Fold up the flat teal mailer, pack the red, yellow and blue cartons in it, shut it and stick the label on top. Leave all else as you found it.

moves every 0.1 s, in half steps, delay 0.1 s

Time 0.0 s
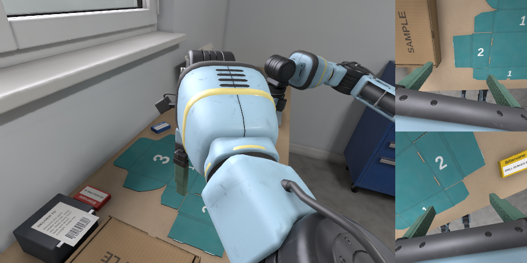C531 R567602426500600500558500581110e640558450 L506582340500600500559500581110e522543267

hold
R500496500 L500496500e498504500
R500484500e496510500 L500484500e492514504
R500470500e494514500 L500470500e490512508
R500462500e494500496 L500460500e494500508
R500452500e494488494 L502452500500500502500e496490510
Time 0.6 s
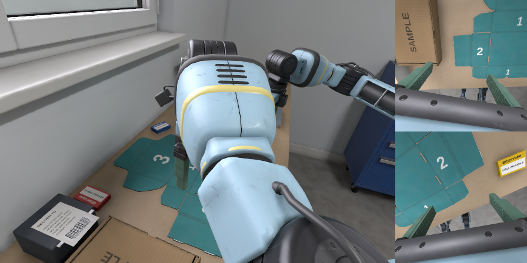C531 R567597426500600500558501581110e639559450 L506577340500600501559500581110e521545268

R500442500e492482492 L502442500e497486514
R500444500502500500500e494476492 L500444500e499480514
R500454500e496474492 L500454500e502476510
R500456500500500500500e498472494 L500456500e502474508
R500458500e498472494 L500458502e502474508
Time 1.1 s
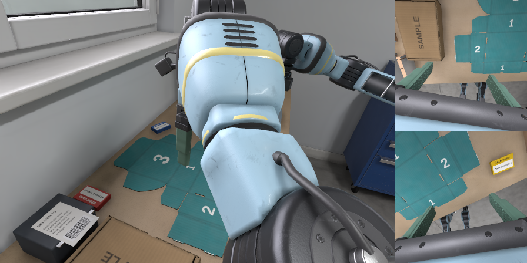C531 R567583426499600500558500581110e637553447 L507562340499600501559500581110e521540271

R500460500e498474492 L500460502e502474506
R500458500e498472492 L502458500502500500500e504472504
R500460500e498472492 L500462500e504472502
R500464498e498476492 L500464500e504468502
R500468500e498478492 L500466500e506468502
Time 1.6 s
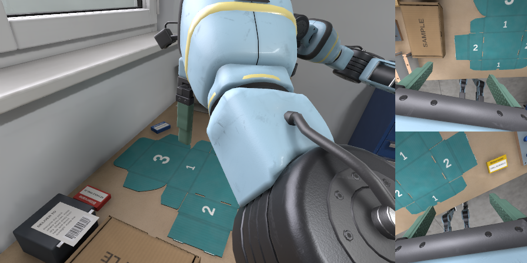C531 R567571426499600500558500581110e637546445 L507551340499600501559499581110e522533273

R500472500e500480490 L500472500e506472502
R500470500e501478488 L500470500e508466502
R500476500e501480486 L500476500498500500500e510464500
Re499498488 L498492502e506480500
R500504500498500498500 L498504502
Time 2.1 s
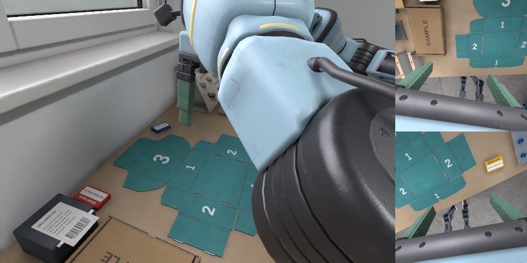C531 R567564426499600500558500581110e636540442 L507543340499600501559500581110e524524273

hold
L500496500500500500500
hold
hold
B500499501
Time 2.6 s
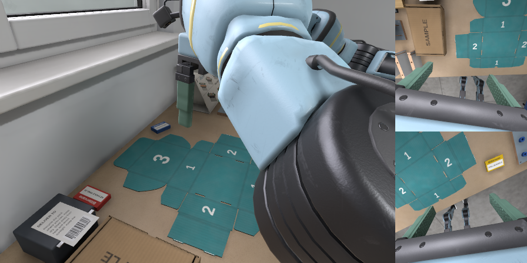C531 R567565426500600499558501581110e636541441 L506544340500600500559500581110e524523273

B500494506
L500500500 B501487514
B501481522
R502500504 B501475528
B502470533
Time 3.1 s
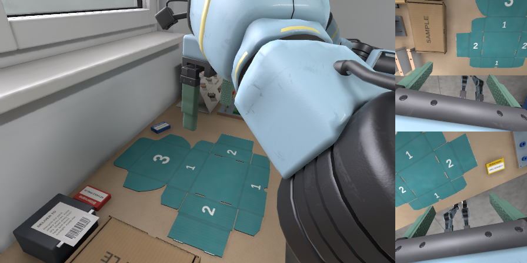C531 R565565426500600499554500584110e634541445 L508545338500600500555500584110e528523272

B502467537
B502466538
B502467537
B503468536
B502471533
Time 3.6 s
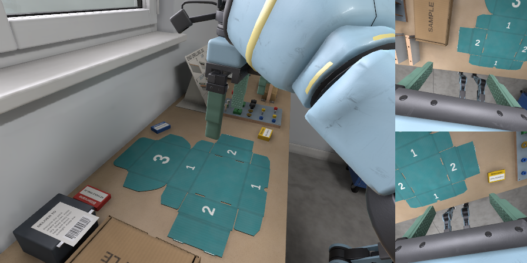C531 R559565429500600499542501591110e625541456 L515545334500600500543500590110e543523271

B502476527
B501482521
B501488514
hold
hold
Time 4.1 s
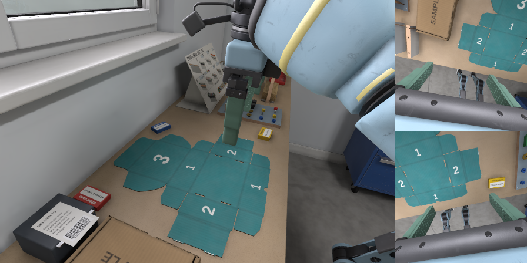C531 R555565429500600499535501594110e617541463 L519544331499600500535500594110e554523271

hold
hold
hold
hold
hold
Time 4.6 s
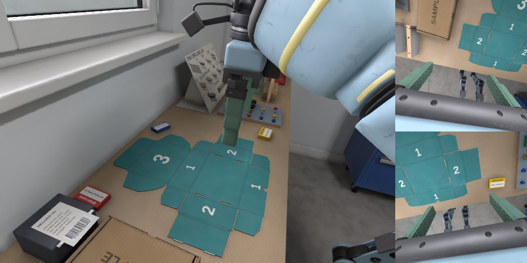C531 R555565429500600499535501594110e617541463 L519545331500600500535500594110e554523271

hold
R494534510498500502500e513498515 L493548516e502500494
R485570521494500502500e525494525 L489596530502500498500e500508496
R481584531e523496523 L484616535e496530504
R478578533498500502500e513508513 L484612537504500500500e493544514
R481580531e508526504 L486614535504500500500
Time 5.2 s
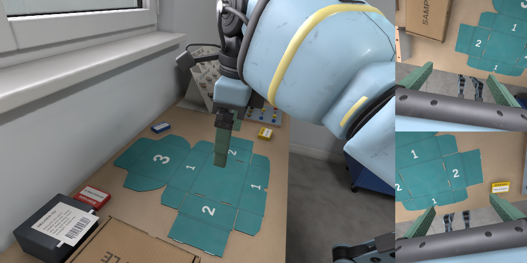C531 R552576433500600497535503594110e621540466 L517561336500600501535499594110e553526271

R481580529e502532498 L486612533
R485586525e504536498 L486614533502500498500
R489586522 L487614529
R495586518 L489616518502500500500
R497586514 L494618504
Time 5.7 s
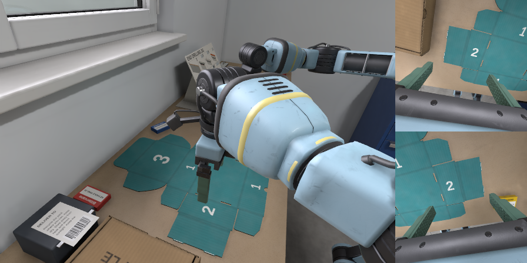C531 R548599440499600496535504594110e622548466 L513592345502600503535497594110e552540278

R502588510 L496618494
R502582506 L496608492
R502550504 L498568494502500500500
R502516502
hold
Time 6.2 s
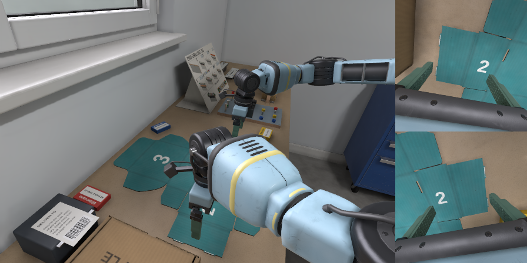C531 R548620443499600496535504594110e623558464 L512620345502600504535496594110e554554280

hold
R502528508 L496524498
R503554514 L492546496
R505556512 L496550494
R502538508 L496536496
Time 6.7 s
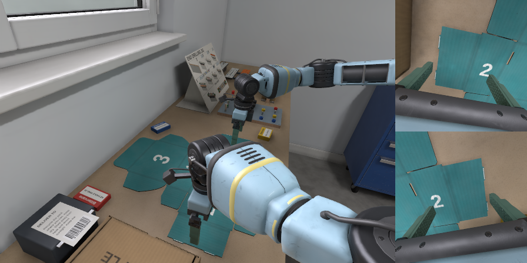C531 R549626444499600496535504594110e624561464 L511625344502600504535496594110e554557281

R502530502 L500528496
R500522500 L500520500
R500512500 L500512500
hold
L500506500500502500500
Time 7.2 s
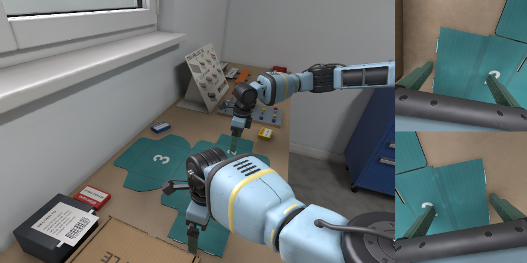C531 R549633445499600497535503594110e624564462 L510631343501600504534496594110e555560282

hold
R500504498
R498502496 L502502506
R496500490 L504500510
R495500484 L505500516
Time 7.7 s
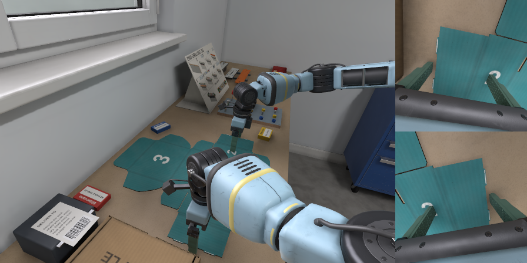C531 R549633445499600497535503594110e624564462 L510631343501600503535497594110e555560282

R493498484 L505498516
R495494488 L505494512
R499490486 L508490510
R513488481496500502500 L522488505
R531490473 L542490500e501492468
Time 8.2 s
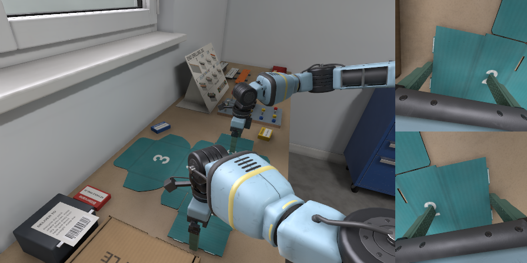C531 R549632444499600498535502594110e623564462 L511631345501600502535498594110e555560283

R554492464 L566490491e504492450
R568490457 L581490486e509496440
R564492461 L575492487e510500450
R546494468 L556492495e508500466
R523490475 L534488506504500496500
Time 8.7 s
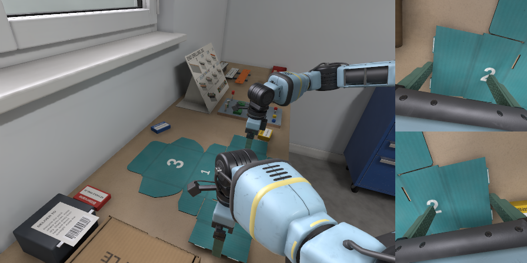C531 R563630438499600498535502593110e634564470 L525628340500600502535498594110e556558270

R505482478 L517482513
R493468476 L511470521
R491464472 L511466527
R488462463 L514462535
R484464455 L518462543
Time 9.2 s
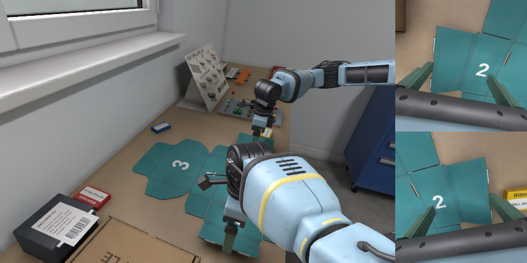C531 R565623435499600498536502593110e634562471 L529622340500600501535499594110e556556268

R482468447 L520468549
R480478445 L522478553
R480490445e471496479 L522490553
R480498449 L520498551
R487504467 L515504533
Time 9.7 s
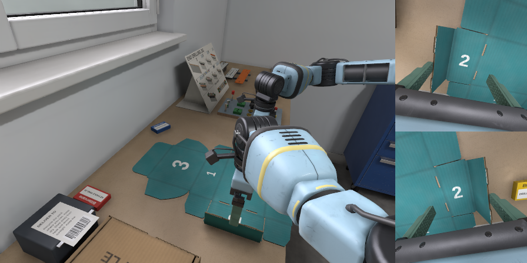C531 R561615424499600498535502593110e627559467 L534613351500600502535498594110e554553277

R495508486 Le500498502
R498508496
hold
R500506498 L502506500
R500496502 L500496498
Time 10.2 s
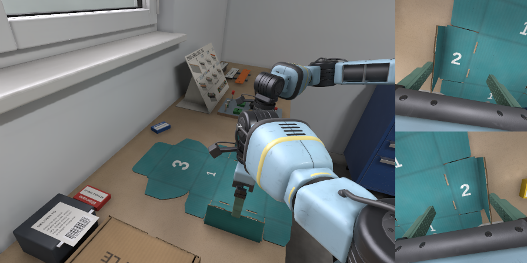C531 R560614420499600498535502593110e624559465 L535613355500600502535498594110e553553280

R500486508498500502460 L496484494502500498460
R491476520502500500460 L481476487498500500460
R479478529506500498460 L463478482494498502460
R443496517504500498460 L437492485496498502460
R410516498502500498460 L415508486498500500460
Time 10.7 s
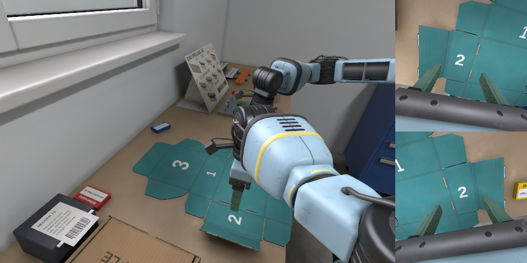C531 R558610424499600499535501594075e624557465 L531609353500600501535499594072e553550279

R401536477500500498460 L408524488500500500460
R405548466500498500460 L414534490500500502460
R422558462494500504469 L430546495500500502472
R442566459486500507500 L448556500
R465566470488500507500 L470564503
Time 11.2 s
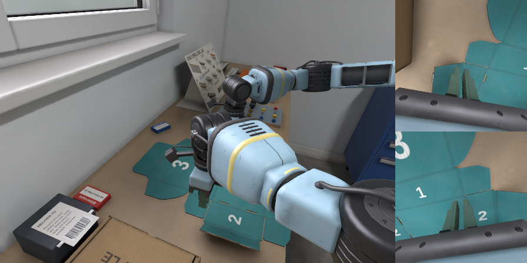C531 R534620418500600498535502594003e608558443 L509615350501600500535500594000e553553287

R485554487 L488562501e505522522
R498538498498500502500 L498552500
R500528500 L502538502
R500520500 L502524506
R500516500 L502516504
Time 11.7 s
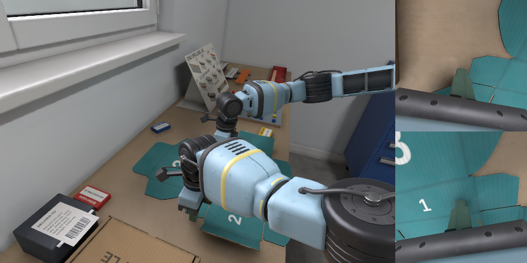C531 R530632415497600492535509593000e606564435 L506630350500600500535500594000e554558293

R500518500 L502512504
hold
hold
L501502512500502500500
L505502522
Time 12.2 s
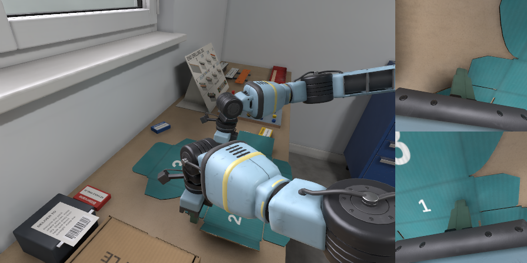C531 R530632415497600492535509593000e606564434 L506632351500600500534500594000e555560295

L505494522
L503484518
L503470520
L505462522
L511456531
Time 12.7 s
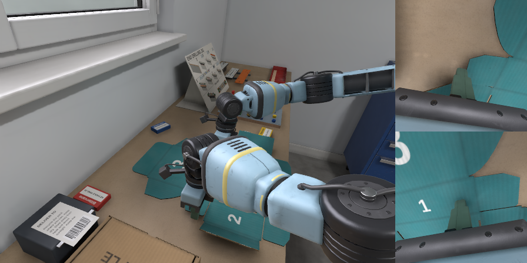C531 R530632415497600492535508593000e605564434 L506629353499600499535502594000e555558296

L514452541
L519458557508500496500
L523470567512500495500
L527488575514502495500e503496530
L523498567516500495500e505500526
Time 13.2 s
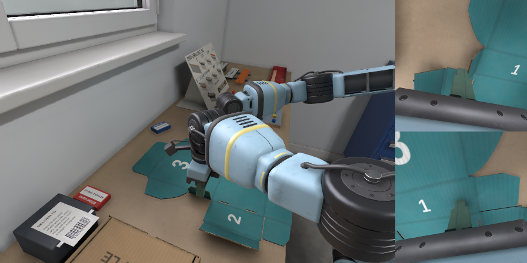C531 R530632415497600492535508593000e606564434 L510617363501600503535497594000e554554300

L519510561518500493500e509512524
L518526553518500493500e509520522
L514542539
R502514498 L507548524500500500500
R502500496 L500546510494500502500
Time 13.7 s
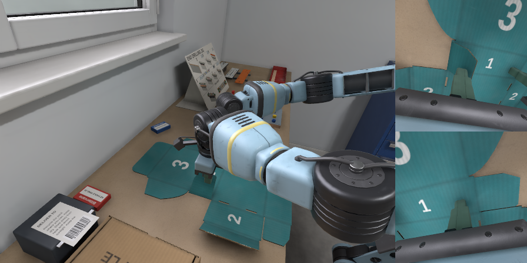C531 R530632415497600492535508593000e606564434 L516621378506599516535483592000e556557307

R504482502500500500500e503488518 L496538500492500504500
R513466533502500498500e512480541 L498526494492500504500
R525460569506500498500e521480561 L500518496492500504500
R534474588510500496500e529486563 L500516500
R536488592510500494500e529490557 L500518502
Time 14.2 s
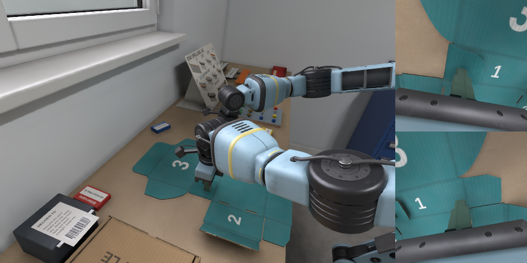C531 R532626422498600495535506593000e608561443 L516630378504599509535490593000e559560313

R532506588506500496500e530498549
R526518577
R516528549
R507540520500500498500
R498534500
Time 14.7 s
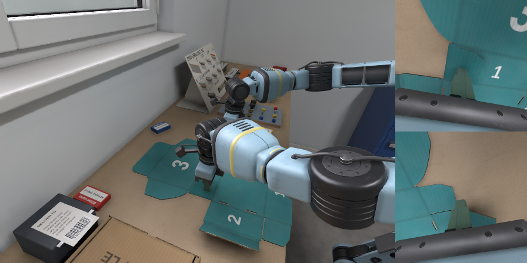C531 R541628443500600499535501594000e616561455 L516630379503600509535491593000e559560314

R494526492
R491516486
R489504479
R491496482
R491486482
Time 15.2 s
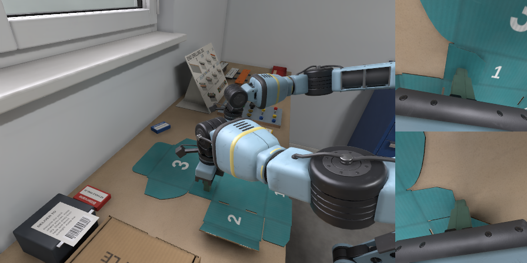C531 R540633441500600500536500593000e615563451 L516630379503600509535491593000e559560314

R491472480 L502518502500500500500
R489462475
R485456467
R482452457
R477458443492498504500
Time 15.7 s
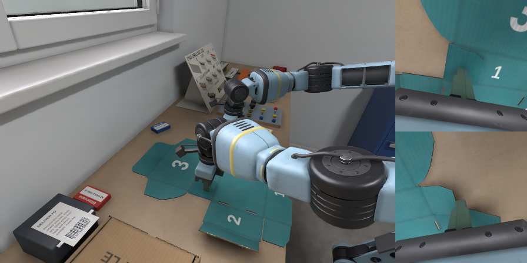C531 R539625439501600502536498593000e614560452 L516630378503600508535492593000e559560314

R473470431488498503500
R469488425484500505500e481496475
R473498435484502507500
R477512441482500507500
R478526447484500507500
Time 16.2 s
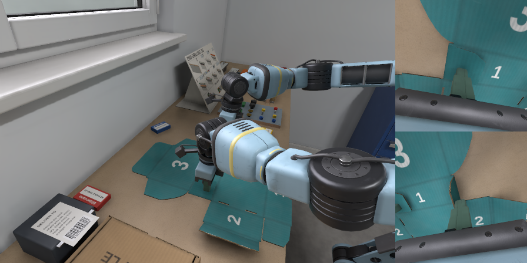C531 R533618423497600492535509593000e609558447 L516630378503600509535491593000e559560313

R484542461492500504500
R489550477500500500500
R494548494504500498500
R498538504508500496500
R500528506508500496500
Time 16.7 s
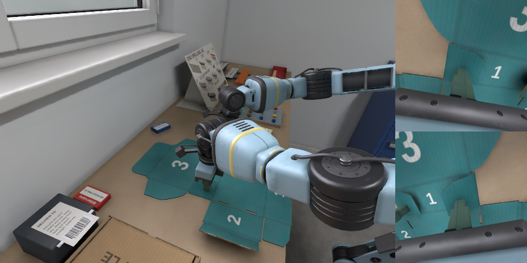C531 R530628414495599486535515593000e607563439 L516630378503600509535491593000e559560313

R500520502508500496500
R498516502
R498516502
R498518502
hold
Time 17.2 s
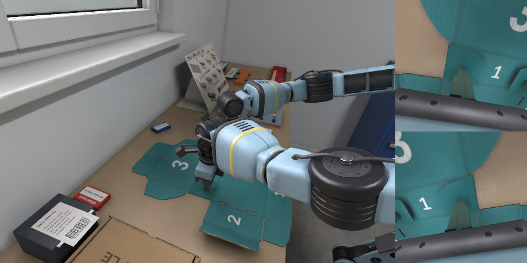C531 R530631414497600491535509593000e606564435 L516630378503600509535491593000e559560314

hold
R500488508502500498500 L498488494498500500500
R503460516506500498500 L493460484494500500500
R513444533510500496500e508468538 L488442463490500504500
R530450537514500495510e512470545 L498448450488504505510
R549474518e526490553 L529472445490514504507
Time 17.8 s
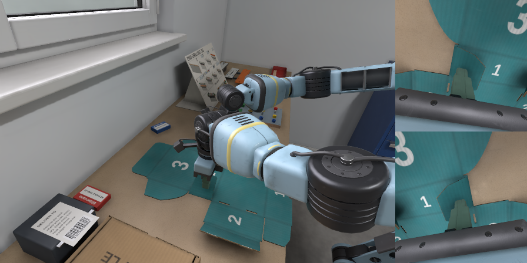C531 R531624418498600495535505593000e606560440 L514623375501600504535495594000e556557309

R560494493504500498540 L558488449496526502526
R558508461500500500540 L572498451500542502500
R544516422500500500540 L574502455500556504540e495494424
R527522401500500498540 L568502463500566506533
R517530399500500498540 L561502469500568508538
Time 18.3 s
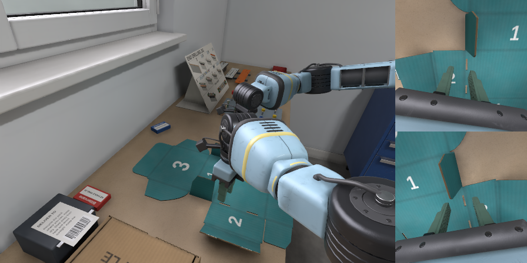C531 R545622412499600500535500593053e612562449 L528619361497600500561502579038e553554288

R510536416500500498533 L561506473498568510500
R503538438504500498500 L563506479497566514513
R500532464 L567506485497564520500
R501526484 L570508491495560528500e499490488
R500522500 L576508497495558532500
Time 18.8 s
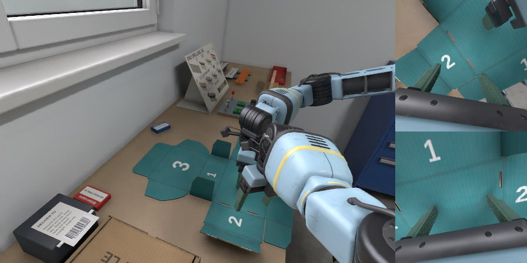C531 R547631392501600502536497593100e608567437 L545620354484599504595514528080e554553277

R500520504 L578508502494556536500
R500524504 L576510503496554536500
R500528504 L574510503496554536500
R500530504 L554520502497542526500
L522540503497518512500
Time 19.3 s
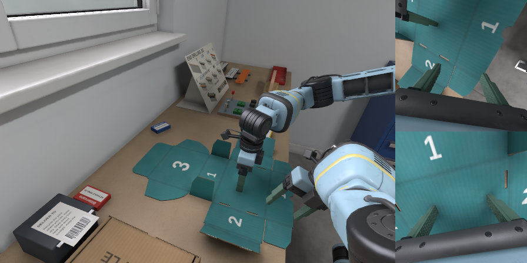C531 R547632392500600500535500594099e609568437 L566622355456589515586546477080e554555281

L494546504
L480536507e502508502
L480520505
L488508503
hold
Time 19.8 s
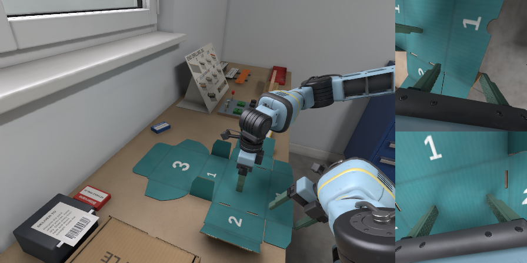C531 R547632392500600500535500594099e609568437 L567630356453586517581550470080e555559284

hold
hold
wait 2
L492502502
hold
hold
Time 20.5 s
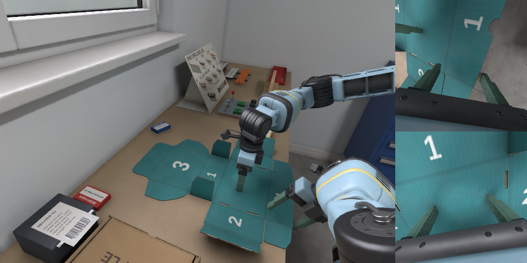C531 R547632392500600500535500594099e609568437 L566631356453586517581550470080e555559283

hold
L490500498
L482498497500502500500
L484484499
L490470502
L488460503
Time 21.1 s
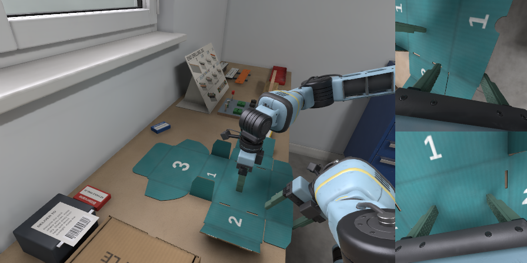C531 R547632392500600500535500594099e609568437 L564629355453586518581550469080e554557282

L482454505
L474450509
R502530504 L467452513
L459458516500500496500e492460498
Re496502490 L451466518498500494500
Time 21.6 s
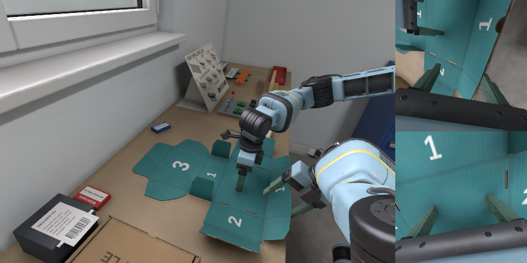C531 R547632392500600500535500594099e609568437 L560617357453587518581550469080e553550280

L443474521496500492500
L437484523496500492500
L435502525498500494500
L437516523
L447526520500500498500
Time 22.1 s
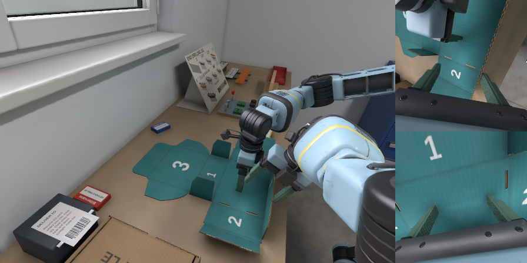C531 R547632392499600500535500594099e608567437 L547611362460590515584543468080e552543281

L459532514
L474530509
L484526505500500502500
hold
L494510502
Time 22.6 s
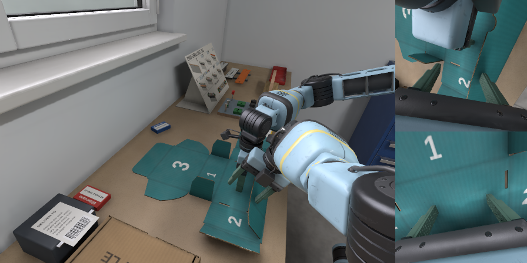C531 R547632392500600500535500594099e608567437 L539617365461591515585542468080e552546284

hold
hold
hold
hold
L527496483502500504486
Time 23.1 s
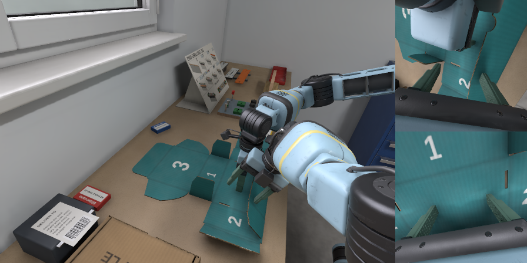C531 R547632392499600500535500594099e608567437 L538617365461591515585542467080e552546284

L558488465504500506470
L567500445504500506500e504502456
L557522431502500506500e506508448
L535542426
L509548430
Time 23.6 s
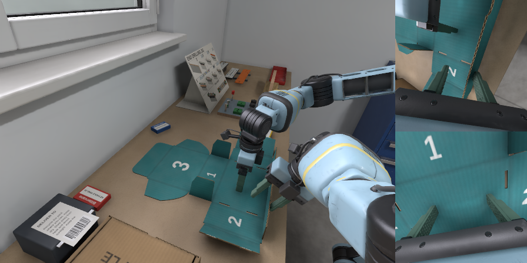C531 R547632392500600500535500594099e608568437 L551618355456588517582547468050e553547275

L484536447
L467514468502500498500
L458498492504502496500
L455490510508506492500
L455486526509508486500
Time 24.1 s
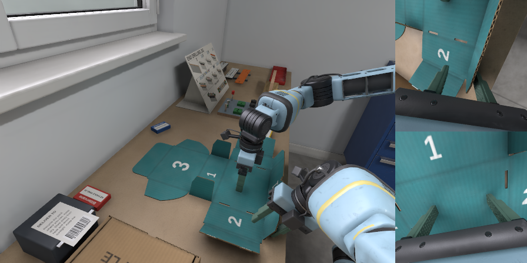C531 R547632392500600500535500594099e608568437 L547624343457588518583547469050e556549262

L456484538509508482500
L465486554509506476500
L481492565509506472500e486486541
L499498568509506470500e486494547
L515508561507504470500e490506544
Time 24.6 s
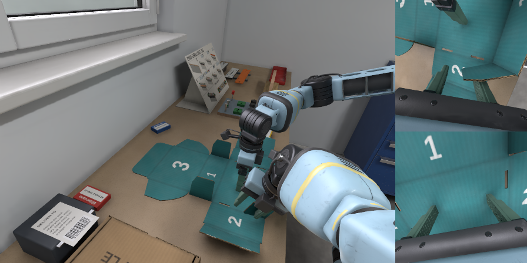C531 R547632392500600500535500594099e608568437 L539620354476593528588534466050e554544266

L532518550505504468500
L538520538503502470500
L537524522501500474500
L530520509499500480500
L520516503499500486500
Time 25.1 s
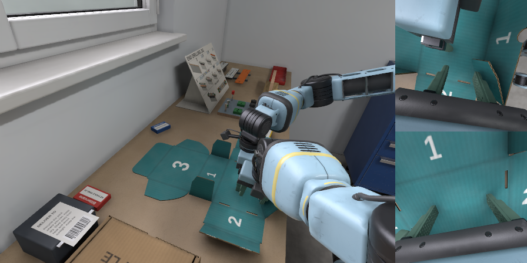C531 R547632392500600500535500594099e608568437 L547623366502594533593510465050e553548276

L506510500498500494500
L476496491492500506500
L447482478485500515500
L442480457481498519500e496462496
R504524506508498496493 L449488442477492517492e499464486
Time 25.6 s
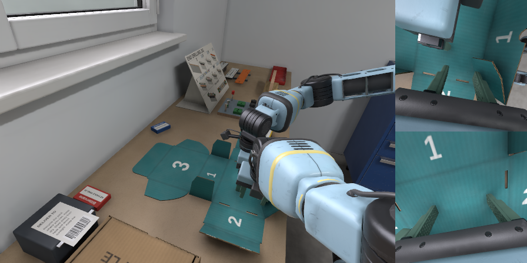C531 R547632392500600500535500594099e608568437 L545623364502596527593508464050e553547277

R513492515512484499500 L446492461478470505500e495478512
R527458529516468501483 L438496489478446491489e494492544
R534436538520450507500 L446494510481436487500e493498564
R540436542522438509484 L457494516482432489511
R546448540522434507500 L479504521488430491500
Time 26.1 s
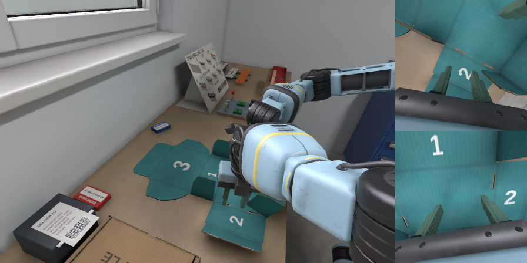C531 R551624396496600508514492599077e610563444 L530620357497600507600503496039e551542283

R544448540522434507490 L497504530494430496520
R548456538522434507500 L512508537498430498500e502504540
R554464537520436507497 L520510541500430500518
R559474533520436507500e541464558 L528512545500430500500
R563482529520434507500e546468554 L538516550500428500522
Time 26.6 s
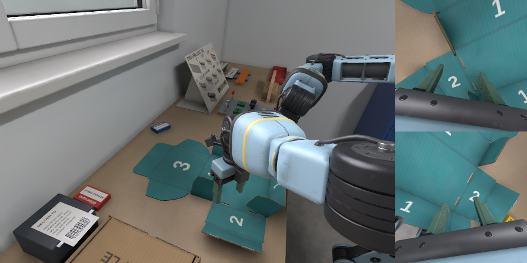C531 R564612407478596520457472586050e618553461 L530621366500600500582500558078e552544296

R567488525520434507500e552474552 L543520556500428500500
R569496521520438507500e556482551 L547524558500434500500
R563522513518446507500e548500536 L544530550498458502500
R548548506514458505500e537518524 L532534536496484502500
R516562507506476502500e522526509 L515530519496498502500
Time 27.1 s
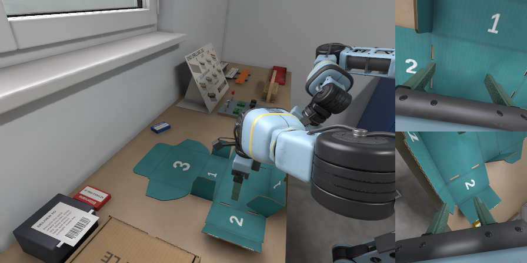C531 R582610413459589519421455542050e632547474 L541627380500600500537501593100e555548309

R485562511 L504524506
R473554513 L500518500
R476542509 L500520498
R486524507 L500524498
R494510504 L500528496
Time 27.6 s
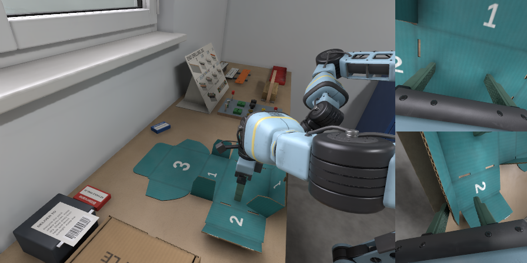C531 R580625415456588516418453532050e634554474 L543631383499600499536501593099e556550312

L500528496
hold
hold
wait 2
R494500504
hold
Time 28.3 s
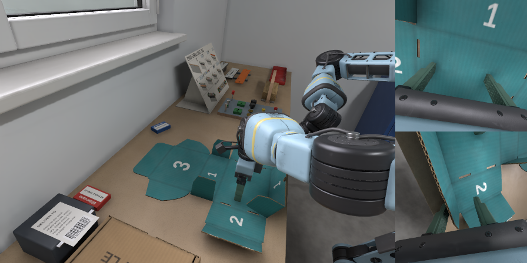C531 R580626416456588516418453532050e634554474 L543631383499600500536500593099e556551312

hold
R498502502
hold
R498502504
R493502512
R487500519500498500500
R475496521496496500500
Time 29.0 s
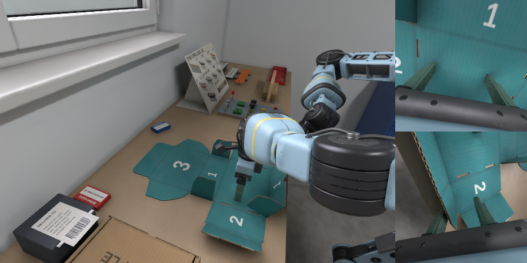C531 R579626417456588516418453532050e635554475 L543631383499600500536500593099e556551312

R463490518488494499500
R452484510484492497500
R442482501480492493500
R439486481478492489500e473480487
R442492463477494487500e461484478
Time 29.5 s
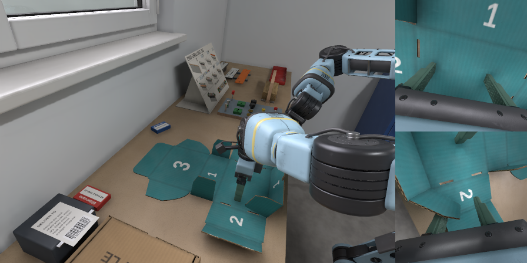C531 R568622419459591502414460532050e636550477 L543631383499600500536500593099e556551312

R456500450475494483500
R473508443473494481500
R491516442473496481500
R504522446477498479500
R512522460483498481500
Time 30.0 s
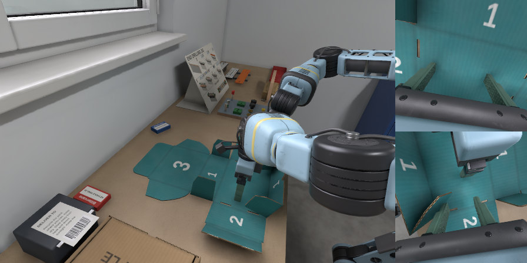C531 R560623405475594479408483535050e627550470 L543631383499600500536500593099e556551312

R515520473487500483500
R513516485492500490500
R506510496498500494500
R489494522510500498500
R476480551520502503500
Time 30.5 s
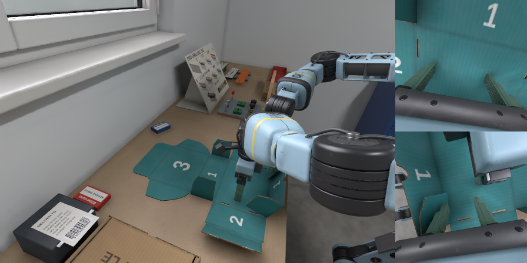C531 R563627400485595472406496535050e625554467 L543631383499600500536500593099e556551312

R485478569526502503500e500462510
R499482576528502497503e502460510
R483464565523502485500
R456442546517502473526
R441434521509500468500
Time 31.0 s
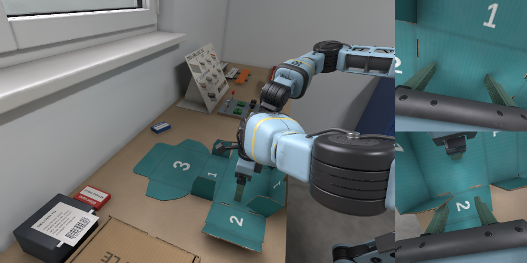C531 R559618417490599494407493535060e623545468 L543631383499600500536500593099e556551312

R436436507503500468537
R434460509499500476500
R433486511497500484500
R437508515496500490504
R445536514498500494500
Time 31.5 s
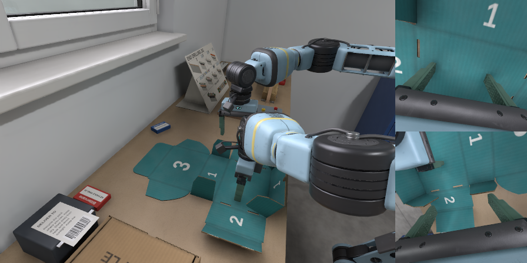C531 R542607420513599495407514534108e608540450 L543631383499600500536500593099e556551312

R455562514
R471554513
R486526507
R494508506
hold
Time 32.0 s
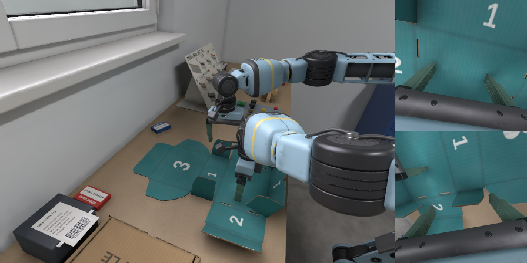C531 R534616422515599494407516534108e601547435 L543631383499600500536500593099e556551312

hold
hold
R498504502
R498506502
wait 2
R498530502
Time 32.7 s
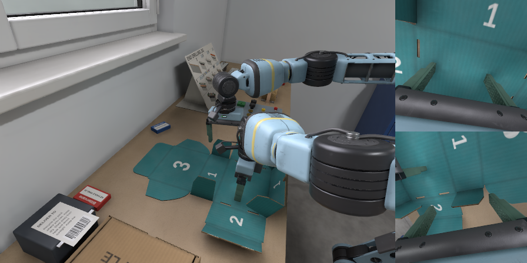C531 R535617422514599495407515534108e601548436 L543631383499600500536500593099e556551312

R500550500
R508540494
R512508495e509494524
R516490497e510482535
R518482495
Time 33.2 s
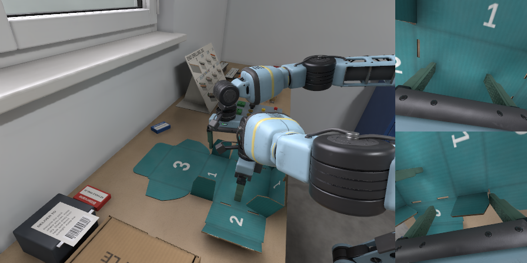C531 R536623421514599495407515534109e602550436 L543631383500600500536500593099e556551312

R522480491
R527476489498500496500
R531478487
R533484487
R522492491
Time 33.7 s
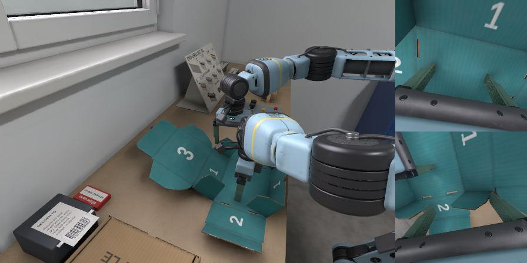C531 R541616419513599495407514535109e606545446 L543631383500600500536500593099e556551312

R512502497
hold
hold
R520498493
R535490486498500494500
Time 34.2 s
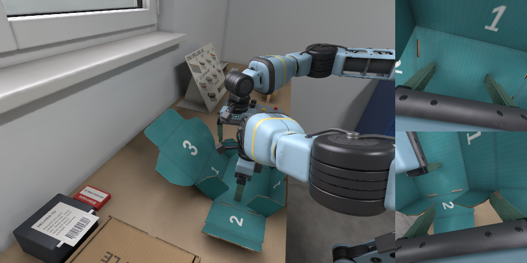C531 R544614418513599495407513535109e607544448 L543631383500600500536500593099e556551312

R545490484
R547496482e517490527
R549504482496500494500e513492523
R547510484
R537514488498500494500
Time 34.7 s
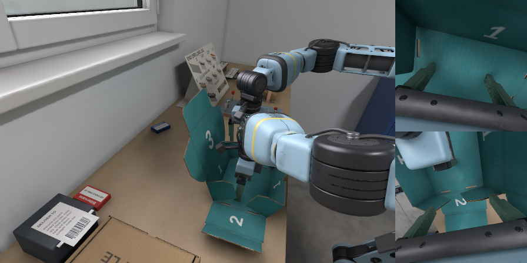C531 R554611414514599495407515535108e612541455 L543631383499600500536500593099e556551312

R524516491
R514518497502500502500
R506520498504498508491
R500520502502498506500
R496518504500500500488
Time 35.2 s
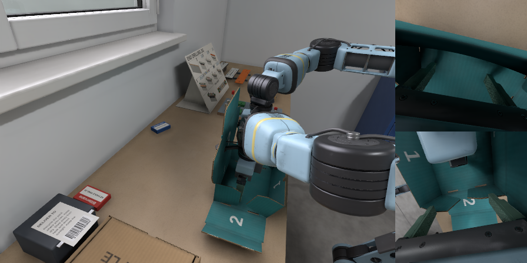C531 R560613412510599496407510535100e614541459 L543631383499600500536500593099e556551312

R494520504500500500500
R492520504500500502488
R490524506502500504500
R492524506502500506491
R492526504502500506500
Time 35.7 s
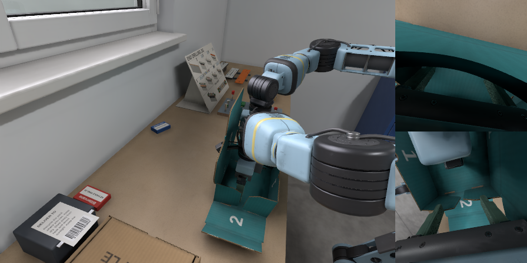C531 R558614413507600497407507535075e614542459 L543631383499600500536500593099e556551312

R494526504502500506500
R496526504502500504500
hold
hold
L500478494496500500470
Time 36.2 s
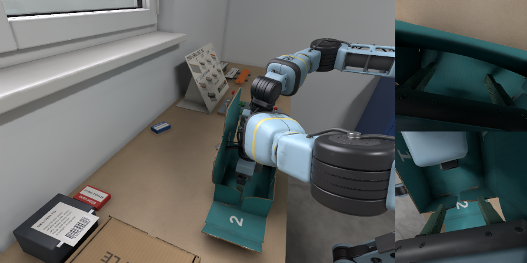C531 R556615413500600499406500535064e615542460 L543631383499600500536500593099e556551312

L501430488498500500460e485452479
L493392482500498500460e482430465
L488396465500498498460e484436451
L475432433500500498473e485456427
L464468404e488476405
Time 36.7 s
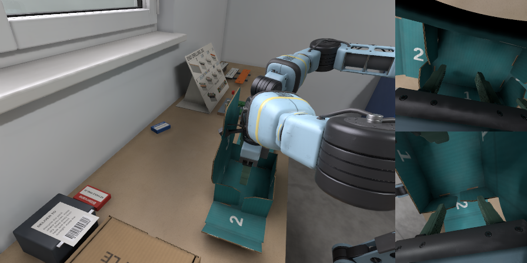C531 R556615413500600499406500535065e615542460 L542610376499600500535500594046e552537300

L459488390500500498500e493488396
L457494390502500498500e501492396
L457510392504500496500e509504396
L457524396508500494500e515512401
L461536396510500494500e523520399
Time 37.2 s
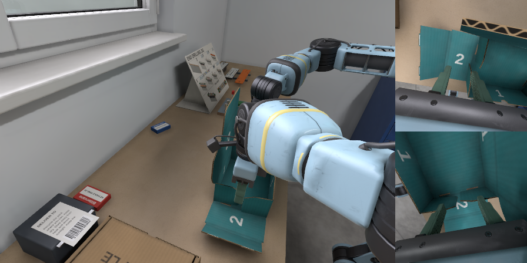C531 R556615413500600499406500535065e615541460 L532608350500600503535497594040e552536277

L462532404512500497500e524518415
L475520441
L489510479502500498500
hold
L498502504
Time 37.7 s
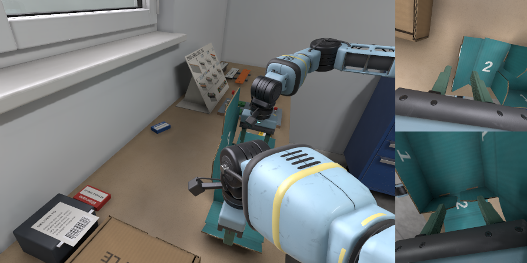C531 R556615413500600500406500535065e615542460 L525614331503599511535489593040e556539259

hold
hold
L498504502
L500504504
hold
hold
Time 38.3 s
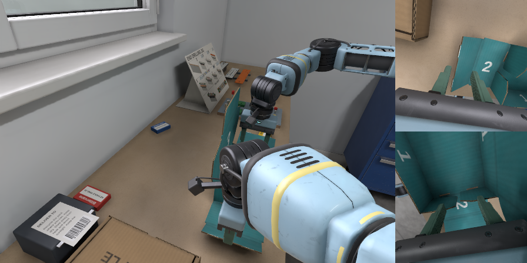C531 R556615413500600499406500535065e615542460 L526614331503599510535489593040e556539259

hold
L498538500506500496500
L500566506514500495496
L507546526516500493500
L512500547516500493482
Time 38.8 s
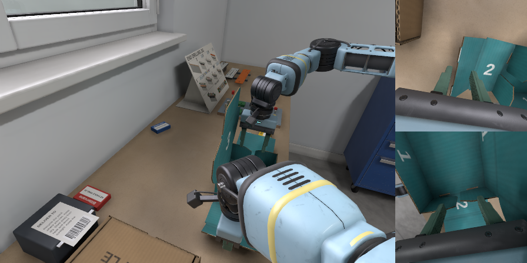C531 R556615413500600499406500535064e615542460 L526622332506598517535482592036e557544259

L512480541512500495500
L509486524508500496477
L502492510
hold
hold
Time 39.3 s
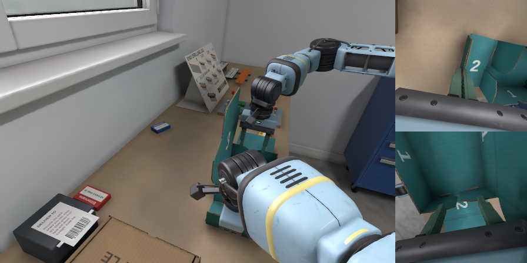C531 R556615413500600499406500535065e615542460 L529618339509596525534473590002e557545260

L498498502498500502500
L500476506492500504500e493476512
L501452516484500505500
L507438532476500509500
R502526500 L514438547471500511500
L521444565473502511500
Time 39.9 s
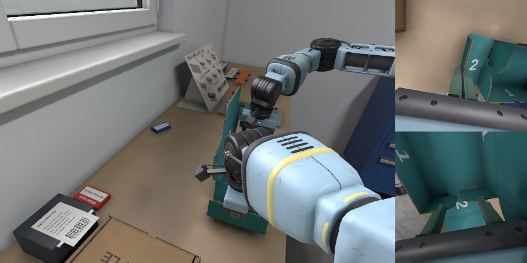C531 R556615414500600500407500536064e615541460 L530610342505599513534486593002e554538265

L525456573473502511500e485458603
L525470573473500511500
L521482567476500509500
L514492547486502507500
L505498524494502504500
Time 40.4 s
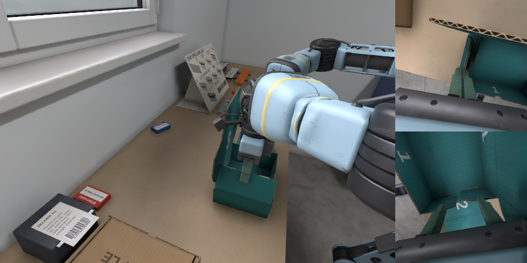C531 R556615413500600499406500535064e615542460 L536599359496599487534514593002e551529292

L500502510
hold
hold
hold
L491496484514500497518
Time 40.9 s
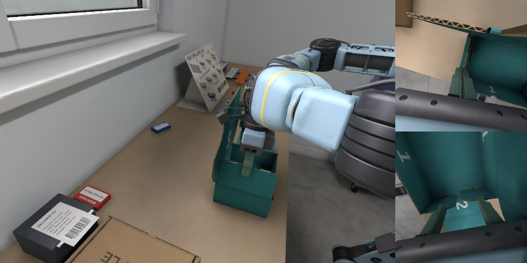C531 R556615413500600499406500535064e615542460 L537598362494598483534518592002e552529297

L480492457526500491500
L468490422533500489500
L461494400533500489500e517510355
L457512394530500491500e528518361
L460534408528500495500e533528383
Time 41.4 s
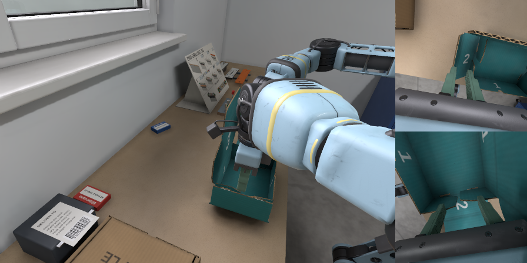C531 R556615413500600499406500535065e615542460 L532596347501600505535495594020e553531272

L476560451526498501500
L494576500524498505514
L505574532526496507500
L508560544530494509525
L510536550535492514500
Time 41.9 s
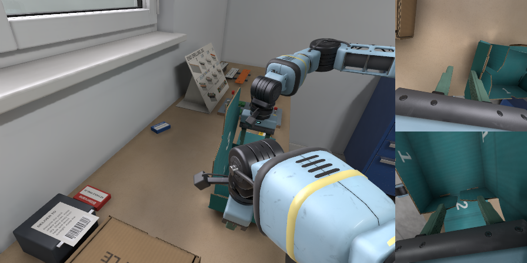C531 R556615413500600499406500535064e615542460 L527611337499596529534473590033e559541254

L513520557535490516510
L517504563527488515500
L521496565519488517500e495514516
L525490567511488521500e489514528
L527492567505490522500e486524539
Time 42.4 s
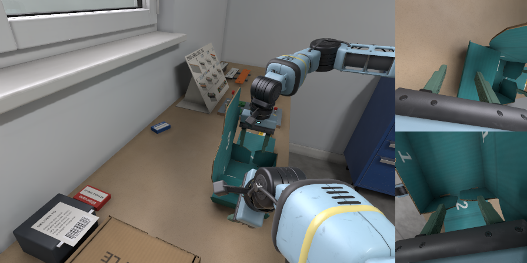C531 R556615413500600499406500535065e615542460 L531615352481583553531454583057e560548252

L525496567499490522500e483530555
L521498565493492522500e481524569
L514504543485496515500
L503512518479498511493
L498522504476500509500
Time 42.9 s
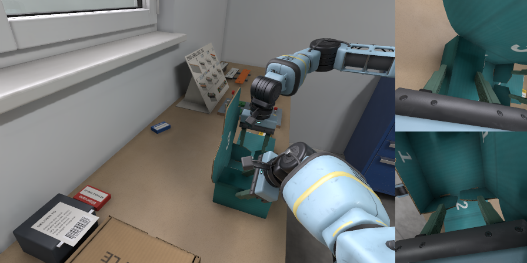C531 R556615413500600499406500535065e615542460 L537613367462579549533462587058e556554266

L496532502471502511479
L496540498469502511500
L498542498474502507490
L499548488476502505490
L501548482480502505478e499508522
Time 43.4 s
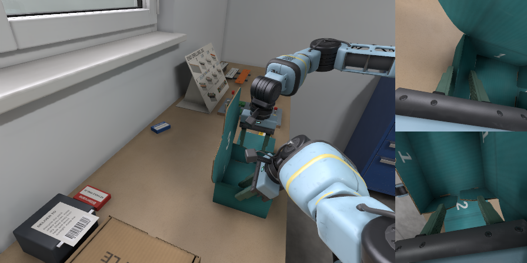C531 R556615413500600499406500535064e615542460 L536619365452584527534489593030e554553277

L501540484486500503500
L504534492
hold
L502522498
L502518498498502494500
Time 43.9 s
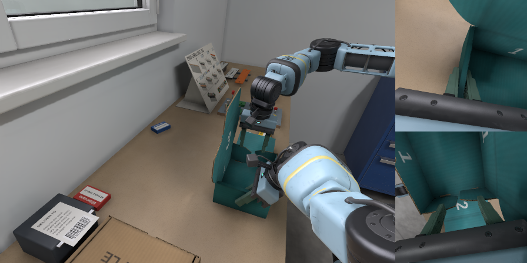C531 R556615413500600499406500535064e615542460 L536624363448583519534500594011e554555281

hold
hold
hold
hold
hold
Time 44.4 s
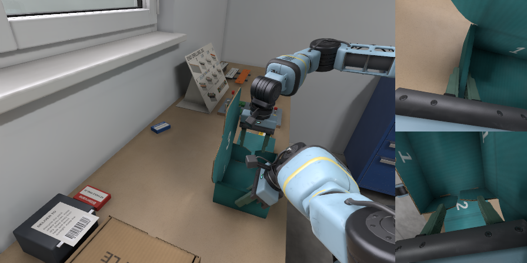C531 R556615413500600499406500535064e615542460 L536625363449584519535500594010e554555280

hold
L502516498
hold
L500518498
L500518498
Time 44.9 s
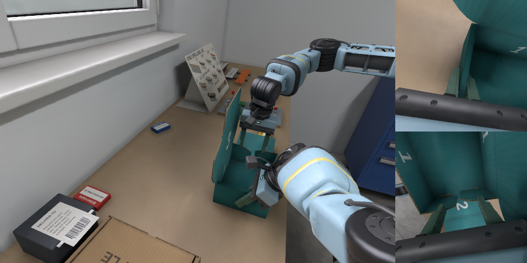C531 R556615413500600499406500535064e615542460 L536625363449584519535500594010e554555280

L500522498
L500526496
L498528496
L498534494
L498538494
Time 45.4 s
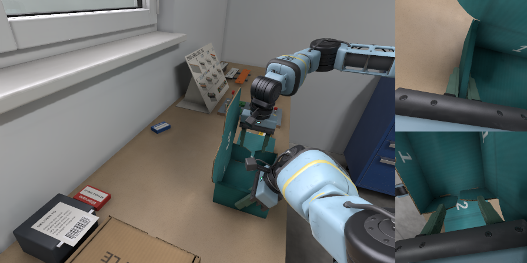C531 R556615413500600499406500535064e615542460 L536627363450584519535500594010e554556280

L498540494
L496538494
L496536494
hold
hold
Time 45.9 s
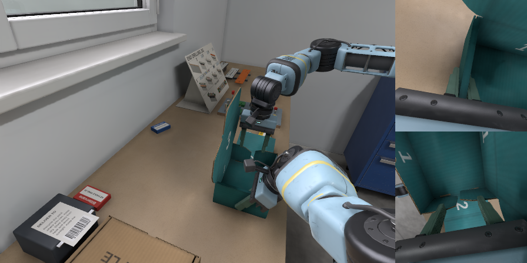C531 R556615413500600499406500535065e615542460 L537628362451585518534500594010e554557281

R508498508 L496524498
R513476515500504496493 L496516500
R513474523498524498500e519480523 L496514500
R517486531496548498492e523486525
R518500537496558498500
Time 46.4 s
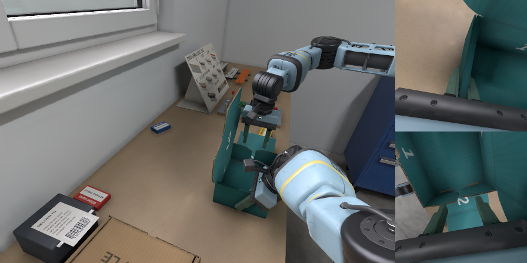C531 R558611416501600499409502542057e617539463 L537628362452586518535500594009e554557280

R516504539496560498494
R516506539496560498500
R516506539496560498497
R514508539498558498500e529498523
R512508539498558498500e527498521
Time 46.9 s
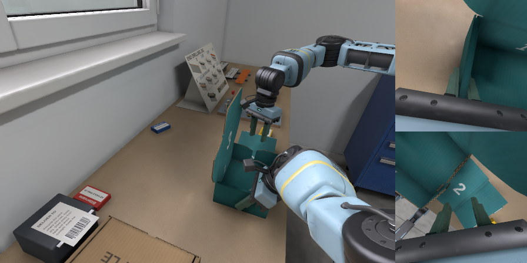C531 R563611426501600494445505584041e626540471 L537628363452586518536500593009e554557280

R510508539496560498500e529502521
R510512541496560498500e529506521
R508512542496560498500e529504519 Le500504500
R508512540496560498500
R506510540498558500500
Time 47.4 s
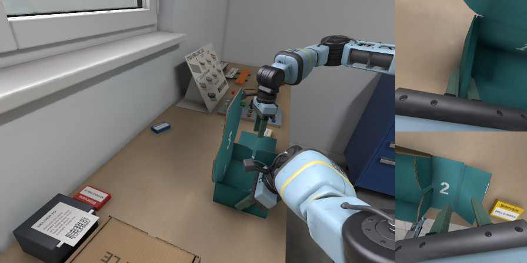C531 R567614437499600491498509600041e634540476 L537628363452586518536500593009e554556280

R506512538498554498500
R503508524498534500500
R500504510498512500500
hold
hold
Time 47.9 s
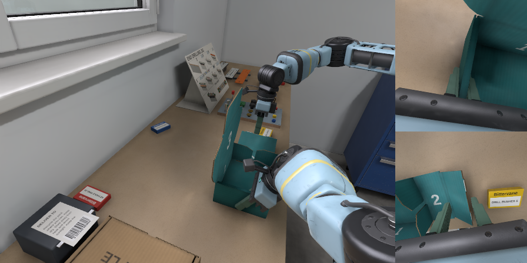C531 R568615444496599490535511593041e639542479 L537628363452586518536500593009e554556281

hold
hold
R500502498
R502500496
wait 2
R498502502
hold
R500524504496500502500
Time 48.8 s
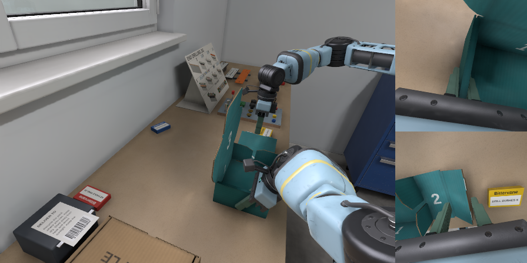C531 R568615444496599490535511593041e639541479 L537628363452586518536500593009e554556281

R502562508490500504500
R496562496486500505495e504532498
R484520465484500507500e494512496
R478482451486500505478
R486474463490500504500
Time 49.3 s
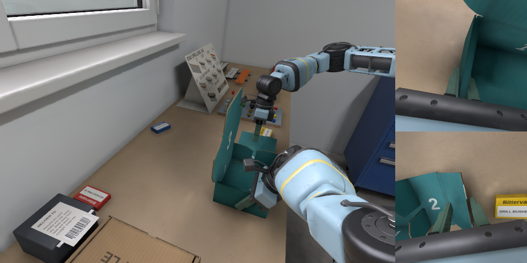C531 R567624442492598480534521592037e640546479 L537628363452586518536500593009e554556281

R493482482494500502478 L496514498
hold
hold
hold
R498488496504500498500
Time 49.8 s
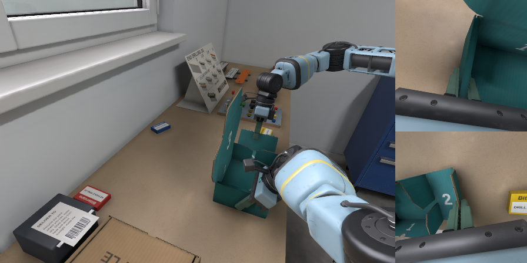C531 R565620436491597476534526590002e639546479 L537628363452586518536500593009e554556281

R494464490512500497500
R489442475518498493500
R482434461524498491500
R478438445529498489500e430452453
R473448431529498489500e421454436
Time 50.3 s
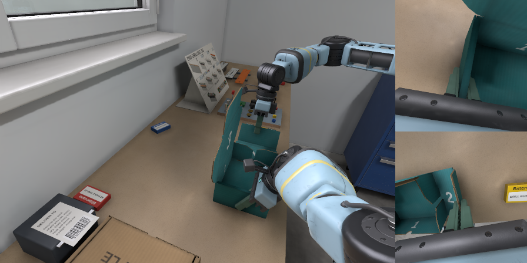C531 R563609432496599489535512593002e632539475 L537628363452586519536500593009e554556280

R471460427527498489500e419464424
R473476431526498491500e426476421
R478488445520498493500e445486433
R487494467512498497500
R493498486
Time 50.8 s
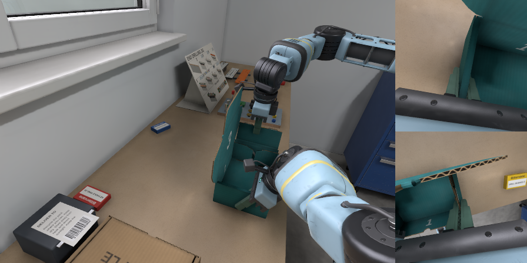C531 R557600415506599514535484592002e612531456 L537628363452586519536500593009e554556280

hold
hold
R498500498
hold
R504498510492500504518
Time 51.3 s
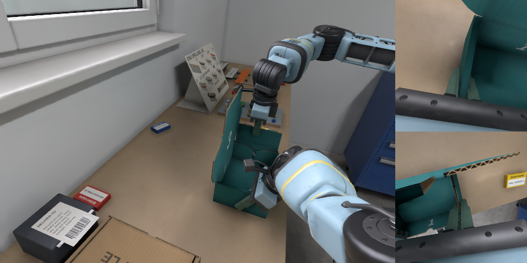C531 R557600413507598517535482592002e610531454 L537628363452586519536499593009e554556280

R511492531480500509500
R521490561471498511500
R532490592469498511500
R539502608471500513500e610514593
R537522606473502515500e612520579
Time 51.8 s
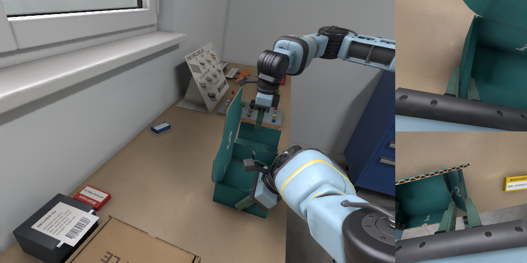C531 R561597425500600499535502594020e624532470 L537628363452586518536500593009e554556281

R525546575479502517500
R507568528485502519500
R489576487485502521514
R479568467483504525500
R476548461483508531532
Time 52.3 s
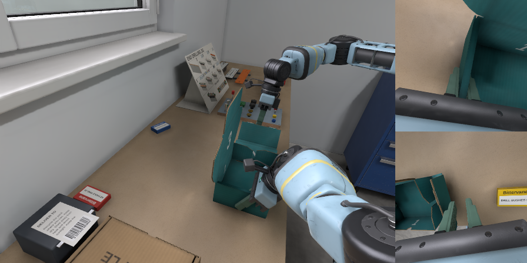C531 R566610439482596480534525591020e644542482 L537628363452586518536500593009e554556281

R474526455484510533500
R474510447489512532509
R473500439495512530500e494516494
R473496433501512526500
R475496431509512520500
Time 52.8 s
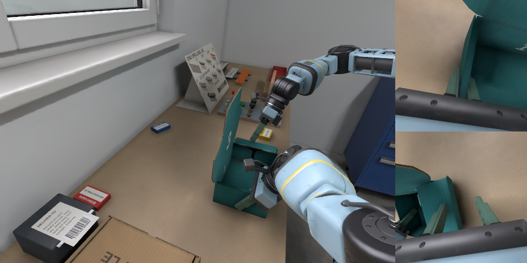C531 R559615427453584472531546583057e648549482 L537628363452586518535500594009e554556281

R477498433515510517503
R475500433519508513500
R478502447520506507500
R487506471520504499500e449502470
R494514494524502493491
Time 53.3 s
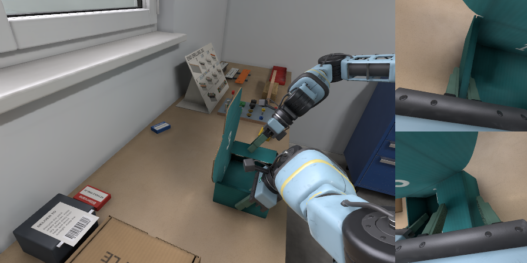C531 R553614410439578486532540586060e636557475 L537628363452586518535500594009e554556281

R498524500529500489500
R500532504531500487474
R502538506529498487500
R506542504523498489490
R512548511521500489490
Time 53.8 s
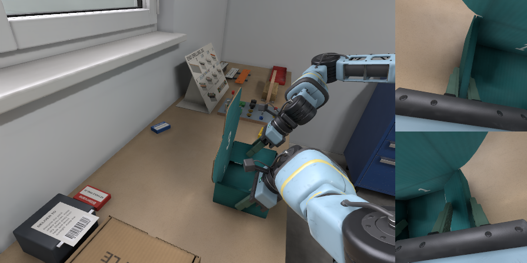C531 R554619412446583509535513593035e626555468 L537628362452586518535500594009e554556281

R511542513516500491490e487508485
R510536508508500494490e494504492
R504526506502500496490e500506496
R502518502498500496490
R500514500
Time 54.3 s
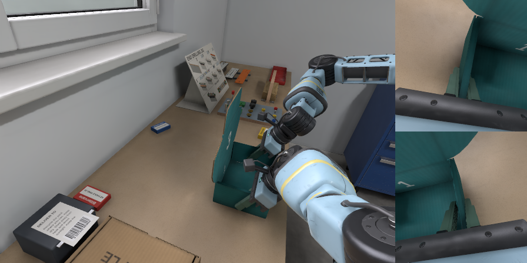C531 R556626413449584519535500594015e624557465 L537628363452586518535500594009e554556281

R500512498
hold
hold
hold
hold
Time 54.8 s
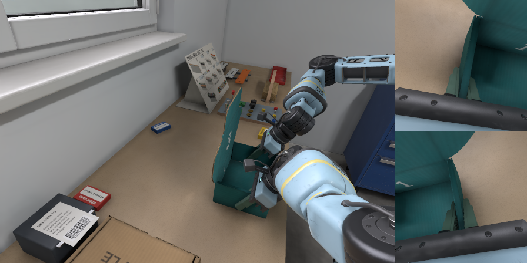C531 R556626414450584518535501594011e624557465 L537628363452586518535500594009e554556281

hold
hold
hold
hold
R500512498
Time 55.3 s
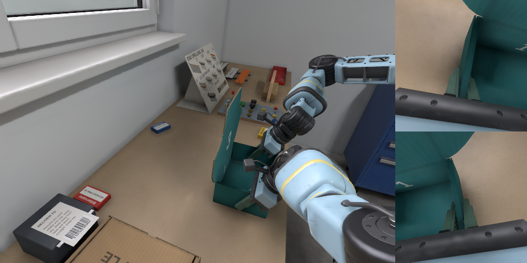C531 R556626414450584519535501594011e624557465 L537628363452586518535500594009e554556281

R500514500
R500516500
R500518498
R500520500
R502524500
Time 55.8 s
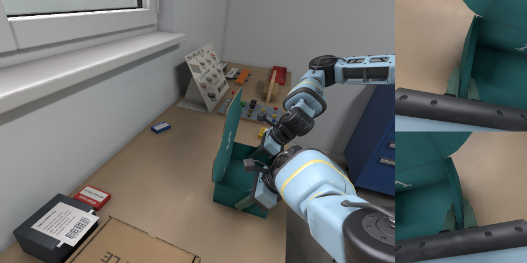C531 R556627414450584519535500593011e624558465 L537628363452586518535500594009e554556281

R502528502
R502534502
R502538502
R502542504
hold
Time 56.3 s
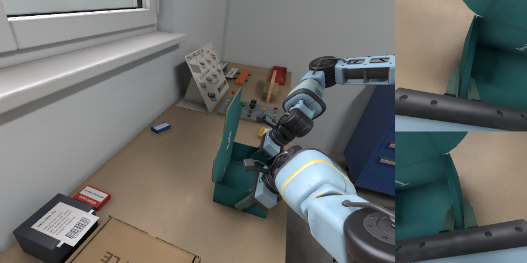C531 R556629414451585518536500593011e624558465 L537628363452586518535500594009e554556281

hold
hold
R500536506
R500536508
R500540508
R502542508
R502544508
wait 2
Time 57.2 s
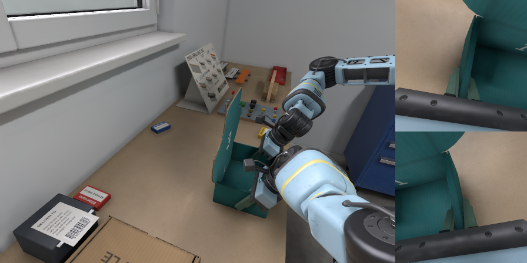C531 R556629414452586517536501593011e624559465 L537628363452586518535500594009e554556281

R500524506
R500508506e500500500
R498498504e498494502
R498490504
hold
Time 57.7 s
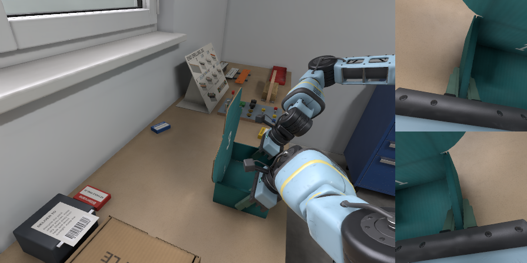C531 R556629414453586517536501593009e624558465 L537628363452586518535500594009e554556281

hold
R496506502
R498516504
R498522504
R500530506502500502500
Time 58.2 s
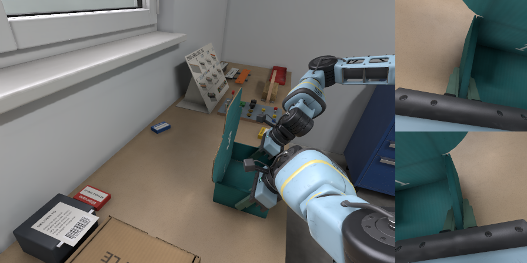C531 R556628414451585518535501594009e624558465 L537628363452586518535500594009e554556281

R500536506
R502540508
R502540508
R502544508
hold
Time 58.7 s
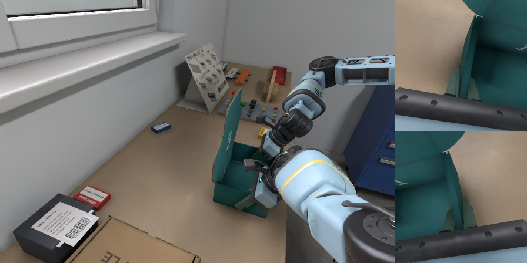C531 R556629414451586518535501594010e624559465 L537628363452586518535500594009e554556281

hold
hold
hold
hold
R496504502500500500500 L496502502500500500500
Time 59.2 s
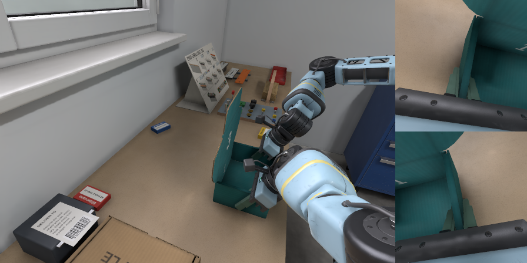C531 R556629414453586517535501594010e624559465 L537628363452586518535500594009e554556281

hold
hold
hold
hold
hold
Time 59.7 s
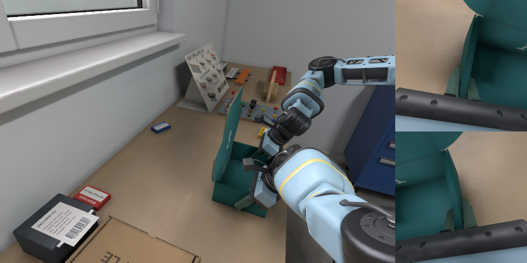C531 R556629414454587517535501594010e624558465 L536628363452586518535500594009e554556281

R498500500500500500500 L498500500500500500500
hold
hold
hold
R502502500 L502502500
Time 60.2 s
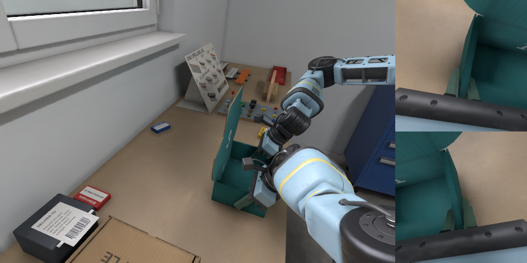C531 R556629414454587517535501594010e624558465 L536628363452586518535500594009e554556281

R502502500500500500524 L502502500500500500524
hold
R500504500
hold
hold
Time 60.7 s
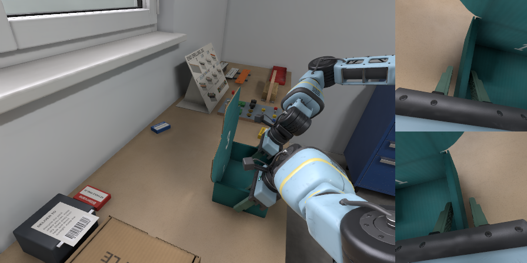C531 R556629414453587517535501594034e624558465 L536627363452586518535500594033e554556281

hold
R500488502504500506500 L498482498502500502500
R502458504506500508500 L498440496
R504424508502500504503 L494404490502500502507e491448476
R506398510500500498500e505442522 L487394477500502502500e494436464
R517410531496502490516e521440531 L472414453500504502520e503446440
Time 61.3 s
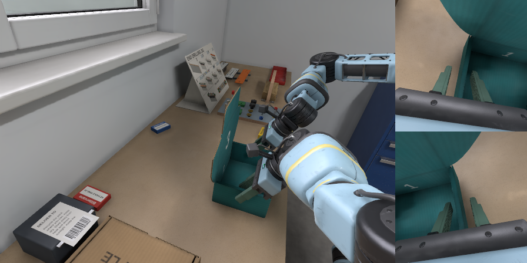C531 R557617416450585518535500594037e625555468 L536613361450585519535500594040e553550278

R537452570491504480500e552456548 L454450422502504502500e518464409
R556498599487506469519e577474558 L434482405502506502520e529480397
R561514609486506465500e582482552 L420490410502508504500e532484407
R561516611486506465520e576486542 L403490439502508506506
R563518611486508465500e571490533 L391498481502508504500
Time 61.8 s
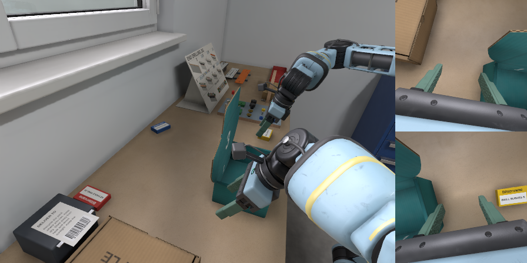C531 R569610437472595511539501592076e640544480 L519602340449583523541499591079e558540255

R563516611485508467521e567492527 L381498519502508504500
R561516611485506467500e557494521 L380500543502508504500
R550512588487504471500 L404500542500506504500
R526506545 L453500524
L490500508
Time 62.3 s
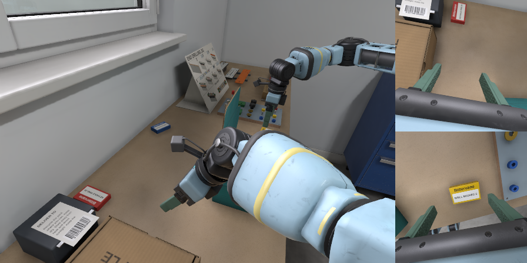C531 R583613464499600499544501590104e656542486 L491602346448581527547500588078e555540263

hold
R500500498
hold
hold
R500500502 L502500500
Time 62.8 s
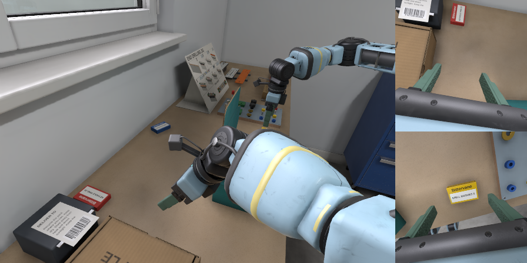C531 R584613464500600500544500590104e656542486 L491602346448581527547500589078e554540265

L502500500
hold
R500500500
hold
R500504500
R504538500
R508576502
R506584502
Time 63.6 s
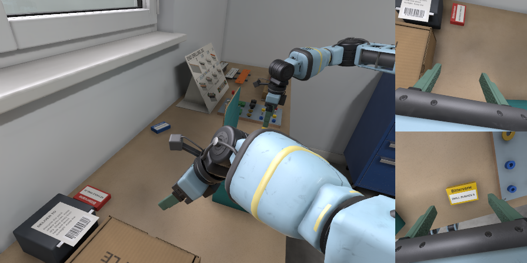C531 R584616464500600500544500590104e656543486 L491601346448581527547500589078e554540265

R502568502
R500546500
R500526500e494502498
R502512500e494498498
R500502500
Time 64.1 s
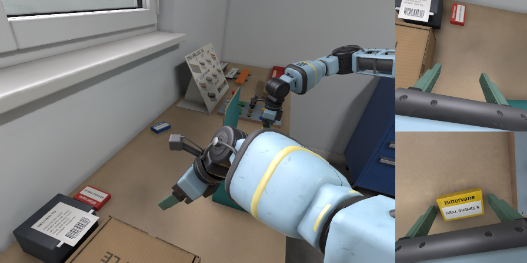C531 R585632465500600500544500590104e654549485 L491602346448581527547500589078e554540265

hold
R500500500500500500472
hold
hold
hold
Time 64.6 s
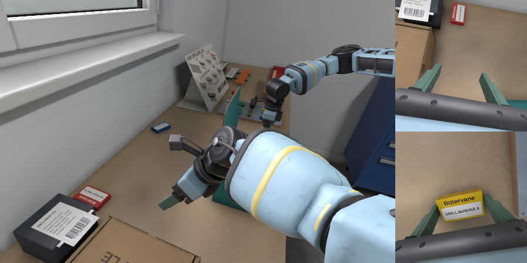C531 R585632465500600500544500590082e654549485 L491602346448581527547500589078e554540265

hold
hold
R500500500500500500497
hold
hold
R500498498
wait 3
R500450502
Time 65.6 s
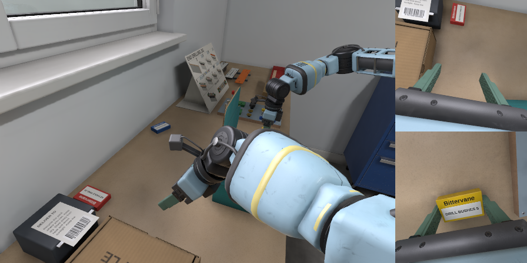C531 R585632464500600500544500590079e654549485 L491602346448581527547500589078e554540265

R498404496500504500500
R483406471500522500500
R471438441500542498500
R460464422500554500500e443490481
R458480416500558500500e433494475
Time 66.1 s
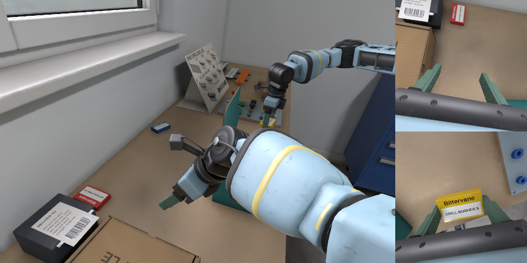C531 R582615458500600500558500581079e653544485 L491601346448581527546500589078e554540265

R458488414500560500500
R458488414500560500500
R458488414500560500500
R458488414500560502500
R458488414500562502500e436498455
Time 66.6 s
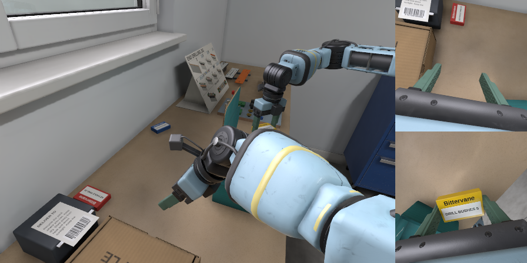C531 R570611435500600500592500539079e634544477 L491602346448581527546500589078e554540265

R460486414500562502500
R458486414500560500500
R460492416500558500500
R463518426500552502500
R471548441500542502500e464524450
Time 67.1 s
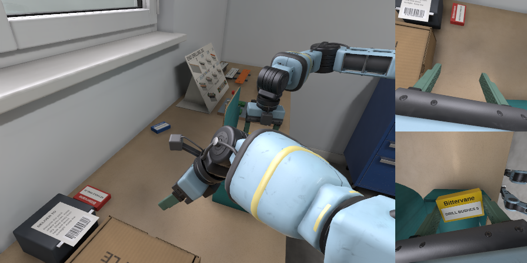C531 R559607412500600500599500484079e617545462 L491602346448581527546500589078e554540265

R483582467498524500500e480538463
R494600490e495550478
R502588502e503544488
R502552502500500502500
R500526500
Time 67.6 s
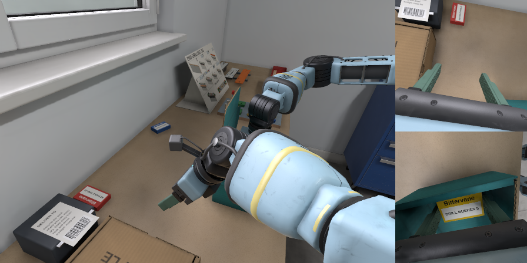C531 R555628404501600499593499464079e612555453 L491602346448581527547500589078e554540265

R500516500500500500511
R500506500
R500502500
hold
R500500502
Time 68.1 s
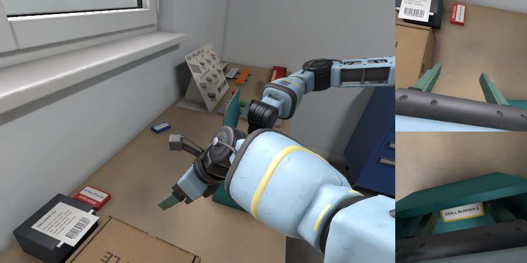C531 R555632404500600500593500464090e612557452 L491602346448581527547500589078e554540265

hold
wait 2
R500450500
R500402500
R502382506502496502500e501436522
R511396519506488502505e507438526
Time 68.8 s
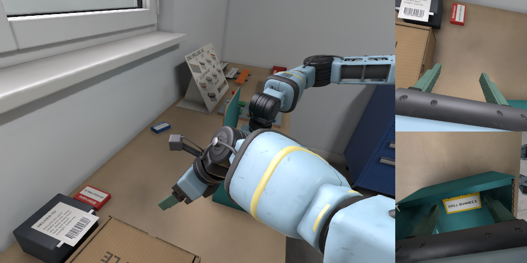C531 R555621404500600500593500464090e613553454 L491602346448581527547500589078e554540265

R524428545512472505500e524452541
R539466570518454507504e543468556
R542484584520446509500e557476563
R542490586520446509503e563480561
R532492584520446511500e566482555
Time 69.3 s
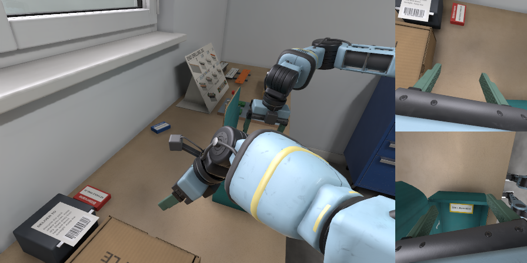C531 R562605418492599510599509495099e621541467 L491602346448581527547500589078e554540265

R522494581520446511500e564484549
R506494580522448511500e558486541
R492496580522448509500e553490532
R472494577520446509500e545492524
R458500576520446511500e539498520
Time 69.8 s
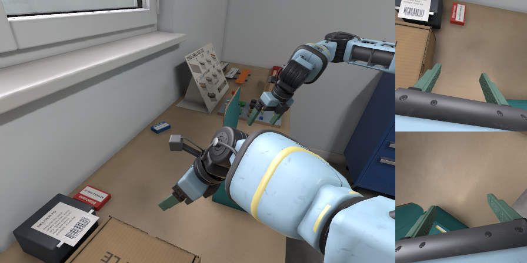C531 R567603440474594520588515546102e638537479 L491602346448581527547500589078e554540265

R450502576522446511500e531498515
R444500578522446511500e524498511
R442498575520446511500e520500509
R443500573520446511500e516502507
R443498573522446511500
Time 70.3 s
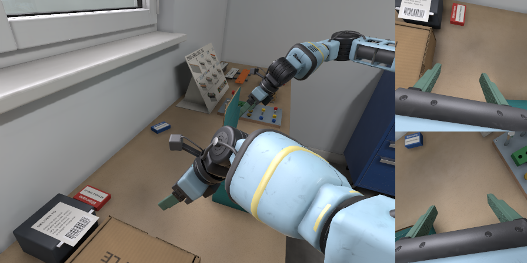C531 R553603460454587519553510584102e646536483 L491602346448581527547500589078e554540265

R447498568520450511500
R468500541512468507500
R489500514
hold
hold
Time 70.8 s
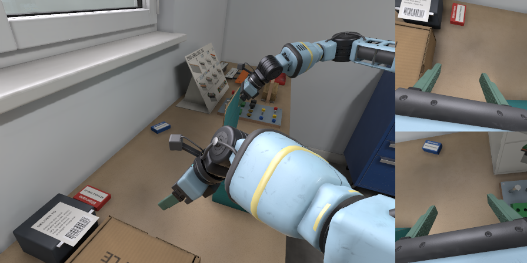C531 R543603474443581512521500598102e647537483 L491602346448581527546500589078e554540265

hold
hold
R500502498
hold
hold
hold
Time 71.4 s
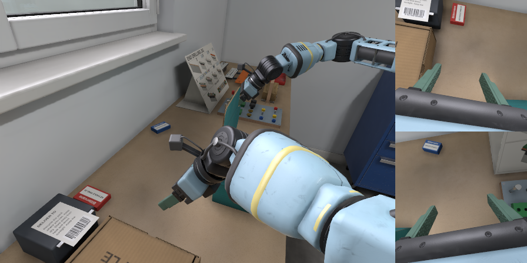C531 R543603474443581512521500598102e647537483 L491602346448581527547500589078e554540265

B503500501
B514500502
B529500504
B543499506
B553499508
B558500508
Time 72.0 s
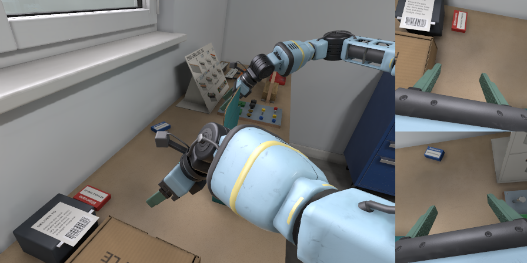C531 R532602476442581511520500598102e635537487 L482601348448581527545500589078e545540267

B558500508
B554500508
B547500507
B535499505
B520499503
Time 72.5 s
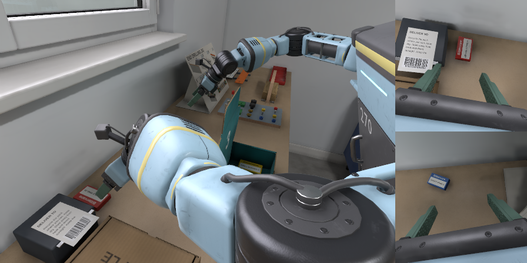C531 R499603482442581510517500599102e603537496 L453602353447581525543500590078e519540274

hold
hold
hold
hold
hold
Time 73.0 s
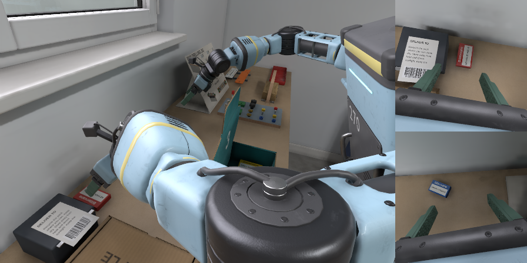C531 R494602483442581509516500599102e598537498 L449601353447581525542500591078e515540275

hold
hold
R465516470500522500500 L477518521500498500500
R427534441500542500500 L454540544500496500500
R407544426500550500500 L444556551500496500500
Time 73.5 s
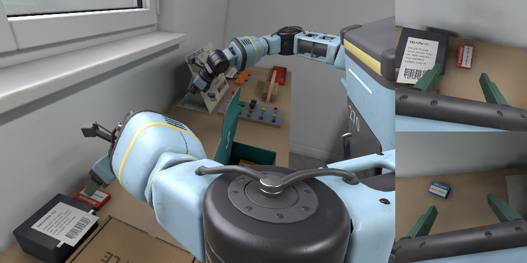C531 R492604482443581513522501597102e594538496 L447602355447581524542500591078e514541278

R413546432502550500500e381534396 L444556545
R428562451502540502500e403542395 L456560536500498502500
R443582473502526502500e430556405 L467568525
R468582493500512500500e463554436 L481572513
R488568499e486540465 L494564504
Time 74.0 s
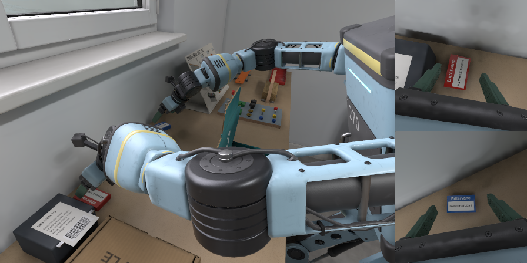C531 R470620467452581533557500582102e566549471 L434619366446581523540500592078e512551299

R498542502 L500540500
R502524500502500500469 L502524500500500502472
R502512500 L500512500
R500506502500500500500
hold
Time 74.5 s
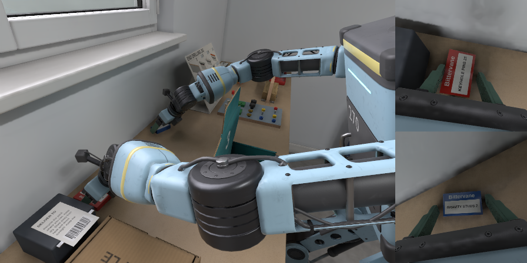C531 R469631467452581535558500581087e564556465 L433630366446581523539501592058e514558303

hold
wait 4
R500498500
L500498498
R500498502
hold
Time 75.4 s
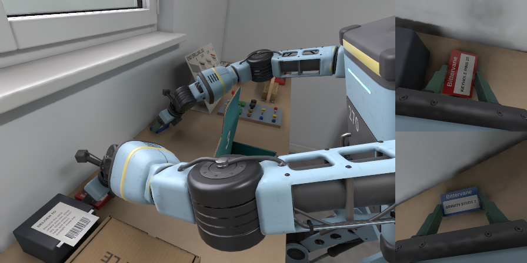C531 R469631467452581534558500581074e564556465 L433629366446581523539501592054e514557303

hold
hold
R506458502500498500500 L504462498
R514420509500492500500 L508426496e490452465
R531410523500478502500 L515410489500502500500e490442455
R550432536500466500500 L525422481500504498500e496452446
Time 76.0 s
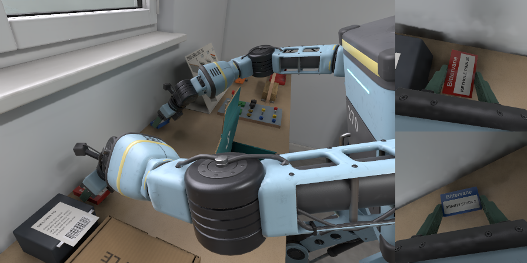C531 R470622468451581533556500583074e566551471 L434621366445580523539500592054e512552299

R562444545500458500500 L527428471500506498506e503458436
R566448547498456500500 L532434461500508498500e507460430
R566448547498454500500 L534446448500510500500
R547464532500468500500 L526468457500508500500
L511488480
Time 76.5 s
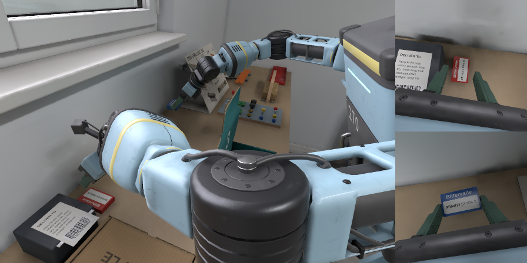C531 R486606479442581513522500598074e589540493 L442603357447581526545501589051e513541281

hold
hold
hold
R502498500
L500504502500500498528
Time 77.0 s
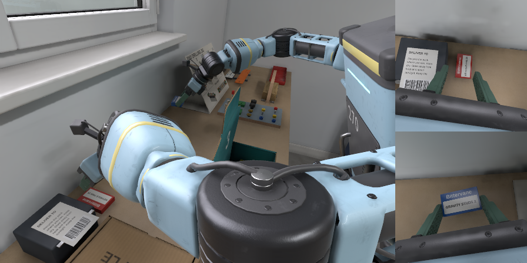C531 R488605481442581510517500599074e592539495 L443601355448581527547500589051e514540278

L491524518496494492500
L482546533493490488500
L480558539493488486500
L480560533495490488500
L481564525496492492500
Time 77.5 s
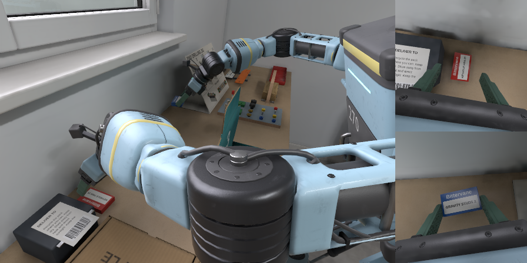C531 R488605481442581510517500599074e592539495 L440609360453586521541500591079e512544290

L483566517
L490564510498498498500
L496556504e507526528
L500540500e503516514
L500524500e504512506
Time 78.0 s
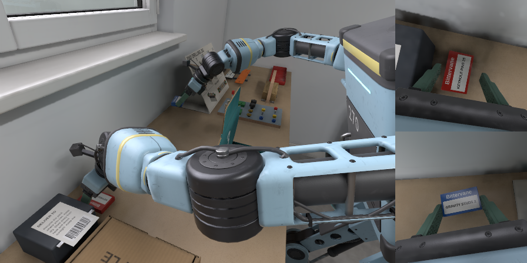C531 R488605481442581510517500599074e592539495 L437627365457589517538500593079e513554304

L500512500e504506504
L500502500
hold
L502502498500500500471
hold
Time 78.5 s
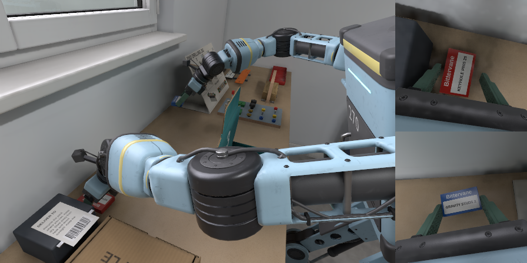C531 R488605481442581510517500599074e592539495 L437630365457588517538500593079e513556305

hold
hold
hold
hold
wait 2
L502452500
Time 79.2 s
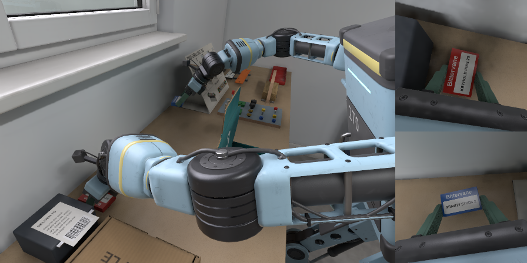C531 R488605481442581510517500599074e592539495 L437630364457588517538500593054e513556305

L506406498
L515384489500502500500
L525396475500506500500e497438434
L528412449502514500500e506444410
L531434431500520498500
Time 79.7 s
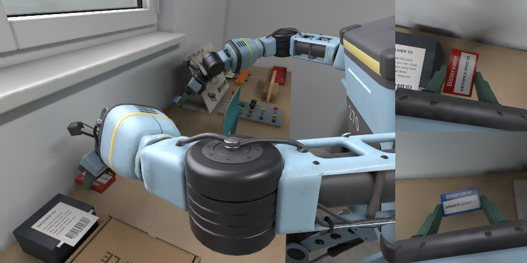C531 R488604481442581510517500599074e592539495 L441606361456588519541500591054e511544294

L522466449500516498500
L509488482
hold
hold
hold
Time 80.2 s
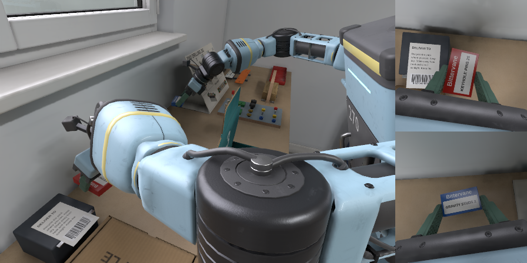C531 R488605481442581510517500599074e592539495 L445600353459588523549500587054e514539280

hold
L498498498
hold
hold
hold
B497500499
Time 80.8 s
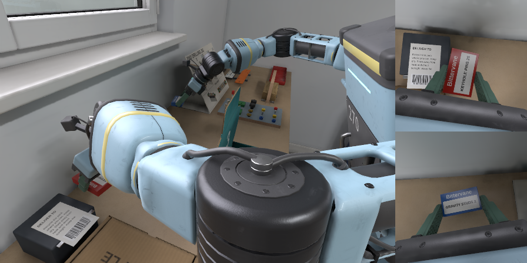C531 R488605481442581510517500599074e592539495 L444600352459588523549500587054e514539280

B486501498
B472501496
B458502494
B447503492
B442503491
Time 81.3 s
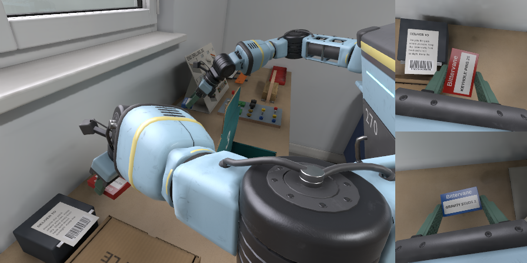C531 R502605478442581511518500598074e603539492 L457600350460588523550500587054e523539278

B441503490
B444503491
B451503492
B462502494
B476501496
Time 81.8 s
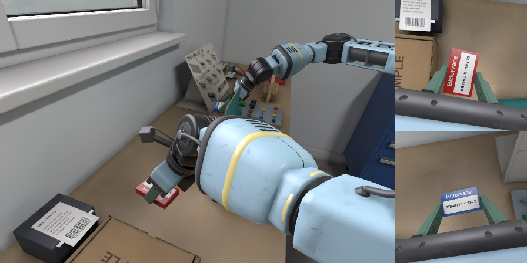C531 R535604471442580513522500598074e636539481 L485599345460588525553500585054e548539270

B491500498
hold
hold
hold
hold
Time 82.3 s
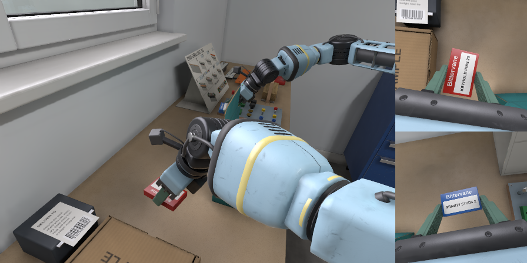C531 R538605471443581513522500598074e643539479 L487600345460588525553500585054e553539269

hold
hold
hold
R523496475500474500500 L548500490500496500500
R546494450500448500500 L599498481500494500500
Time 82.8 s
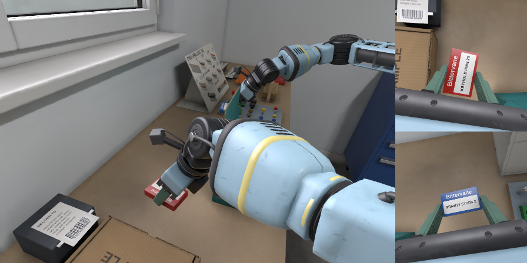C531 R539605470442581512520500598074e643539479 L489600344460588525553500585054e553539269

R559492441500438500500 L621496478500494500500
R557492439500438500500 L621498480500494498500e518492447
R555494440500438498500 L619502483500492498500e516492459
R557496441498436498500 L616502493500492498500e511498476
R561494441498436500500 L605502525500490498500e493504518
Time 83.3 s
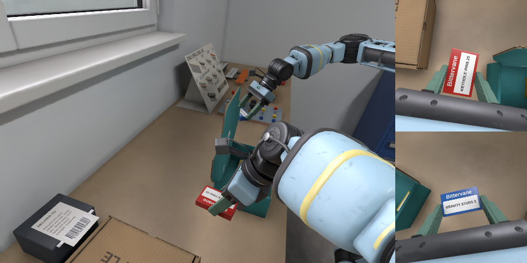C531 R554603454445581479464500593074e656538484 L520600339458588522547500588054e558537254

R563494443500438500500 L589508558500490498500e477508559
R563496443500438498500 L566512589500492500500e468510595
R554490448498440500500 L543508608500492500500
R536498466498462500500 L533512612498492500500
R513498489500486500500 L529514611500494500500
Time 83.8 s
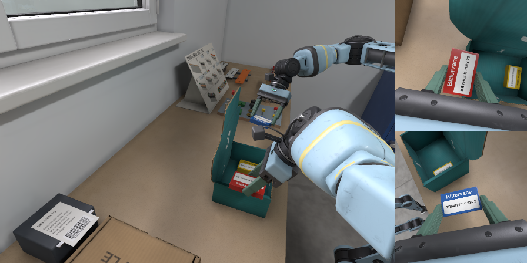C531 R569601440464581453421500561074e662540486 L539602359457588518539500592054e553539271

L526536595502496500500e499524602
L519562571502496500500
L510590539
R500500498 L506606510
L500584498e510544508
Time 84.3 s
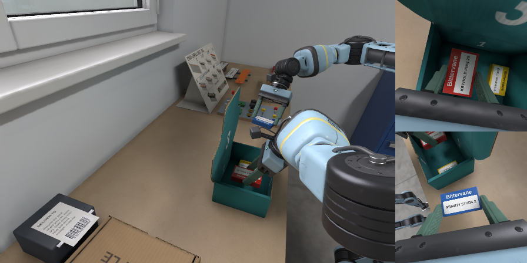C531 R570601439466581452419500559074e662540486 L544618379456588517536500593054e553549296

L500552496
L500528498
L500518498498500500511
L500508500
L500502500500500500500
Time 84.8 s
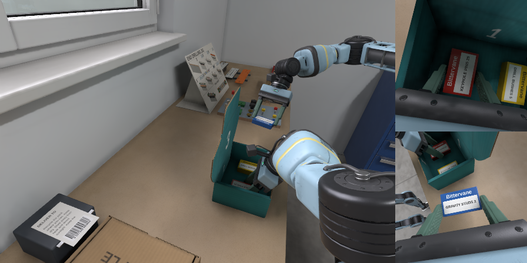C531 R570601439465581452419500559074e662540486 L544629378456588517536500593065e555556297

hold
hold
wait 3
R498500500 L500500502
hold
hold
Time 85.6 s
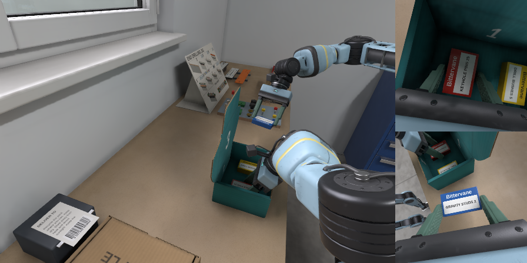C531 R570601439465581452419500559074e662540486 L544629379456588517536500593065e555556297

hold
R478502451500494500500 L500446500
R456506402500486500500e419500476 L498394498500502500500e485438485
R447508379500482500500e401500465 L489376487502512500500e484422465
R447508383500484500500e402504457 L481390473502524500494e487430439
R447508383500484500500e404508450 L472416455504542500500e494446406
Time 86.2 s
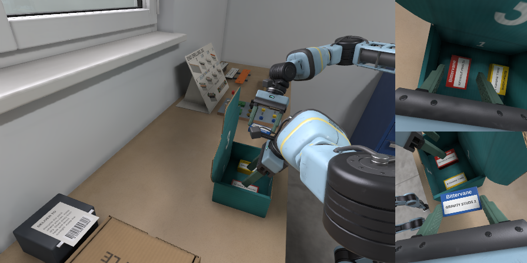C531 R563603422470581450414500552074e648540481 L543611378457588519539500592065e553546294

R449512386500484502500e407512442 L463444440504556502491e503462380
R455530396500486502500e419522440 L457456432506564502500e516470373
R464554418500488500500e435534443 L457460432504564502496e523462385
R480576455e462546458 L461460438504560502500e526458407
R495590488e487552475 L466464446504554502500e527472427
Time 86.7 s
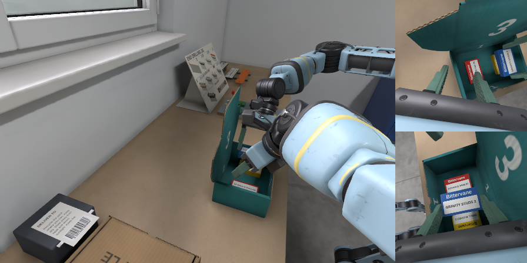C531 R550610394477581446408500539074e624546466 L534595362471586541579498562051e554534264

R502584502e499548484 L468468450504550502496e525490441
R502558504e500532490 L468468450504550502500
R500536502 L468470452504550502497
R500524500 L466472462504554502500e505534488
R500516500500500500511 L461474474504560502500e493538512
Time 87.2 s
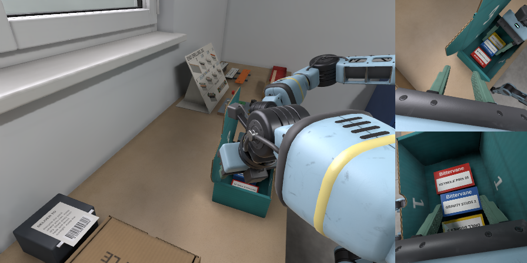C531 R549628392477581446408500539074e623556461 L525585348492584553598498518044e561531249

R500508502 L456484502504560502500
L452492534504560502500
L462498542504548502500
L481500525502524502500
hold
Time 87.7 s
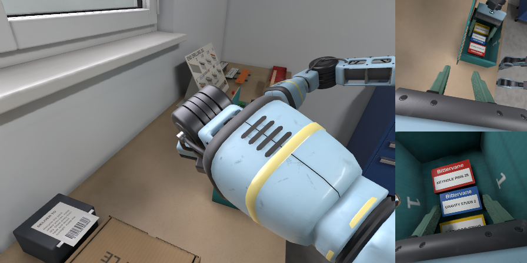C531 R549630392477581446408500539085e623557461 L514581350520582554594499466044e555538264

hold
hold
R500452500
R500404502500500500497e503442522
R502382508502500500500e507428524 L500498500
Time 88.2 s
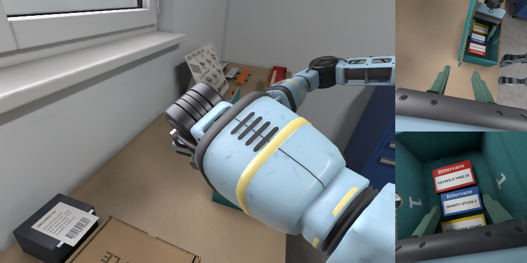C531 R549627392478581446408500539085e623556462 L513581351521582553593500464044e554539265

R511392517504500498490e513436525
R522406543506500496500e529442533
R537426570510498494491e542448540
R542432584514498495500e552450542
R544434586514498493492e550454536
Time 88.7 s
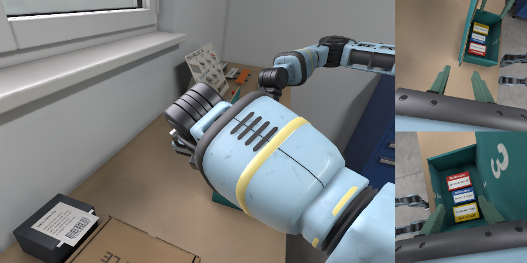C531 R554600401479584450408500539066e629538470 L513581351521582553593500464044e554538265

R544436586514498493500e553458532
R542434588516498493490e553460528
R536434588518498493500e543462520
R520436585518498491497e528462509
R471448561520498491500e473466481
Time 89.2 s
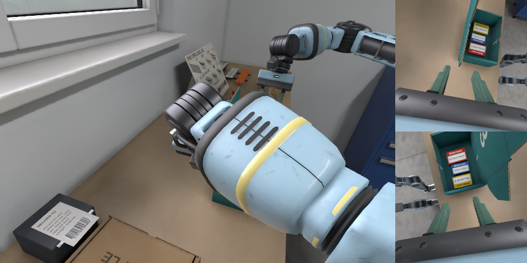C531 R565582425485592463407500537048e643527479 L513581351521582553593500464044e554539265

R423468530520498491500e420470450
R394488501518498491500e395476427
R394496489516500493500e398490419
R434500489510500496500e438496445
R478502495e477500479
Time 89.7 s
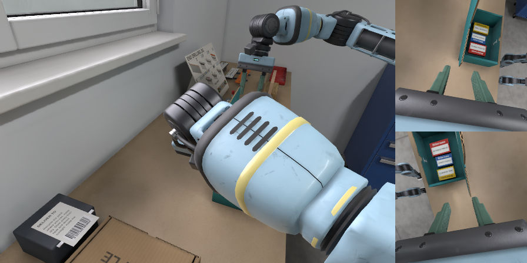C531 R547574432493597479407501536044e626520466 L513581351521582553593500464044e554538265

R496500500502500502500
R500502500
R498508498 L500506502
R494536492 L507530520
R493564486500498500496 L516552539500500500496
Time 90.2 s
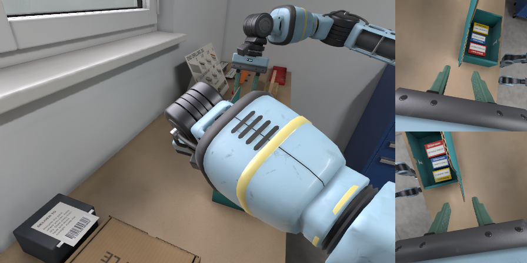C531 R544574432493598481407500536044e623520463 L513582351521582553593500464044e554538266

R493568486 L518556541e497520520
R495552488500500500485 L513544531500500500486
R498532492 L507526516
R500516496 L504514508
hold
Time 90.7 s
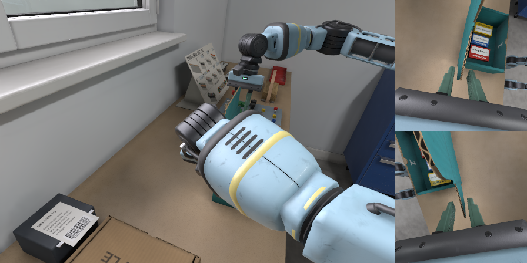C531 R543588428493598481407501536026e620527462 L517593359521582553593500464026e553543270

hold
R498500500500500502474 L500500500500500500474
hold
R500500500500500500500
hold
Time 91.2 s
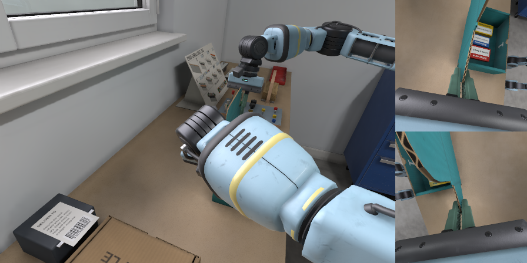C531 R543589428492598481407500536003e620528462 L517594360521582553593500464003e553544271

hold
hold
R506498498500514500500e510488506 L506500496500486500500
R512498495500530500500 L512500495500470500500
R518498491500546500500 L520500495500454500500
R521498487500558500500 L526500495500442498500
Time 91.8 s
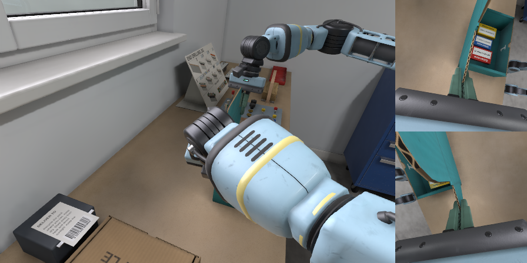C531 R544589428491598482411500545002e622526463 L518594359514582555597500475002e554543266

R519498485500560500500 L528500499500442498500e512472459
R515498485500556500500 L526500501500444498500
R513498485500554500500e504476500 L526500505500446498500e505486486
R511498482500556500500e500476494 L526500507500446498500e502514496
R509500478500556500500e494480492 L524500511498446496500e497530512
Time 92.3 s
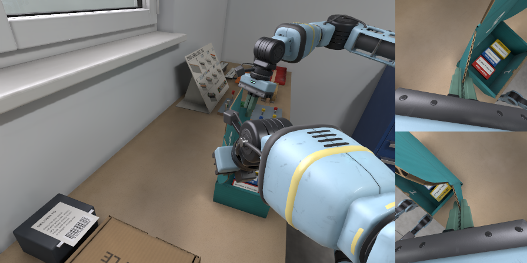C531 R549589424482598489445500584002e625522466 L524594359484582555596501527002e557538257

R507500476500558500500e491484488 L521500515498442498500
R505500474500560500500e487484483 L523502519500440498500
R501498474500562500500e481478475 L523500521500438498500
R499500472500564500500 L521502523500438498500
R497500472500562502500 L517502525500440500500
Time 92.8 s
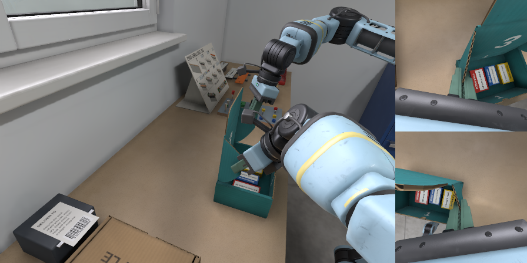C531 R551589418480598500498500600002e623517462 L530594362457582539567500574002e555543265

R499502472502556508500 L517504525502444504500
R505506472503546516500 L519508521507454512500
R513512475507534526500e495480486 L521514513511468521500
R523518477510518535500 L526520503515482531500e503530526
R527524481514506541500 L528526497516494537500e505532514
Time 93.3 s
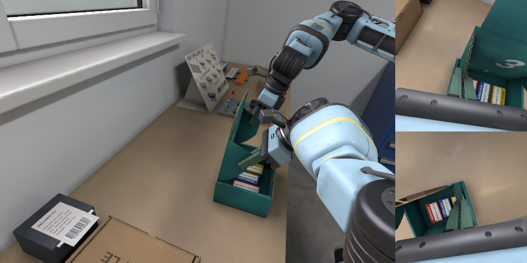C531 R552590412471595514546501589002e619513457 L534595367435574518525499597002e553549283

R529528483516498541500 L524528497514502539500
R525528487516494537500 L522528497512506535500
R517522489513492525500 L516522499509506524500
R508514492509494514500 L510514500505506514500
R502508494 L506508502502506506500
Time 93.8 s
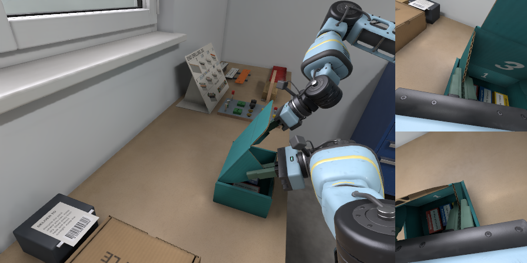C531 R559597409442578525546506589002e618514456 L540601365415546524524495597002e555558285

R500504494502496500500
hold
hold
R498502496502496498520
hold
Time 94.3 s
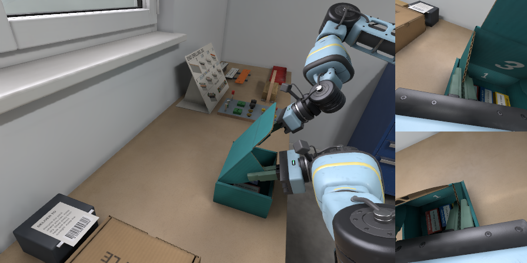C531 R560597409439575526545506589003e618515456 L540602365413543525525495597002e555559284

hold
R498500500
R502496498500500496500
R514482495495500486500
R526466495489500473500
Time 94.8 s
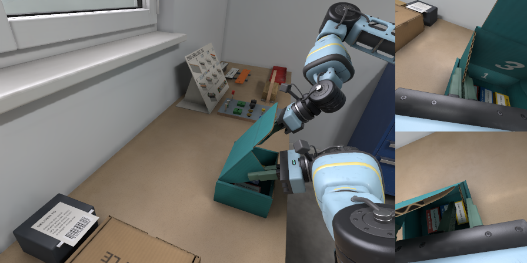C531 R560597408442577525544504590023e617515456 L540602366414543526527495596002e555559284

R534460512486500461500e539454524 Le500500500
R531462527484494455500
R507466530490472461500
R485474527497448474500
R475476527501438482500
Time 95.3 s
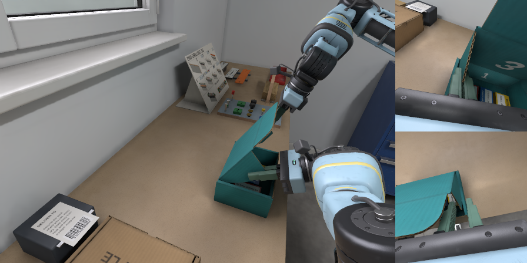C531 R565587413468594511532500595022e627507462 L540602365414544526527495596002e555558284

R475478527501436482500
R475476527503436482500e506508508
R475476527503436482517e498508502
R475476527501436482500e488512495
R475476527501436482529
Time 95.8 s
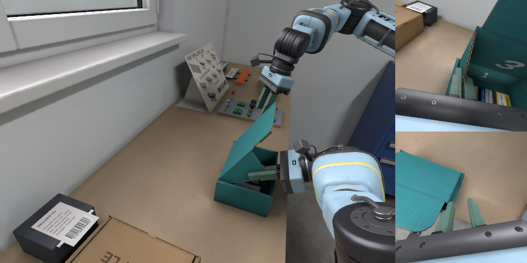C531 R558581420482598496474499596035e630509466 L540602365414543526527495596002e555558285

R475476525503434484500
R473474515503434484520
R468476493501436484500
R462478464501440484520e437502433
R459482428503452486500e434498415
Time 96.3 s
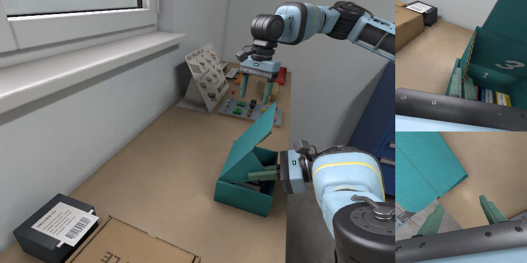C531 R550574423501600491424507565080e622513460 L540602365414543526527495596002e555558285

R457484400502462490500e430504401
R455488390502464492500e433508387
R461492400500468492500
R475492439500482496500
hold
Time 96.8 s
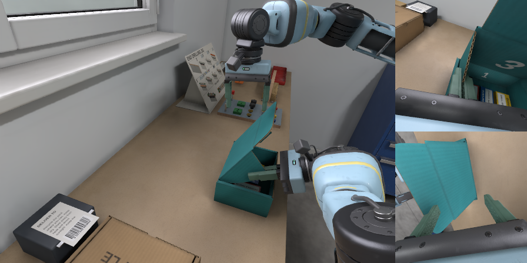C531 R539570397513599495408514535090e604515433 L540602365414543526527495596002e555558285

R500500504
hold
hold
R514506495
R528512491
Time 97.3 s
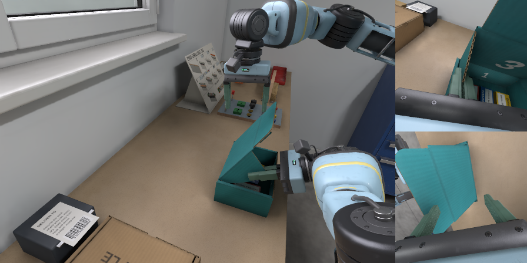C531 R540570397513599495407514535090e603515430 L540602365414543526527495596002e555558285

R539524488500500498500
R539536486498500496496
R533548485496500494500e503514518
R525558489496500492490e500522510
R514560495498500492500e496530504
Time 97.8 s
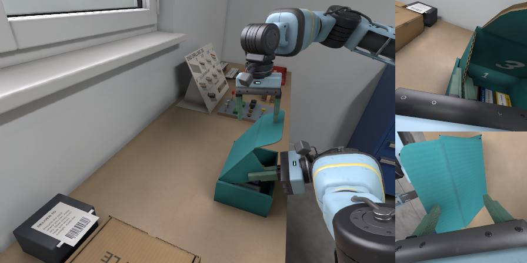C531 R549578393517598493408518535081e605516437 L541602365413542526527495596002e555559285

R504556498498500494484e494532500
R500548500500500500500e496524502
R494544504504500508487e504510508
R490548506509502520500
R481550511515502531500
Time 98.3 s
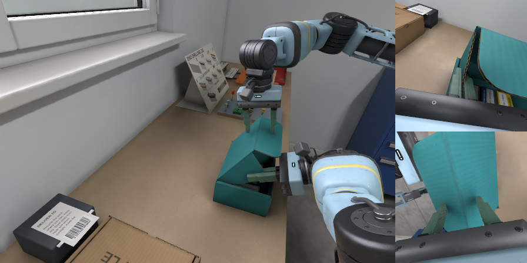C531 R551587392519598492408521534056e605521437 L540603365412541526526496596003e555559285

R490520506509500524500
hold
hold
R496502502
L502500502502502498520
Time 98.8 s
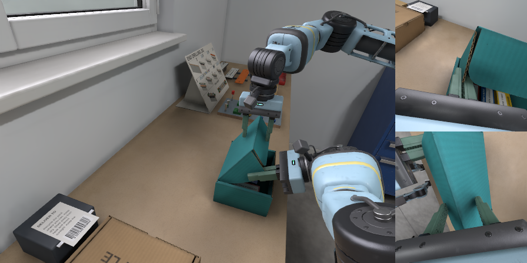C531 R550591393507600497407508535056e606520441 L540602365414544525526496596002e555558285

hold
hold
hold
L502502498500500498512
L522508493496500490500
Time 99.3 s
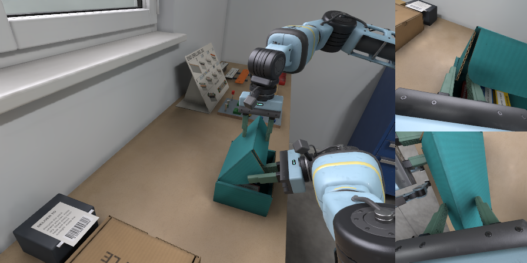C531 R550591393507600497407508535056e606520441 L541602365414545526527495596029e555558284

L543514488493500480510e500500500
L549516486491500478500
L541510486491500480500
L518502467495500486500
R500506502502500504500 L491490444e501482438
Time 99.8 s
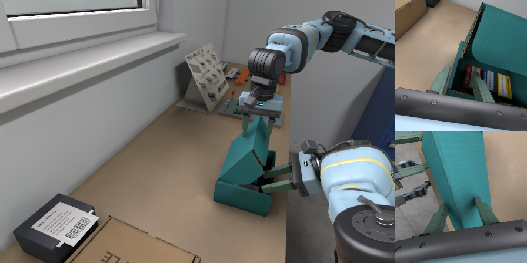C531 R550591393507600497407508535056e606520440 L551605362423560523527497596044e555559284

R510518496509502518500 L473480425e504468414
R520530493516502537500 L468474418496500500495e508460406
R529540489518500547497 L461476424476500495500e505450430
R529546489520500551500 L455482432454502490494e498440462
R524550491518500549500 L449484438445504485500
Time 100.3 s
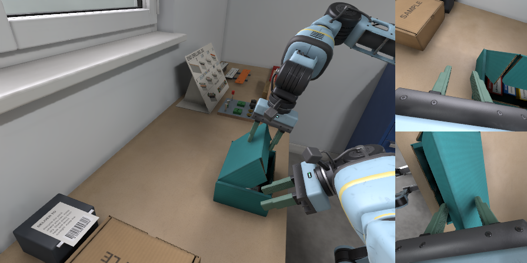C531 R555597391479597508409477535054e609515444 L543600342425565516527507596035e556550264

R520548491516498543504 L449484436443504485496
R514538493511500533500 L449484436445504485500
R510530494505500518505 L447488438445504485500
R510518496496500492500 L445490441443504485500e495464514
R514512497490500465503 L442492445443504487497e493468524
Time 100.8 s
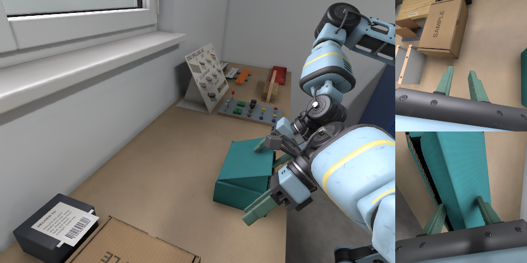C531 R560608389452586518420449530063e607516440 L529596325436574482535550579031e556538260

R514510497482502449500 L438494447445504487500e493476530
R516514495478502445500 L436500447445504485500
R514514495478500449500 L432498451443504487500
R512518495482500457500 L432500453443504487500
R506520498487500467500 L430498455445506487500
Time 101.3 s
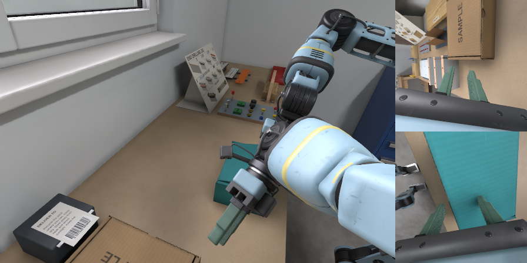C531 R563610388493600503407492535066e608520443 L512595311444563446546578543028e554532268

R504520498491500478503 L430498455445506485500
R502516500497500488500 L432498455445504485500e491506556
R500512500 L432498457443504487500e493514560
L430496459443506487500e497522558
R500500500 L434496463449506488500e500526552
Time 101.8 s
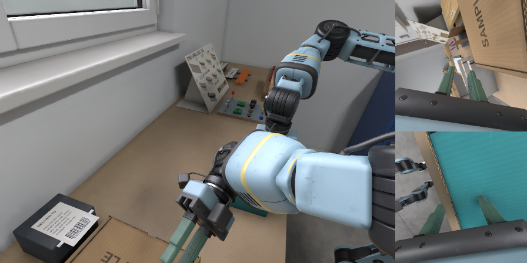C531 R564614388506600498407506536069e606527443 L493594298449535422558582498028e552534282

R500482500 L459500478468504493500
R500460500 L486502493
R498436500e510462506
R500432500e512458507
R500454500e508474504
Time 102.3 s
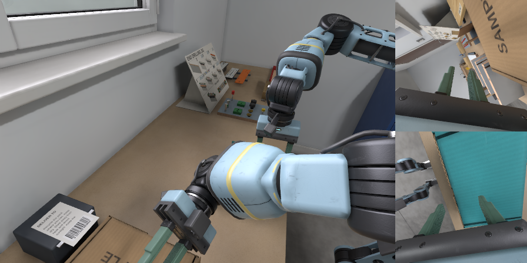C531 R564604388506600498407506536069e607523443 L486594294448522417561577482028e552537289

Re502490500
R500500500
hold
hold
hold
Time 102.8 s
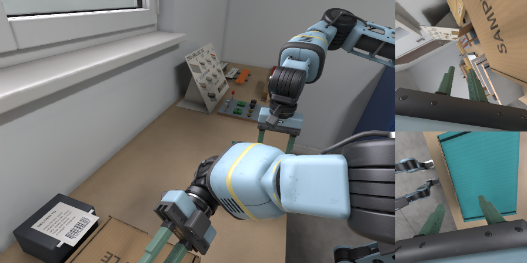C531 R564600388506600498407507536069e608519444 L486594294448522417561577482028e552537289

L500502500
L500504500
hold
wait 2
B503498499
B511493498
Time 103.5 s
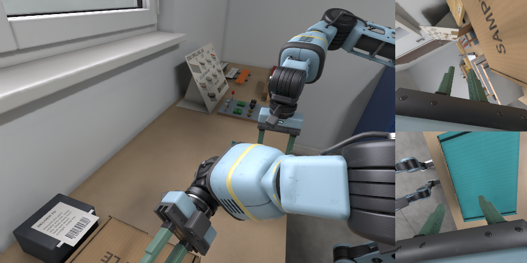C531 R564600388506600498407507536069e608519444 L486594294448522417561577482028e552538289

B521486496
L496502506498500498500 B531479493
B540473491
B546469490
L498500502500500500500 B548467489
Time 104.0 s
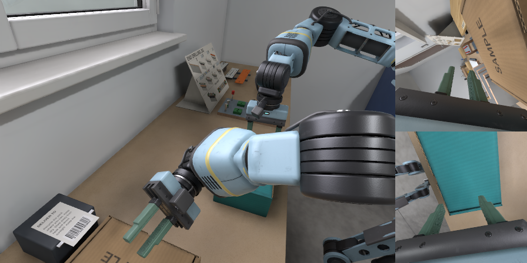C531 R556600402506600498407506537069e601519457 L477594310447522418561576480028e542538304

L500500500 B548467489
B545469490
B539472491
B532478492
R502498496500500500500 B522485495
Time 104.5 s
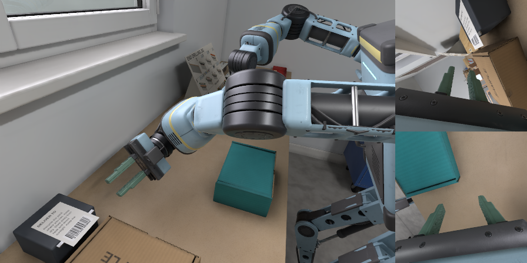C531 R541600432506600497409507541069e589519485 L458594343443522420561576478028e524537334

R502498496 B511493498
hold
hold
hold
hold
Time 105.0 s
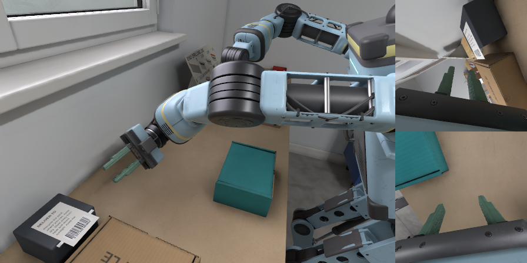C531 R539600439506600497409507542069e586519492 L455594351443522421560577478028e519538341

hold
hold
hold
L496528496500500500503
L492556494500498500504
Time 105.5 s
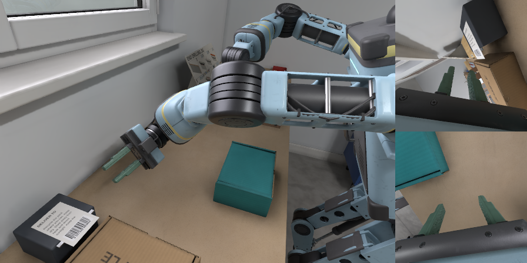C531 R538600439506600497409507542069e586519492 L455594351443522421560577478028e519537341

L490570492
L488562491e510560508
L483550479e508554494
L477534467e505538486
L477520467e503524484
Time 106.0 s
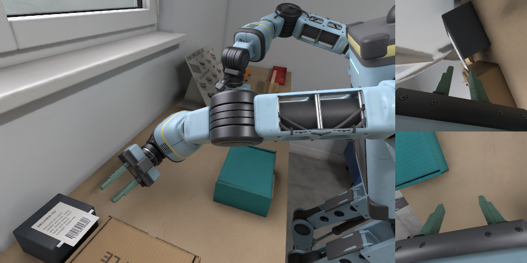C531 R538600439506600497409507542069e586519492 L451609348444522420561576478032e521552344

L483510475e503518484
L491506488e502512490
hold
L500500500
hold
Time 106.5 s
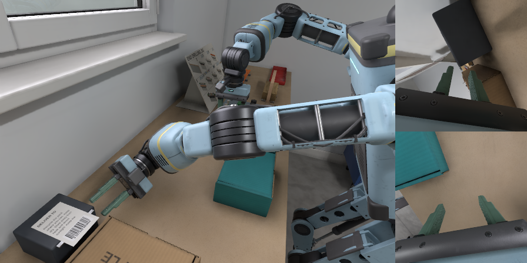C531 R538600439506600497409507542069e586519492 L448613342444522420561576478032e522556341

L498500498
L491502488
L485504477
L485504473
L489500479500500500492
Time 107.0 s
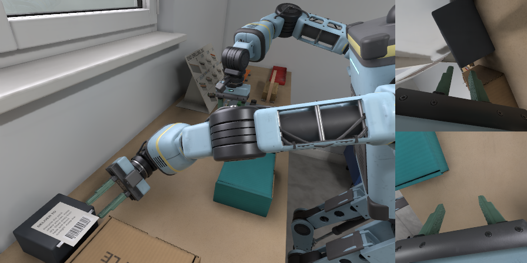C531 R538600439506600497409507542069e586519492 L446613340444522420561577478032e522556340

L497494484
L505490488500500500487
L509490488
L507492488500500500495
L505494488
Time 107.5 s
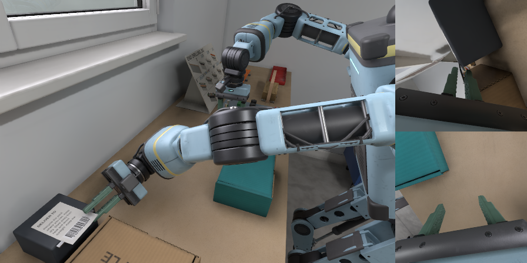C531 R538600439506600497409507542069e586519492 L446612335444522420561576478015e521554336

L502496490
hold
hold
L500500500500500500490
hold
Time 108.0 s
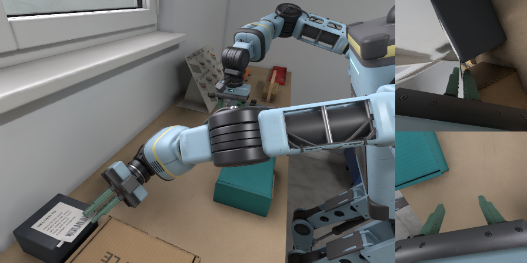C531 R538600439506600497409507542069e586519492 L446611333444522420561577478010e521553333

hold
L506512498
hold
hold
L502496498
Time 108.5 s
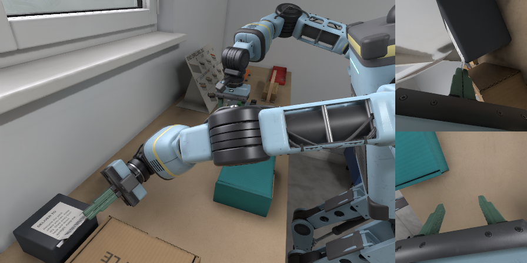C531 R538600439506600497409507542069e586519492 L445609333442520421559578477000e521553333

L500478500502498496500
L496454502504498504500
L492438504505502512500
L494430510509518516500e494440458
L499428520509534518500e501436430
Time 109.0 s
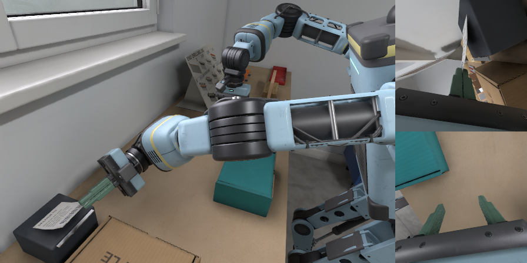C531 R538600439506600497409507542069e586519492 L444599334440520423554581479000e520547330

L526446543507544512500e508460422
L555472571506548506500e509476442
L572488587504550504500e508480464
L580494594502548502500e505492478
L582500596502548500500e505508482
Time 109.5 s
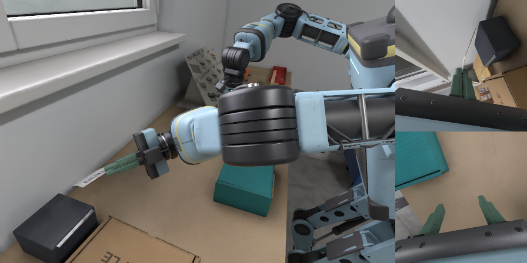C531 R538600439506600497409507542069e586519492 L456588350412517456534587465000e521536314

L582502596502548500500
L584498596502548500500e502518494
L586500596502548500500
L584500596502548500500e500522506
L586500598500548500500e498520510
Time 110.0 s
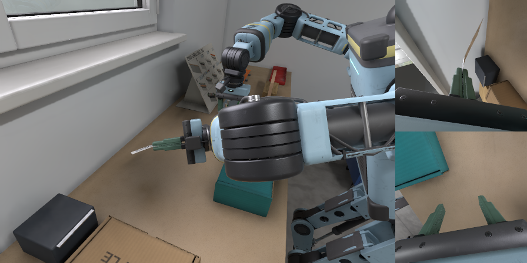C531 R538600439506600497409507542069e586519492 L479587376401517498516588456000e522539311

L588500596502548500500
L588496594502548500500
L588498594502548502500e492500536
L590498594502548500500e492498544
L592498594502548500500e492498544
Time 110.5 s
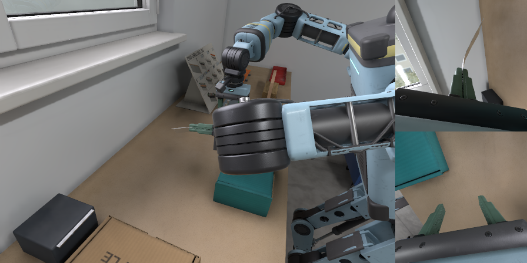C531 R538600439506600497409507542069e586519492 L502587402410516541495589454000e521542317

L590498590502546500500e494500544
L561498559502532500500e497498530
L525500523500514500500
hold
hold
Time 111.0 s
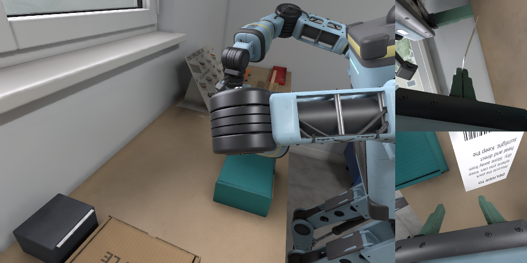C531 R538600439506600497409507542069e586519492 L518587417425516565482589458000e519542327

hold
hold
L498500498
hold
hold
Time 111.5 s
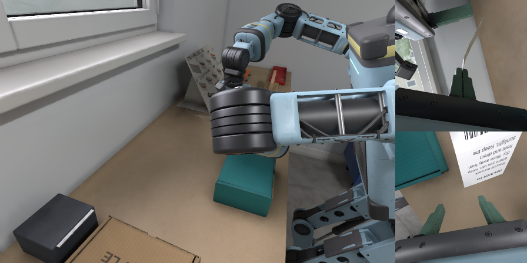C531 R538600439506600497409507542069e586519492 L518586417425516565482589458000e519542326

hold
B498501500
B489504502
L500498498 B476508504
B462513506
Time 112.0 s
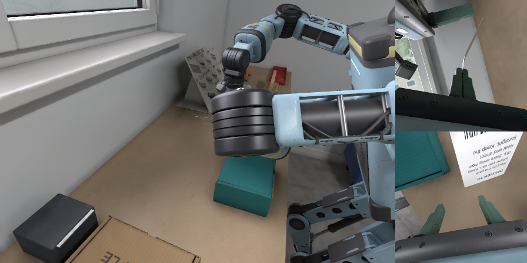C531 R540601437507600497409507541069e587519490 L519587415425516564483589458000e521542325

B451517508
B445518509
B444519509
B446518509
B453516508
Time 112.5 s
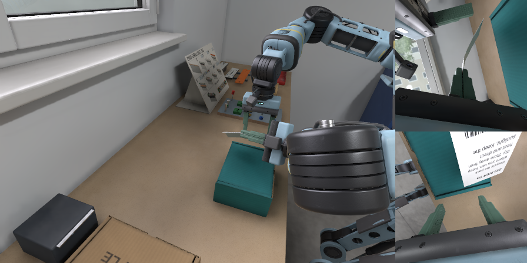C531 R560600413506600498408507539069e604519470 L540586391423516562484589457000e542542303

B463513506
B476508504
B489503502
hold
hold
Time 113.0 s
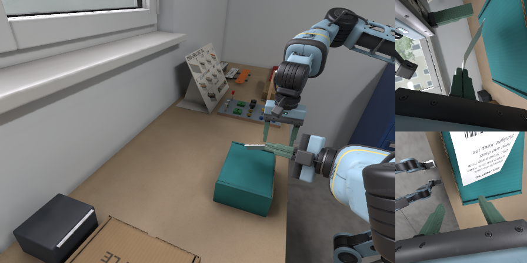C531 R571600401506600498407507537069e616519457 L552586378422515561484589457000e558542288

hold
hold
hold
hold
hold
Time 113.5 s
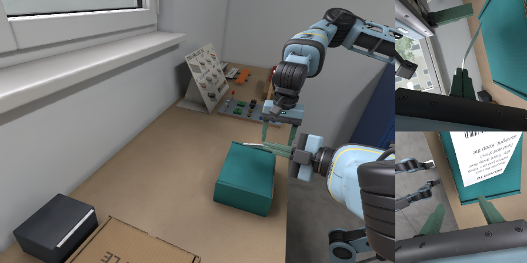C531 R571600402506600498407507537069e616519457 L551586379422516561485589457000e557542288

R475512521490498508470 L498518504e502524496
R450524544481498515460 L498536506e506546494
R439532555477498519460 L500548506
R442530549477496519460 L500546504
R467536531485498511465 L500544496
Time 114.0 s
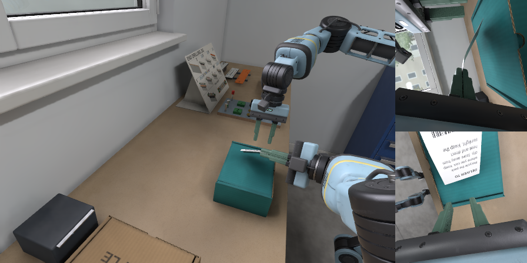C531 R560605411496599484406502535028e619525464 L550594380422516561485589457000e558549288

R488542509 L498540492e509534488
R498536498 L497538488e513538479
R500526498 L497538484
R500516500 L495536486
R502514500 L497532488
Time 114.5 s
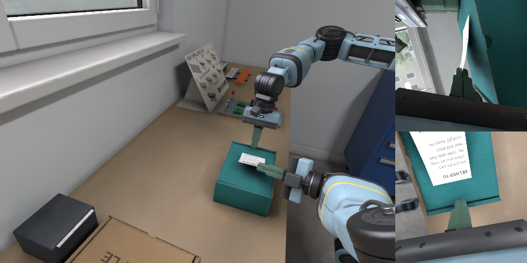C531 R557613413493598480406500534000e620533466 L550605377422516560485589457000e561558285

R502516500 L496520492
hold
hold
hold
L498494500
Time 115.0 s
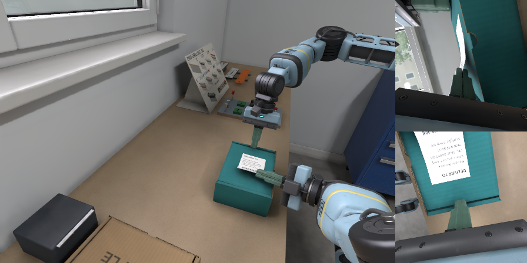C531 R557613413492598480406499534000e620533466 L549608376422516561484589457000e562560284

L498490500500500500514
L496492500
hold
hold
L498498498
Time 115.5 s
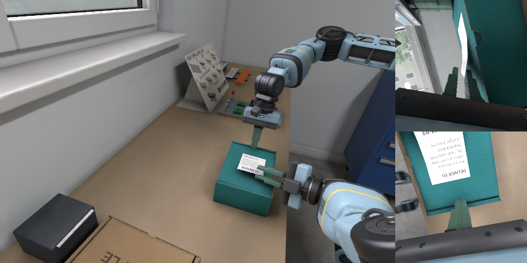C531 R557613413492598480406499534000e620533466 L549607376422516561484589457014e562559283

L495498486e505502476
L489498471e512506455
L486496461
L483490467500500496495
L490484506495504484500
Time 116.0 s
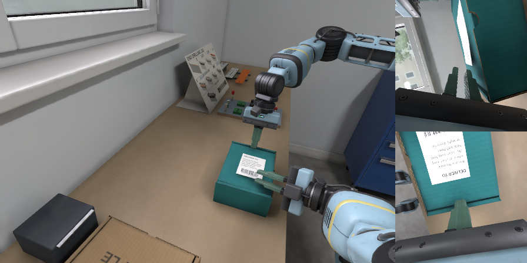C531 R557613413492598480406499534000e620533467 L547606369422516561485589457014e564559276

L500480544487510469491
L505482562484512461500
L507490562482512459500e476436543
L509500560482512459500e480440551
L509510560484512459500e484444553
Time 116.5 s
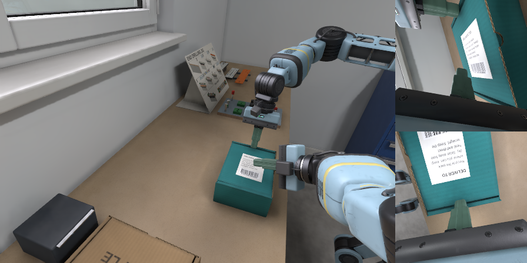C531 R557613413492598480406499534000e620533467 L548601381437545563507584447000e560547279

L509520560484512459500
L509524558482510459500
L509526558482510459500
L510524554484510463500
L506524534491506476500
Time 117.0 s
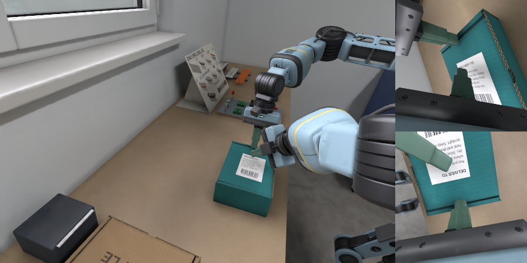C531 R557613413492598480406499534000e620533466 L551607398466573559529568433000e557533296

L501526512
L498526498
L498518496
L498512498
hold
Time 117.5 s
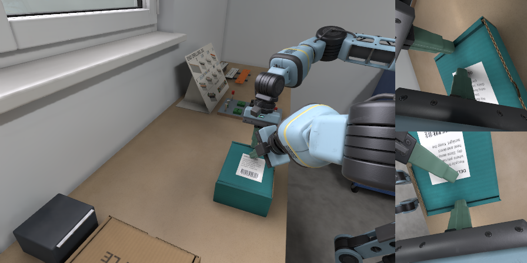C531 R557613413492598480406499534000e620533466 L552611401472576559532565431000e557533302

hold
L489510473
L482508451
L477510435
L477510431
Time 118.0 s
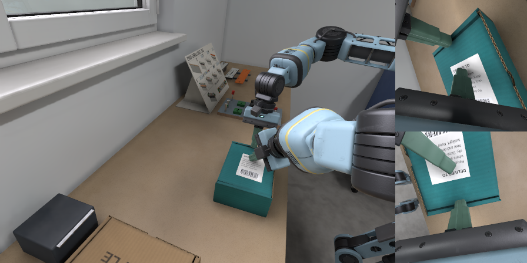C531 R557613413492598480406499534000e620533466 L550611396473576559532565431000e557533297

L477510431
L477510433
L479510439e508484454
L480510447e508484464
L486510463e505492476
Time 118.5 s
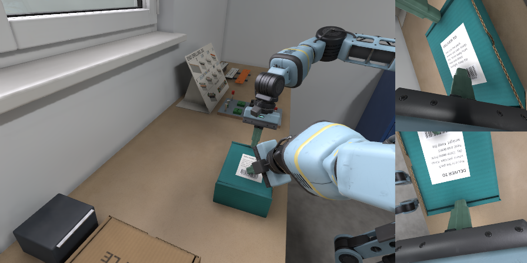C531 R557613412492598480406499534000e620533466 L545611380473575560532566432000e558530283

Re498500496 Le502498490
hold
hold
R509472512502500498540 L495466484496498500540e507474482
R517432521502500498540 L495424472496498500540e516452457
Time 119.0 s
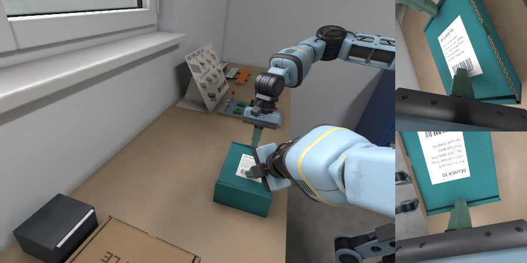C531 R557613413492598480406500534000e620532466 L544611377473576559532565431000e559530280

R529408533500500500540 L498406456500500500540e529454429
R544418548500500498540 L503418436500500500540e538472416
R545420556500500500540 L499420428500500500540e546486404
R548438554500500498531 L501438430498500498531e546498412
R527452533 L498454458e530494449
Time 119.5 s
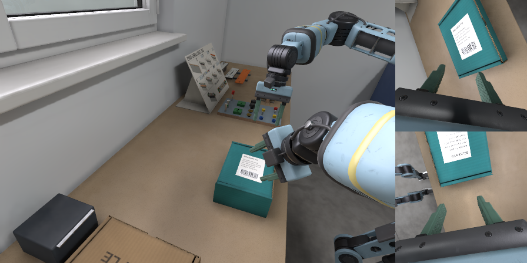C531 R567592424493598481406500534071e631521477 L544589362473577558533564431071e567521261

Le509496484
R500504502
L498504500
hold
hold
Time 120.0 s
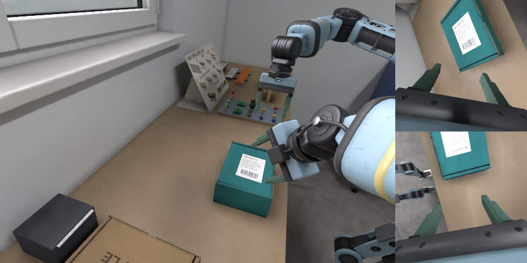C531 R569588427493598480406500534080e636518480 L544585359473577558533564430080e571520254

hold
hold
hold
hold
hold
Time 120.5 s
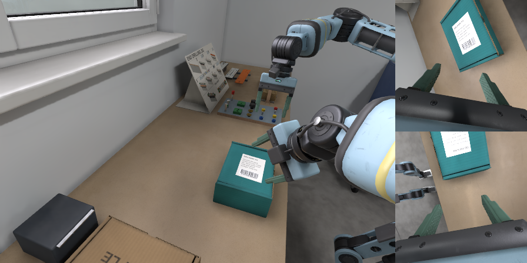C531 R569588427493598481406500534080e636518480 L544585358473577558533564430080e571520254

hold
L500500500
hold
hold
hold
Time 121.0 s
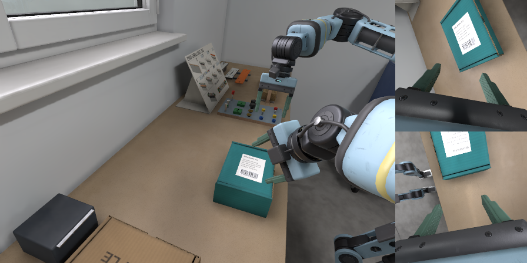C531 R569588427493598481406500534080e636518480 L544585358473577558533564430080e571520254

done
